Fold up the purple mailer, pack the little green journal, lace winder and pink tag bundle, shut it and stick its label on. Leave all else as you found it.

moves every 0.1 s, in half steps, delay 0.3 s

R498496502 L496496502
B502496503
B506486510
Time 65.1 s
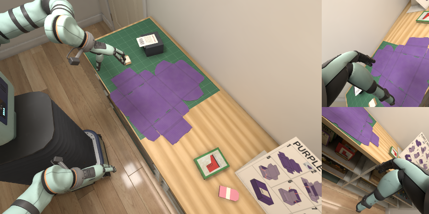C562 R444688275500600500593500536080t513490603i518589604m503590605e399606207 L454636365500600500407500464081t513510603i518411604m503410605e397614419

B511473520
B516462529
B520454536
R503502492 L506500491 B522449539
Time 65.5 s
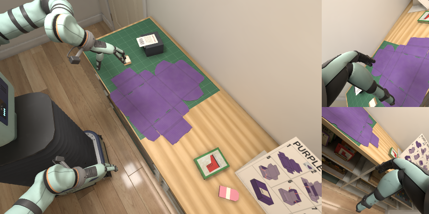C562 R449687275500600499592500539080t513490603i518589604m503590605e407605205 L456635366500600499408500461081t513510603i518411604m503410605e399614416

B523447540
B522449539
B519456534
B516464527
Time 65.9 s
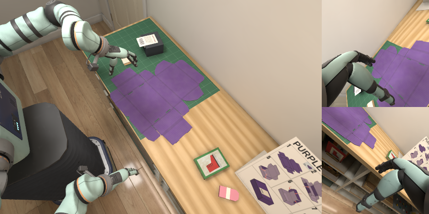C562 R472689270499600500587500549080t513490603i518589604m503590605e438606197 L469636361500600500413500451081t513510603i518411604m503410605e405614406

B511476518
B505489508
hold
hold
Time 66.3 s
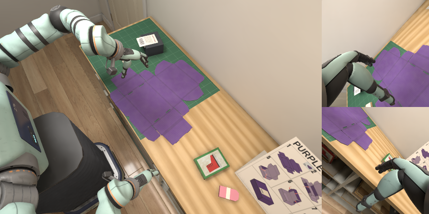C562 R490689270499600500583501556080t513490603i518589604m503590605e461606194 L479636360499600500418500443081t513510603i518411604m503410605e409614400

hold
hold
hold
hold
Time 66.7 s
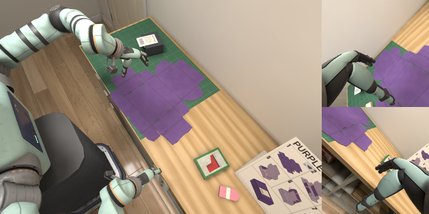C562 R488688271500600500582500557080t513490603i518589604m503590605e461606194 L477635361500600500418500443081t513510603i518411604m503410605e409614400

hold
hold
hold
hold
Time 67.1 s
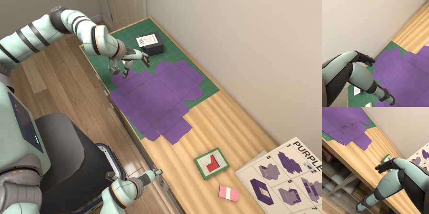C562 R490689270499600500582501557080t513490603i518589604m503590605e461606194 L478636360499600500418500443081t513510603i518411604m503410605e410614400

E513504
E536512
E556519
E557519
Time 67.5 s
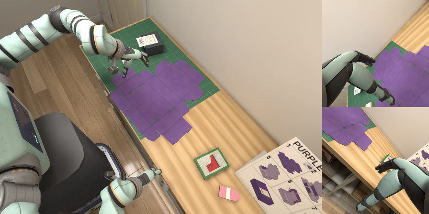C562 R489688270500600500582500557080t513490603i518589604m503590605e461606194 L478636360500600500418500443081t513510603i518411604m503410605e410614399

E539513
hold
hold
hold
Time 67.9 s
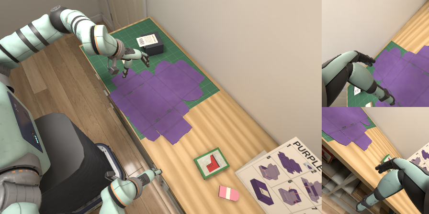C562 R489688270500600500582500557080t513490603i518589604m503590605e461606194 L478636360500600500418500443081t513510603i518411604m503410605e410614400

hold
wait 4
Re502506497
hold
Re500514493
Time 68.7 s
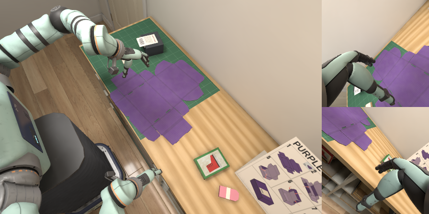C562 R489688270500600500582500557080t513490603i518589604m503590605e461606194 L478636360500600500418500443081t513510603i518411604m503410605e410614400

Re498522489
Re496532485
Re490548479
Re485566475
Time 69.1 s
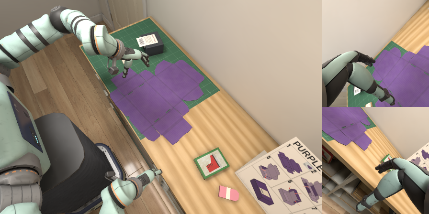C562 R489688270500600500582500557080t513490603i518589604m503590605e461610192 L478636360500600500418500443081t513510603i518411604m503410605e410614400

Re484568477
hold
hold
hold
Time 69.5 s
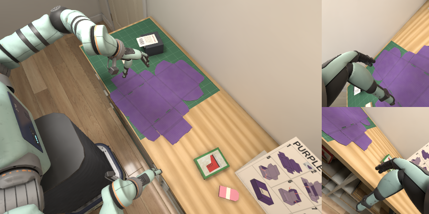C562 R489688271500600500583500556080t513490603i518589604m503590605e457623187 L478636360500600500418500443081t513510603i518411604m503410605e410614400

hold
hold
R507492529498496499500e535504524 L487514523502500501500
R519486557494492498500e560538543 L478530546502502504500e489518517
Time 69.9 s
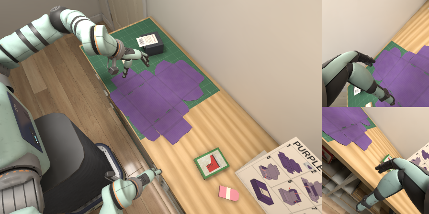C562 R489688271500600500582500557080t513490603i518589604m503590605e457624186 L478636360500600500418500443081t513510603i518411604m503410605e410614400

R531484572492490497500e563578553 L478540560503502507500e469540535
R542494591491488496500e571606577 L474556570504502505500
R551506607491484496500e575608607 L469576573504502508500
R555514618489482495500 L467584577506504509500
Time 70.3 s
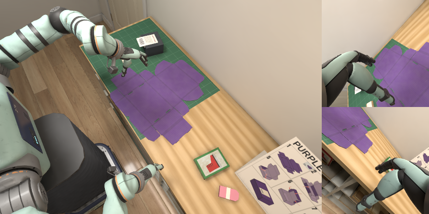C562 R493687278500600497580502559080t513490603i518589604m503590605e467632194 L475640366497600501417499444081t513510603i518411604m503410605e405619405

R560522618489482495500 L468590580506504509500
R564526616490482493500 L469594578506502509500
R564530612490482493500 L468596575506502509500
R563536606490484493500 L469598571506504509500
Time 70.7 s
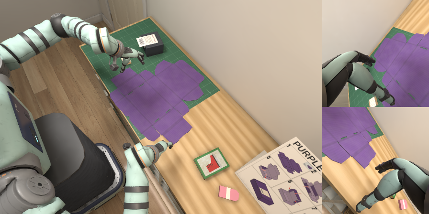C562 R505690302503599488573506569080t513490603i518589604m503590605e482652220 L469658383492600505416496446081t513510603i518411604m503410605e394635413

R561540599492484494500 L471598567506504509500
R558542588493484493500 L475596565506502509500
R552540572495488494500 L477594559506502509500
R530524537498494496500 L478590550505502506500
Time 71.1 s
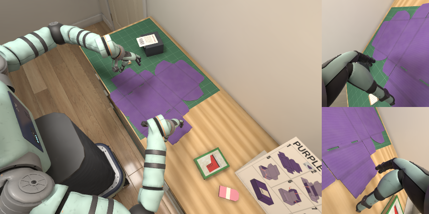C562 R519699326508597479563511577080t513490603i518589604m503590605e487659247 L463681400484598510415492448081t513510603i518411604m503410605e381648417

R509506508 L482578541505502506500
L489542519
hold
hold
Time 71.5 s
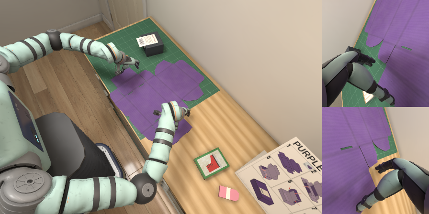C562 R528706339512596475557514581080t513490603i518589604m503590605e486660260 L458702414478597514415488449081t513510603i518411604m503410605e375656416

L498496499
hold
hold
R498494496 L499494497
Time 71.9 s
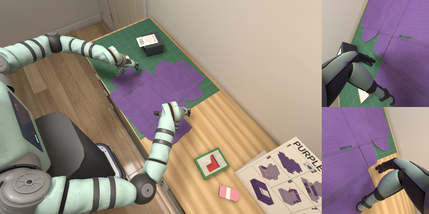C562 R528706339513596476557512581080t513490603i518589604m503590605e486660260 L457706415477596515415488449081t513510603i518411604m503410605e374657416

L498492496
hold
R498496499 L498496499
hold
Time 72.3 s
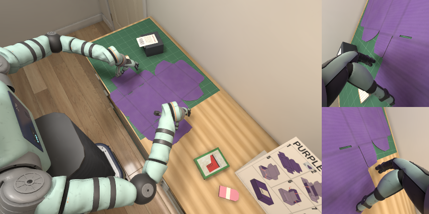C562 R528705338513596476557512581080t513490603i518589604m503590605e486660259 L457706415477596515415488449081t513510603i518411604m503410605e374657416

hold
R498500499 L498500499
R498504499 L499504497
R496506499 L501506496
R496508499 L501508496
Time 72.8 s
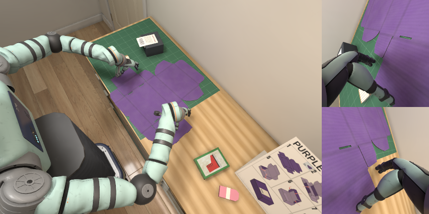C562 R528706338513596476557512581080t513490603i518589604m503590605e486660259 L457706415477596515415488449081t513510603i518411604m503410605e374657416

R498508499 L499508497
R498508499 L498508499
R497508498 L498508499
R498508499 L498508499
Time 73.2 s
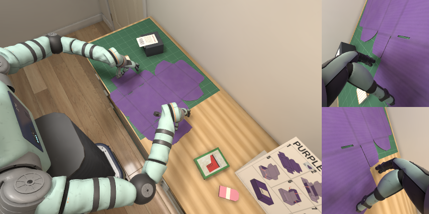C562 R528708338513596476557512581080t513490603i518589604m503590605e486661260 L457708415477596515415488449081t513510603i518411604m503410605e375658415

R498506499 L498508499
R498506499 L498508499
R498496499 L498496499
L498496499
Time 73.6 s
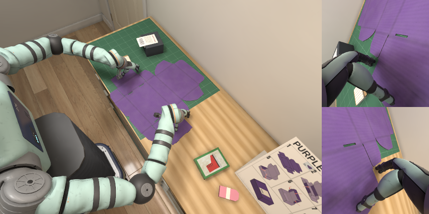C562 R528710338513596476557512581080t513490603i518589604m503590605e485662260 L457710415477596515415488449081t513510603i518411604m503411605e375659415

hold
hold
hold
hold
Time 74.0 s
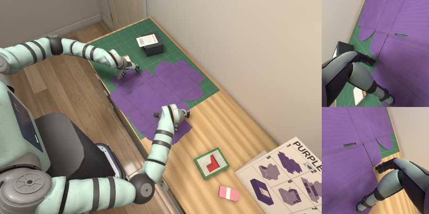C562 R528710339513596476557512581080t513490603i518589604m503590605e485662260 L457710415478596515415488449081t513510603i518411604m503411605e375659415

R489498498 L501498488
R481498496 L499498480500502500500
R473498486500502500500 L490496479500504500500
R465498474500506500500 L481496482500506500500
R449496461500508500500 L471498478500508500500
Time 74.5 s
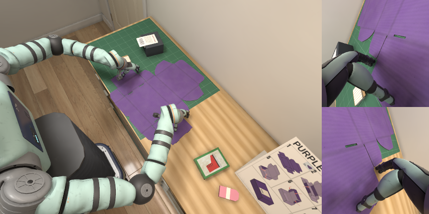C562 R526710338513596476557512581080t513490603i517589604m503590605e485662259 L458710413478596515415488449081t513510603i518411604m503410605e375659414

R438498453500508500500 L463498472499510502500
R436498449499510502500i501499500 L460496470499510502500i501501500
R434498448499510502500 L460498470500510500500
R433498449499510502500 L463498470500510500500
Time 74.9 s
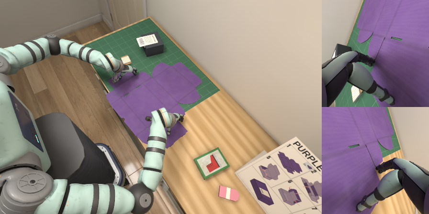C562 R516710331513596476562511578080t513490603i517590604m503590605e484665249 L452710408479596516412488454081t513510603i517410604m503410605e370660416

R435498453499508502500i501500500 L463498470499508502500i501500500
R448498462499506502500 L463498472
R461498471i501500500 L467498477500502500500
R474498482 L475498483
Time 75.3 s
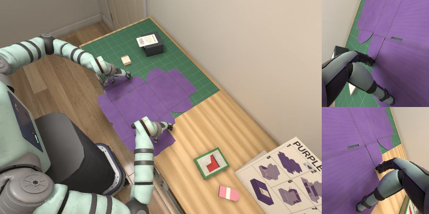C562 R502710320510596476567511573080t513490603i517589604m503590605e480668239 L443710401480596518409488461081t513510603i517411604m503410605e363660417

R483498489i501500500 L483498489
R490498493 L492498494499500502500
hold
Li501501500
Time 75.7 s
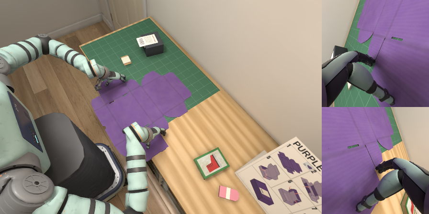C562 R495710315510596475568512572080t513490603i518589604m503590605e479669235 L438710398480596518408488462081t513510603i518411604m503410605e360661417

Ri501499500
Ri501497500 Li501502500
R497498501i501496501e478534507 Li501504501
Ri500495501e447570514 Li501507502
R498498499i500494502e429582522 Li500508503
Ri500493502e423580532 L497498498i500509503
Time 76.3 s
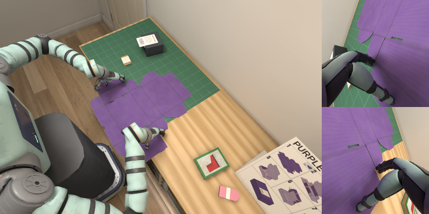C562 R495710315510596475568512572080t513490603i518588604m503590605e477672235 L438710398480596518408488462081t513510603i518411604m503410605e360661417

Re419574541 Li500508502
Ri500495501e416564549 Li501506501
Re416554556
R499500497i500496501e423540556
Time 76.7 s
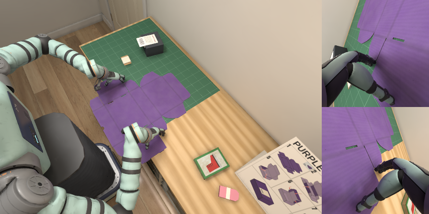C562 R495710315509597476568512572080t513490603i518583605m503590605e460689241 L438710397480596518408488462081t513510603i518416606m503410605e360661417

Ri500496501e452522538
Li500503501
Li500504501
hold
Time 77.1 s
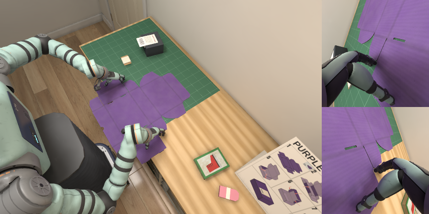C562 R495710315509597476568512572080t513490603i517581606m503590605e445698251 L438710397480596518408488462081t513510603i518418606m503410605e360661417

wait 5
Ri500497500
R501492496 L499492502
R505468496 L499472504
R512452503508494498500i500506500 L504460491496504499500i500496499
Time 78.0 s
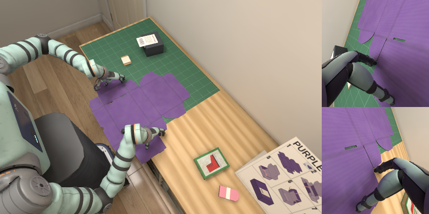C562 R495710315510596476568512572080t513489603i517580606m503590605e445698252 L438710397480596518408488462081t513511603i518418606m503410605e360661417

R519458518531480494500i500510498 L510470446486516493500i500491498
R525468527549468492500i500510498 L516480409477526487500i500490498
R528472526554464491500 L519484394475530488500
R528474526557464491500 L521490395477528487500
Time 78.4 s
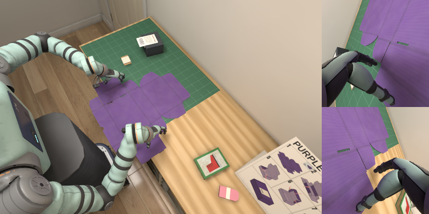C562 R498703318513598486563503578080t513489603i517584606m503590605e448697251 L439704393483598514406488468081t513511603i518417606m503410605e361659418

R526478525560464490500e495496458 L528502403485524487500
R526486522558462489500e495496468 L536514408493522488500
R526498522557462488500e503494478 L539520411498520489500
R525506520556462489500e509496501 L534524426500514490500
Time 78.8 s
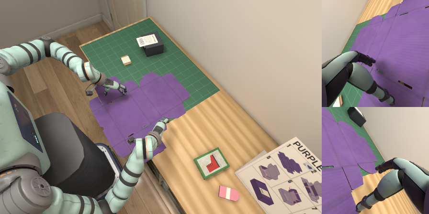C562 R504697325516593532538464585080t513489603i517589604m503590605e449695239 L445703370494600501401494489081t513511603i518412605m503410605e366665414

R526512518554462488500e509502533 L517530461499506494500
R520508516547470488500 L502528489502502494500
R509500508526484494500 L494516498510502482500
L491502499516500472500
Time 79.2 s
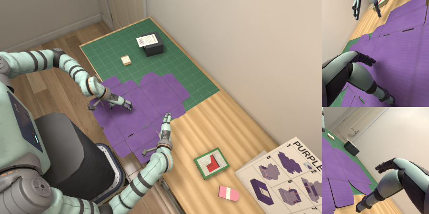C562 R510698331507571570510429570080t513489603i517589604m503590605e451695239 L452709355500600500400500500081t513511603i518412605m503410605e374673406

R497496501501500498500 L488500497520500470500e472522488
R496502502 L489502495523500470500e473520489
R494516505 L492502497521500469500
R493522507 L494500498517500475500
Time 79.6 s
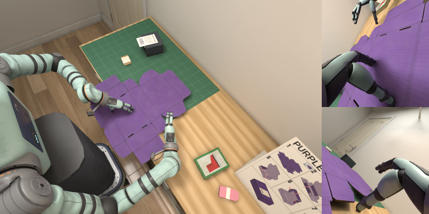C562 R511698333504562579503421562080t513489603i517589604m503590605e451695244 L452711354517598511402517502081t513510603i518412605m503410605e369678403

R494510508 L496500499509500487500
R492500512
R484498520
R481496524 L499500504497498505500
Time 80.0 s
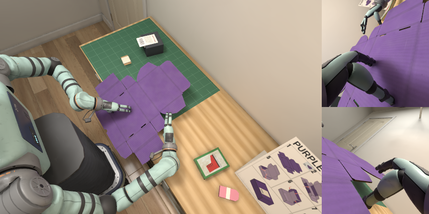C562 R510702334504562579503421562080t513489603i517589604m503590605e450696245 L451711354534591523406534505081t513511603i518412605m503410605e364682401

R488496514 L503500507485498521500m500501500
L507502507476500535500e534472518
R498498499 L507502507475500536500
L505504506479500531500
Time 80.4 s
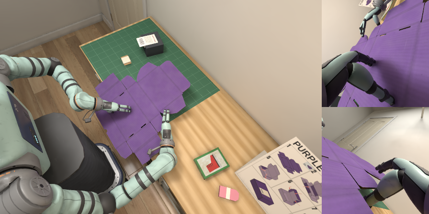C562 R507702338504562579503421562080t513489603i517589604m503590605e449696247 L451711354527595518404527503081t513510603i518412605m504409605e366681401

R496494502 L504508505483500522500
R494488505 L499510504488500514500m501501501
R493478507
R488470514497500501500 Lt500498501
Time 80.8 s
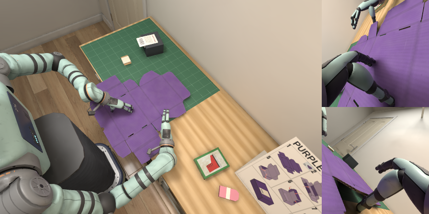C562 R507702338504562579503421562080t512489603i517589604m503590605e449697247 L452711355505600503400505500081t512512603i518412605m503411605e372675405

R479464527494500501500
R471464539489500502500 Lm501501502
R466470547484500501500t501501500
R463482550483500500500 Lt501498501
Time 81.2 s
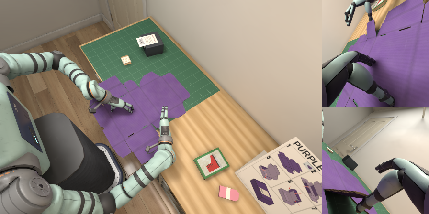C562 R504696342504563577503423563080t512489603i517589604m503590605e450696247 L452711355503600500400503500081t512511603i518412605m503410605e373675405

R465492551483500500500t502501500
R468502546483500500500 L499512502499500504500
R474510538484500502500 Lm501501501
R484512528489500502500
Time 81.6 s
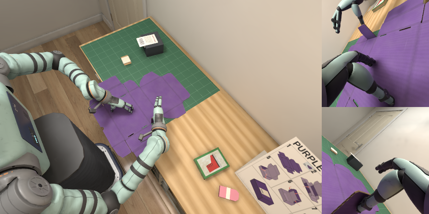C562 R497693352504573568504432573080t512489603i517589604m503590605e454694250 L452711355504600501400504500081t513511603i518412605m503410605e372675405

R494506513494500501500
Lm501501501
hold
Rt501501500
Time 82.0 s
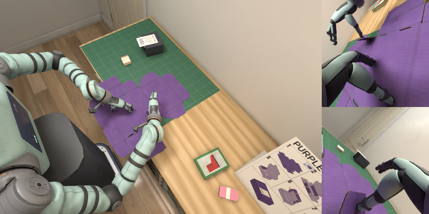C562 R493695358503579562504438579080t513490603i517589604m503590605e455693254 L452711355504600500400504500081t513511603i518412605m503410605e373675405

hold
Rt501502500
Rt501502500
Rt501502500
R500500500t501503500 Lt500497501
hold
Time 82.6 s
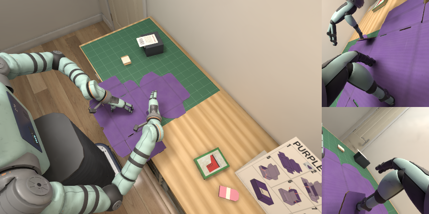C562 R493695358503579562504438579080t514491603i517589604m503590605e455693254 L452711355504600501400504500081t513511603i518412605m503410605e373675405

hold
Rt500501500
R499498502
hold
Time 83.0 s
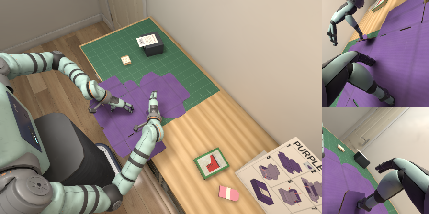C562 R493695358503579562504438579080t514494603i517589604m503590605e455693254 L452711355504600501400504500081t513511603i518412605m503410605e373675405

hold
hold
Lm502501500
hold
hold
Rt499500500
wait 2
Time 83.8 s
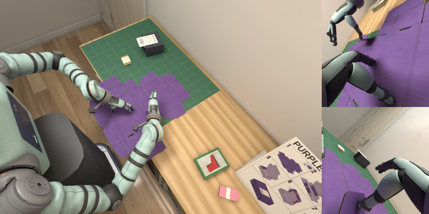C562 R493695358503579562504438579080t514494603i517589604m503590605e455693254 L452711355503600500400503500081t513511603i518412605m504410605e373675405

L497510501t500496501m501502502
hold
Lm501502502
hold
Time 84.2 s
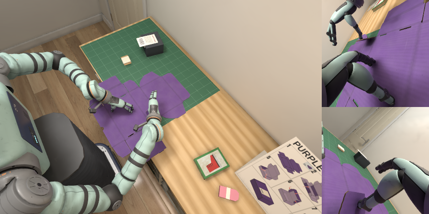C562 R493695358503579562504438579080t513494603i517589604m503590605e455693254 L452711355503600500400503500081t513511603i518412605m504410604e373675405

hold
Rt501500500
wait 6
Lm501503502
Lt500496501
Lt500495501m501503501
hold
hold
Lt501494501
Rt501500500
Lt501494501
R495496489
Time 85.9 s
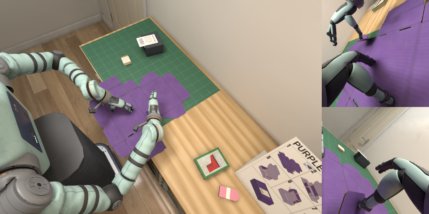C562 R493695358503579562504438579080t513494603i517589604m503590605e455693254 L452711355503600500400503500081t513510603i518412605m504409605e373675405

R472490452e478514458 Lt500496500m501504501
R447484418e459520426
R424490412500496500500e444518416 Lm500505502
R412500420503492499500t500498501e435514417 L500508500t500495501
R405504426503492499500t499496501e430508418 L499494502
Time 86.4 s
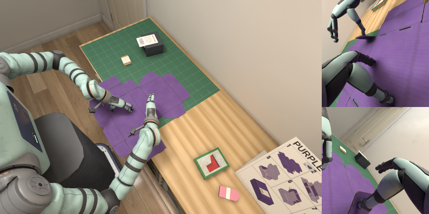C562 R487694349504579561504438579080t514494603i517589604m503590605e450696245 L452711355502600500400502500081t513510603i518412605m504409605e373675405

R404504427502492501500e424502419 L501484498502508501500
R401504428503492502500e420492419 L516484491506536499500t500500501m501502500
R400504427503492502500e418482418 L527492482507562497500t500503500m500498499
R401502425502492501500e417470416 L532496478508572496500t500504500m500497499
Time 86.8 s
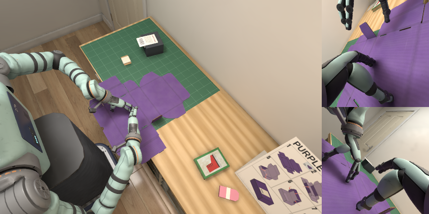C562 R467694332501578563500437578080t513490603i517589604m503590605e434698227 L452710355502600501400502503081t513506603i518412605m504413607e374673406

R406510431502492501500e414462424 L533498479508574496500t500504500
R422544451502494501500e418466446 L534498482508576496500
R436574473e427474469 L533502484508568496500
R442586482e438480484 L518516491505538496500
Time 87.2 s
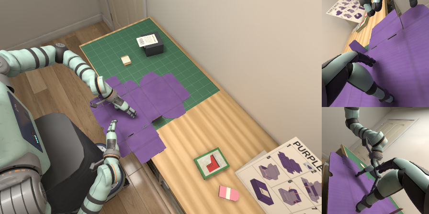C562 R446696316498577564497436577080t513490603i517589604m503590605e414692209 L459709350506600505415503552081t513509604i518412605m504411606e382664409

R448588484e448486494 L504526498501512498500
R470594494e473502511 L497520501m500499500
R495588507e496518527
R519550518 Lm501498500
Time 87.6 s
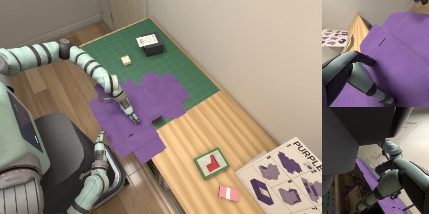C562 R433714311497576565496435576080t513490603i517589604m503590605e399687205 L464711348511599506436503577081t513511603i518412605m503412605e388659408

R530508520
R524478514 Li500498499m502497500
R517458511497502501500 Lt503499501
R518442512492502502500m495504499 Lt505498501
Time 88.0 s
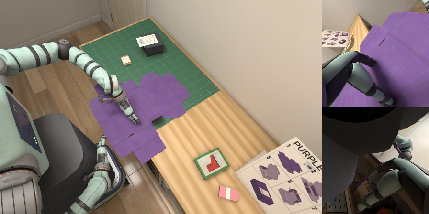C562 R434726313497576565495435576080t513490603i518589604m507587606e401691209 L464711348511599507435502576081t510511603i518412605m501411605e388660408

R525432517484500502500m494505499e535508505 Lt506498501m504499501
R533432523480500501500m493506499e540518523 Lt508498500
R540438527477502501500e553526539 Lt508497501i502497499m505499502
R547450530471502500500m496506498e575530553 Lt509497501
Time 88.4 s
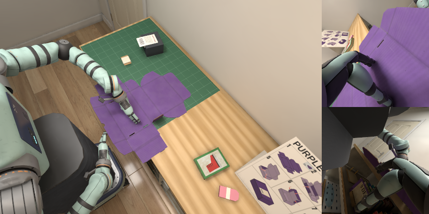C562 R438715315497580560494439579080t513490603i518589604m506586606e407692209 L465712348512599507435503576081t508512602i517412605m501410604e388660408

R552460533463502497500m497506498e599528568 Lt509496501m505500501
R555472537456502497500e622518581 Lt509495502
R554482534453504497500m498507498e622502583 Lt510494502m504501501
R535488519471504497500e576496552 Lt511493502m504502501
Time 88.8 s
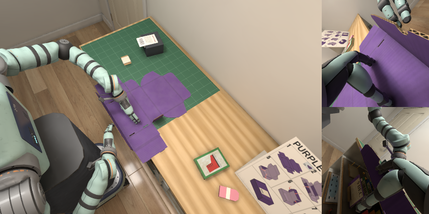C562 R447706321497591541493458591080t513490603i517589604m502588606e423697220 L465711349512599506436503576081t510511602i518411604m503409605e388660408

R515494506 Lt511493502
R503496499 Lt511494501m502503501
Rm498504500 L493518495499500502500t511495501i500499499
Rm498503500 Lt512495501m502504502
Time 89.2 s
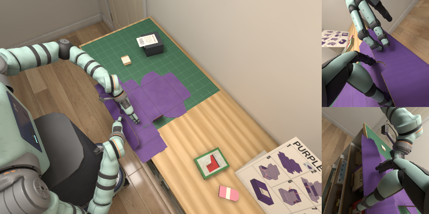C562 R454704325499598521494479598080t513490603i517589604m503591604e440698231 L465711349511599507436502577081t510511602i519411604m505408605e388659408

Rm499502500 Lt512496501m502505502
Rm499502500 Lt513496501i500498499
Rm499501500 Lm501505502
Lm501505502
Rm499501500 L494518498t513495501i500497499m501506502
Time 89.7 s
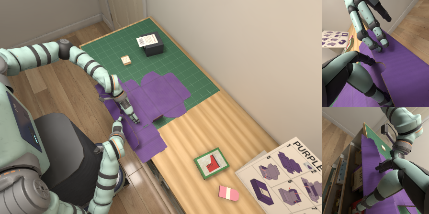C562 R454704325499598521494479598080t513490603i517589604m503592605e439698231 L465711349512599506436503577081t511512602i518412605m504409605e388659408

Rm500500501 Lm501506501
Li500497498
Li500499499
Rm499499500 Lt512495500i500501500m501507501
R500496483502502501500
R498492450509500501500 Lt511495501
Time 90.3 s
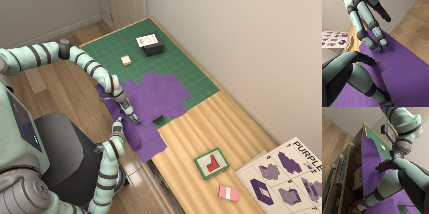C562 R454704325499598521494479598080t513490603i517589604m503591605e439698231 L465711349512599507437502577081t512511602i518410604m504409605e389659408

R499494424512500501500m499498500 Lt511496501m501508502
R500502415509502501500e447472408 Li500498499
R504510416507502500500e445466414 Lt509495501i500497499m501508502
R512514419506500499500m499499500e452460421
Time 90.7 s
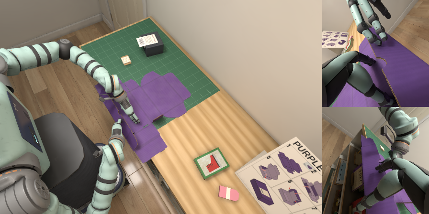C562 R454703318499597526494474596080t513490603i517589604m504591605e435695219 L465711348511599506437502577081t512512602i518412605m504409605e389659408

R520516421e464458432 Lt508495501m501508502
R530518424e476458443 Lt508495501
R539510449m501500500
R548494494497496501500 Lt508495501i500501500m501509502
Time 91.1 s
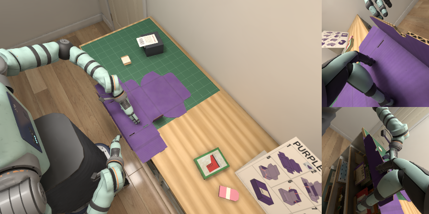C562 R456706300499595531494469595080t513490603i517589604m503589605e424686202 L465711348511599506437502577081t512512602i517411604m503409605e389659408

R549480531494492501500 Lt508495501
R544476549493490500500
R529478556491488499500e587502547 Lm502510502
R508476559489486498500m499502500e578502553 Lt507495501
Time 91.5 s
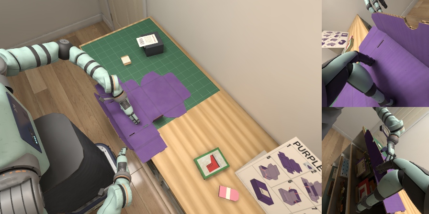C562 R465706293498595530492470595080t513490603i517589604m504589605e434682200 L465711348511599507436502577081t512512602i517411604m503409605e388659408

R488476557492486497500 Li501497499
R467482548494488498500m500503500
R465488534496492499500m500501500
R479492517i501503499 Li500497499m501510502
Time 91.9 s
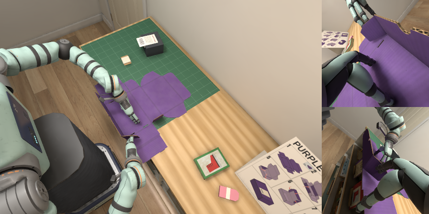C562 R470702305496597523482477596080t513489603i517589604m503588606e451682210 L465711348511599506436502577081t512512602i517413605m503409605e388659408

R508502491504500501500i501503499 Lm501511502
R545516458511504502500i501503499e468500466
R562526431517508504500e443500452 Lt506495501i500499500
R555528416527510504500e422502447 Li500501500
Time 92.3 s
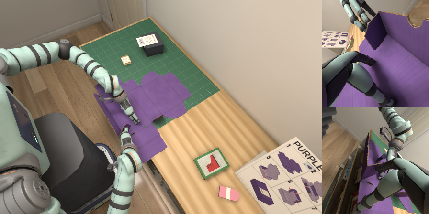C562 R465700311495598520478479595080t513489603i517588605m503590606e453683213 L465711348511599506436502577081t512512602i518411604m503409605e388659408

R544526407531512504500i500499500e411504454
R539526401534512504500e413508467 Lm502512502
R528534405537512503500e419514488 Lm502512502
R514554415540512505500
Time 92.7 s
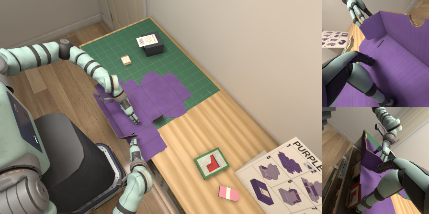C562 R476706295494593536484463592080t513490603i518590604m503590606e438683202 L465711348511599506436502577081t512512602i518410604m503409605e388659408

R506572438538510504500 Lt506494501
R506584477528508502500
R508570517516504501500 Lm502513502
R504532551507502500500
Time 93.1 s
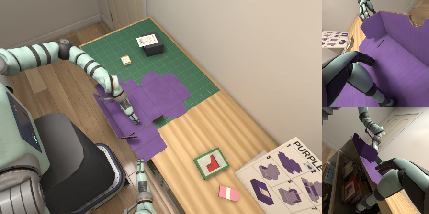C562 R482715277495578562494438578080t513490603i518589604m503590606e422688203 L465711348512599506436502577081t512512602i518410604m503409605e388659408

R501488559
R497446544
R489428534 Lt504495501m502507502
R475434544 Lm502505502
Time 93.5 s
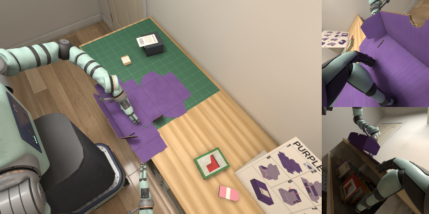C562 R483726282496570571496429570080t513490603i518589604m503590606e423694212 L465711348512599506436503577081t513511602i518410604m503413605e388659408

R463450557498500499500m501500499 Lm502503502
R458466566496500499500 Lt503495501m502502502
R458472568484496499500 Lm502501502
R461466568463488497500e557492495 Lm502500502
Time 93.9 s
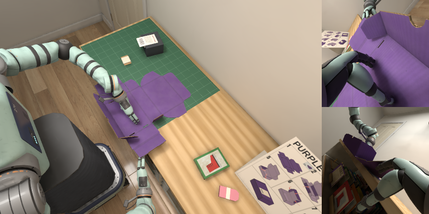C562 R479713292497571570496430571080t513490603i518589604m503590606e421693211 L465711348512599506436503577081t514510602i518410604m504416606e388659408

R466462564447486496500e602480497 Lt503496500m502499501
R473466557438486494500i501503499e632470513 Lm502498501
R483476539448490494500 Lt503497500
R493488517475498498500i501505498 Lm502497501
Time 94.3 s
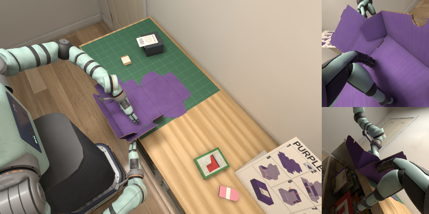C562 R470706306494584554491446583080t513490603i517587605m504590605e433691211 L464711348512599506436503577081t513509602i518410604m503415606e388660408

R499496504i501507498 Lt503497501m502496501
Ri501508497 Lm501495500
Ri501507498 Lm502494500
Ri501506498 Lt503496501m502493500
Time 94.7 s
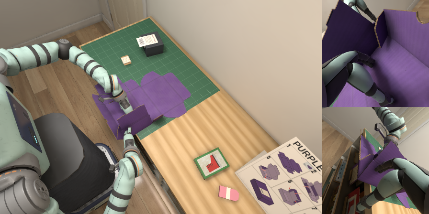C562 R467702312496596527485473595080t513490603i517584605m504590605e448687215 L464711348512599506436503577081t514509602i518410604m504415606e388659408

R499500502500500500500i501504499 Lm502492499
Ri501503500 Lm502491499
Ri501501500 Lm502490499
R502500501 Lt504497500
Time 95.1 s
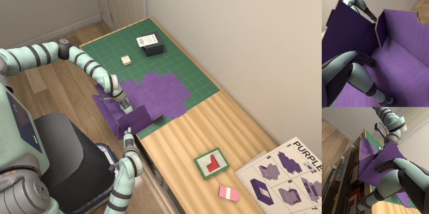C562 R467702312496596527485473595080t513490603i517585605m504590605e448687215 L464711348512599506436503577081t513509602i518410604m504415606e388659408

Lm501494499
Lm500496499
Ri502501500
Ri501500500 Lm500498500
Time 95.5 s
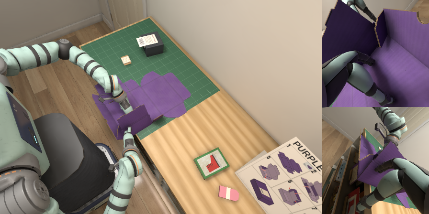C562 R467702312496596527485472595080t513490603i517583605m504590605e448687215 L464711348511599507436502577081t513509602i518410604m505408605e388659408

Lm500499501
Ri501499500 Li500501501m499500501
Ri501499501
Ri501498501 Lm499501500
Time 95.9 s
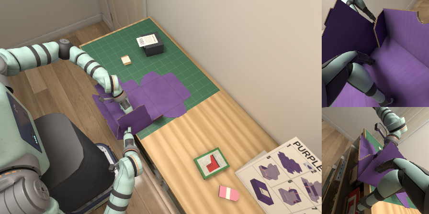C562 R467702312496596528485472595080t513490603i517583605m504590605e448687215 L464711348511599507436501577081t513509602i518410604m504407604e389659408

Lt504496501m499502501
hold
Lm499503501
Ri501502500m499500501
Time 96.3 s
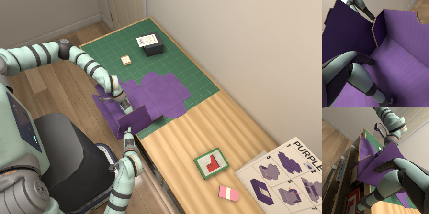C562 R467702312496596528485472595080t513490603i517580606m504590605e448687215 L464711348511599507436501577081t513510602i518411604m504407604e389659408

Ri501502499 Lt504495501m499503501
Lm499504502
Ri501503499 Li500499500
Lt504494502m499505502
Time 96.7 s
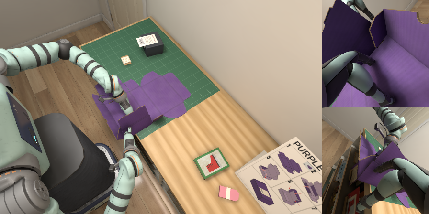C562 R467702312496596528485472595080t513490603i518580607m503589605e448687215 L464711348511599507436501577081t513510602i518411604m504408605e389659408

Ri501502500
Lm499506501
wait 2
Lm500506501
Li500498499
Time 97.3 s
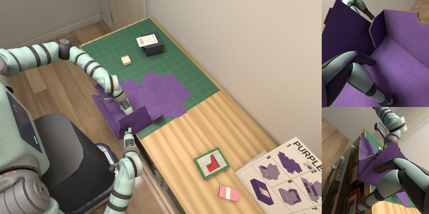C562 R467702312496596528485472595080t513490603i518580606m503589606e448687215 L464711348511599507436502577081t513511602i518412605m503409605e389659408

Ri500502499 Lt504494501
Lm500507502
Li501497499
Ri500502500 Lt504495501e485532490
Ri500501500m501501499 Li501497499m500508502e474562475
Le468580461
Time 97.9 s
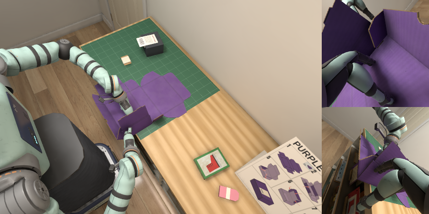C562 R467702312496596528485472595080t513490603i518580606m503589606e448687215 L464711348511599507436502577081t513510602i518412605m503409605e389659408

Ri500501500 L498518503m500509502e468584451
Ri500501500 Li500501501e471582444
Le473574440
Ri500499500 L497518505t504495501
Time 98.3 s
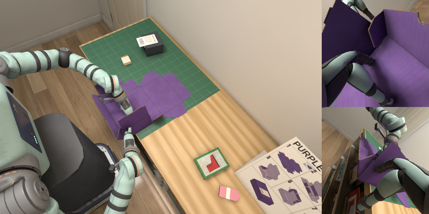C562 R467703312496596528485472595080t513490603i517580606m503589605e448687215 L464711348511599506437502577081t513511602i518409604m503409605e384672401

Le486522481
hold
Ri500507499m501502500 Lm500509501
Ri501510498
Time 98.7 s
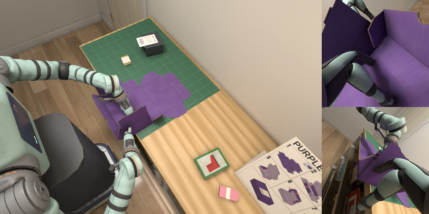C562 R467702312496596528485472595080t513490603i517579606m503589605e448687215 L464711348511599506437502577081t513511602i518411604m503409605e382681394

hold
Ri501510497 Lt504495500m500510502
Ri501511497m500499500 Li499500500
Ri501512496
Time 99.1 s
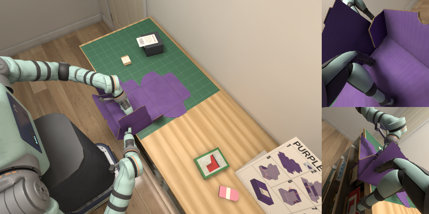C562 R467703312496596527485472595080t513490603i517581606m504590605e448687215 L465711348511599506437502577081t513511602i518411604m503410605e382681393

Ri501511496m499499500 Lt504495501
Ri501509496
Lt504494501m500511502
Lt504494502
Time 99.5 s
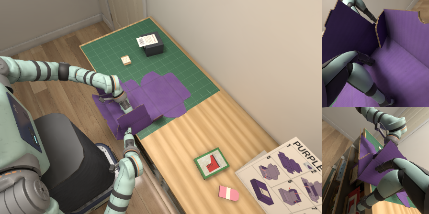C562 R467703312496596527485472595080t513490603i517588605m504590605e448687215 L464711348511599506437502577081t513511601i518410604m503409605e381681393

R505482496500498500500 Lt504493502
R518458488500496500500i502508496
R540436467496496499500 Lt504492502
R562420441491496499500 Lm500511502
R550408462485498497500i500504498e576410477
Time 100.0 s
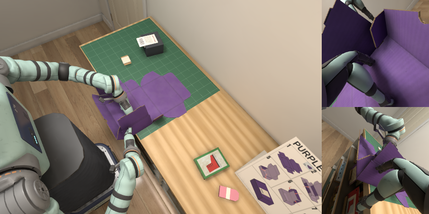C562 R469698310496596527484472595080t513490603i518591604m503590605e451684213 L465711348511599506437502577081t513511602i517410604m503410605e382681393

R518400510478500497500i499499500e597408520
R484428559475512498500i499497501e599428560 L497504505
R458478597477526499500e581468601 L495480507m500510502
R448518612482536498500e555510625 L493464532492492497500m500508502
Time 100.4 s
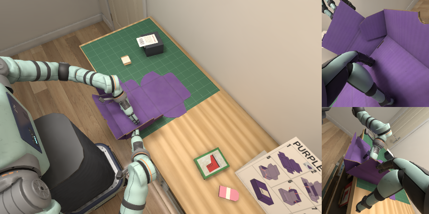C562 R479679304497599516482484597080t513490603i518592603m503590605e469665210 L464711348511599506437502577081t513511602i517410604m503411605e381681393

R446542608489538498500e524538628 L487458569482486490500t498502501m500496500
R445560598496538499500e496558616 L481462591476482486500t497506500m500491498
R449572589498536499500e472568602 L481464599474482485500t497506500
R459592574500532500500 L482466601474482485500
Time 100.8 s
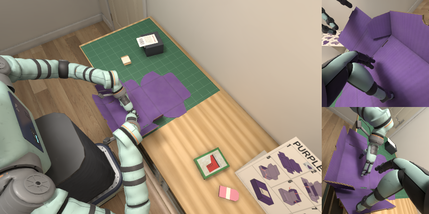C562 R470681326500600501506499600080t513490603i518586605m503590605e482664235 L464706355514599500433509573077t516505604i517410604m503419607e377680398

R472612556503528499500 L483468602474480485500m500498500
R481602531503520499500 L488476596473480479500t499500500
R490570510 L495486586474478470500e454530478
R494540498507500493500 L498498581477474463500e462546457
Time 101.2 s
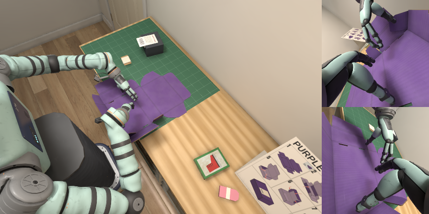C562 R462701342500600500531500595080t513490603i518586605m503590605e473679251 L460698377526595483426531559081t513511603i517411604m503411605e362679404

R493514493516500480500 L499506577480470458500
R492502494519500472500 L496508573480470455500
R492502494520500470500 L495512572479470457500
R493502493523500470500 L499522550484476467500
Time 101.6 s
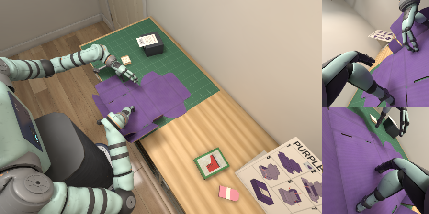C562 R461711344508600506534492594080t513489603i518586605m503590605e467685248 L461696396555580474429560537081t513511603i517411604m503411606e353687397

R493504493523500470500 L504530515
R493504495515500479500m501500501 L506524495499496497500
R497502498507500490500 L504508491
Rm501499501 L508500484
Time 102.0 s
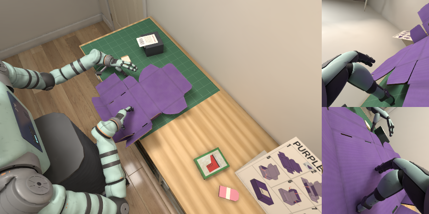C562 R460711343530593522530470591080t512489603i518586605m503590605e461689242 L461700407575562476441579518081t513511603i517411604m503411606e354694385

Rt501501500 L517498475
R503504499492500512500 L516498477
R508504503481500528500e526484525 L506496487
R508506506475500536500t502501501
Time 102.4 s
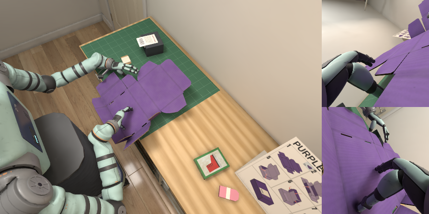C562 R460711343534591524528466590080t512489603i518586605m504590606e460690241 L464702403575562477441579518081t513511603i517411604m503411606e355696383

R508506506475500536500
R505510503480498530500m500498500 L501498498
R504512501486498520500 L502494497
R501512498492500512500t502503501m500499500 L503486492t501499500
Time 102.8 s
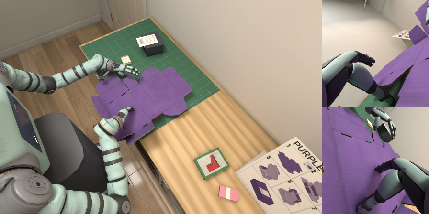C562 R461711344511599508534489593080t512488603i518586605m504590605e465686248 L464702402575562477441579518081t512511603i517411604m503411606e356696382

L503476488
Rt501503501 L512468479501500503500
Rt501503501i500503499 L521462469502500508500
Rm499498502 L529466457504500512500
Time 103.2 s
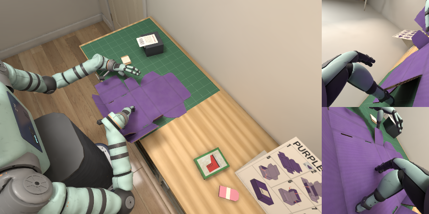C562 R461711344502600502534497594080t513489603i518587605m504590604e468685250 L465699400575562477441579518081t512511603i517411604m503411606e356695383

Rt501504501i500504499 L535474449506500516500
Ri500501500 L535484449505500518500
L534496450503500517500e533494501
L531506458504500515500t502499500e534498492
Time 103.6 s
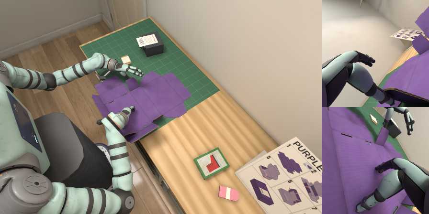C562 R461711344502600503534497594080t513489603i518589604m504590605e468685250 L471693392569569479434572521081t512511603i517411604m503411606e358693388

Rt501505501 L527512468505500513500e532498493
L517512478503500509500
Rt502506501 Lt502499500
Rm499497502 Lt502498500
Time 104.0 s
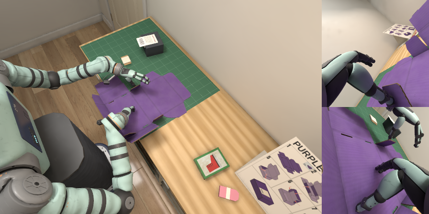C562 R461711344502600503534497594080t513489603i518588605m504590605e467685250 L478694383560578482426563523081t513510603i517411604m503411606e365692387

Rt502506501 Lt502498500
Rt501504501 Lt501497501
Rt501503500m499496501 Lt501497501
Lt501496501
R498514499
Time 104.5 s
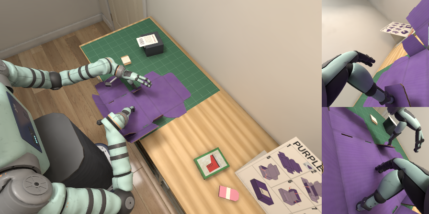C562 R461711344502600502534497594080t513491603i518588605m504591605e468684250 L478695381559579482425562523081t514509603i517411604m503411606e366692387

Rt501504501 Lt500498500
Rt501505501 L502500501t499500500
Rm499496501
hold
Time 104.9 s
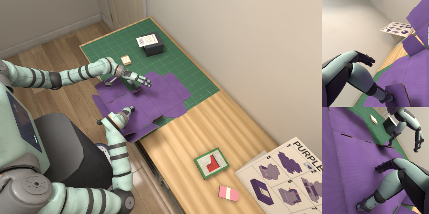C562 R461711344502600502534497594080t513490602i518588605m503590605e468685250 L478695382559579482425562523081t514506603i517411604m503411606e366692387

hold
Rm500495502
hold
hold
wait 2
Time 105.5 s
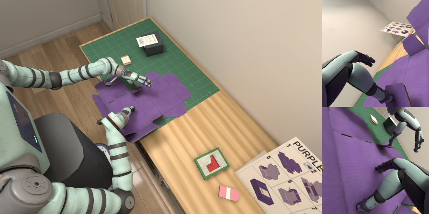C562 R461711344502600502534497594080t513490602i518588605m503590605e468685250 L479695382559579482425562523081t513506603i517411604m503411606e366692387

hold
Rm499494502
hold
hold
hold
hold
hold
Rm500494501
hold
hold
Rt500505501m499493501
hold
hold
hold
Rm500493502
hold
hold
hold
hold
Rm500492502
hold
hold
hold
hold
Rm500492503
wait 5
Rm499492501
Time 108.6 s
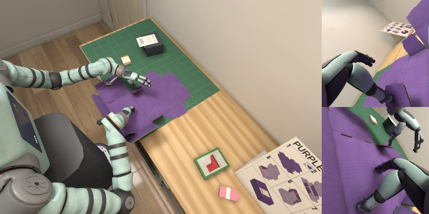C562 R461711344502600502534497594080t513490603i518588605m503590605e468685250 L479695382559579482425562523081t513506603i517411604m503411606e366692387

hold
hold
Rm500492501
hold
hold
hold
hold
hold
hold
hold
hold
hold
hold
hold
hold
hold
hold
Lt501500500
hold
hold
hold
hold
hold
Rm500491502
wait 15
Rm500491503
hold
hold
Rm500491502
hold
hold
hold
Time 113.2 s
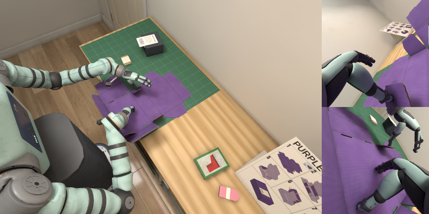C562 R461711344502600503534497594080t513491603i518588605m503590605e468685250 L479695382559579482425562523081t513506603i517411604m503411606e366692387

Rm500492501
hold
hold
hold
Rm500492501
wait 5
L447498500503500507500t499495502i500507501m500503499
L393498500504502512500t499496502i500508502m500505500
L376496498503504514500t499497501i500506501e394498517
R497510498m499492502 L377496491503508514500i500501500m500501500e396490514
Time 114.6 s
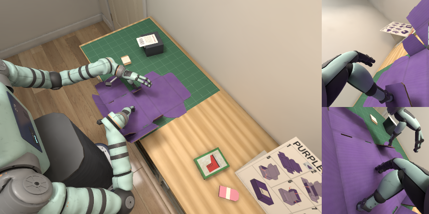C562 R461711344502600502534497594080t513490603i518588605m504590605e468685250 L474696382558580483424560524081t513506604i517412604m503411605e362692388

R498498496 L380498484504512512500t500491501i500505501m500502500e397480517
R501486498497498501500 L382500478504516512500t500501500i501500500e395470516
R509486508499482494500t500499501 L380500477504518512500t500495500i500504500m500502500e394460510
R514492519498466489500t500496500m500502499 L376500476507518512500t501485500i500510500m500506500e391452503
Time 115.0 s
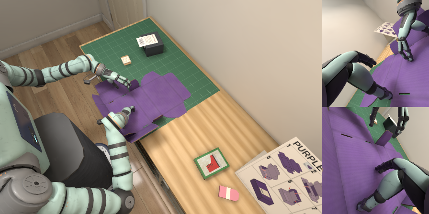C562 R461711344502600502534498594080t513493603i518588605m503588606e468684250 L446695381549586483420552529072t513501605i517418606m503415605e338690391

R517498521497460486500t500496500m501506499 L374502475505518511500t500501500i500499500m500501500e391446496
R517502521497460486500m501507499 L379506475502518511500t500507499m500501500e397442488
R511516512498476492500 L387524474502526508500i500493499m500499500e412448474
R503528502501492498500 L404544473501528506500
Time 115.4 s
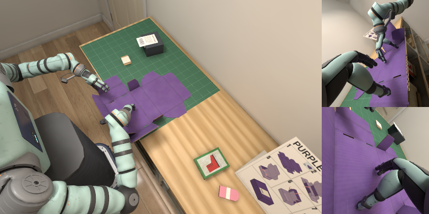C562 R464710347509600501513498599080t513491604i518588605m503585606e473679253 L419696376540590481420544541057t513492606i517425606m503419605e313680391

R499520497 L457560488504500508500
R501520496m500502500 L514564505507474512500
Rm501502500 L544526520505476513500
Rm502502500 L553482532505488511500e550516544
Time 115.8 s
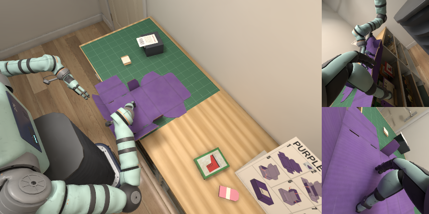C562 R465711349513599503502497600080t512489603i518588605m502588605e474678254 L400705371533592479423539550071t513502605i518419605m503419605e299674383

L559466531506496509500e563508560
Rm502503501 L565466522506502509500e574504565
Rt502501501i501502500m503503501 L567470505505510511500e585500563
Rm503504501 L565474483503514509500m500498500e589500554
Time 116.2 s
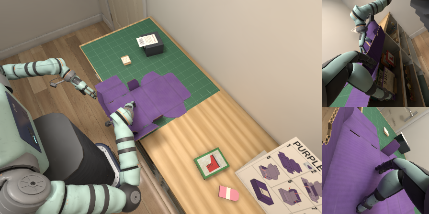C562 R465712350513599502502497600080t512489603i517588605m502588604e474678254 L411706377527595487414530542071t513503604i518419605m504419605e309678390

Rt503502501i501502499 L550478462504514508500e575504532
R501518496 L533482448504512505500e558510515
Rm502505501 L516490462
Ri499499501 L502498494
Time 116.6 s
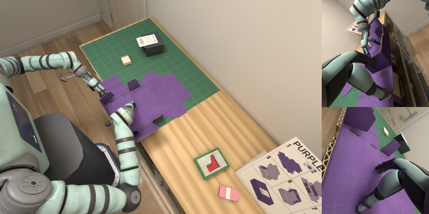C562 R466712350513599503502497600080t512489603i518589604m503588605e474678254 L424701374518598488417522551071t513503604i517420605m504419606e327679401

L485510540496498495500i501498500m500501500
R499520497497500501500m502505500 L467522577492494487500i501498500
L446524582487492479500e408494457
Rm502506500 L431524576486490474500e406504436
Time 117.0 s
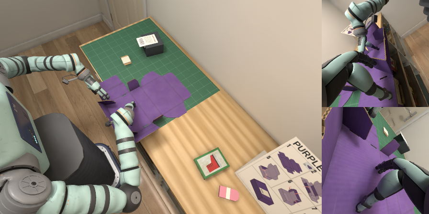C562 R466711349513599503502497600080t513489603i518590604m504589606e474678254 L424701374519597488418522553072t513503604i517419605m504418605e328679401

L424524572484488470500i500501500e415508425
L421526567483486469500e435516417
L423544552484488467500
L433564534483490464500
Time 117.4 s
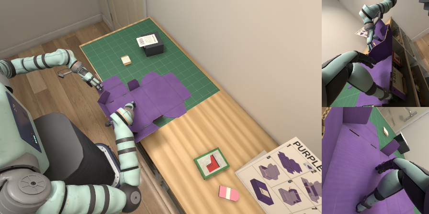C562 R466711349513599503502497600080t512489603i518589604m503589606e474678254 L411706391538590479421544543072t513503604i518418605m504419605e309679389

L468578519487492469500
Rt503502501 L504580508492494480500
Rm501502500 L539548493495498489500
Rm501501500 L560506480
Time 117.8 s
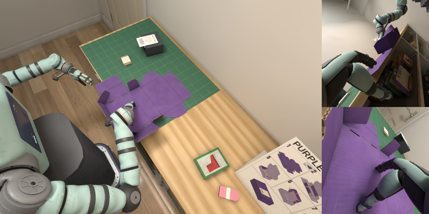C562 R465711349513599503502497600080t512489603i517589604m504592605e474678254 L398719399562574473432567530072t513503604i518419605m504419605e306687372

L550462481
Rt504503501m500499500 L532430481m500499500
Ri501501500 L531430468
Rm500498501 L540444452
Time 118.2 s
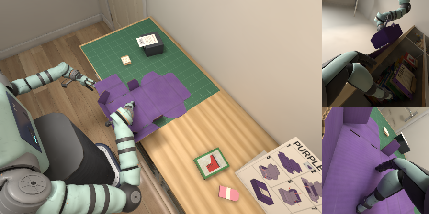C562 R465712350513599502502497600080t512488603i517589604m504593605e474678254 L408722396566570472436571528071t513503604i518419605m504419606e313691371

Rt505504502m500497502 L547460442502500504500m500499499
L551472436503502509500
Rt505505502m500496502 L553472437511508527500
L551466440520512542500i500499500e534470599
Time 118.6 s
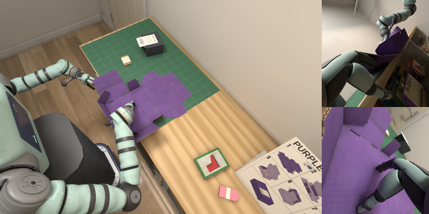C562 R465712350513599502501498600080t512488603i518589604m504593604e474678254 L416709387564572473434570528072t513503604i518419605m503419605e312691371

Rm500494501 L547466449526514551500e565466614
Rt505505502 L540474459527512552500i500497500e591466608
Rm499493502 L524486480518504534500i501495499
L509494494507500512500i501492499m500500501
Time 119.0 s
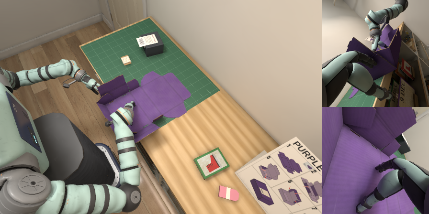C562 R465712350513599502501497600080t512488603i518589604m504593605e474678254 L426704374539590479421544542070t513503604i517422606m503418605e321686389

Rt505507502m499493502 Li501491498
Rm499492502 Li501489498
Rt506507502 Li501489498
Rt506508503m499491502 L504500498i501489498
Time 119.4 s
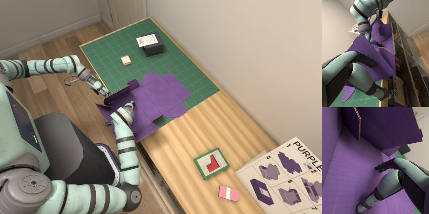C562 R465712350513599503501497600080t512488603i518589604m504592605e474678254 L428702372524596487416527547070t513503604i517424606m503418605e329683398

Li501489498
Rt506509503m499490502 Li501489497
hold
Rt507509503
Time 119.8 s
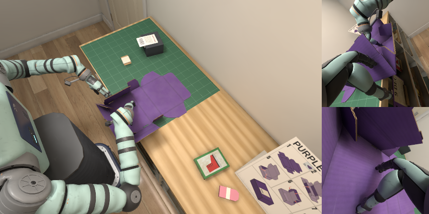C562 R465712350513599503501497600080t512488603i518589604m503592604e474678254 L428702372524596487416528547071t513503604i517420606m503418606e329683398

Rt507510503m500489503 L502500504499502502500t500497500i501498499m500502500
L505494535499508502500t500495500i500505500m500504500
Rm500488503 L511490576499516502500t500495500i500507501
Rm499487502 L531492611499522509500t500495500i500508501m500504500e551456557
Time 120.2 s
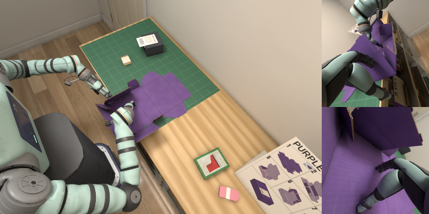C562 R465712350513599503501497600080t512488603i518589604m503592605e474678254 L428702373524596487416528548072t513502604i518417605m503418606e329682398

Rt506510503m499486502 L556492628498528518500t500495500i500506500m500505500e598452559
Ri499500500 L590482617497530522500t500495500e646444556
Rm499486502 L613468587499528523500t500495500i500504500m500505500e675436537
Rm499486502 L610456527500524524500t500496500i500505500m500505500
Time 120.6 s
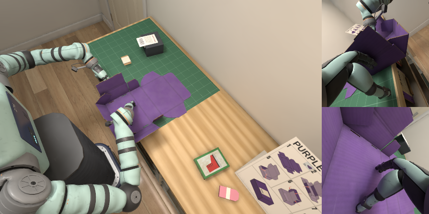C562 R465712350513599502501497600080t513488603i518589604m504592605e474678254 L434701395515597482424523561059t513496605i518426605m503423606e341673410

Rt507512503m499485502 L595450470503520524500t500496500i500506500m500505500
L563464432507516522500t500496500i500505500m500505500
Rt506512503 L534482419506510516500t500496500i500505500m500505500
Rt506512503i501500500 L514506444504504508500t500496500i500505500m500506500
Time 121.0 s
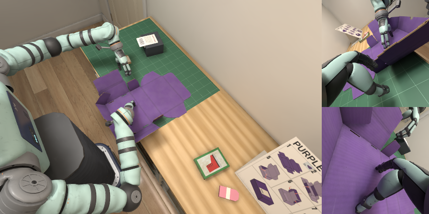C562 R465712350513599503500497600080t513488603i517589604m503591605e474678254 L457692403493598479434511575048t513491605i518431605m503429606e377659414

Rt506512503 L506524477t500496500i500505500m500506500
L506534492t500496500i500505500m500506500
Rm501488502 L507536493t500496500i500505500m500506500
Rt505512503m501491502 L506522492t500496500i500505500m500506500
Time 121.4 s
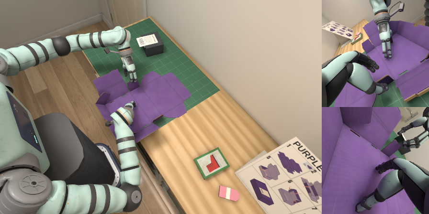C562 R465711350513599502501498600080t513489603i518589604m502588605e474678254 L461693391484597484438503578037t513486605i518437605m504436606e384658411

Lt500496500i500505500m500506500
Rm501494503 L501500498t500496500i500505500m500506500
Rm501495503 Lt500495500i500505500m500506500
Rm501496503 Lt500495500i500505500m500506500
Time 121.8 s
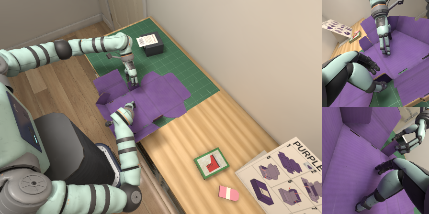C562 R466711349513599503501497600080t514489603i518589604m503585605e474678254 L462698390485597483438503578026t513482605i518443605m504443606e385661409

Rm501497502 Lt500495500i500505500m500506500
Rm501498502 Lt500495500i500505500m500506499
Rt504511503m501498501 L501498498t500495500i500505500m500506499
Rm501499501 Lt500495500i500506500m500506500
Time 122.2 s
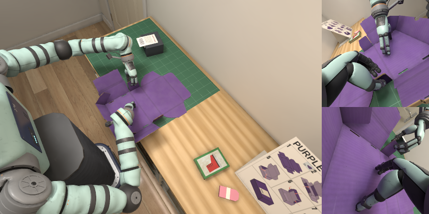C562 R466711349513599503501497600080t514490603i518589604m503585606e474678254 L462698390485597484438503578015t513477605i518449605m504450606e385661409

Rm501500501 Lt500495500i500506500
Rm501501501 L502500501t500494500m500503500
Rm501502501 Lt500497499i500503499
Rt503510503m501502501 Lt500491497i499506497m500504498
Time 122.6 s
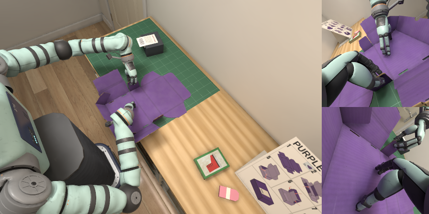C562 R466711349513599503501497600080t514490604i518589604m503586606e474678254 L462698389485597484438503578003t513472605i518455606m504457606e385661409

Rm501503500 L501500498t501485493i499509495m500506496
Rt503509502m502504500 Lt501483493i499509495m500507496
L498498499502502497500t502483493i499509496m501507496
Rt503508502m502505500 L489494488517508482500
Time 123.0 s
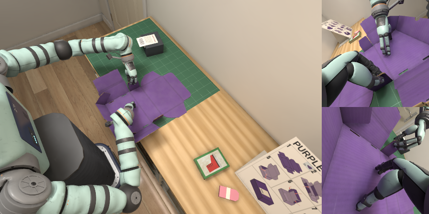C562 R466711349513599503501497600080t513491604i518589604m503586606e474678254 L462698389485597484438503578000t513470604i517459605m503457606e385661409

Rm501506500 L476492474534512468500
L467496467544506460500t502484494i500510496
Rt502508502m501507500 L464500464546496461500
Rm501508500 L468508461542488470500e447538493
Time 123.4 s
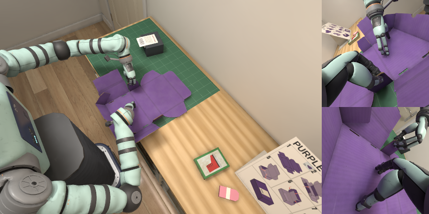C562 R466711349513599502502497600080t514490604i518589604m504586605e474678254 L460697387497600498442500582000t512469604i516458605m504458605e379663410

Rm501509500 L474516460535484480500e470538484
L479520464516478494500e485530483
Rt502507502m500509500 L483526469497472505500
L485530475483470508500
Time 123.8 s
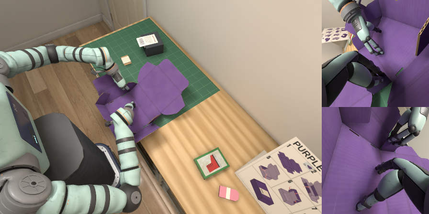C562 R465711349513599502502497600080t513491604i518589604m504587605e474678254 L455699380519593531435489575000t512469604i519459605m504458605e367671410

L487532479476468508500t505483494
Rm500502500 L497526483471464507500
Rt502507502m501500500 L509518487471458507500
Ri499500500m501499500 L518512488473452508500t507482494
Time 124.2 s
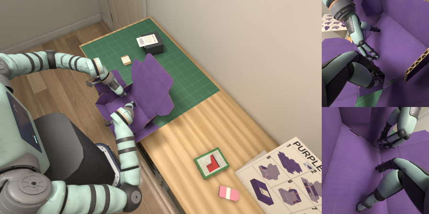C562 R465711349513599502502498600080t513490603i518589604m503595605e474678254 L451704374510596525420492560000t510469604i519459605m504458604e365676406

Rm501498500 L521510490477452509500
Ri500501500 L513518495483470510500
Rt503507502m501497501 L504526498488490514500
Rm501496501 L501530498494498515500
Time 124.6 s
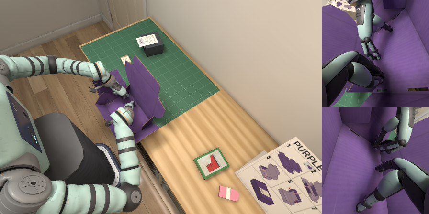C562 R465712349513599502502498600080t513489603i518589604m503594605e474678254 L454707371499600508405497531000t511469604i519459605m504458605e367681401

Rm501495501 L503532499500498514500
Rm501494501 L503524502497498515500t506482493m500506498e517502492
Rm501493501 L502520504491498520500t502482493e519500494
Rm501492501 L502520504483496525500e521494497
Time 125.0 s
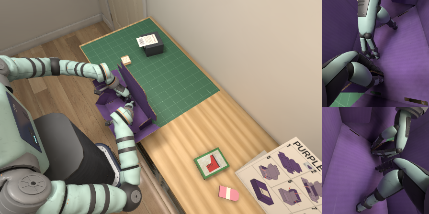C562 R465712349513599501502498600080t513489603i518589604m503594604e474678255 L455711371490599503404490526000t512470605i519461604m504459604e370680400

Rt503508502 L501520506479494524500e519490501
Rm501491502 L499518504486496517500
L499518504
Rt504508502m501491502
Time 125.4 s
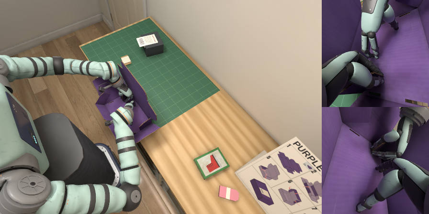C562 R465712349513599501502499600080t512490603i518589604m503593604e474678255 L455711370476597492406479526000t511472605i518462604m504461603e375678401

hold
R502512497i501501499m501491502
R503478492m501490502
R501438484
R503412461504502508500t501499500i500502499m500501500
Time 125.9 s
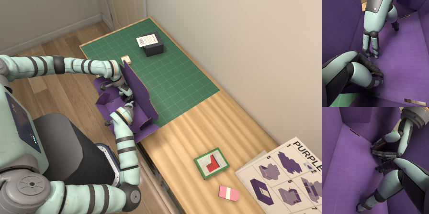C562 R465711349513599501502499600080t512490603i517589604m503591605e475678255 L455711370475596491406478526000t511472605i518463603m504461603e376677401

R503408432504504515500t498494498m499506499
R507412418505504518500t497493498
R515422414505502518500i500503499
R534448407506500516500m500502500
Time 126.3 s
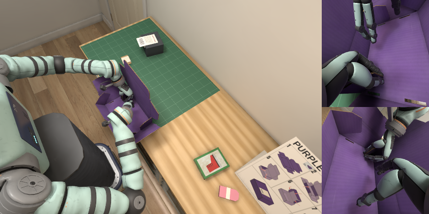C562 R465695340508600504503496600079t515494605i518586605m504586606e480670247 L455711370475596491406478526000t511472605i518463603m504461603e376678401

R554470399508498513500e476454368
R562478395509496511500e459452368
R564480396508496510500e452444382
R565482397508498510500e446446398
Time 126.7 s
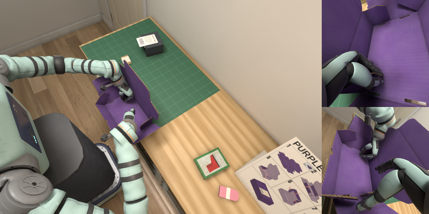C562 R472683320497599510504491599080t513490603i518588605m503590605e480658222 L455711370475596491406478526000t511472605i518463603m504461603e376678401

R559492402510500514500e443466417
R535540424515512535500
R503588456519526554500
R467576499511542558500
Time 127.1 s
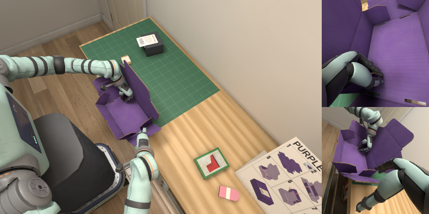C562 R486679297488598517503483598080t513490603i518588605m503590605e469648199 L455711370475596491406478526000t511472605i518463603m504461603e376678401

R436538536497552551500
R427514557487554530500e501494498
R424502565483550510500e495542521
R437508564497554491500e443622541
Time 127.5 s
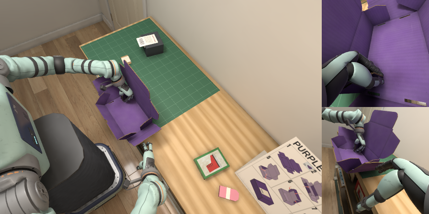C562 R478693296458584534539483591080t513490603i518588605m503590605e459657194 L455711370475596491406478526000t511472605i518463603m504461603e375678401

R461528561517560468500e360676560
R473536554523564460500e294672582
R470522547510568475500i500502499e280630616
R473502542501566491500e314582635
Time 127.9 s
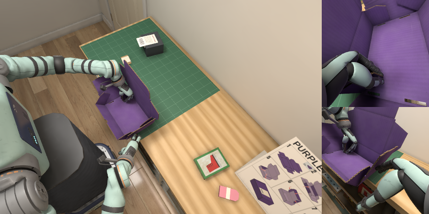C562 R465697310480586548571480567080t513490603i517588605m503590605e444680202 L455711370475596491406478526000t511472605i518463603m504461603e376678401

R495482535497542493500i501502499
R515474532500514490500
R523476530506498485500i502504499 L501518503497498505500
R521484526508492481500i503505498
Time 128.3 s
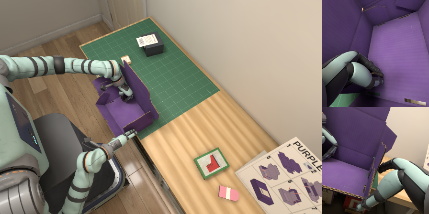C562 R462697319513584553589467530080t512489603i516587605m503590605e408700227 L455711371475596491406478526000t511472605i518463603m504461603e376678401

R513492516505492489500
Rt501501501i503503499
hold
Rt502502501i503504499
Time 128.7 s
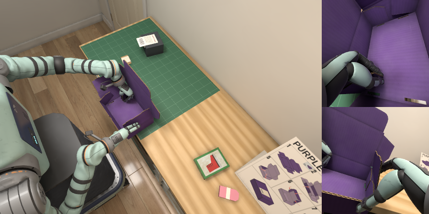C562 R466693323521579558585456530080t512488603i517589604m503590605e412701229 L455711371475596490406478526000t511472605i518463603m504461603e376678401

R502504504t502503501
R508504506498496499500t502503501i502501500
R514502507498494499500t502503501
R517502507i501498501
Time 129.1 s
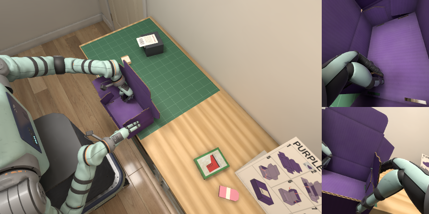C562 R466693323521579558584456530080t512488603i518592603m503590605e413701229 L455711371475596490406478526000t511472605i518463603m504461603e376678401

R514502505499496502500
R508504503t501503501i501498501
R503502502498498499500
Rt500504501i500497501
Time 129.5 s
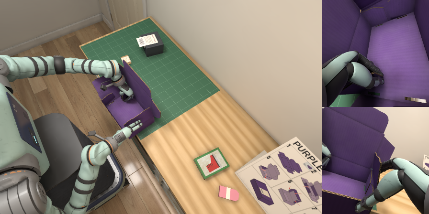C562 R469693324519579559583456533080t514488603i519591603m503590605e417701229 L455711371475596490406478526000t511472605i518463603m504462603e376678401

Rt499504501
hold
R505502503497496501500t499504501i500497501
R507502505500490500500t498505501
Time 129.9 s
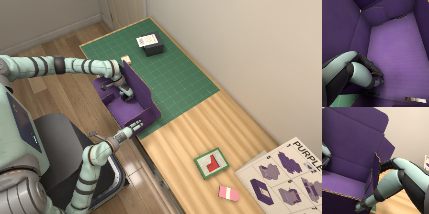C562 R469693324519579559583455533080t514489603i519590604m503590605e418701228 L455711371475596490406478526000t511472605i518463603m504462603e376678401

R502500508506472492500i500497501
R494498515508452488500t498506501i500497501
R492498519499444494500t498506501e639438438
R493502522486444503500e657422464
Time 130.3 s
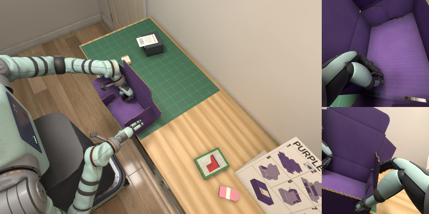C562 R469693325515577562578453541080t514489603i517590604m503590605e424699224 L455711371475596490406478526000t511472605i518463603m504462603e376678401

R495508525474450509500t498504500i502497501e659412497
R496512524463460516500t498502500e647412525
R501516520455474523500
R506518516453490526500i500501500m500498500
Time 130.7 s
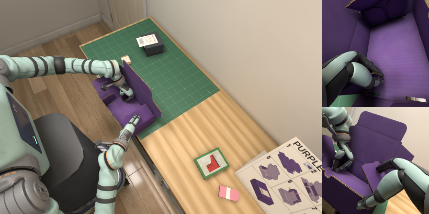C562 R467694329490582556556458571080t513493603i518588604m503591605e455684216 L455711371475596490406478526000t511472605i518463603m504462602e376678401

R508518510455502527500t500503500i499502499m500498500
R508518506462506527500
R505510503477504516500t500503501
R503502502491502506500m499498501
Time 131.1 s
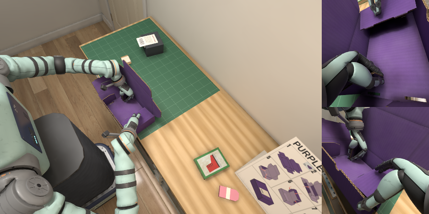C562 R467698331469592526553494585080t512492603i518588604m504590605e475671227 L455711371475596490406478526000t511472605i518463603m504462602e376678401

R502502501
Rm499497501
hold
Rt500503500m498497501
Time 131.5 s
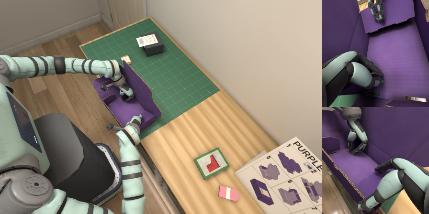C562 R467699331463591518555506583080t513491603i517585605m504591605e478669231 L455711371475596490406478526000t511472605i518463603m504462602e376678401

hold
hold
hold
hold
Rm498497501
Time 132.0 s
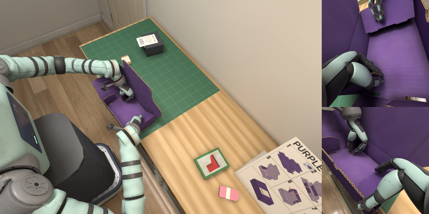C562 R467700331463591518555506583080t513492603i517585605m504590605e478669231 L455711371475596490406478526000t511472605i518463603m504462602e376678401

hold
Rm498496500
Rt499502500
hold
hold
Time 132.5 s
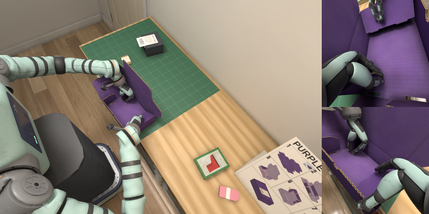C562 R467700331462591518555506584080t513493603i517586605m503590605e478669231 L455711371475596490406478526000t511472605i518463603m504462602e376678401

hold
hold
hold
hold
Rm499497501
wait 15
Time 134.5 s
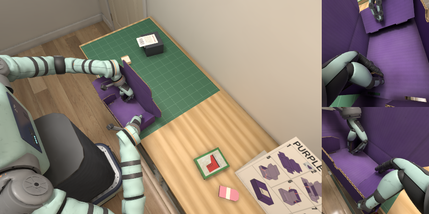C562 R467700331463591518555506583080t513493603i517587605m503589605e478669231 L455711371475596490406478526000t511472605i518463603m504462602e376678401

R491502489495482489500t499508503i500496500m500494500
R483504476491462477500t499507502i500496500m500495500
R486504474491446474500t500505501
R496504478491434474500t500499500m499494500
R510504490494424474500t500498500
R522504500498420474500i501503498e519478525
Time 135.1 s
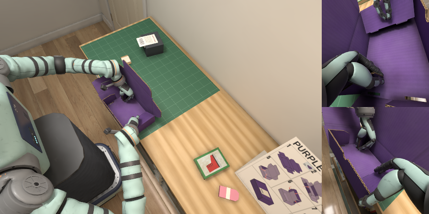C562 R465701326473596505532504595072t513499605i517580607m504587605e480665229 L455711371475596490406478526000t511472605i518463603m504462602e376678401

R531502514503426478500i501508498m500494501e514490533
R536502525507434483500m500499501e510498538
R534504525511444488500t500508501i500502500m500498501
R527504524512454493500
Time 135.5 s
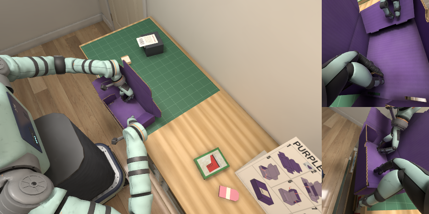C562 R470702326493600494476504597072t513497605i518581607m504583605e484660234 L455711371475596490406478526000t511472605i518463603m504462602e376678401

R519502518507468497500
R510500514501482498500m499497500
R502500508t500502500i500499500
R499502504
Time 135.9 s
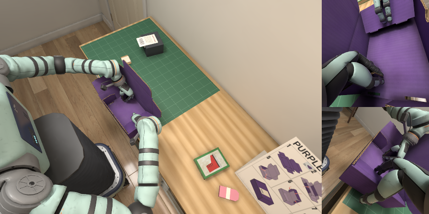C562 R476703331499600500443499582066t513504605i518583606m504582606e485660241 L456711371475596490406478526000t511472605i518463603m504462602e376678401

R501504503t500502500i500498500m500498500
R502506501m500497500
R503506499t500502500
R503506499i500498500
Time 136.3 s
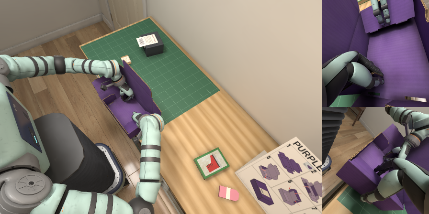C562 R477703332500600500441500581063t513506605i518582606m503581605e486661243 L455711371475596490406478526000t511472605i518463603m504462602e376678401

R504504501m500497500
R504504501t500501499
R503506499t500502499
R504506498i500498500m500497500
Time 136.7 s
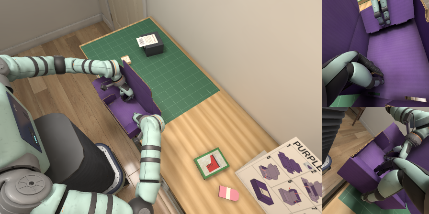C562 R477704332500600500441500581060t513507605i518580606m504579605e485661243 L455711371475596490406478526000t511472605i518463603m504462602e376678401

R506506499t500503500i500496500m500495500
R504506501t500504500i500495500m500494500
R503504499
R503504499t500503500i499496500m499495500
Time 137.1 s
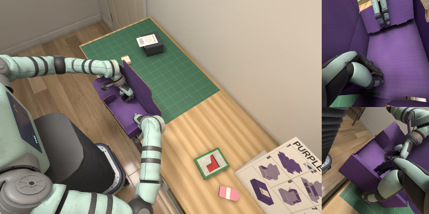C562 R478706331500600500441500581056t513509605i518579606m504578605e485662243 L455711371475596490406478526000t511472605i518463603m504462602e376678401

R503506499t500503500i500496500m499495500
R503506499t500503500m499495500
R504504501t500503500i500496500m500495500
R504504501t500503500i500496500m500495500
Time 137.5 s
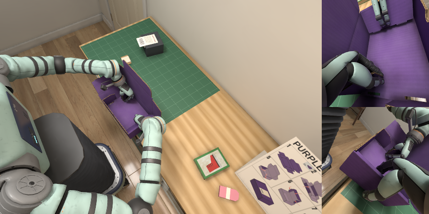C562 R479707331500600500441500581048t513513605i518574606m504574605e485662242 L455711371475596490406478526000t511472605i518463603m504462602e376678401

R503504499t500503499m500495499
Rt500504499i500496499m500495499
Rt500504499i500496499m500495500
Rm500495500
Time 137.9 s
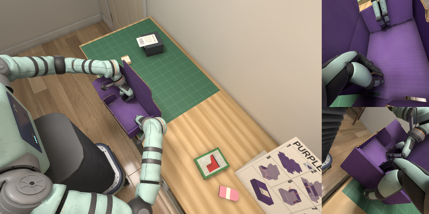C562 R479708331500600500441500581041t513517605i518571606m504570605e484663242 L455711371475596490406478526000t511472605i518463603m504462602e376678401

Rt500503500i500497500m500495500
Rt500503500i500497500m500495500
R500498500503498502500t500504500i500496500m500494500
R500496500507500505500t500505499i500495499m500494499
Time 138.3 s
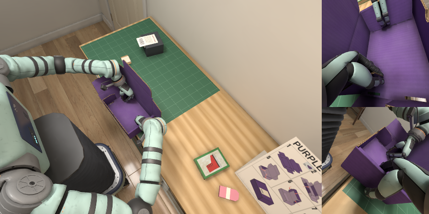C562 R479708331500600500441500581034t513520604i518568605m504567605e484663242 L455711371475596490406478526000t511472605i518463603m504462602e376678401

R501496498507500505500t500506499i500494500m500493499
R501498498507500505500t501506499i499494500m500493499
R503498499508500506500t501506499i499493500m500493499
R501498498508500506500t501507498i500492498m500492498
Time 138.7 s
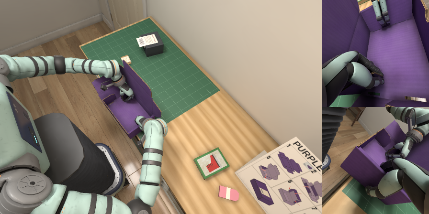C562 R479708331497600504441495580026t513525603i518564605m504564605e484664241 L455711371475596490406478526000t511472605i518463603m504462602e376678401

R501498498505500506500t500508497i500492498m500491498
R503498499505500506500t501510497i500491498
R500498500508500506500t501510497m500492498
R500496500508500506500t501511497m500491498
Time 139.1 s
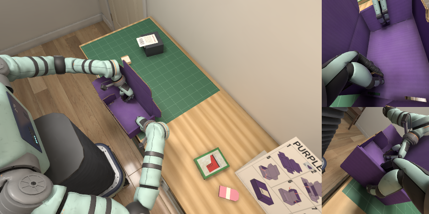C562 R479708331493599509441488580021t513528603i518561605m504562605e482665239 L456711371475596490406478526000t511472605i518463603m504462602e376678401

R501496498507500505500t501513496i499490498
R501498498507500505500t501515495m500491497
R500496500508500506500t501515495i500488498m500490497
R500496500508502506500t502516494i500487497m500489496
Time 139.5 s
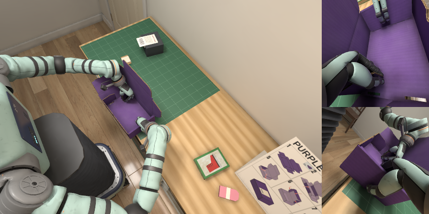C562 R479708331489598515441482579020t513528603i518560605m504561606e481667238 L456711371475596490406478526000t511472605i518463603m504462602e376678401

R502496501508502506500t502518493m500489496
R500496500507500507500t502519492i499486496m500488496
R500496500505500506500t502520492
R500496500507500505500t502521491i499486495
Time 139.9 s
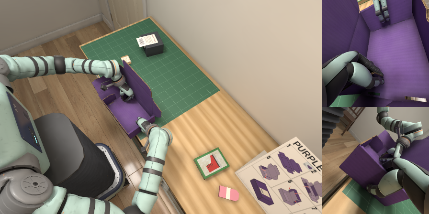C562 R480708331485597521443475578019t513528603i518559605m504560606e479669237 L456711371475596490406478526000t511472605i518463603m504462602e376678401

hold
Rt503523490i500485495m500488496
R499496502502500501500
Rt503525489i500485496m500489496
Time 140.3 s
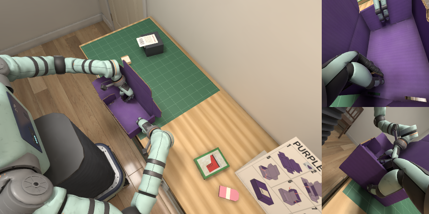C562 R480708330482595524443470577016t512529603i517557605m503558606e478670236 L456711371475596490406478526000t511472605i518463603m504462602e376678401

Rt503526488m501489496
Rt504527487i499486495m501489496
Rt504527486i499486495
Rt504528485
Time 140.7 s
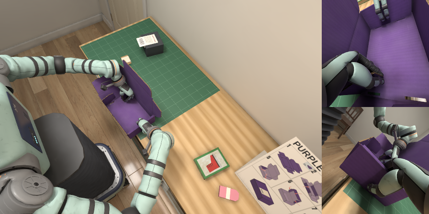C562 R480708330482595525443469577011t513531603i518554604m503555605e478671236 L456711371475596490406478526000t511472605i518463603m504462602e376678401

hold
Rt504530483i500486495m500491497
Rt504531482i500486494m500491496
R497496505503500502500t504532481i500486494m500491496
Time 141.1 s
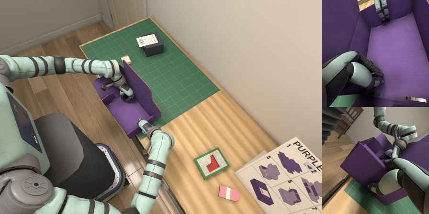C562 R480708330482595525443469577005t513532602i517550603m504551604e478671236 L456711371475596490406478526000t511472605i518463603m504462602e375678401

R497494505510500507500t505533480i499485494m500491496
R497494505510500510500
hold
Rt504533481
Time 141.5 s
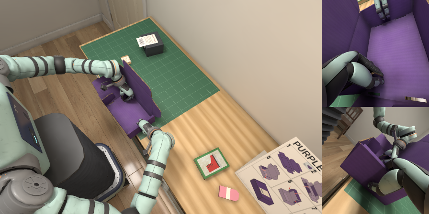C562 R480708330480594528444466576004t513533603i518549603m504550604e477672235 L456711371475596490406478526000t511472605i518463603m504462602e375678401

hold
hold
hold
hold
hold
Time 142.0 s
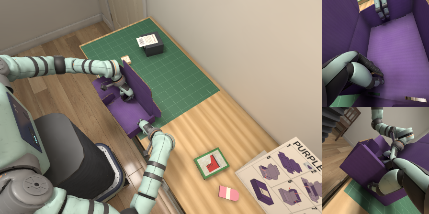C562 R480708330479594528445465575004t513532603i517549604m503549604e477672235 L456711371475596490406478526000t511472605i518463603m504462602e376678401

R495496507483500486500t504531482i500488494m501493496 L493508503500492500500t502488497i499503499m500501500
R493500507461500471500t504528485i500490496m501494497 L492502502503486495500t500499500i500501500m500501500
R492504509460500470500t503524487i499492496 L493498500507490493500t500501500i500499500m500499500
R491510506463500472500t502522489i499492497m500494497 L494492498511498491500t501501500i500498500
R492516504465500476500t502520490i499494498m500494498 L492484497513506487500t501501499i500497499m500498499
R495520504469500479500t502519491m500495498 L490470500514510483500t501502500i501497500m500498500
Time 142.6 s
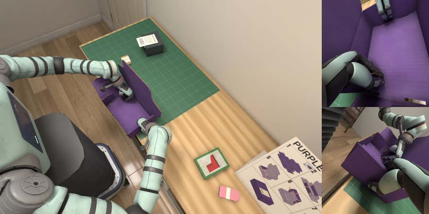C562 R480708330495600507441491580004t513534603i518549604m504550604e483664239 L455711371479598493404481519000t511475605i518463604m504461603e373679401

R496524502477500484500t502518492i500495499m500495499 L486438507511514481500t501506499i501488501m500488501
R497524501485500490500t503517493i500492497m500494498 L477408516505518479500t501510499i501481502m500485502
R498518499492500494500 L459392528496518473500t501513500i500478502m500482502e446470540
L436392541490516469500t501516500i499478501m500483502e411474538
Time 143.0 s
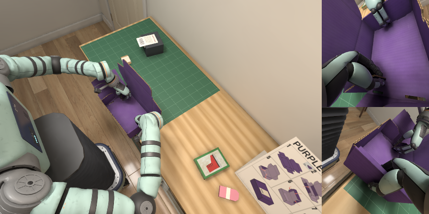C562 R480710331511598486442518579004t512533603i517550604m504551604e487659248 L453703372492600503403491524008t512477605i519458604m504457603e369678403

Ri499494498 L407420558486514474500t500511500i499484500m499482501e373476530
R499512497m500495499 L389452574485512480500t500505500i499490500e345480511
Rt503518493 L384482585486508481500e336492478
L394510585487504477500e351516442
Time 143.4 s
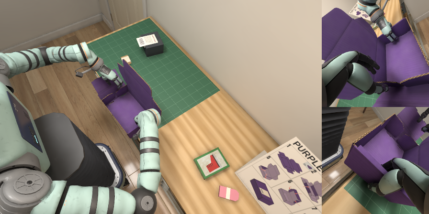C562 R480711331513598483442521579004t512532603i518549603m504550603e487658249 L440682381514599498408514536047t513493605i518432605m504435606e350671411

L425558560484500470500e395562399
L460600526483500464500e446594374
L500586490484502463500
L530544463485506465500
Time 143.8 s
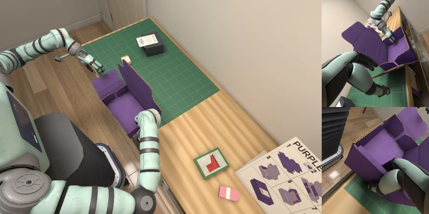C562 R479711331513598483442521579004t512532603i517549603m504550604e487658249 L419685396533593486414536537054t512494605i518428606m503428605e319677399

L549494446489512480500
L557458437496516495500
L554456445502518504500
L549468453504518508500e559494541
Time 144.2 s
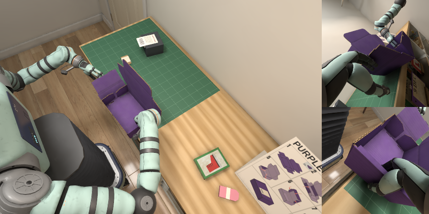C562 R479711331513598483442521579004t512532603i517549603m504550604e487659249 L424695390553581474428559536054t512494605i518428606m503428605e322691382

L548480462504518508500
L549492468505518506500
L542500470508518510500
L532506471510518514500i500497500
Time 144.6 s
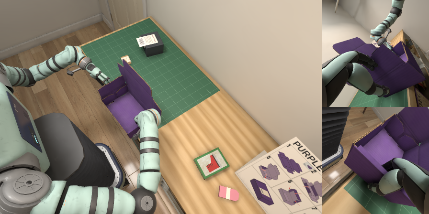C562 R479711331513598483442521579004t512532603i517549603m504550604e487659249 L435688379545584469431555547053t512494605i518429606m503428605e335689391

L528514473513516516500i500495500
L526522476516516518500
L521526483520516521500i500495500
L515530489523514520500
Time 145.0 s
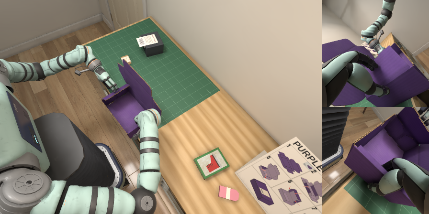C562 R479711331513598483442521579004t512532603i517549603m504550604e487659249 L443690372532590470433544560053t512494605i518430605m503428605e347686398

L510530492524508521500i500500499
L502530497524502521500i500502500e532486510
L498528503523500520500m501499500
L495522507519498518500
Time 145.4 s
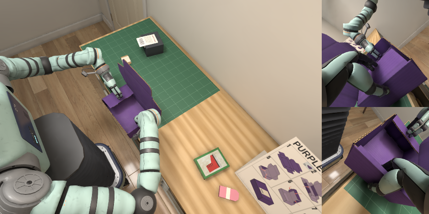C562 R479711331513598483442521579004t512532603i517549603m504550604e487659249 L446697370515598484435522572055t512494605i518426605m503428605e357681403

L497512505512500511500
hold
hold
L499502502t500499500i500499500m500500501
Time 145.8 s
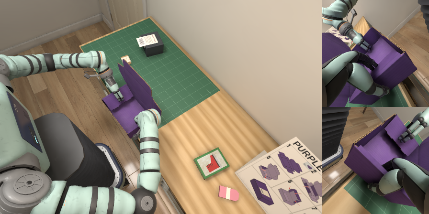C562 R479711331513598483442521579004t512532603i517549603m504550604e487659249 L445702371503600497433504574055t512494605i518427605m504427605e361678405

L499504502t500497500m499500500
L499506502
L499506502501498503500
L499506502t500497500
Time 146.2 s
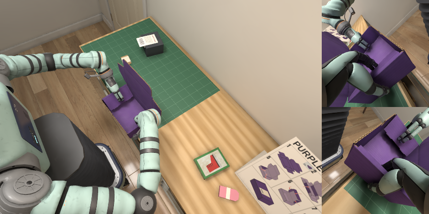C562 R479711331513598483442521579004t512532603i517549603m504550604e487659249 L445703372503600497433504574054t512493605i518426605m504426605e361678405

L499506504
L499506504t500497500
L499504502502500501500t500497500
L499504502
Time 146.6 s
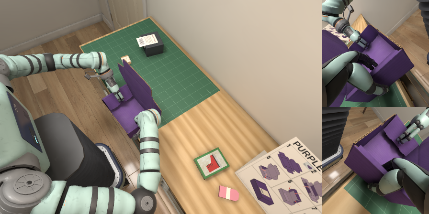C562 R479711331513598483442521579004t512532603i517549603m504550604e487659249 L445704372501600498433503574052t513490605i518426605m503426605e361678405

L499506504t500497500
L499506504t500497500
L499506504502500501500t500496499
L498506503
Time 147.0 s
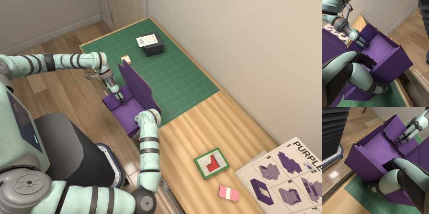C562 R479711331513598483442521579004t512532603i517549603m504550604e487659249 L444705373501600498433502574049t513487605i518426605m503426605e361678405

L499506502t500496500
L501506503502500501500
L499506504
L498504503t500497500
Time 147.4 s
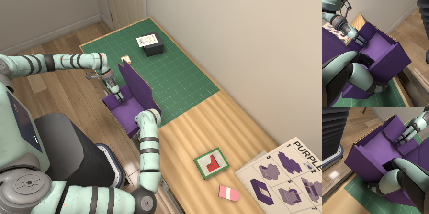C562 R479711331513598483442521579004t512532603i517549603m504550604e487659249 L444707373501600499433501574045t513483604i518426605m503426605e360679405

L498504503t500497500
Lt500496500
hold
L500500500498500499500t500496500
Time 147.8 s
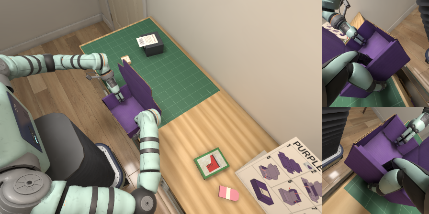C562 R479711331513598483442521579004t512532603i517549603m504550604e487659249 L444708374501600499433501574042t513480605i518426605m503426605e360679405

L499500502495500497500
L498498503495498494500t500497500
L498498503495498494500t499497500
L496498502493500495500m501500500
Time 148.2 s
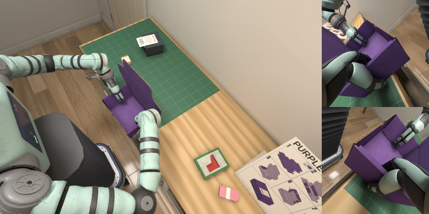C562 R479711331513598483442521579004t512532603i517549603m504550604e487659249 L444708374502600497433503574038t513476605i518426605m503426605e359680404

L499498502493500493500t500497500i500500499
L499498502493500493500t500496500i500501500
L496498502493500495500i500501500
L498498503493500495500m499500500
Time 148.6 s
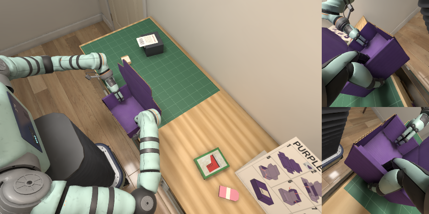C562 R479711331513598483442521579004t512532603i517549603m504550604e487659249 L444708375507599493433510573036t513473605i518425605m504424605e356681403

L499498502495500494500t501488495i500512500m500506500
L497498501493500493500t503475487i499522498m500512499
L497496501493500493500t505466479i499529495m500516497
L500494500495500494500t505469481m500511498
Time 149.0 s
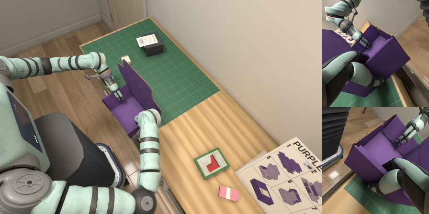C562 R479711331513598483442521579004t512532603i517549603m504550604e487659249 L444708375511599488433517573033t513470605i518425605m504424605e354682402

L501496498493500495500t505469481i500523494m500509498
L501496498492500494500
L501494498493500493500
L499494497493500493500
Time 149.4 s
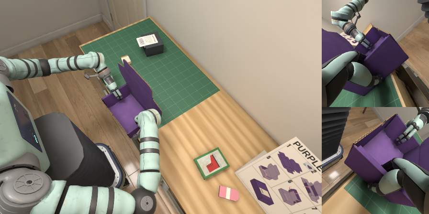C562 R480711331512598484442521579004t512532603i517549603m504550604e487659249 L443708376516597483434523572019t513464602i518434605m504433604e352684400

L499496497493500493500
Li499517495e501510488
hold
hold
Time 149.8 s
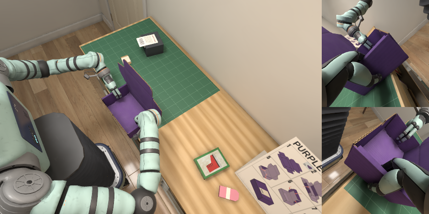C562 R480711331512598484442520579004t512532603i517549603m504550604e487659249 L443708376520595478435530570012t513463602i518439604m504437604e350685399

L498494499493502493500
L497494501486502488500
L496492502
hold
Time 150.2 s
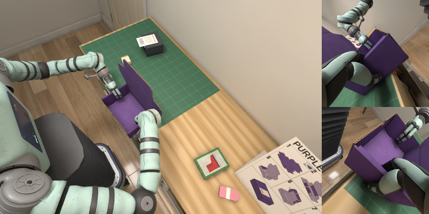C562 R480711331512598484442520579004t512532603i517549603m504550604e487659249 L443708376521595477436532570012t513463602i518439604m504437604e349686398

hold
hold
hold
hold
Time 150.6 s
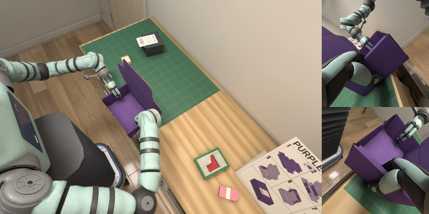C562 R479711331513598484442521579004t512533603i517549603m504550604e487659249 L443708376523594475436534569012t513463602i517440604m504438604e349687397

hold
L501496498514502512500
L503500495531502529500
L503502495532500531500t505469482i500520494m500507499
L503500495525500524500
L501500498505500503500
L497500501484500484500
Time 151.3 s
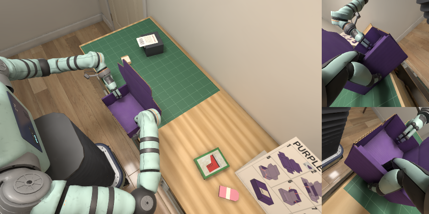C562 R479711331513598483442521579004t512532603i517549603m504550604e487659249 L442709376509599490433513573011t513462602i517439604m504437603e355680404

L498494499473500476500t505469480i499517494m500506499e467532470
L498490499472502474500t505470481i498518494
L498490499474502475500
L499490502474500475500t506467479m500504499
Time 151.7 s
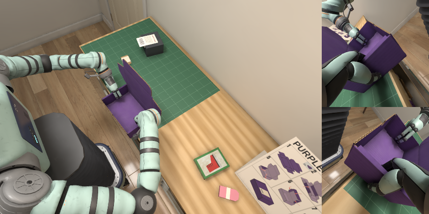C562 R479711331513598483442521579004t512532603i517549603m504550604e487659249 L442709377510599489433515573004t513459602i519443604m504441604e352682402

L498490503481500482500t506465477m500502499
hold
hold
Rt503516493 L500492500486506517500t506466479i500513496m500500499
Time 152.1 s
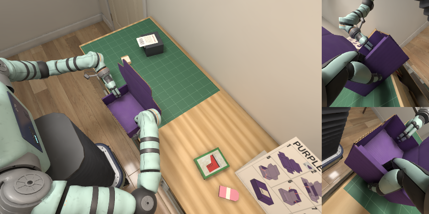C562 R479711331513598483442521579004t512533603i517549603m504550604e487659249 L443708376524593473437536569007t512464605i517446603m504444603e348686397

L503492499481510543500t505470483i500510497m500498500
L506494502481512553500t507473486i501507498m500497500
Rt502516494i500495499 L507496500483512556500t507477489i501507499m500498501
Rt502515494m500496499 L507496497484512559500t507480491i500507499
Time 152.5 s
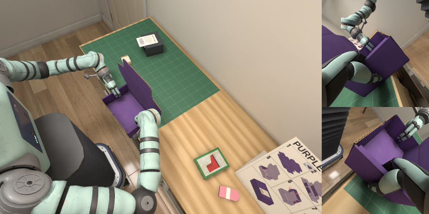C562 R479711331513598483442521579004t512533603i517549603m504550604e487659249 L442708376512595470434530569006t510463604i517445603m504443603e354681403

L508498496486512556500t505483492i500507499
L506504495491506535500m500501500
L502510494495502514500t505484493i500510497m500504499
L500514493498504506500t506484494
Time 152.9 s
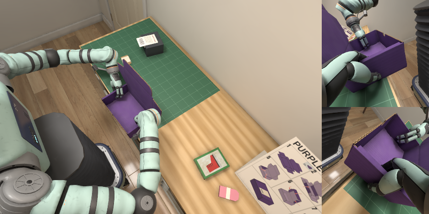C562 R479711331513598483442521579005t512532603i517549603m504550604e487659249 L442707377468586460432508573005t512459603i518442604m504440604e371670409

L500518493t507484494m500503499
Lt504482493
Lt504482492i500509498
hold
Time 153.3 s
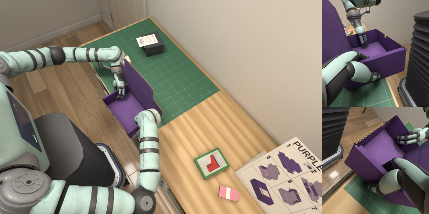C562 R479711331513598483442521579005t512532603i517549603m504550604e487659249 L442708377462582458432506573005t511459604i518442605m503441604e373670408

hold
L497512493501502506500
L495506494510502500500
L494504491533500484500e472510502
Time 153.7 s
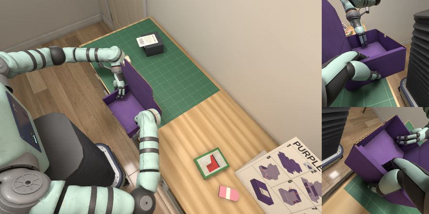C562 R479711331513598483442521579005t512532603i517548603m504549604e487659249 L442708377462583459432506573005t511458604i518442605m503441604e373670408

R501510496498500499500 L493504488555502469500
R499504497505500503500 L493510488565506465500t502484493
R500498500512500508500 L497518491564506466500
R507498505508502506500 L509514501541506479500
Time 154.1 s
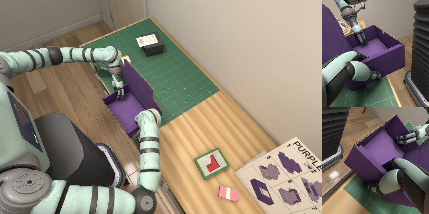C562 R479711331513598483442521579005t512532603i518549603m504550604e487659249 L442708377475595479432498574005t512457604i518441605m503440604e367671410

R514500512503506502500 L523508513514506493500
R524500521500508500500i500495498 L538508526503508499500
R529500525500508500500 L545506533502510501500
R525500520500508500500 L540506530502510501500
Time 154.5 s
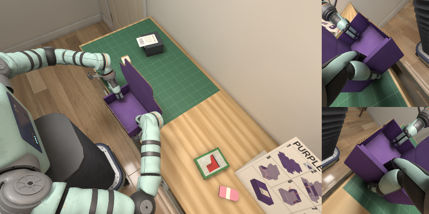C562 R481710332508599489443514581005t512532603i517549604m504550604e487660248 L445710378491599510434487574005t512459604i518443605m503441604e365672409

R517498514500506500500 L530506520501506498500
R507500507 L516506508
R501500503 L503506502
Li499507498m500501500
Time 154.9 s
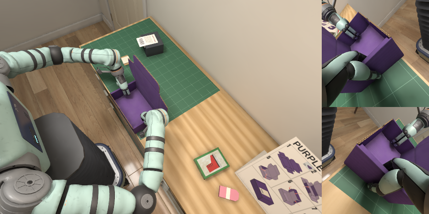C562 R487710336507599488447514584005t512532603i518549604m504550604e487659252 L453710384491599510439487578005t512459604i518443604m503441604e373670409

hold
Lt502481491
B505494500
Lt501482492 B514484500
B523474501
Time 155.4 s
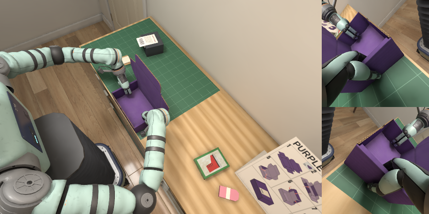C562 R487710336507599489447514584005t512532603i518549604m504550604e487659252 L453710385492599510439487578005t512459604i518443604m503441604e373670409

B531466501
B536460501
L505506496502502501500 B539457501
L499506497 B538457501
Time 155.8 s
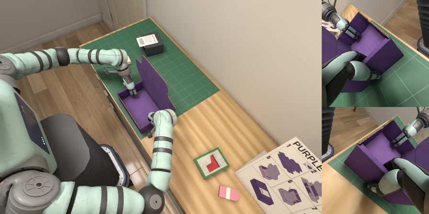C562 R500710333508599489447514584005t512532603i518549604m504550604e501660249 L466710382492599510439487578005t511459604i518442604m503440604e387670405

B536460501
B531466501
B523474501
B515484500
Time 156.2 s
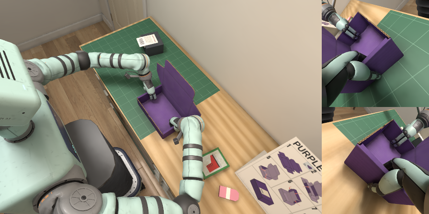C562 R525710328507599489447513584005t512532603i518549604m504550604e525659243 L492710376491599511439486578005t511459604i518443604m503441604e411669399

B506494500
hold
hold
Rm500496498
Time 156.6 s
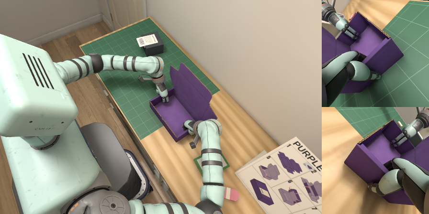C562 R536711325507599489447513584005t512532603i518549603m504550604e536659241 L502710373491599511439486578005t511459604i518443604m503441604e421669397

hold
Rt502515494
hold
hold
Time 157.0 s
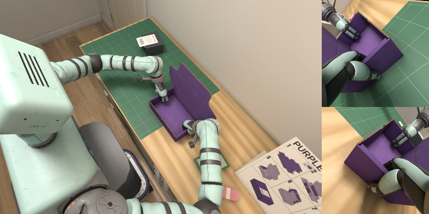C562 R535710326508599489447514584005t513532603i518549603m504549604e536659241 L501710374492599511439486578005t511459604i517442604m503440604e421669397

Ri499496498
Rt501506499i500507501m500501500
Rt499483504i501530501m499517502
Rt499455498i501550493m499543497
Rt500445489i501551487m500554489
Rt501454484i500540486
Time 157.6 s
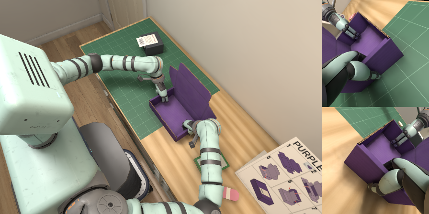C562 R535710326508599489447514584013t512529605i518556604m504553605e536659241 L501710374491599510439486578005t511459604i518442604m503440604e421669397

Rt500474486i499518490m500526490 Lt503482491m500502500
Rt501489491i499507495m500510494
Rm500506496
R499492497502502501500t500502501i500496503m500496503 Lt501487494i500505499
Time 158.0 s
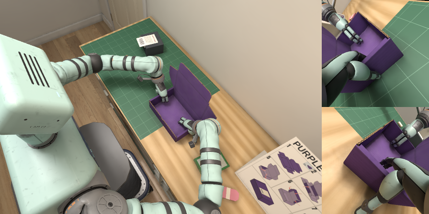C562 R535711326507599489447513583080t512474594i518608592m504605595e536660241 L501710374492599510439487578005t511458604i518442604m503440604e421669397

R499472497507504505500t500504504m500495504 L498506499t500496499i500502500m500501500
R499450497512504508500i500495504 L498508499t500501500i500499500m500499500
R502434497513502509500t500503503i500496504m500497503 L498506499t500501500i500499500m500498500
R501426498513500509500i500496503 L498502499t501501499i500497500m500497500
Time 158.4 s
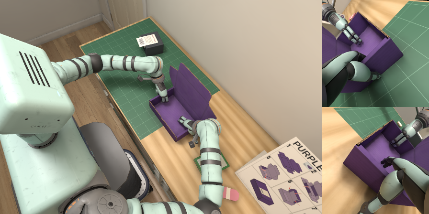C562 R535708326506599491448511585080t513472592i518607592m503606595e536659240 L501710374492599510439487578006t511459604i518442604m503440604e421670397

R499426497508500506500t500502501 L497498501501502498500t500502499i500496500m500496500
R504432491t500500499m500498500 L497492501498502496500t501508499i500491501m500492501
R523452463500502500500t500503501i500496502m500497501 L497478501493500495500t501520500i500484501m500487501
R544478433500506500500t500501501i501500500m500500499 L496458499490500493500t501527501i500481501m500484501
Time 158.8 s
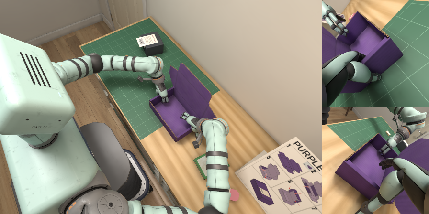C562 R535693326500600500448500586080t513475595i518602596m503603598e538653236 L502710374492599511440487579010t511461604i518440604m503438604e421670397

R555502414500506500500t500503502i500498501m500499501 L496440499488500489500t501528501i500481500m500482500
R560520406500506500500t500507504i500495502m500497501 L497428501488500489500t501520500
R561534408500508500500t500514506i499490504m500494502 L498426499i500496500m500494500
R556546415500508500500t500498499i500503499m500502500 L493426503498494499500t500505500i500502500m501500500
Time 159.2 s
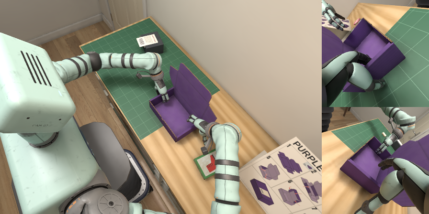C562 R544688313500600500451500587080t513477596i518600597m503601598e538648224 L501702374498600503439496579053t512486605i518419606m503421605e419668399

R550554425498508499500m500504499 L473426515497474498500i500504500m500503500
R538552441498506499500 L448424530496454495500i500504500m500504500e431470530
R519528469 L425430541496444495500i500504500m500505500e403466528
L414438547496438495500i500504500m500505500e386458523
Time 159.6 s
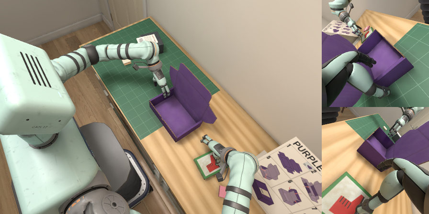C562 R557698294500600500456500590080t513481598i518599598m503601599e533650211 L499685375501600500432501573068t513497605i518417605m504416605e415660405

L406450552496436495500i500504500m500505500e374452513
R497498501 L405464553496438495500i500504500m500504500e372446499
L409486551498442496500e376456482
L423504541497450498500
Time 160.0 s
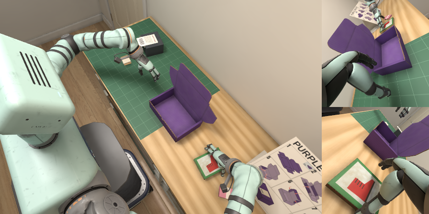C562 R560702290500600500457500590080t513477596i518602597m503602598e532651210 L481672385506600499407506535063t512497605i518422605m504422605e390651410

L455506523498472499500
L485504507
hold
hold
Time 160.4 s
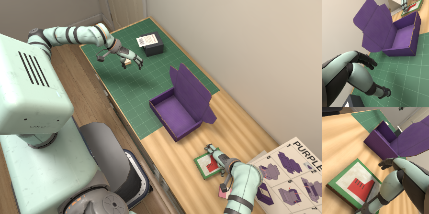C562 R559702290500600500457500590080t513477596i518602597m503602598e532651210 L466671394509600500400509501060t512497605i518424605m504424605e368643406

L497496501500498500500
hold
R495494497
L498498499
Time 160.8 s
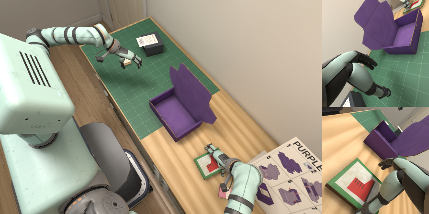C562 R560702290500600500457500590080t513477596i518602597m503602598e532651210 L466671394509600500400509500060t512497605i518424605m504424605e368643405

hold
R498498499
hold
Ri500498501m500499501
R497512501t500505503i500493504m500493504
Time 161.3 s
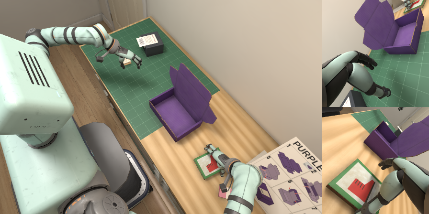C562 R559702290500600500457500590080t513477596i518602597m503602598e532651210 L466671394509600500400509500060t512497605i518424605m504424605e368643405

R499534502t500512507i500487508m500488507
R500542500i500488507m500487506
R500536500t500509504i500494503m500489503
R498522499t500507502i500497501m500499500
R497512498t500509503i500495502m500502500
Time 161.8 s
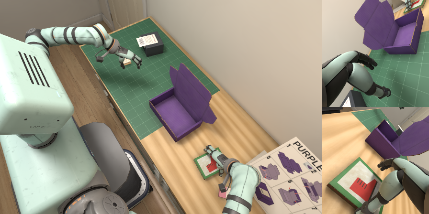C562 R559707290500600500457500590080t513484601i518593602m504594603e531654211 L466671394509600500400509500060t512497605i518424605m504424605e368643405

Rt500515505i500491503m500502500
Rt501518505i500490503m500497500
hold
hold
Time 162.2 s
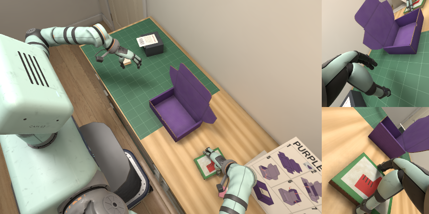C562 R559711290500600500457500590080t512484601i517593603m504591604e531656212 L466671394509600500400509500060t512497605i518424605m504424605e368643405

hold
hold
R497504501500506500500
R494504501500516500500
R492502502502528501500
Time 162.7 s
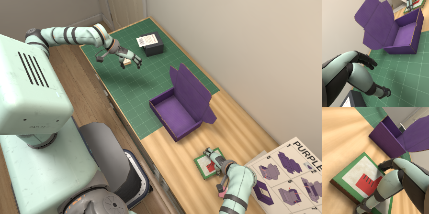C562 R559711290500600500457500590080t512486602i518592603m504589604e531656212 L466671394509600500400509500060t512497605i518424605m504424605e368643405

R491502503502538501500t504517505i499490503
R491504503500544500500t507516505m499497501
R488504504500548500500
R486502503502548501500t509517505i498490503
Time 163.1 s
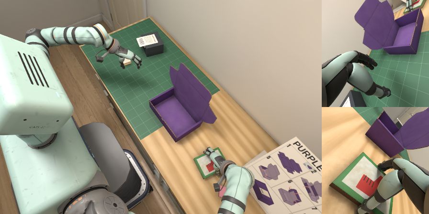C562 R559711291500600500472500596080t509486601i519592603m504590604e529655208 L466671394509600500400509500060t512497605i518424605m504424605e368643405

R489504502502548501500
R489504502500548500500
R487502501500548500500
R487504501502548501500
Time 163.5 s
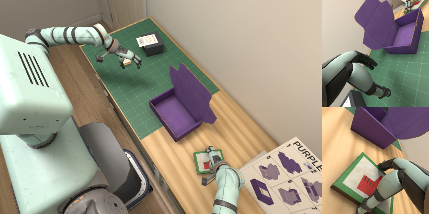C562 R556711292500600499506501600080t511486602i518592603m504590604e527653203 L466671394509600500400509500060t512497605i518424605m504424605e368643405

R488504504502548501500
R488504504500548500500
R491504503500548500500e484542509
R491502503501548498500
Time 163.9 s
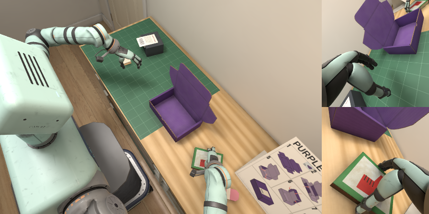C562 R554711292499600499540501592080t513486602i518593602m503590604e525655202 L466671394509600500400509500060t512497605i518424605m504424605e368643405

R489502502501548498500
R489502502500542500500
R492502502500534500500
R494502501501522498500
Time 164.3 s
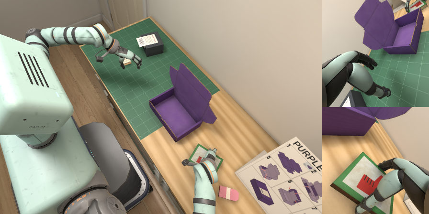C562 R552711293500600500569500572080t513486602i518593602m503590604e523663204 L466671394509600500400509500060t512497605i518424605m504424605e368643406

hold
hold
Rt504514504i498489504
Rt502507502i499495502m500498500
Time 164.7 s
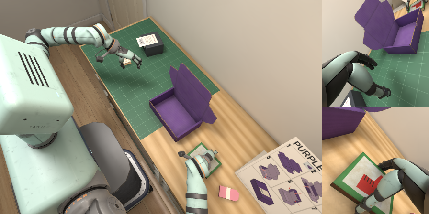C562 R551711294500600500582500557080t513486602i518593602m503590604e521667206 L466671394509600500400509500060t512497605i518424605m504424605e368643406

R498500499t500499500i500499500m500501500
R498496499i500500499m500501499
R498488499t500499499i500501499m500503499
R498468499t501499499i500502498m500503498
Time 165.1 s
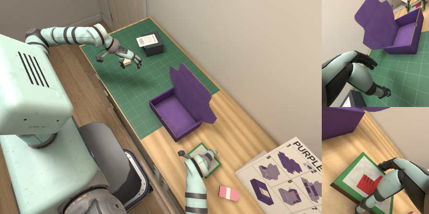C562 R551711294500600500582500557080t513485602i518594602m503590604e522667206 L466671394509600500400509500060t512497605i518424605m504424605e368643406

R498452499t501498498i500505497m500504498
R499466497t500493496i500511493m500509495
Rt502493495i500509493m500508495
R498496499t500495497i500507495
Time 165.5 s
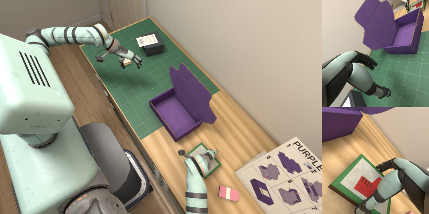C562 R551706294500600501583500556080t513483600i518593603m503593603e523665206 L466671394509600500400509500060t512497605i518424605m504424605e368643405

Rt499498498i500502497
hold
Rt499500500m500501500
hold
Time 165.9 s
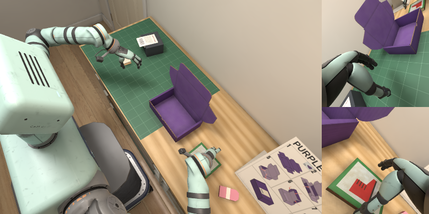C562 R551704294500600500583500556080t514477596i518601597m503601598e524664206 L466671394509600500400509500060t512497605i518424605m504424605e368643405

R501498498
hold
hold
hold
R522484464505500506500t500505503i500495504m500494504 L534490480497494501500t500499500i500502500m500501500
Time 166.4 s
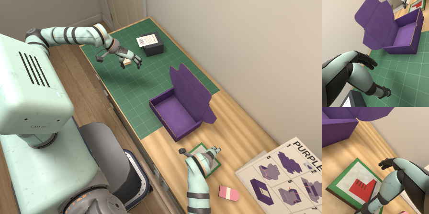C562 R551704294500600500583500556080t513477596i518602596m503602598e524664206 L466671394509600500400509500060t512497605i518424605m504424605e368643405

R548474431514500512500t500511506i500489507m500489507 L569482460497486501500t500492500i500506500m500503500e596512530
R559490419516500511500t500511507i500487508m500488507 L585482447497484501500t500498500i500502500m500501500e618524526
R556510422516500509500t500509505i500486506m500487504 L588486439496484499500t500501500i500499500e628526516
R534510451511500505500t500506503i500487503m500487502 L587492434496482499500t500503500e633526505
Rt500509502i500490501m500489500 L586500428496482499500e635524491
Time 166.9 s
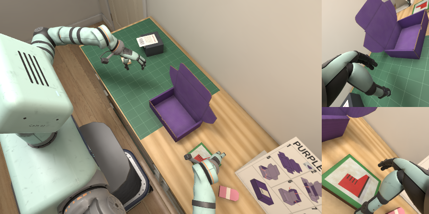C562 R558701285494600507583501556080t513483600i518595601m503595602e521654194 L476669389508600499401508493054t512494605i518428605m504426605e385646410

R498496499t500512501m500489500 L587506424496482499500e635522477
Rt500511501i500495500m500495500 L586512421496480499500e633522463
Rt500505500i500495500m500496500 L585516416494480498500e625522450
Rt500504500m500498500 L583520412494480498500e615520439
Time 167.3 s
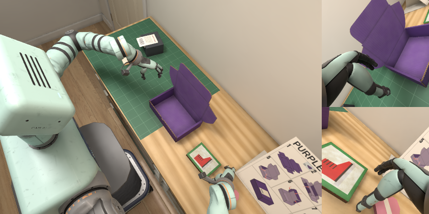C562 R564703277491599513582500557074t513493604i518580605m503580605e518651190 L496669374507600497402507480057t512496605i518426605m504426605e415650409

Rt500504500m500498500 L580526409493480500500e608520429
Rt500502500m500499500 L575532409493480500500
Rt500503500i500498500m500499500 L571538408494480498500
Rt500501500i500500501 L565542409494480498500
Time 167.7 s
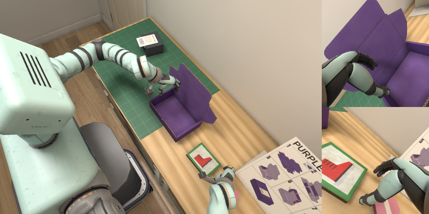C562 R564703276491599513583500556060t513502605i518575605m503575605e518651190 L516674355508600494407505464058t512496605i518426605m504425605e441654396

Ri500501500 L557546411496482499500
Ri500501500 L549550412496482499500
L536556416494482498500
L524562419494482498500
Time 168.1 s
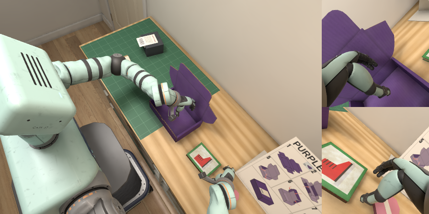C562 R564703276491599513583500556057t513505605i518574606m503574605e518652190 L532683334508599491413503451058t512496605i518426605m504425605e458658376

L505568430493484500500
L490566444494486501500e505516450
L487540469496492499500e504502476
L493512493
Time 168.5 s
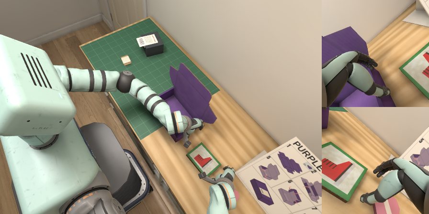C562 R564703276491599513583500556057t513504605i518575605m503574605e518652190 L540696316509599490421501439058t512496605i518426605m504425605e464662358

hold
hold
hold
hold
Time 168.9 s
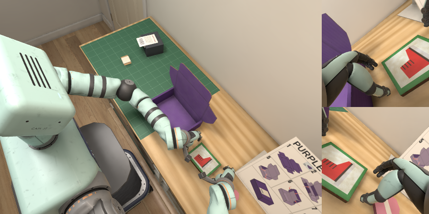C562 R564703276491599513583500556057t513504605i518575605m503574605e518652190 L538704310510599488424500435058t512496605i518426605m504425605e464663355

L496496499
R496496502 L494494501
hold
hold
L497498501
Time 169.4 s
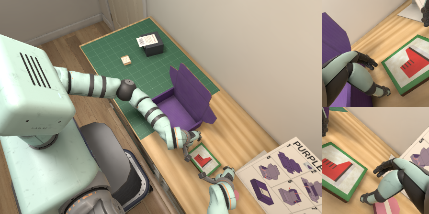C562 R564703276491599513583500556057t513504605i518575605m503574605e518652190 L538703310510599488424500435058t512496605i518426605m504425605e464663355

hold
R496508499 L497508498
R494528501 L500528493e507490493
R494536501 L501536491e513484492
R496530502 L501530496e510488492
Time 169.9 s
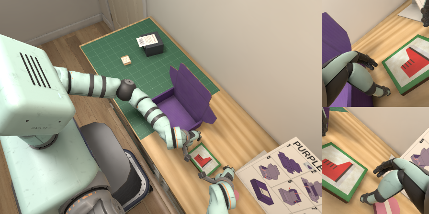C562 R564703277491599513583500556057t513504605i518575605m503574605e518652190 L538704310510599488424500435058t512496605i518426605m504425605e464663355

R494518505 L501518496e508490491
R490506508 L503506492e511486488
R490500510 L505502489e512486486
R492498512m500501500 L505502489e512486486
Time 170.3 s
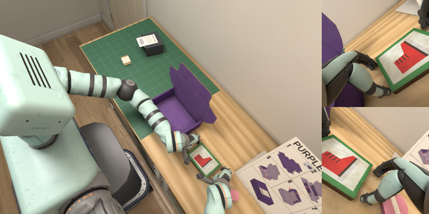C562 R563710277491599513582500557057t513504605i518575605m503574605e517657192 L539711309510599488424500435057t512496605i518426605m503426605e466660354

R494498508 L506502492499500502500e508490488
R494498505t501499500 Lm501499502e503496492
R494492505 L499498494i502500500
R495486504i502499500 L499490494t503501500e506488499
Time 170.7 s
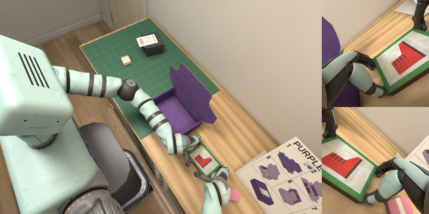C562 R562711279491599513583500556057t512505604i516575605m503574605e517659193 L540711307510599489424501435057t511496605i516426605m503426604e468657352

R495472504t503499500 L499476494t504501500e511474505
R495456504i503499500 L498458496e516460509
R494458505 L496458495t505500499i503500500m500500499e513462506
R492476504t504499500 L496476495t505500500e507480500
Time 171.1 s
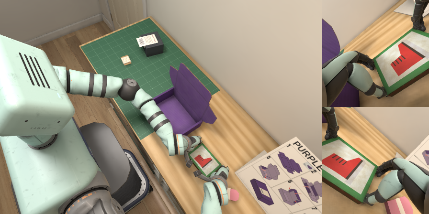C562 R562710279491599513583500556058t511504604i516575605m503575605e517657192 L541710307510599489424500435058t510496605i516425605m504425606e469654352

Ri504499500 L498490496
Rt505499500 Lt505501501i504500501
hold
Ri504500500 Lt506501500i505500501
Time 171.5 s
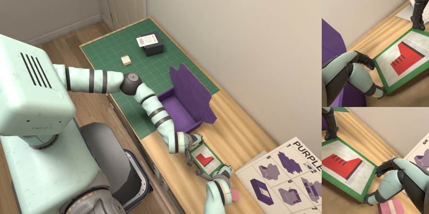C562 R562704279491599513583500556058t511504604i516574605m503575605e518654191 L540705307510599488424500435058t511496604i516426605m504425605e471650354

Rt505500500i504500501 Lt506500500
R488478514i505500501 L495476504t502494500i501503500m500502500
R484446530500500500500 L491446520t501487500i500508500m500505500
R471432553t506499500 L479432544500504500500t502482499i500511499m500507499
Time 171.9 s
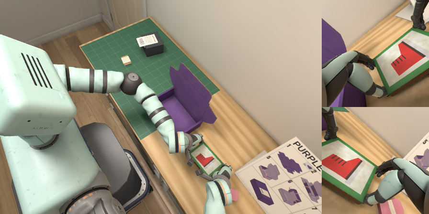C562 R562704279491599513583500556058t511504604i517575605m503575605e518654191 L541705307510599488424500435059t512496604i517425606m504425605e471650354

R454440577500500500500t505499501 L464438570t502489500i501508500m500504500
R444452595 L452452586500504500500t502499500i502502500m499500500e464476594
R438462603502502501500 L445464593500504500500t502505500i502499500m500497500e453478596
R434472605t503501500i501501500 L443472597499504502500t502507500i503498500m500497500
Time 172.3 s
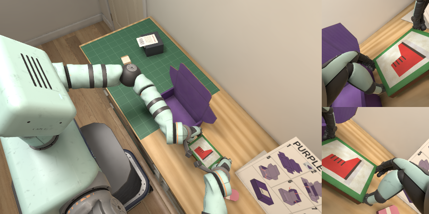C562 R557693289491599513584500555059t513503604i518574606m503575605e524653198 L536693317510599488424500435039t511483604i515432605m504431605e468645367

R432480606500500500500t501506500i500498500m500498500 L440480597499506502500t502507500i503498500m500497500
R431486603500500500500t501511500i499495500m500496500 L440486597t502507500i503498500
R432494601502502501500t501513500i500493500m500496500 L442494594502504501500i503498500
R437502595t502509500 L444502588502504501500t502504500
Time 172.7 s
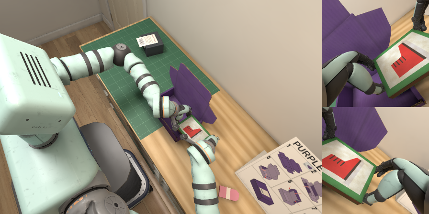C562 R544687311491599513585501553058t512504605i518574606m503575605e532659219 L524688339510599487422500437047t511488604i515429605m504428605e455641389

R440508587500500500500t502502500i501498500m500499500 L446510582500504500500m500499500
R453526565t502497500i502500500m500501500 L460526558t502503500i502498500
R474548531t502495500i502501500m500502500 L483548525
R491562506503500499500t502495500i502502500 L499562502
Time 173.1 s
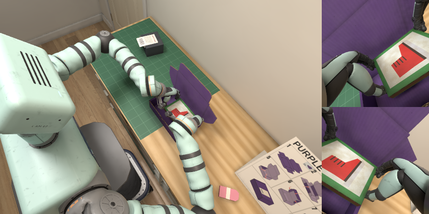C562 R532688331491599513586501551044t511514605i516570606m503571605e533664243 L512689360510599487421500439052t510491604i516428605m503427605e436641404

R497568501m500502500 L502566494e501536488
R499560502t502496500i502502500 L502558494
R498546503t502496500 L502544497t503503500
R497532505 L504530498
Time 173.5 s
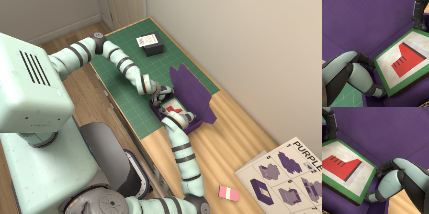C562 R529702335492599513586500551050t511510605i516571605m503573605e528671245 L510703364509599487421500439053t510492604i516428605m503426605e431648404

R498520506 L502518497
R498508503 L502508497
Rt503498500i502501500
Lt502501501
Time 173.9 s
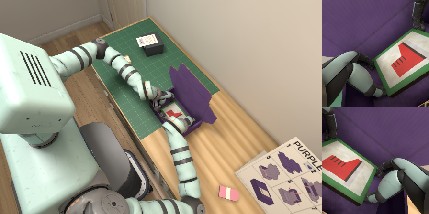C562 R530710335492599513586500551053t510508604i515572605m503574605e526674244 L510710364509599488421500439055t510494604i516427605m504426605e431653403

Ri502501500
Rt502498500 L501504496499502502500
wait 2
Le497518493
L502502494e484548484
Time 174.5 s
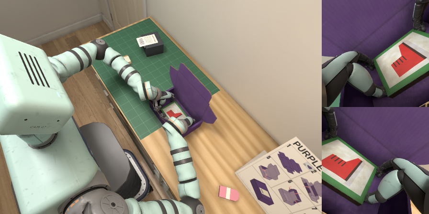C562 R530710335492599513586500551054t510507604i515573605m503574605e526674244 L510710364510599488421501439056t510495605i516427605m504427604e431653402

Rm500501500 Le477570474
Le474576467
R496498502 Le476576461
L501502496e481564460
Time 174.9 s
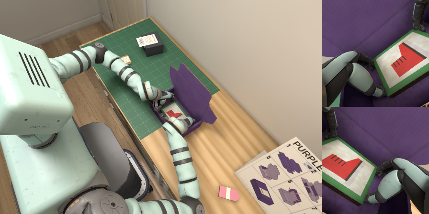C562 R530710335492599513586500551054t510507604i515573605m503574605e526674244 L511710364510599488421500439055t510495605i516427605m503427604e427662400

Le491536474
hold
hold
R501498496 L495502504
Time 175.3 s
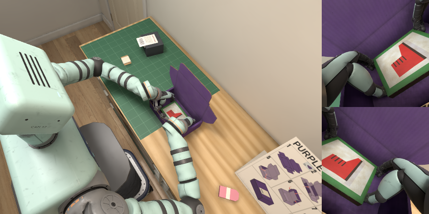C562 R530710335492599514586500551054t510507604i515573605m503574605e526674244 L511710364510599488421500439055t510495605i516427605m503427604e423674393

R505490489t502497500i502503500m500501500 L489494509t503502500i502497500m500497501
R504462488t502494500i502505500m500504500 L489466509t502506500i502493500m499493501
R498432489t501493500i501506500m500506500 L491432503t501508500i501492501m500492501
R497408491i500505500e526462508 L490406500t500507500i500493500m500493500
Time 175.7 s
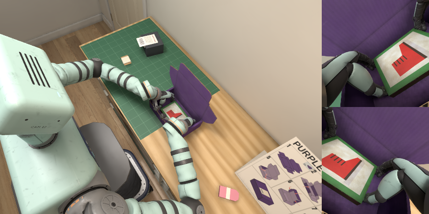C562 R531710334492599514586500551056t512506604i517574605m503575605e527674242 L510710365509599488420500440057t512495605i517426605m504426605e422674394

R500398486500498500500t500496500i500503500 L488398504i500497500
R518422459498488499500t500498500 L470426530502502501500
R538458431497480498500 L450460558503506502500
R549480415495476497500 L438478572505508503500
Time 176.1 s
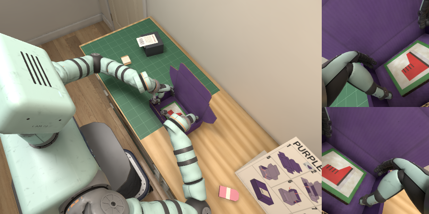C562 R531691332492599514586500552069t513499604i518580605m503580605e532666243 L508692366509599487420500440073t513503605i518418605m504418605e424667398

R553490406496472495500 L434488578505508503500
R558498399496470495500 L431498586505506503500
R560506396496470495500 L429502589505506503500
R562512397495470494500e465460400 L426506590505508503500
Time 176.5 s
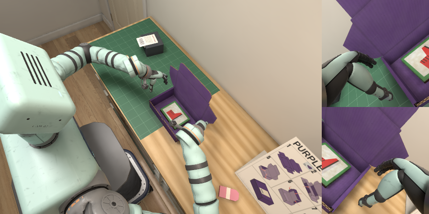C562 R541686314492599510575499567070t513498604i518580605m503580605e533658221 L495687382507599490417500444074t513504605i518418605m504417605e407660406

R563516395495468494500e462460415 L425510591505508503500
R560520396496468495500e463460431 L425512594505508503500
R558522399496470495500e467468446 L426516592505508503500
R557526403495470494500e473482462 L427520588505508503500
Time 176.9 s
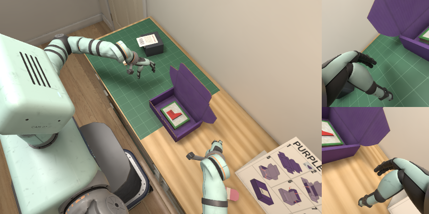C562 R556689290494600505557499582070t513498604i518580605m503580605e526648197 L479688402505600493414500449074t513504605i518418605m504417605e383650409

R554532408495472494500e479500478 L428522586508508503500
R548538417495474494500 L432524584508508503500
R539542430496476495500 L436530578505508503500
R521526459498484496500 L441536571505508503500
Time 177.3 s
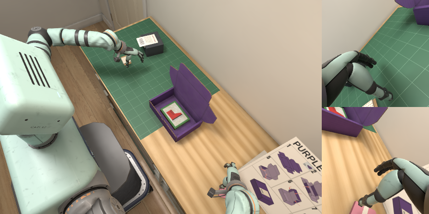C562 R569695269497600502537499593070t513498604i518580605m503580605e519643188 L462693423502600496411500455074t513504605i518418605m504417605e367640406

R506506487 L450536562505506503500
R498498499 L469522537
hold
hold
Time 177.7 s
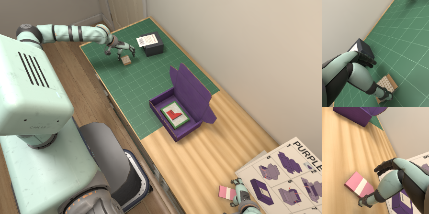C562 R575701259499600500526500597070t513498604i518580605m503580605e517647187 L450701439500600499408500460074t513504605i518418605m504417605e362638404

hold
hold
hold
hold
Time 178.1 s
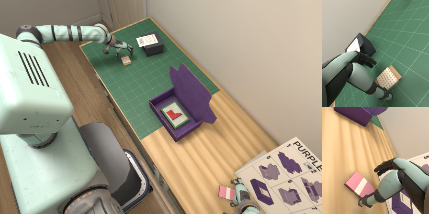C562 R574701259500600500526500597070t513498604i518580605m503580605e517647187 L448702440500600500408500460074t513504605i518418605m504417605e362638404

L499498497
hold
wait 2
R498520499t500506500i500494500m500494500 L499520504t500495500i500505500m500506500
R496542499t500511500i500489500m500488500 L499542509500498500500t500490500i500511500m500511500
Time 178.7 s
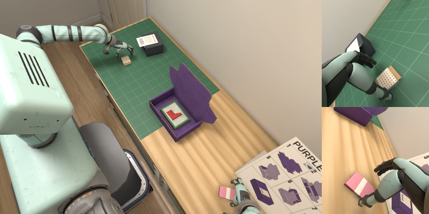C562 R574701259500600500526500597070t513498604i518580605m503580605e517647187 L449702440499600500408499460074t513504605i518418605m504417605e362638404

R497544501t500512500i500488500m500488500 L500542507500496500500t500489500i500511500m500512500
R500532500t500512500i500488500m500488500 L499532502t500490500i500511500m500512500
R499518497t500511500i500488500m500488500 L498520499t500490500i500511500m500512500
R497508498t500511500i500488500m500488500 L498508499t500490500i500512500m500512500
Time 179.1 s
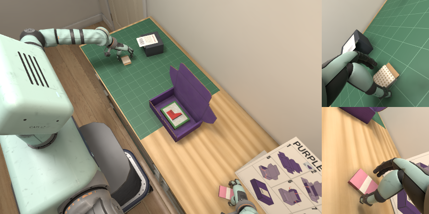C562 R574708259500600500526500597051t513507605i518571605m503571605e517652189 L449709442499600500409499459056t513496605i518427605m504426605e364644403

Rt500501500i500499500m500500499 L497504498500500500500t500503500i500512500m500506500
Rt501508499i500496499m500500499 Lt500497499i500502499m500501499
Rt501515497i500493498m500498498 Lt501488499i500503499m500501499
Rt501516497i500491498m500496499 Lt501481497i499506498m500501499
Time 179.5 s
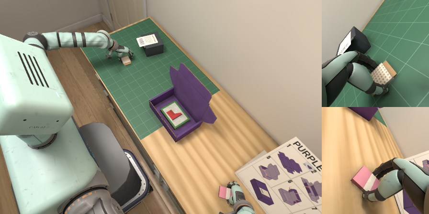C562 R574711259500600500526500597040t512511605i518564606m503564606e517653189 L449711442500600500409500458044t513491605i518435606m504435606e364646403

Rt501518497i499488498m500493499 Lt501482498m500503499
Rt501517497 Lt501482497i500511498m500507499
R499492502 L497496501i500512499m500508499
R499482502 L497488501m500508499
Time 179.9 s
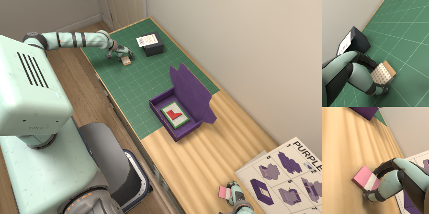C562 R574711259500600500526500597039t513513604i518564605m503565605e517653189 L449711441500600500409500458042t513488604i518434605m503434605e364646403

R498466499 L498468499
R497454498 L497454498
R497468498 L498466496
R498488499
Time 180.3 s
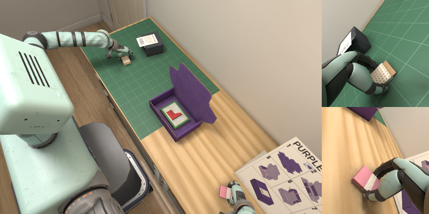C562 R574708259500600500526500597039t513513604i517564605m503564605e517651189 L449709442500600500409500458039t513488604i518436606m503436605e364644403

hold
hold
hold
hold
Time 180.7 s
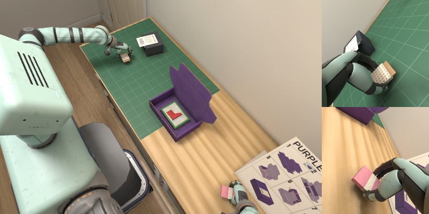C562 R574704259500600500526500597039t513513604i517564605m503564605e517649188 L449705441500600500409500458039t513488604i518436606m503436605e363641404

R481470524500488500500 L522482464500516500500
R464446553500474500500 L550468428500532500500
R454444570500468500500 L563464412500538500500
R448450578500468500500 L568466406500542500500
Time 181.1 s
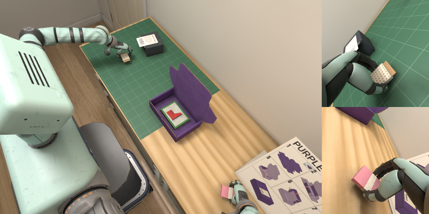C562 R573702261500600500522500598039t513513604i517564605m503564605e518648188 L451703438500600500407500463039t513488604i518436606m503436605e364641404

R444454585500466500500 L573466402498544499500
R439458592502464501500 L576466397498544499500
R438462593502464501500 L578468394500546500500
R438470593502464501500 L581470390498548499500
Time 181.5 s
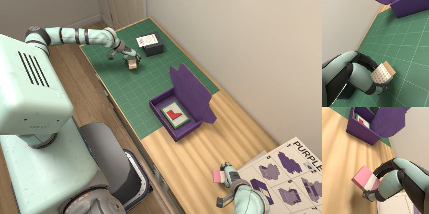C562 R562691278500600499497501600039t513513604i517564605m503564605e524646195 L466696418499600500400499493039t513488604i518437606m503436605e371643407

R438478593502464501500 L582474389498548499500
R439484589500466500500 L581476390498546499500e609538500
R443498582500468500500 L580476392498546499500e618534492
R451508571502472501500 L578480394498546499500
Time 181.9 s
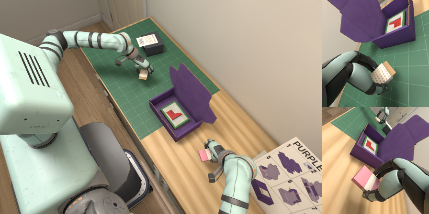C562 R548685300500600499470501595039t513513604i517564605m503564605e533649211 L484691395499600501404499528039t513488604i518437606m503436605e390650410

R472506541502484501500 L576484397500544500500
R490500510 L573490402501542498500
L567502410499538497500
L558516423498534499500
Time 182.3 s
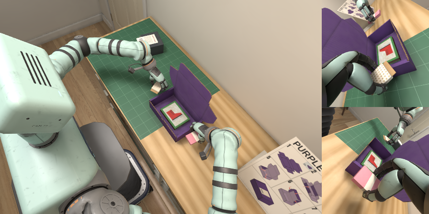C562 R539686315500600499452501587039t513513604i517564605m503564605e537653226 L502687371499600500420499560039t513488604i518437606m503436605e416655407

L535542456498520499500
L509564487499506497500
L497566501
L495556504
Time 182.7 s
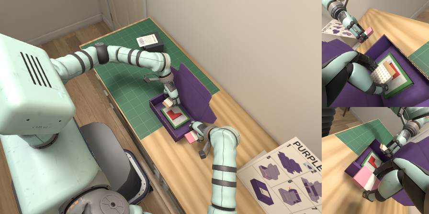C562 R539686314500600499452500587039t513513604i517564605m503564605e537653226 L515692356499600500437499577039t513487604i518437606m503436605e434658398

L497540501
L498524499
hold
L496504499502500501500
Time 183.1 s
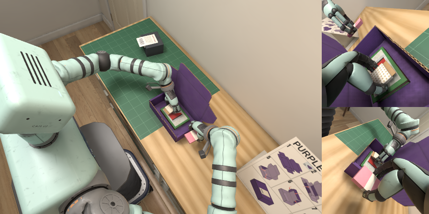C562 R538686315500600499452500588039t513513604i517564605m503564605e537653226 L515705356500600500437500577039t513487604i518437606m503436605e432665395

hold
L497504501
hold
hold
L498498499500500500500
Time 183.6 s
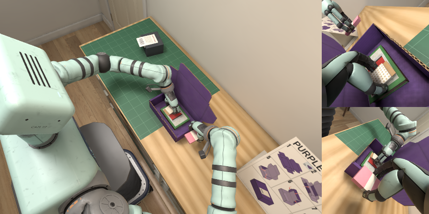C562 R538686314500600500452500588039t513513604i517564605m503564605e537653226 L515706355500600500437500577038t513488604i518437605m503437605e432666395

hold
hold
hold
L498496499500500500500
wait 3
L497498501t500489499i500507499m500504499
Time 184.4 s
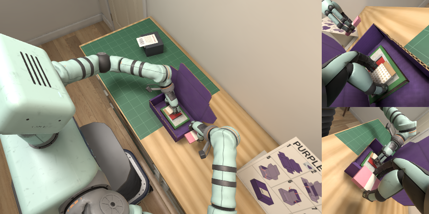C562 R539686314500600499452500588039t513513604i517564605m503564605e537653226 L515706355500600499437501577039t513488604i518437606m503437605e432666394

L494502501t500497500i500502500m500501500
L494504501502500501500t500501500i500499500m500499500
Lt500501500i500499500m500499500
Lt500501500i500498500m500498500
L497504501t500501500i500497500m500497500
Lt500505500i500491500m500492500
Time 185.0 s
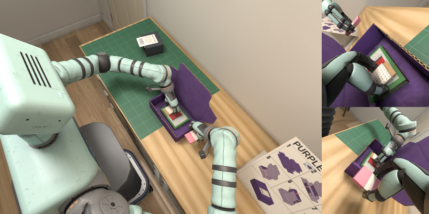C562 R538686314500600500452500588039t513513604i517564605m503564605e537653226 L515706355500600500437500577042t512490604i518436606m503435605e432666395

Rt500517497m501493498 Lt501511500i500484500m500485500
Lt501516499i500476498m500478499
Lt500516498i500475496m501473497
Lt500510499i500483496m501476497
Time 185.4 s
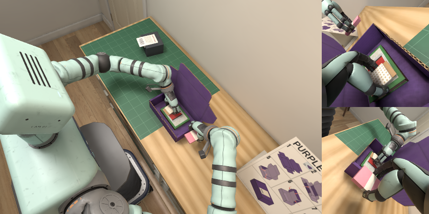C562 R538686314500600499452500588039t513513604i517564605m503564605e537653226 L515706356500600500437500577049t512494604i518433605m503431605e432666395

Li500496499m501481497
Li500503501m500491498
Li500505502m500505502
Lm499511503
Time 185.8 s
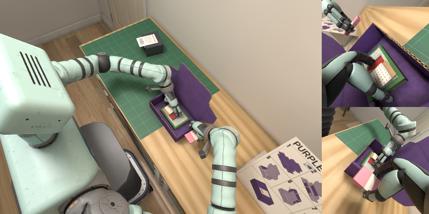C562 R539686315500600499452500588039t512513604i517564605m504564605e537653226 L515706356500600500437500577081t513511603i518406602m504403603e432666394

Li500502501m499511503
L497496501i500502501m499509502
L497490501i500501500m500508502
R494494508 L496480502m500507502
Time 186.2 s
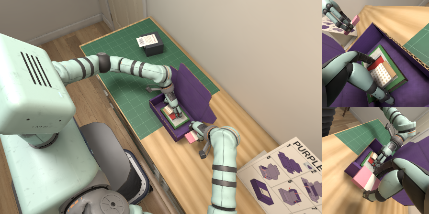C562 R539686314500600500452500588039t512513604i517564605m504564605e537653226 L515706355500600500437500577081t513511603i518410604m504404603e432666394

R478484538 L495458504m500502501
R461480568 L494436505i500499500m500499500
R451490585 L495422504
R449502591 L494420508499502494500
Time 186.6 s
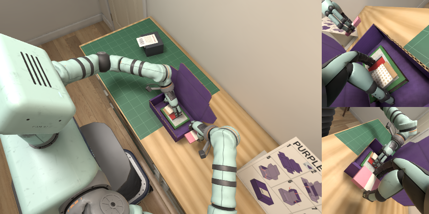C562 R538685316500600499452500588039t512513604i517564605m504564605e537653229 L515703356500600500437500578081t513511603i518412604m503412606e432663396

R454518585 L482432529491510474500
R461534570 L469446552483516454500
R473554542 L464448565478522441500m501495498
R488566514 L466446574477524435500m501492498e418556492
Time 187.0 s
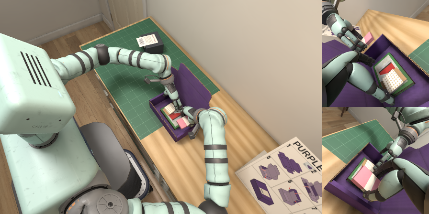C562 R528685335500600499452501587039t512512604i517564605m504564605e537655247 L514687358505600499438503579081t513511603i518411604m503412606e429657401

R497566498 L471446580476522432500m500498499e442558479
R501558496 L477448582476522432500e472548473
R502540497t502518497i500490498m500494499 L486452580477524435500
R499522497 L495456577477522435500
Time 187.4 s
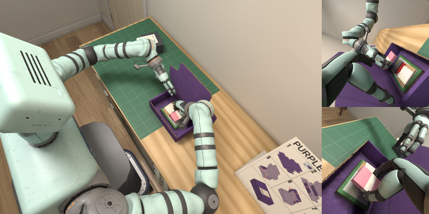C562 R524698343500600499452501587039t512512604i517563605m504564605e533663252 L508675373546586479462541583081t513511603i518411604m503410605e411668401

R499508497 L516472557478520436500e574522464
L530488533482516446500e594516456
L524498512489508470500e563504473
Le524500490
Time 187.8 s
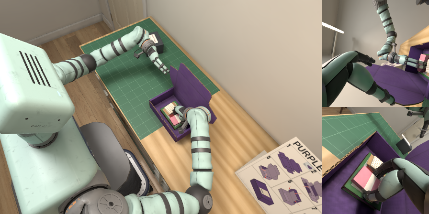C562 R524706343500600499452500588039t512512604i518563605m504564605e531666251 L507664390575549456503564577081t513511603i518411604m503410605e417674395

hold
hold
L499498497500500500500
Rt502517497
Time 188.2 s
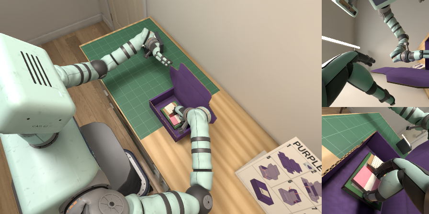C562 R524706343500600500452500587039t512512604i518563605m504564605e531666251 L511662392580531448520567571081t513511603i518411604m503410605e425675391

Rt501508499i500495499m500497499
Rt500499500i500501500m500500501
Rm500501500
R499498497t500499500i500502500m500502500
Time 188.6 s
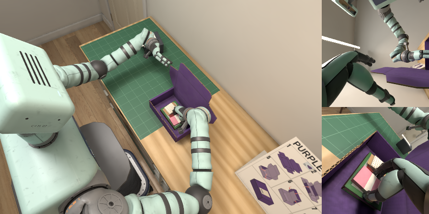C562 R524706343500600500452500587040t512511604i518564605m504564605e531666251 L511663392580531448520567571081t513511603i518411604m503410605e425675391

Rt500498500i500502500m500503500
Rt500497500i500503500m500504500
Rt500492500i500511500m500511500
Rt500488500i500515500m500518499
Rt501484499i500518499m500525498
Rt501486499i500514499m500525497
Rm500512499
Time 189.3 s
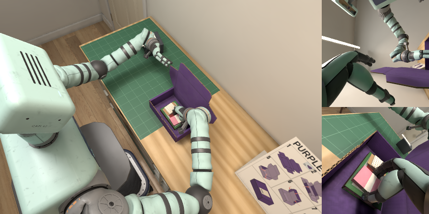C562 R524706343500600500452500588054t512505604i518572606m503571605e531666251 L511663392580531448520567571081t513511603i518411604m503410605e425675391

Rm500500501
Ri500501500m500494502
hold
R498496499
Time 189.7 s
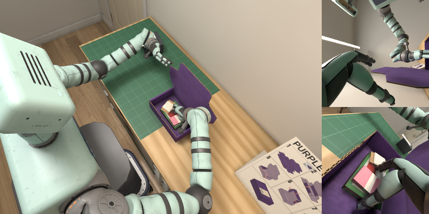C562 R524706343500600499452500588080t513490603i518589604m503596603e531666251 L511663392580531448520567571081t513511603i518411604m503410605e425675391

hold
R499492497
R499486497
R501468496
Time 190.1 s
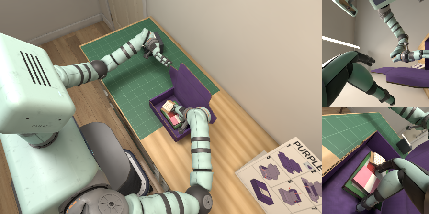C562 R524706343500600499452500588080t513489603i518589604m503590605e531666251 L511663392580531448520567571081t513511603i518411604m503410605e425675391

R500446493
R500428493
R501418496e518464505
R511424484516494499500
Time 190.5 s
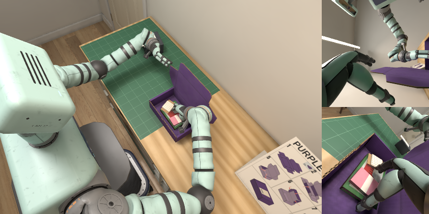C562 R524699342500600500452500588080t513489603i518589604m503590605e533662251 L511663392580531448520567571081t513511603i518411604m503410605e425675391

R531440463540486498500
R545448446557482498500
R557450439566478499500
R564450440570476497500
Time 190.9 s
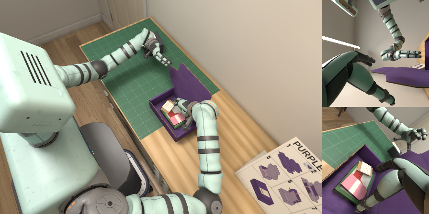C562 R528683339500599514447488584080t513489603i518589604m503590605e536659244 L511663392580531448520567571081t513511603i518411604m503410605e425675391

R568448445573478497500e459556464
R570448451572478499500e466548496
R572452460570478497500
R565464480567480498500
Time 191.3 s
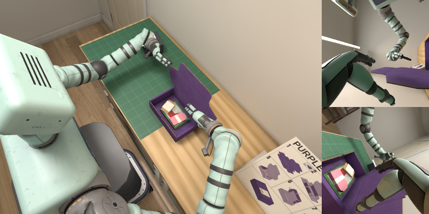C562 R541671327495579561434451557080t513489603i518589604m503590605e528670229 L511662392580531448520567571081t513511603i518411604m503410605e425675391

R551480506563480497500e493516590
R530492516546486497500e494510586
Re495502543
R498500503
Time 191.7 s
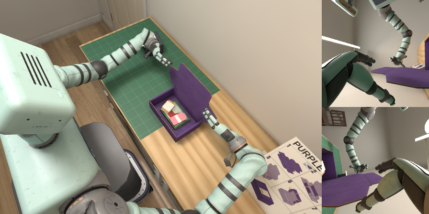C562 R555662324483539590427433515080t513489603i518589604m503590605e526675239 L511663392580531448520567571081t513511603i518411604m503410605e425675391

hold
hold
hold
hold
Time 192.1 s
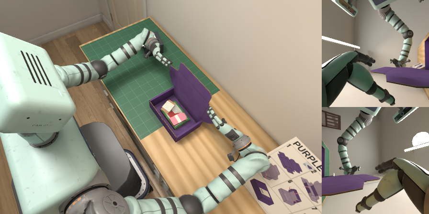C562 R556662325481532593426433508080t513489603i518589604m503590605e525676245 L511663392580531448520567571081t513511603i518411604m503410605e425675391

R501498498
hold
hold
R496498502 L499498494502500501500
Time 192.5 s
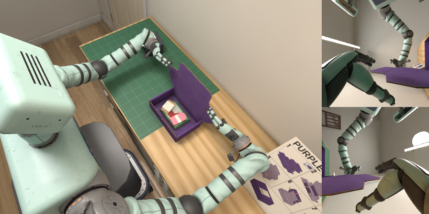C562 R557662325481532593427433508080t513489603i518589604m503590605e525675245 L511663392580531448520567571081t513511603i518411604m503410605e425675391

R486500517493506500500 L509500480503492507500
R473500532488514499500 L519500462505486511500
R471500531488514499500 L519498462505484511500
R477498526488516504500 L516498470501484513500
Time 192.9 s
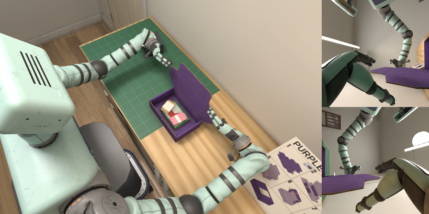C562 R556662327483534592427433511080t513489603i518589604m503590605e524676245 L512663390580534451516567572081t513511603i518411604m503410605e424676390

R486496520481530524500 L512496479485472526500
R494492513475542543500 L508494488470458540500
R494492505474538545500 L503492492467460540500
R493492503476528542500t500502501 L500492493469470537500t501498501
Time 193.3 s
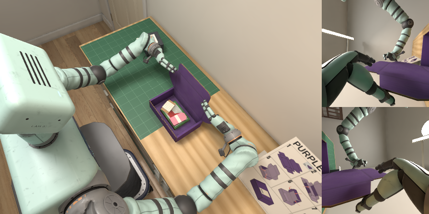C562 R552663334495545589435430531080t513489603i518589604m504590605e520681243 L517664384581544462495570571081t513511603i518411604m503410605e421681386

R495492504480524547500t501503501 L502494494463476535500t502497501
R495494507485522550500 L505494493458480532500t502496502m500500501
R491496506493518549500t502505502m499499500 L502494490457482524500t503495502
R488494504503516546500 L499494487458484515500m499500501
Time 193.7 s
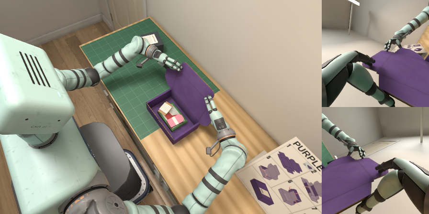C562 R551662334497560580472423557080t511487602i518589604m504590605e518682236 L517663383574560469457577547081t511514602i518411604m504410605e413683387

R483496503510516538500 L497496483459486503500t503496501
R482498502517514531500t503503501m499500500 L495498482463486494500t503497501
R480500501524512522500t504503501 L494500481470486487500
R481502499530514516500t505502501m499501500 L493502483473486479500t504497501m499500499
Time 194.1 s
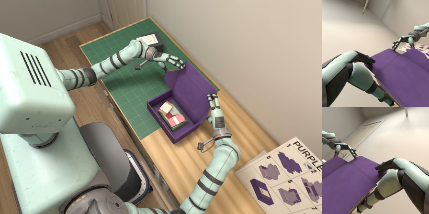C562 R549662336487557581507419558080t510489603i518589604m504589605e515685233 L517663381571556458444582515081t511511603i518411604m504410606e410685385

R490504483552522519500 L481504496464478458500t504498501
R498506467567530527500t505501501e352568570 L470506511452468447500
R509508477539530535500e404536536 L481508516454470475500e499534400
R515508496503518541500 L501508516462482513500e471502504
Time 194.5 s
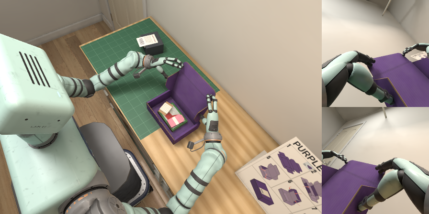C562 R546662334490531595527409532080t512490603i518589604m503589605e498696238 L515662378585530457461591487081t513510603i518411604m503411605e408697367

R513504509481504538500 L513506509471496531500e456478584
R510504514473494532500m501500500e602452415 L517504504479506537500t501499500e457454626
R508504513472490529500t503501500e572462462 L515502503484510537500e483456595
R503498517466482510500t502500500e567460488 L515498496503518534500e506452579
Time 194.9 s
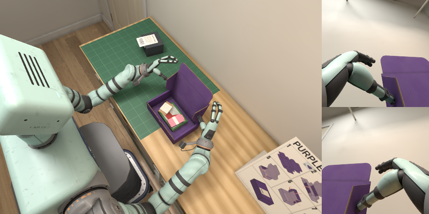C562 R548663332498520598554418518080t513490603i518589604m503590605e493698234 L514664382591520463464582456081t514509604i518411604m503411605e403699364

R492494522460468480500e586442492 L516494484532534527500e520432594
R478492514475466463500e560456498 L504492476544534511500e517450563
R468496497498478457500e505496503 L485496473541522487500t501500500
R458504483512486458500t500501500e461530504 L470504467534514472500
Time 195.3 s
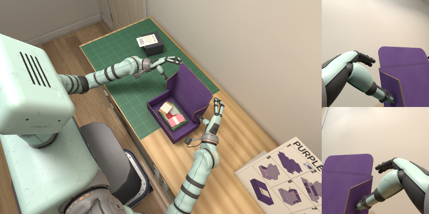C562 R548665336483545588553429547080t514490603i518589604m504590605e511687227 L518665380576545452438571468081t514510603i518411604m503411605e402686386

R451510473520488460500t499501500 L459510464531510466500t500499500
R449518472525488461500 L457518463529512464500t500498500
R452526474523484460500t498501500 L459526464529518464500t499497500
R456532479517476461500 L464532468529524469500
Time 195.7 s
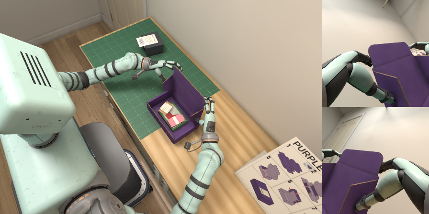C562 R540666333485546588521415548080t515489603i518589604m504590605e506691227 L512666374577546455448585498081t514511603i517411604m503411605e400690380

R460536484511470464500 L469536471529530476500t500498500
R465538488506466467500 L475540473527534485500t500497500i501501500
R471538489499462473500t500502500 L480538476526538491500
R477530487485460483500 L480530484524540507500
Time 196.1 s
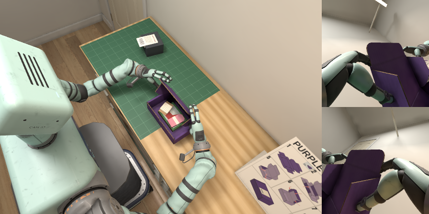C562 R530672328482539590487408537080t513490603i518589604m504590605e497696230 L504673366578539451471592526081t513508603i517410604m503411605e400696371

R485518480467458492500t501502500 L476518493521542529500t501499501
R489510473455458495500t501502501 L472512498519542540500t502499501
R491508472452458496500t501504502i500495502m500497501 L471510499519542543500t501502501
R477514477452476489500i500494502 L469514486528524541500t500504500
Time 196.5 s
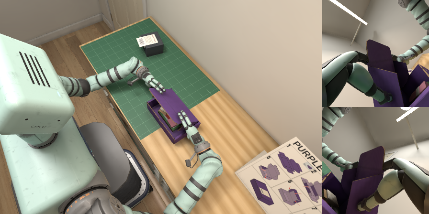C562 R525680325463553576463416540080t512491603i518589604m504590605e508690228 L499680363558553438477584550081t513506603i518410604m503411605e402689382

R453526484455500474500t500502500i500495501 L467524463542500534500t499504500
R437532486458516466500t500496499i500501499m500502499 L466532447548484529500t499503499
R438534488460524467500i500504499 L466534447545476526500
R444528493458526469500t500495499i501507498 L471528451542474527500
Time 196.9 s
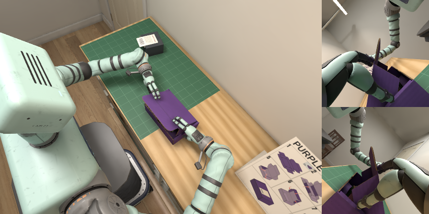C562 R519685319459579545448439560079t513495605i517585605m504587606e520679223 L492686359527579446464561571081t513509604i518411604m503411605e402678394

R452522496456526472500i501506498e529472508 L479520456543474530500e516472523
R471512499468520480500i500502499 L488512472531480522500
R490500500i500499500 Lm501500500
hold
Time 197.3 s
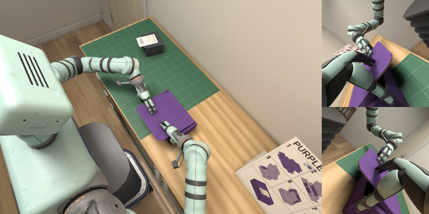C562 R507693316487597520451476584080t513489603i518590604m504589605e523673219 L485693349514597481440524576081t513511603i518411604m503410605e399673399

Lm501500501
R498498499500500500500
R498498499 L498498499502500501500
L496494495504498505500
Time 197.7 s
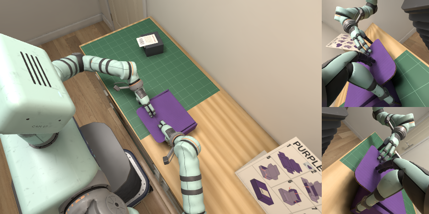C562 R507693316492599515454483587080t513489603i518589604m504589605e525672220 L484694349512598487436518575081t512511603i518411604m503410605e400672399

L486478488516492516500
L475468483524486522500
L461482473517490514500m500501500
R498492499 L452498467505496506500
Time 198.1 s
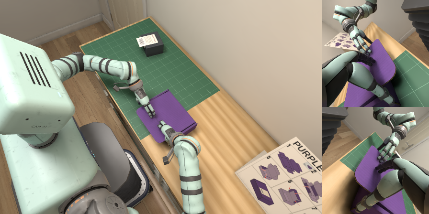C562 R506693316492599515454483587080t513489603i518589604m504590605e525672220 L483692348506600492433510574081t512511603i518411604m504410606e404669402

R497470501 L466508479
R500452510494504498500 L487512491
R514460544474522492500
R524478578451540486500
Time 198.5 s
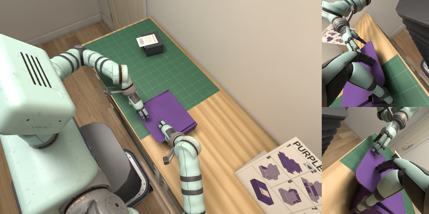C562 R506691316492599515454483587080t513489603i518589604m504590605e526670221 L475691342500600500429500570081t512511603i518411604m504410605e404665404

R530484594444548483500e547414664
R532482595445550481500e520410667
R530482594445550481500
R536490588449544482500 Lm499500499
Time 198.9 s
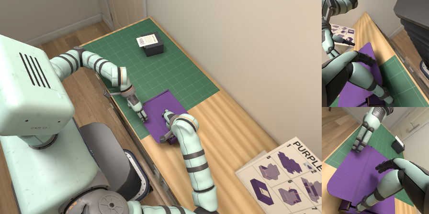C562 R512685330500599485477515596080t513489603i518589604m504590605e537655246 L475692342500600500429500571081t512511603i518411604m504411605e404666403

R562510579469524488500
R573532563489506495500 L497500498
R546546529497498498500 L495510494m500500501
R509544501 L492520490
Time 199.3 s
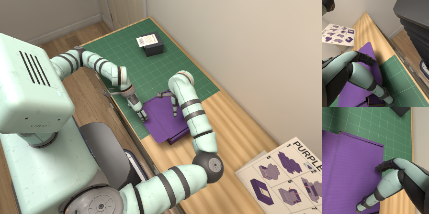C562 R522684349501587450509549586080t513489603i518589604m504590605e533639278 L474692343500600500429500571081t512511603i518411604m503410605e404666403

R491528489 L492528490
R486512488 L493536493e484530481
R491504492500500500500 L497542498
L502544501502500501500
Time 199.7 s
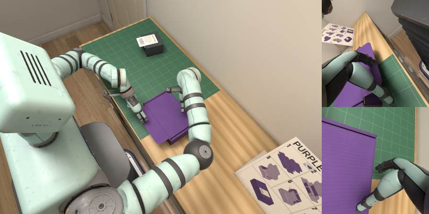C562 R527693352502586449509551586080t513489603i518589604m504590605e530643282 L473696341500600500429500571081t512511603i518411604m503411605e401669402

L504542501
L504538501
L503530499m497501500
L498520499
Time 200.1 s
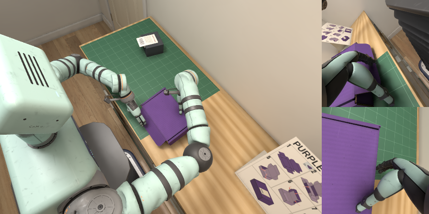C562 R526694352502586449509551586080t513489603i518589604m504590605e530644281 L473705341501600499430501571081t512511603i518411604m505410605e397674398

L498510499m497501500
Ri501498501 L503498502
L509482504
Ri502497501 L513468506m497500500
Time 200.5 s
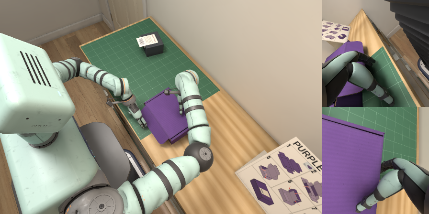C562 R526694352502586449509551586080t513489603i517591603m504590605e530644281 L473710341500600500430500571081t512511603i518411604m504410605e396676396

Ri503495502 L515456510
Ri503493502 L518452513
Ri504491503 L521450512e529478515
Ri504490503 L523452513m494498499
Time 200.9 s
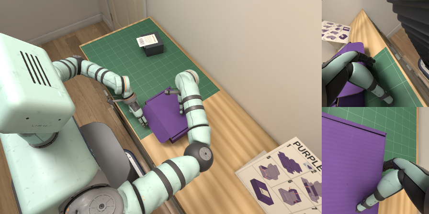C562 R527694352502586449510551586080t513489603i515595602m504590605e530644281 L475705343500600500430500572081t512511603i518411604m506412606e399673399

Ri504490503 L524460514
Ri504489503 L523470516m495498499
Ri503488503 L520480514m496498500
Ri502487503 L513488509m497498500
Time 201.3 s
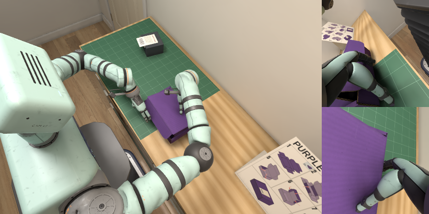C562 R526694352502586449510551585080t513489603i517590603m504590605e530644281 L479696346500600500430500571081t512511603i518411604m503411605e405668402

Ri501487503 L509494504
R496496495503498502500
R494500491513502499500t500501500 L504498501
R492504490523504499500i502491502 L502500501m496497499
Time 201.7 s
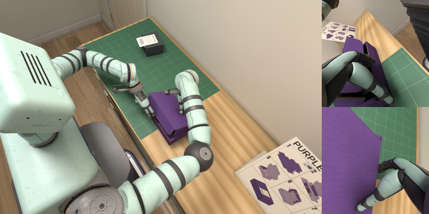C562 R526694352502586448510551585080t513489603i518584605m504590605e530644281 L482694348500600500430500571081t512511603i518411604m504411606e407666403

R494506488526500501500 L500500500
R495508487527498499500 L501498498m495497499
R495510487526496498500t502504502 L499498497
R496514488523496499500t502505502 L499496497
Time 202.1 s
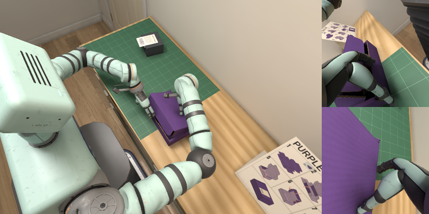C562 R526694351502592460512539591080t511486602i517580606m504590605e533647274 L482694348500600500430500572081t512511603i518411604m504410605e407666403

R498514489t504507503i503497500
Rt506511504 Lm494499500
Rt507513505i502499500 Lm494500500
Rt507514505
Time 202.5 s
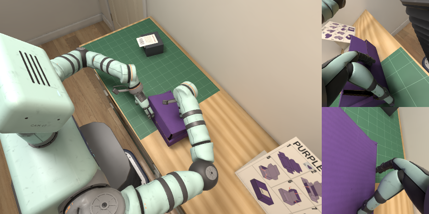C562 R526695351505596471511528595080t509482600i517577607m504590605e534650269 L482695348499600500430499572081t512511603i518411604m504409605e407667403

R498512489503500502500t508515505
R500508486488510504500t508516505i502499500 L506492502499504497500m494501499
R503502485474514506500t509516505 L509492501499510497500
R503496492472508505500t509514504 L508490503501506498500
R500494500478500504500i501495501 L505488503
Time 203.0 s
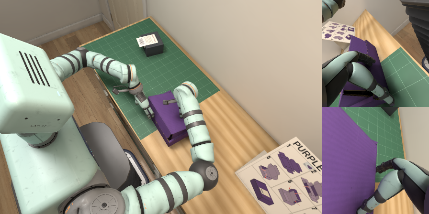C562 R526695350503594467512532594080t510485601i518580606m504590605e534648271 L482695347499600500431499572081t512511603i518411604m504409605e407666403

R497494501488496504500t505505501i500493501 L506486502
R497496498494496501500t502501500 L508488503498498499500m496497499
Rt500498499i501492502 L508490503
Rt499496499i502490502 L508492503m496496499
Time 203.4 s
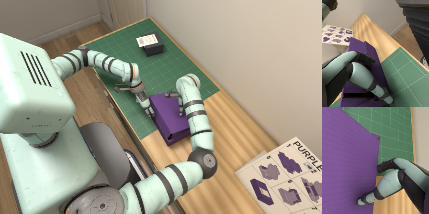C562 R527694349498586450515550585075t517499606i518584605m504590605e532643278 L483694348499600501435499576081t512511603i518411604m502412605e409665403

Rt498494498
Rt498494498 L504496501m495495499
R493498495t497494498i503491502 L504496501m495495500
Rt497495499i504491502 Lm495494500
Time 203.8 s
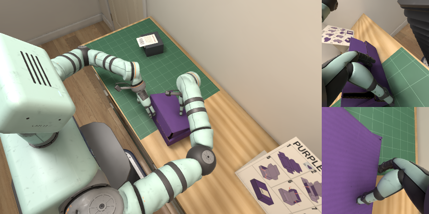C562 R528693349499586448515551585077t517497605i516583605m504590605e532643279 L484693349499600500435500576081t512511603i518411604m504412605e409665403

hold
hold
hold
R497500491507506500500 L497494498501500498500m493495498
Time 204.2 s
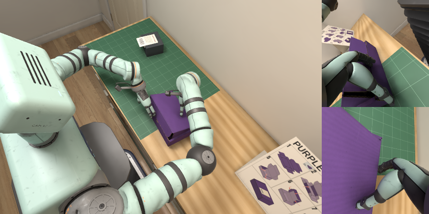C562 R528693349499586448515551585080t514490603i516583606m504590605e532643278 L484693349499600500435500576081t512511603i518411604m505411606e409665403

R497502486516512499500i505491501 L492494494501504498500
R496502485514508500500i504492501 L492488494
R495502489510504500500 L498480496500500500500m495498499
R496500495i501494501 L504482501
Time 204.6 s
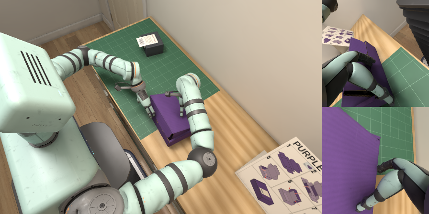C562 R528694348498589454520546587080t513489603i518580606m504590605e533644275 L483693348500600500437500578081t512511603i518411604m502408605e409665403

R497500498499498502500t501503501 L508486503m497500499
R497500501493496503500t501504502i500497501 L509490504
R499498502491496503500t502505502i500498501 L509492504m498501500
R498496499493496503500i500499500 L508494503m499501500
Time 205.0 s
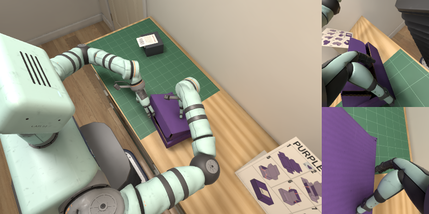C562 R528694348497590456522543588080t512486602i520576607m504590605e534645273 L483691348499600500438499578081t512511603i518411604m501407605e410663404

Rt502504501i499500499 L508496503
R497498498499498502500t501503501i499501499 Lm500502500
Ri499502499 Lm500502501
R498498499500500500500i500500501
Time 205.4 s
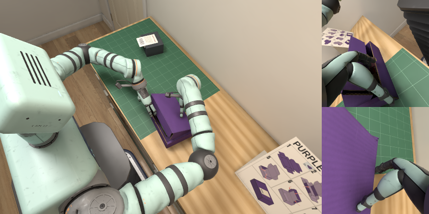C562 R528694348497587452519548586080t513490604i519577607m504590605e533644276 L485690349499600500437500578081t512511603i518411604m501409604e411662404

Rt501501500 Lm500501501
Ri500500501
Rt501500500i500501499
Ri500502499
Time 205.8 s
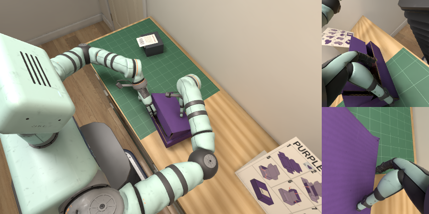C562 R528694348497587451519549585080t513491604i518579607m504590605e533644276 L485690349500600500437500578081t512511603i518411604m503410605e411662404

Ri500503498
R498498496t501500500i500506498
R496500488506506499500i500508497 L498498499500504500500
R495502479511512498500i500509496 L498500499500508500500
R496502481512510496500t501500499i501510496 L498500496
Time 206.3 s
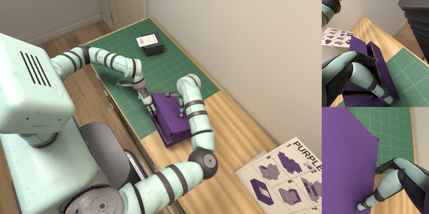C562 R528694348496587451519549585080t513490603i517579607m504590605e533644276 L485690349500600500437500578081t512511603i518411604m503410605e411662404

R496504488515504496500i501508497 L495500494e498510496
R498508489518500495500t503502500 L490502493
R498510489521498495500t504504501i500503499 L488504492
R501514488521498495500t506507502e500536461 L492504494m498498499
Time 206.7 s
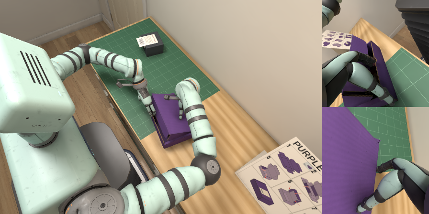C562 R527694346495591458525542587080t511488602i517586605m504590605e535646270 L485691349500600500440500580081t512511603i518411604m504412606e411663404

R501516488521498495500t507509503 L496502495
R501518488515498496500t507511503 L501498496m497497498
Rt508512504 Lm497496498
Lm497495498
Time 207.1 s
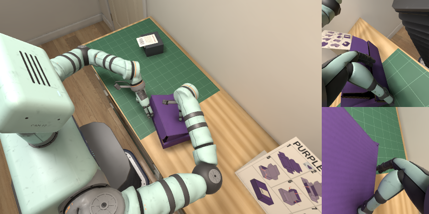C562 R527694346499595468524531592080t510486601i518588605m504590605e536649265 L482693348499600500441499580081t512511603i518411604m505413606e409665403

Lm496494498
Rt509514504
Lm496493498
Rt510514504
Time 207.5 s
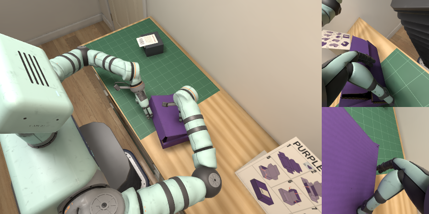C562 R527694345500595470523529593080t510485601i517588604m504590605e536650264 L482694348499600500441499581081t512511603i518411604m505413605e409665403

Lm496492498
Rt510512503 L504490498
R498516492 Lm495491498
Rt511511503 Lm495491498
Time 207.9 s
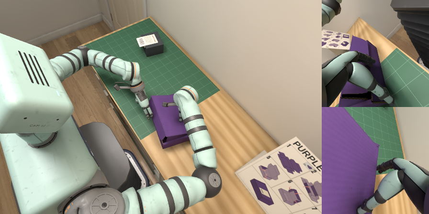C562 R527694345500595470523529593080t510486602i517588604m504590605e536649264 L482694348499600501441499580081t512511603i518411604m504413605e409665403

R499514487502510501500 L504490501499506497500m495490498
R503508478487524505500t511509502 L504492505499518497500
R504504481478524507500 L496490502498520496500
R502498494478512507500t511505501 L483482496
R499494502482504505500t510502500 L471476490m499493498
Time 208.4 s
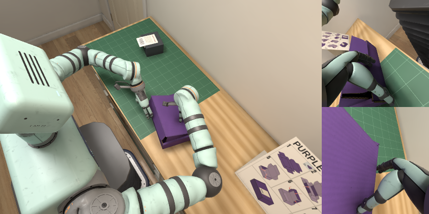C562 R527694343495593463529537588080t512489603i517589604m504590605e536648265 L482694349499600501446498584081t512511603i518411604m502410606e410664404

R499492502491500503500t505500499 L466474486m499498499
Rt499499500 L466470486500500500500m500500499
R498496499500498500500t494496500 L470464487m501502500
Rt493496500 L479458488m503505501
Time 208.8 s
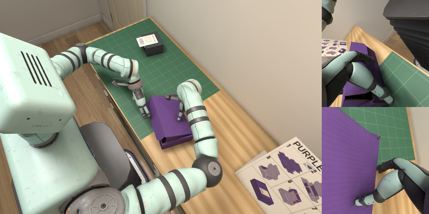C562 R528694342488586451531550581080t522494603i517589604m504590605e535644271 L477690348500600500450500587081t512511603i518411604m500403604e406661405

L490454493m503506502e508476510
Rt496499500 L495462497
hold
R499496497 L499494497
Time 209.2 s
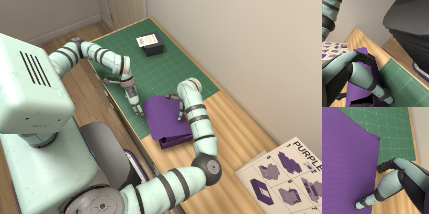C562 R528694342489586450531551581080t515490603i517589604m504590605e535644272 L472681346500600501450500587081t512511603i518411604m502408604e406656408

hold
hold
hold
hold
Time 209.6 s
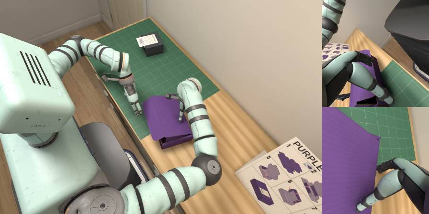C562 R528694342489586450531550581080t513489603i517589604m504590605e535644272 L472679346500600500450500587081t512511603i518411604m503410605e406654409

R498496496
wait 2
R497496493497502501500 L517506507500504500500
R497496491494502501500 L534514514500506500500
R497496493496502502500 L534518511
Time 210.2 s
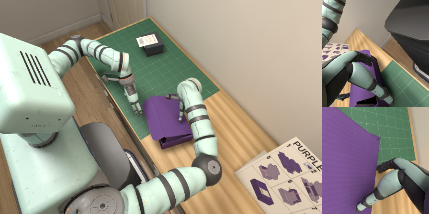C562 R528693342489586451531550581080t513489603i517589604m504590605e535643271 L472679346500600500450500587081t512511603i518411604m503410605e406654409

L527520507
R499498497500500500500 L521518505
L515512503
L515502503
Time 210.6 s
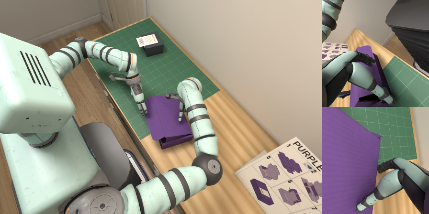C562 R527693341487585448531553579080t513489603i517589604m504590605e535643272 L479683349500600500452500588081t512511603i518411604m503410605e410657407

L519496504
L519494504
L518496505
Ri501500500 L515498503
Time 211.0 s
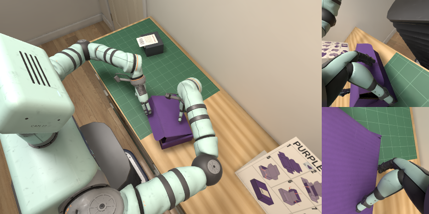C562 R527693341487585448531553579080t513489603i517589604m504590605e535643272 L483685350500600500453500588081t512511603i518411604m504411605e413658406

Ri502500500 L512500504m497499500
hold
L503498499
Lm496499500
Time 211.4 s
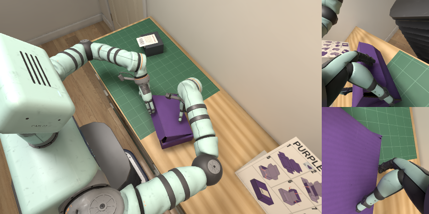C562 R527693341487585448532553579080t513490603i517589604m504590605e535643272 L486685351500600500453500588081t512511603i518411604m505411605e415658406

Ri503500500
Lm495498499
hold
hold
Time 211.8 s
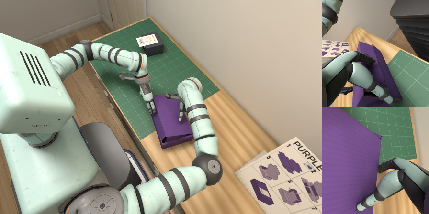C562 R527693341487585448532553579080t513489603i517589604m504590605e535643272 L486685351500600500453500588081t512511603i518411604m505411605e415658406

Lm496498500
hold
L500498500501498498500
Ri503500500 L502500501504500491500
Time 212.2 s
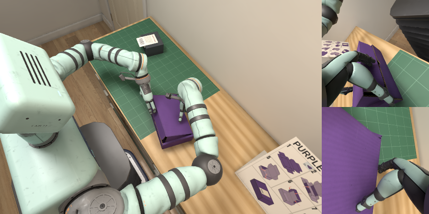C562 R528693341487585448532553579080t513489603i517589604m504590605e535643272 L486685351500600500453500588081t512511603i518411604m503411605e415658406

L503502499507500483500
L503504499508498478500e481530489
L503504499508498478500
hold
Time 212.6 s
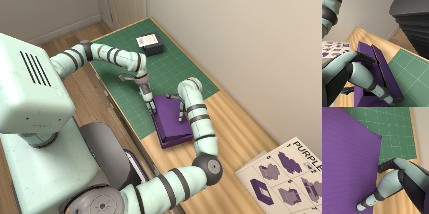C562 R528693341487585448532553579080t513489603i518589604m504590605e535643272 L487686351506600502454501589081t512511603i518411604m503410605e414660405

hold
L501498498501498498500
hold
hold
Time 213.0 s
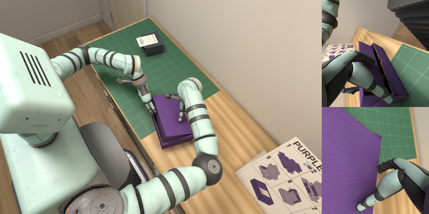C562 R528693341487585448532553579080t513489603i518589604m504590605e535643272 L488686351516599505454503589081t512511603i518411604m503410605e411663404

R493500495507502497500 Lm497498500
R491502492513506495500 L500500500
R491502492515504496500 L497506498
R493502493515502496500 L493512495
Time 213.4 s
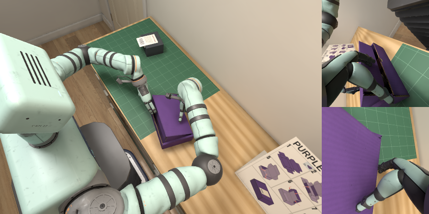C562 R527693341488586450533551579080t513489603i518589604m504590605e536643271 L488686351516598505454503589081t512511603i518411604m503410605e411664404

R496502492513500495500i502499500 L493514495
R496504492513498495500i502499500 L491514496m498499500
R496504492513498495500i502499500 L487510494
R494504491513498495500t499503501 L486506495
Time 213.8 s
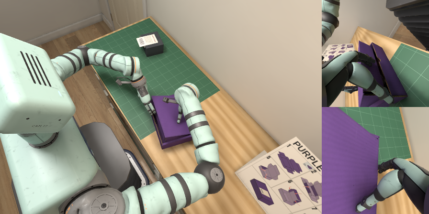C562 R527694341490591460538541583080t513488603i518589604m504590605e537645265 L487689351516598505453503588081t512511603i518411604m503410605e409665403

R494506491513496495500 L485502494
R496506492513496495500t499505501i502501499 L484498491m498501499
Rt499506502i501502499
Ri501502498 L497498498m501501500
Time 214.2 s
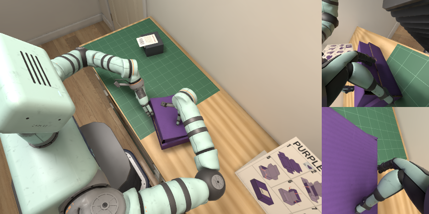C562 R526695340494595468538531587080t513486602i518587605m504590605e537648261 L484691350516598506453503588081t512511603i518411604m502409605e406666403

R501502496503498499500t499507502i501503498 L498498499
Ri500503498 Lm502500500
Rt498508502i500504497 Lm501500500
R499502494504498498500i499501499m500498500 L498496496t500496501i500506501m501503500
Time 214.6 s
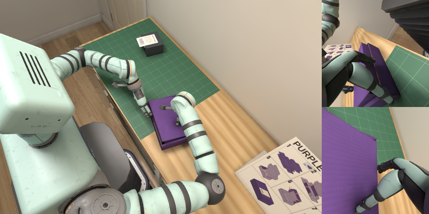C562 R526696340495596471538528588080t514486602i519587605m504590605e538649259 L482691350516598506453503588081t512511603i518411604m502410605e405666403

R498504492509496497500t499511502i499500500m500492500 L494494491498498506500t500490501i500513501m500509500
R498506489513496495500t499515502m500487500 L489490488496498512500t500487501i500516501m500513500
R498506489515496493500t499518501m500487500 L488482489495498514500i500514500m500513500
R501506491515498493500t499516501m500487500 L490472490494498515500t501493501i500513500m500512500
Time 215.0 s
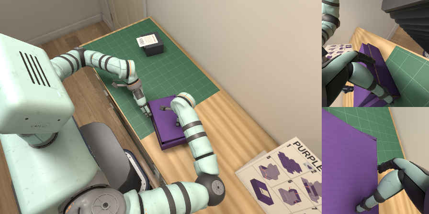C562 R526696339496597474537525589080t514489603i517588605m504587605e538650258 L482691349515599505452502588080t512507603i518417605m503413605e406666403

R501506496513498495500t499514500m500488500 L488460492494500515500t500496499i500513500m500512500
R499508497509498497500t499514500m500488500 L490452500495498511500t500497498i500512500m500512500
R502512497t500514500i501500500m500495500 L490458539492488497500t500493499i500505500m500512500e461480514
R502510497t500514500m500501500 L484472579491476482500t500490500i500505500m500510500e402498508
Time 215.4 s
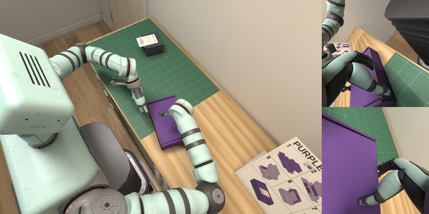C562 R526696338501599483537515592068t513499604i517588604m504571605e538653253 L479685347503600501451501587051t513495605i518435605m503429605e409659406

R502506501497500501500 L479484600489468473500t500488500m500505500e374506496
R505494503492502502500 L478492606489466470500t500489500m500503500e372512482
R508462503492500502500t499514500 L477498613489464470500t500496499i499504499m500502499e380520466
R507430497497496501500t500506500i500495501m500497499 L478502616490462469500t501485496i499511497m500507498e395530454
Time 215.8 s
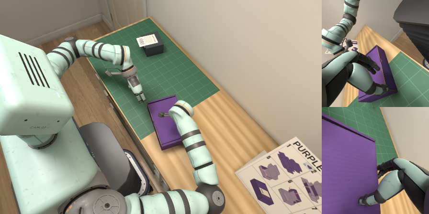C562 R526696338500598482536517592065t513501604i517588605m504570605e538652253 L476678361514599495439512578032t513486605i518443605m503442605e392657408

R511424474506478502500t501518497i499484503m500490498 L474506618491460467500t500497500i500499500m500501500e415542444
R516436448514458505500t500500501i500499500m500498500 L473510620491460467500t501490498i500504499m500502500e437554437
R524450427520446506500t500501501i500500499m500496501 L475512621489458466500t499504502i500494502m500497502e461560437
R529468416521442505500t499496501i501502497m500498501 L475516624489458466500i500496501m500498501e482564439
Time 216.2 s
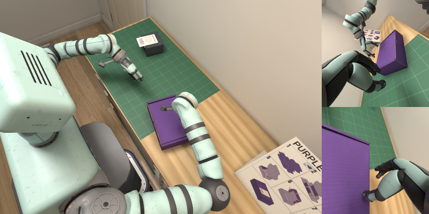C562 R528685337500598480530519593044t513516604i517579607m504567604e540645252 L472679387539592494425535556014t513474603i517450604m503446604e369664398

R530494418518444505500e483526398 L475522624490458469500
R527512429518450505500 L475524624488456468500
R515514457510470502500i500495499 L476526619488458468500
R503504485502490501500i500489500 L476528615490460469500
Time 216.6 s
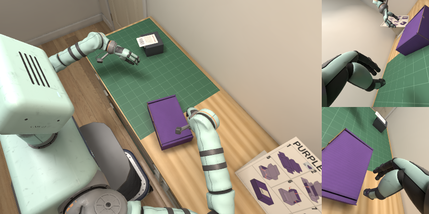C562 R534678321501600495488505599039t513517605i518575606m504563605e539647229 L467682415562579501424559528021t513477605i518444605m503444605e364676385

R499500497i500487500 L477532611492460470500
R500498500500500500500t501513498i500494500m500495499 L480534603491462472500
Rt503527492i499488498m500491498 L481538594491464474500
Rt500501500i500498500m500499500 L484540579492468477500
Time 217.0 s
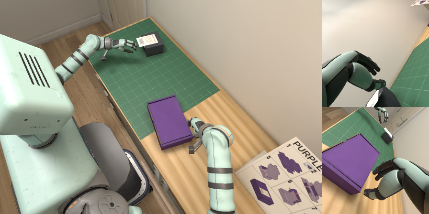C562 R536680316500600500474500597034t512517605i518566605m504562605e537649223 L463687441577562515437578501022t512478605i518444605m503443605e373687378

Rt499489502m500504501 L491528545496478485500
L496510512
hold
hold
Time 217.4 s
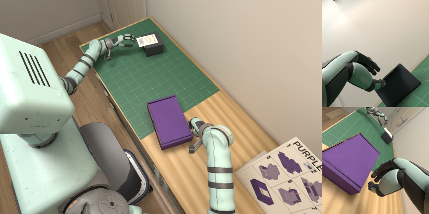C562 R536680316500600500474500597021t513526603i518560605m504559605e537649223 L460694458582550528453587484022t512478605i518444605m503443605e386691377

L518498505t500496500i500503500m500503500
L538498512t500493500i500505500m500505500
L540500513m500505500
L529498510t500494500i500505500m500506500
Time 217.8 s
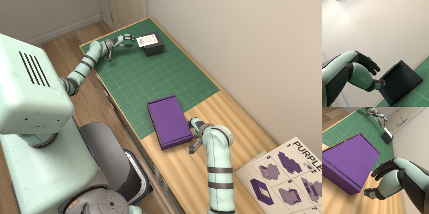C562 R536680316500600500474500597032t512517605i518561605m504562605e537649223 L461695459582550529453587484021t512478605i518444605m503444605e388692377

L517496504t500495500i500505500m500506500
Lt500495500i500505500m500506500
Lt500495500i500505500m500506500
Lt500494500i500506500m500506500
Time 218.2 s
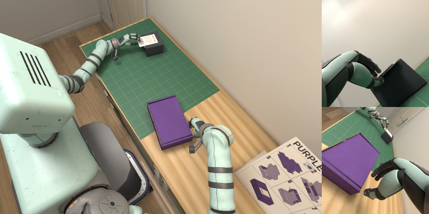C562 R536680316500600500474500597032t512517605i518561605m504562605e537649223 L468695461582550529453587484007t513470605i518450605m503451606e393690380

Lm500501499
Lt501493497i500503498m500503498
L502498501t501488495i499506497m501505497
Lt502485493i499508495m501506497
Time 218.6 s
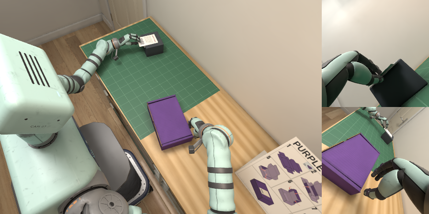C562 R536680316500600500474500597032t512517605i518561605m504562605e537649223 L468695461582550530453587484001t512468606i518454606m503454607e393690380

R498498499 L497488498
L493478495t501488495m500507497
L483460493i500508497
L472442488
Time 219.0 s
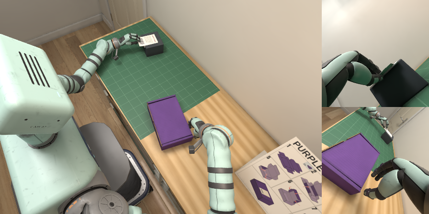C562 R536680316500600500474500597032t512517605i518561605m504562605e537649223 L469694461582550530453587484000t513464604i517455605m504454606e393690380

L469428486t501490496m500505497
L472420488
L478420490e451476517
L488428489499504502500
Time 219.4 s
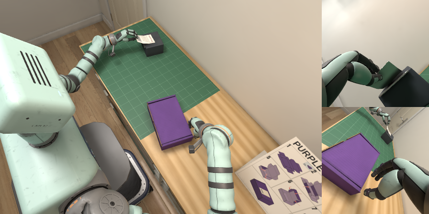C562 R536680316500600500474500597032t512517605i518561605m504562605e537649223 L464683460581550530453587483000t513464604i518455605m503456605e385689380

L524446475492516512500
L558462458484528523500
R499498497 L567476439481532528500
L562484421482530526500
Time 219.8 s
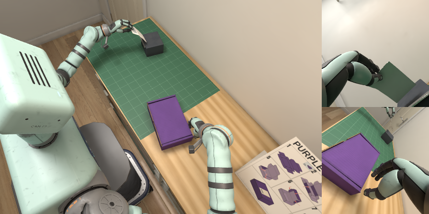C562 R536680316500600500474500597032t512517605i518561605m504562605e537649223 L463668456581554524448584484000t513464604i518455605m503456605e375681387

L557488408486528524500
L555490399487524523500
L554492394491516516500
L550494389496508509500
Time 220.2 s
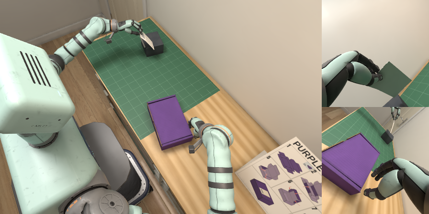C562 R536680316500600500474500597032t512517605i518561605m504562605e537649223 L477665440570571499429570487000t513464604i518455605m503456605e373668397

L548498385500498500500
L547500377506492492500e520538485
L544500370513484485500e551624433
L542500373517472475500e579672375
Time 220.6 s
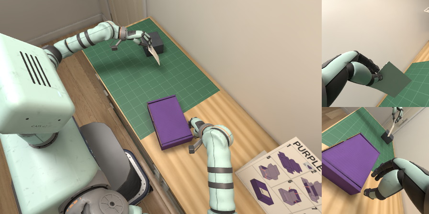C562 R536680316500600500474500597032t512517605i518561605m504562605e537649223 L489665416564576493423563488000t513464604i518455605m503456605e373661401

L539502376519464469500e592668318
L537502377520462470500e588630281
L533498379514474483500e565568329
L530500382e540522411
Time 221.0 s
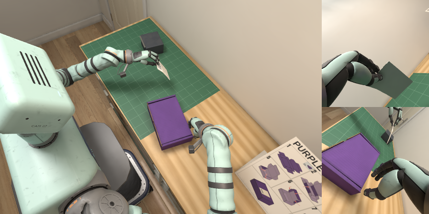C562 R536680316500600500474500597032t512517605i518561605m504562605e537650223 L499667388575564514438576483000t513464604i518455605m503456605e388694375

L529506388e526506462
L524508392e525502481
L520510394e526502487
L518510396t500490496i499509496m501504498e528500491
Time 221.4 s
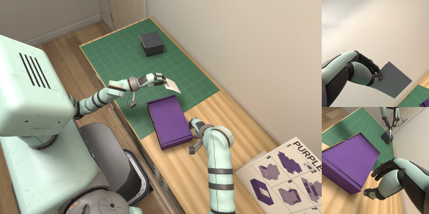C562 R536680315500600500474500597032t512517605i518561605m504562605e537649223 L506667362577557527446582482000t513464604i518455605m503456605e399703349

L513508400e531498494
L507508412e527498489
L502506448e515500489
hold
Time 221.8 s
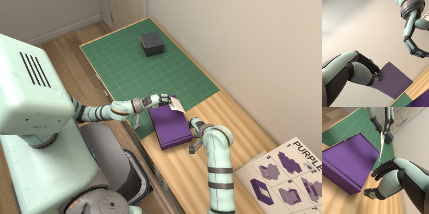C562 R536680316500600500474500597032t512517605i518561605m504562605e537649223 L510669338577557527446582482000t513464604i518455605m504456605e405703345

hold
hold
hold
hold
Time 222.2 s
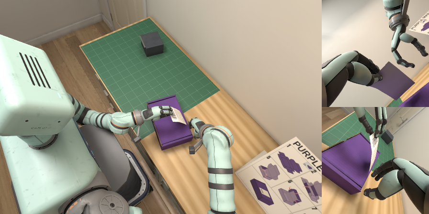C562 R536680316500600500474500597032t512517605i518561605m504562605e537649223 L511670332577558527445582482000t513464604i517455605m504456605e407703343

hold
L496498502
hold
hold
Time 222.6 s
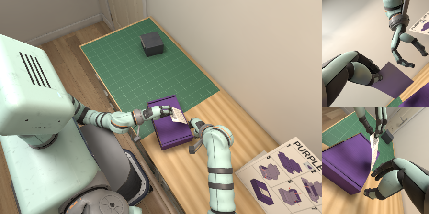C562 R536680316500600500474500597032t512517605i518561605m504562605e537649223 L511670332577558527445582482000t513464604i517455605m504456605e407703343

hold
L502510501
L505522503498498499500
L499526502
R494498505 L490526498
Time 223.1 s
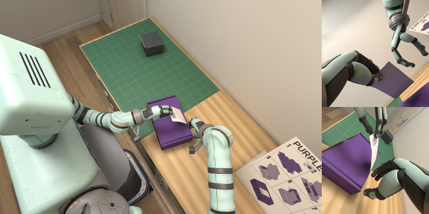C562 R536680316500600500474500597032t512517605i518561605m504562605e537649223 L511671332577558527445582482000t513464604i517455605m504456605e406703344

R481502535 L479528495
R466508567 L471532492
R457514580 L470536491e462502505
R454524577 L473540493500500500500
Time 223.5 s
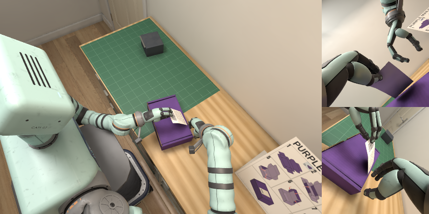C562 R535681317500600500475500597032t512517605i518561605m504562605e538650226 L510677332577557527446582481000t513464604i517455605m504456605e401703343

R460530558 L479538495
R469534534 L485534494
R483532515 L489526495
R492528502 L495516497
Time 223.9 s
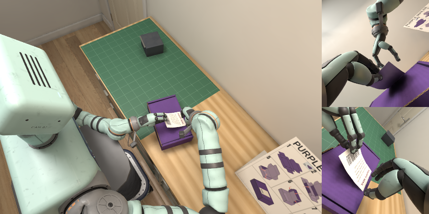C562 R527686334500600499474501597032t512517605i518562605m504562605e538655241 L505686330577557527446582481000t513464604i517455605m504456605e393704343

R497524498500500500500 L498508499
R498516499
R498508499
Rt501500500
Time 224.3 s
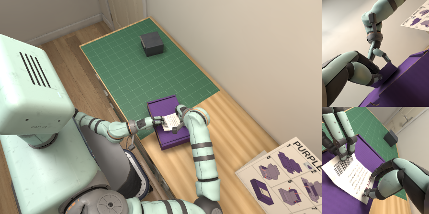C562 R524693336500600500474500597032t512517605i518561605m504562605e535660243 L503692330577557527446582481000t513464604i517455605m504456605e390703343

hold
hold
Lt500493497i500506497m500504498
Lt500498499i500502499m500501499
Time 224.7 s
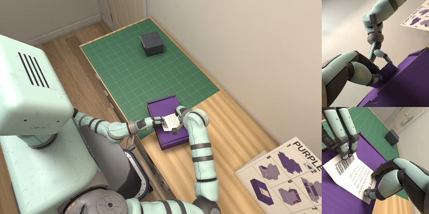C562 R523694337500600499474501597032t512517605i518561605m504561605e535660243 L503692330577557527446582481000t513464604i517455605m504456605e390703343

Lt500501500i500499500m500499500
Rt502501500 Lt500501500i500498500m500498500
Lt500502500i500498500m500498500
Lt500502500i500497500m500497500
Lt500507500i500494500m500493500
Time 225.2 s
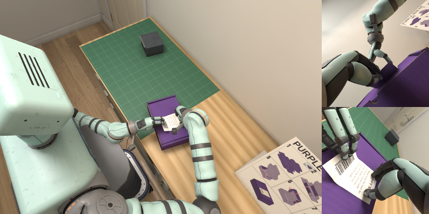C562 R523694337500600499474501597032t512517605i518561605m504561605e535660243 L503692330577557527446582481000t513465604i518455605m504455605e390703343

Rm499501501 Lt500510500i500493500m500492500
Lt500511500i500495501
Lt500509500i500497501
Lt500507500
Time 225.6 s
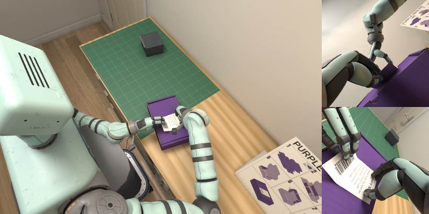C562 R524694337500600500474501597032t512517604i518562605m504562605e535660243 L503692329577557527446582481007t513469604i518450604m504450605e390703343

Rt503501500m500501501 L496496499i500499500
L494494498t499503501
L485494494t499502501
Rt503502500 L474494492t499501501
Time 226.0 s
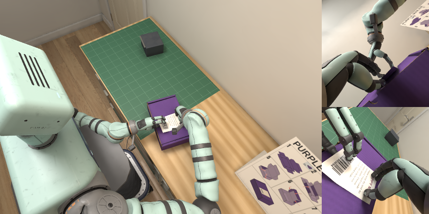C562 R524694337500600500474500597032t512517604i518562605m503561605e535660243 L503692330577557527446582481020t513478604i518446605m504445605e391703343

L468494490t499500500
Rt500502500 L465496491501506503500t500497500
Rt499502500m500502501 L457502495499536512500t500496500e464482587
L450508499497568522500e473452676
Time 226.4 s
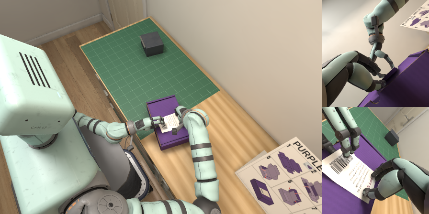C562 R523694337500600500474500597032t515517604i518562605m503561605e535660243 L500691328577557527446582481022t512480605i518445605m504445605e386703342

L456518504498580530500e507416714
Rt498501500 L470528508503578534500e547384710
L488534511506570533500e578366678
R499506497 L503532514508558530500e593368633
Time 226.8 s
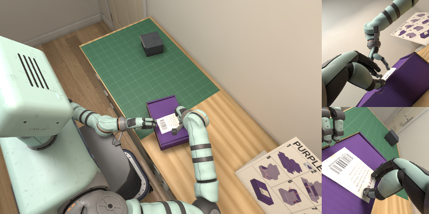C562 R523694336500600500474500597032t514517604i518562605m503562605e535660243 L490693326575567500433575502019t513477605i518445605m504445605e383693373

R492508494 L510518514506534519500e566414573
R480508491t497503500m500503501 L510506510503512509500e532466524
R460508484 L507502505e513490506
R448510481 Lm499499501e508496503
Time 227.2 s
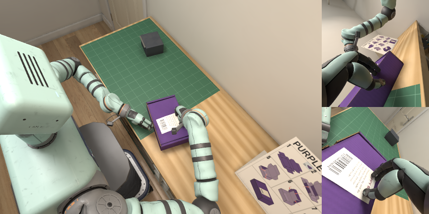C562 R523694337500600500475500597032t514516604i518561605m503561605e535660243 L487701328552582474428558538018t512476605i518445605m504445605e398669401

R443510480t503501500
R444510478t504499500m501502501
R449508479
R454508483t504498500 Lm498499501
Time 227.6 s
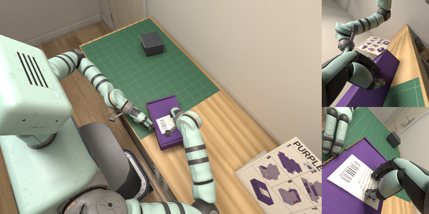C562 R515694334501600500475500597030t508519604i518561605m503562605e534662241 L488701328549583473428556541018t512476605i518445605m504446605e399668402

R463508487e490518498
R474506489t502499501
R484506491t501499501
hold
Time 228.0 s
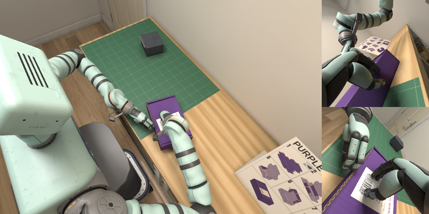C562 R504695330501600501475500597031t513518604i518561605m503562605e533664240 L488701328549583472428556541019t512476605i518445605m504445605e399668402

hold
hold
Rt501499500m500501502
Le487522486
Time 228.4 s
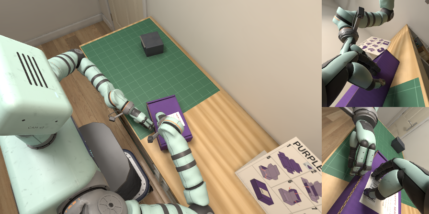C562 R501695329500600500474500597032t513517605i518562605m504562605e533665240 L488701328549583472428556541019t512476605i518445605m504445606e399668402

Rt501498500 Le472542471
Le467550463
Rt500499500 Le468552456
Rt499500500 Le466554447
Rt499501500 Le467556438
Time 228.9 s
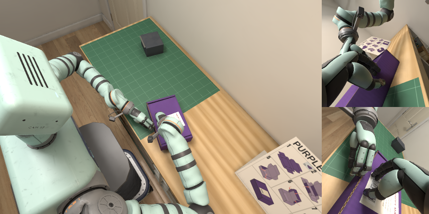C562 R501694329500600500474500597032t514516605i518562605m504562605e533665240 L488701328549583472428556541019t512476605i518445605m503445606e394675397

Lm499500500e468560427
Le470560416
Rm500502501 Le483540437
hold
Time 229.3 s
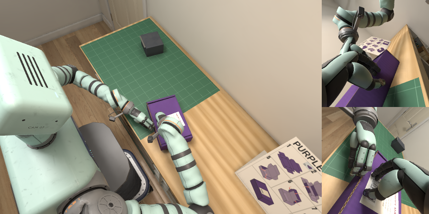C562 R501694329500600501474499597033t513516605i518562605m503562605e533665240 L488701328549583472428556541019t512476605i518445605m503445606e386687384

hold
R503486499t500499500i500502500m500503501 L480486522t500501500i500498500m498498500
R506464499t500492500i500508500m501510501 L457468541502498504500t500507500i500493500m498491500
R510440490t500487500i500513500m500513499 L459456552504500508500t500512500i500488500m500487500
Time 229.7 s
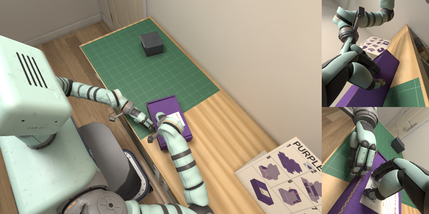C562 R501695329500600501474499597032t513517605i518562605m503562605e533665240 L488701328549583472428556541019t512476605i518445605m503446605e384691376

R513428470500502500500t500488500i500512500 L470452562506502509500t500517500i500484500m501484500
R520438439504516501500m500505499 L474452565506502512500t500515500i500485500m502486500
R525458415509532501500 L478454563506502512500e489418565
R521470417509532501500 L484460552506502509500
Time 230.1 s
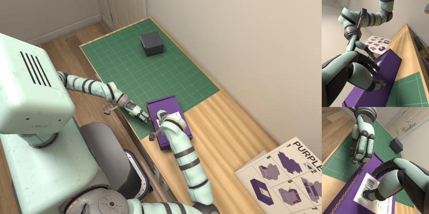C562 R503685328500600500475500597051t513509605i518571605m504573606e537656238 L481694338546585474426552542035t512484605i518437605m502436605e377680389

R517476434507524500500e484482418 L487468540504502505500
R510482451506518499500e468538448 L488472538504500505500
R507488469503514499500e448608488 L491478530504500505500
R506496485e458588508 L495488514
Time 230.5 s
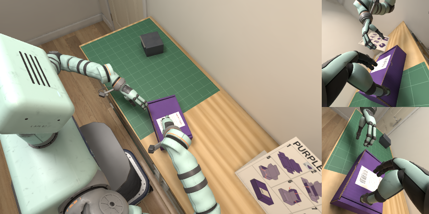C562 R508676312500600506494494600059t513504605i518576605m504576605e535650217 L476685351539589477423545545059t512496605i518425605m504425605e374663401

R502500494500502500500e484532506
hold
hold
hold
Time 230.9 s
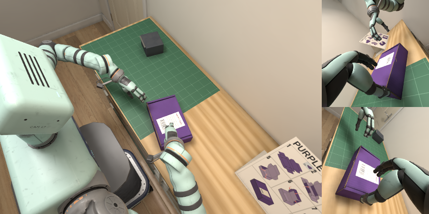C562 R510675306501600508502492600059t513503605i518576605m504576605e528665215 L475681357536591479422542546060t512497605i518424605m504424605e373657403

hold
L497500498
hold
L499498497
hold
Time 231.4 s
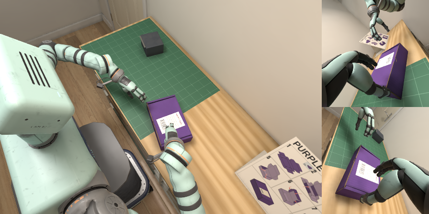C562 R510675306501600508503492600059t513503605i518576605m504576605e528665215 L475681356536591479422542546060t512497605i518424605m504424605e373657403

hold
hold
hold
hold
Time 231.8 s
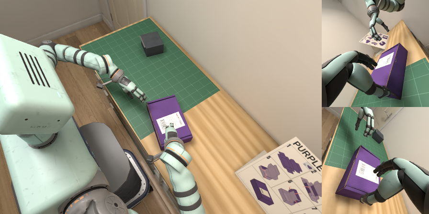C562 R510675306501600508503492600059t513503605i518576605m504576605e528665215 L475682356536591479422542546060t512497605i518424605m504424605e373658403

hold
hold
hold
hold
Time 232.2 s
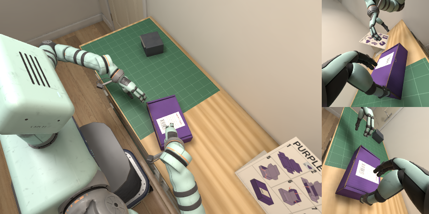C562 R510675306501600508502492600059t513503605i518576605m504576605e528665215 L475682356536591479422542546060t512497605i518424605m504424605e373658403

hold
hold
hold
hold
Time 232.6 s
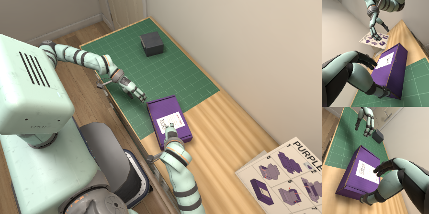C562 R510675306501600508502492600059t513503605i518576605m504576605e528665215 L475682356536591479422542546060t512497605i518424605m504424605e373658403

done
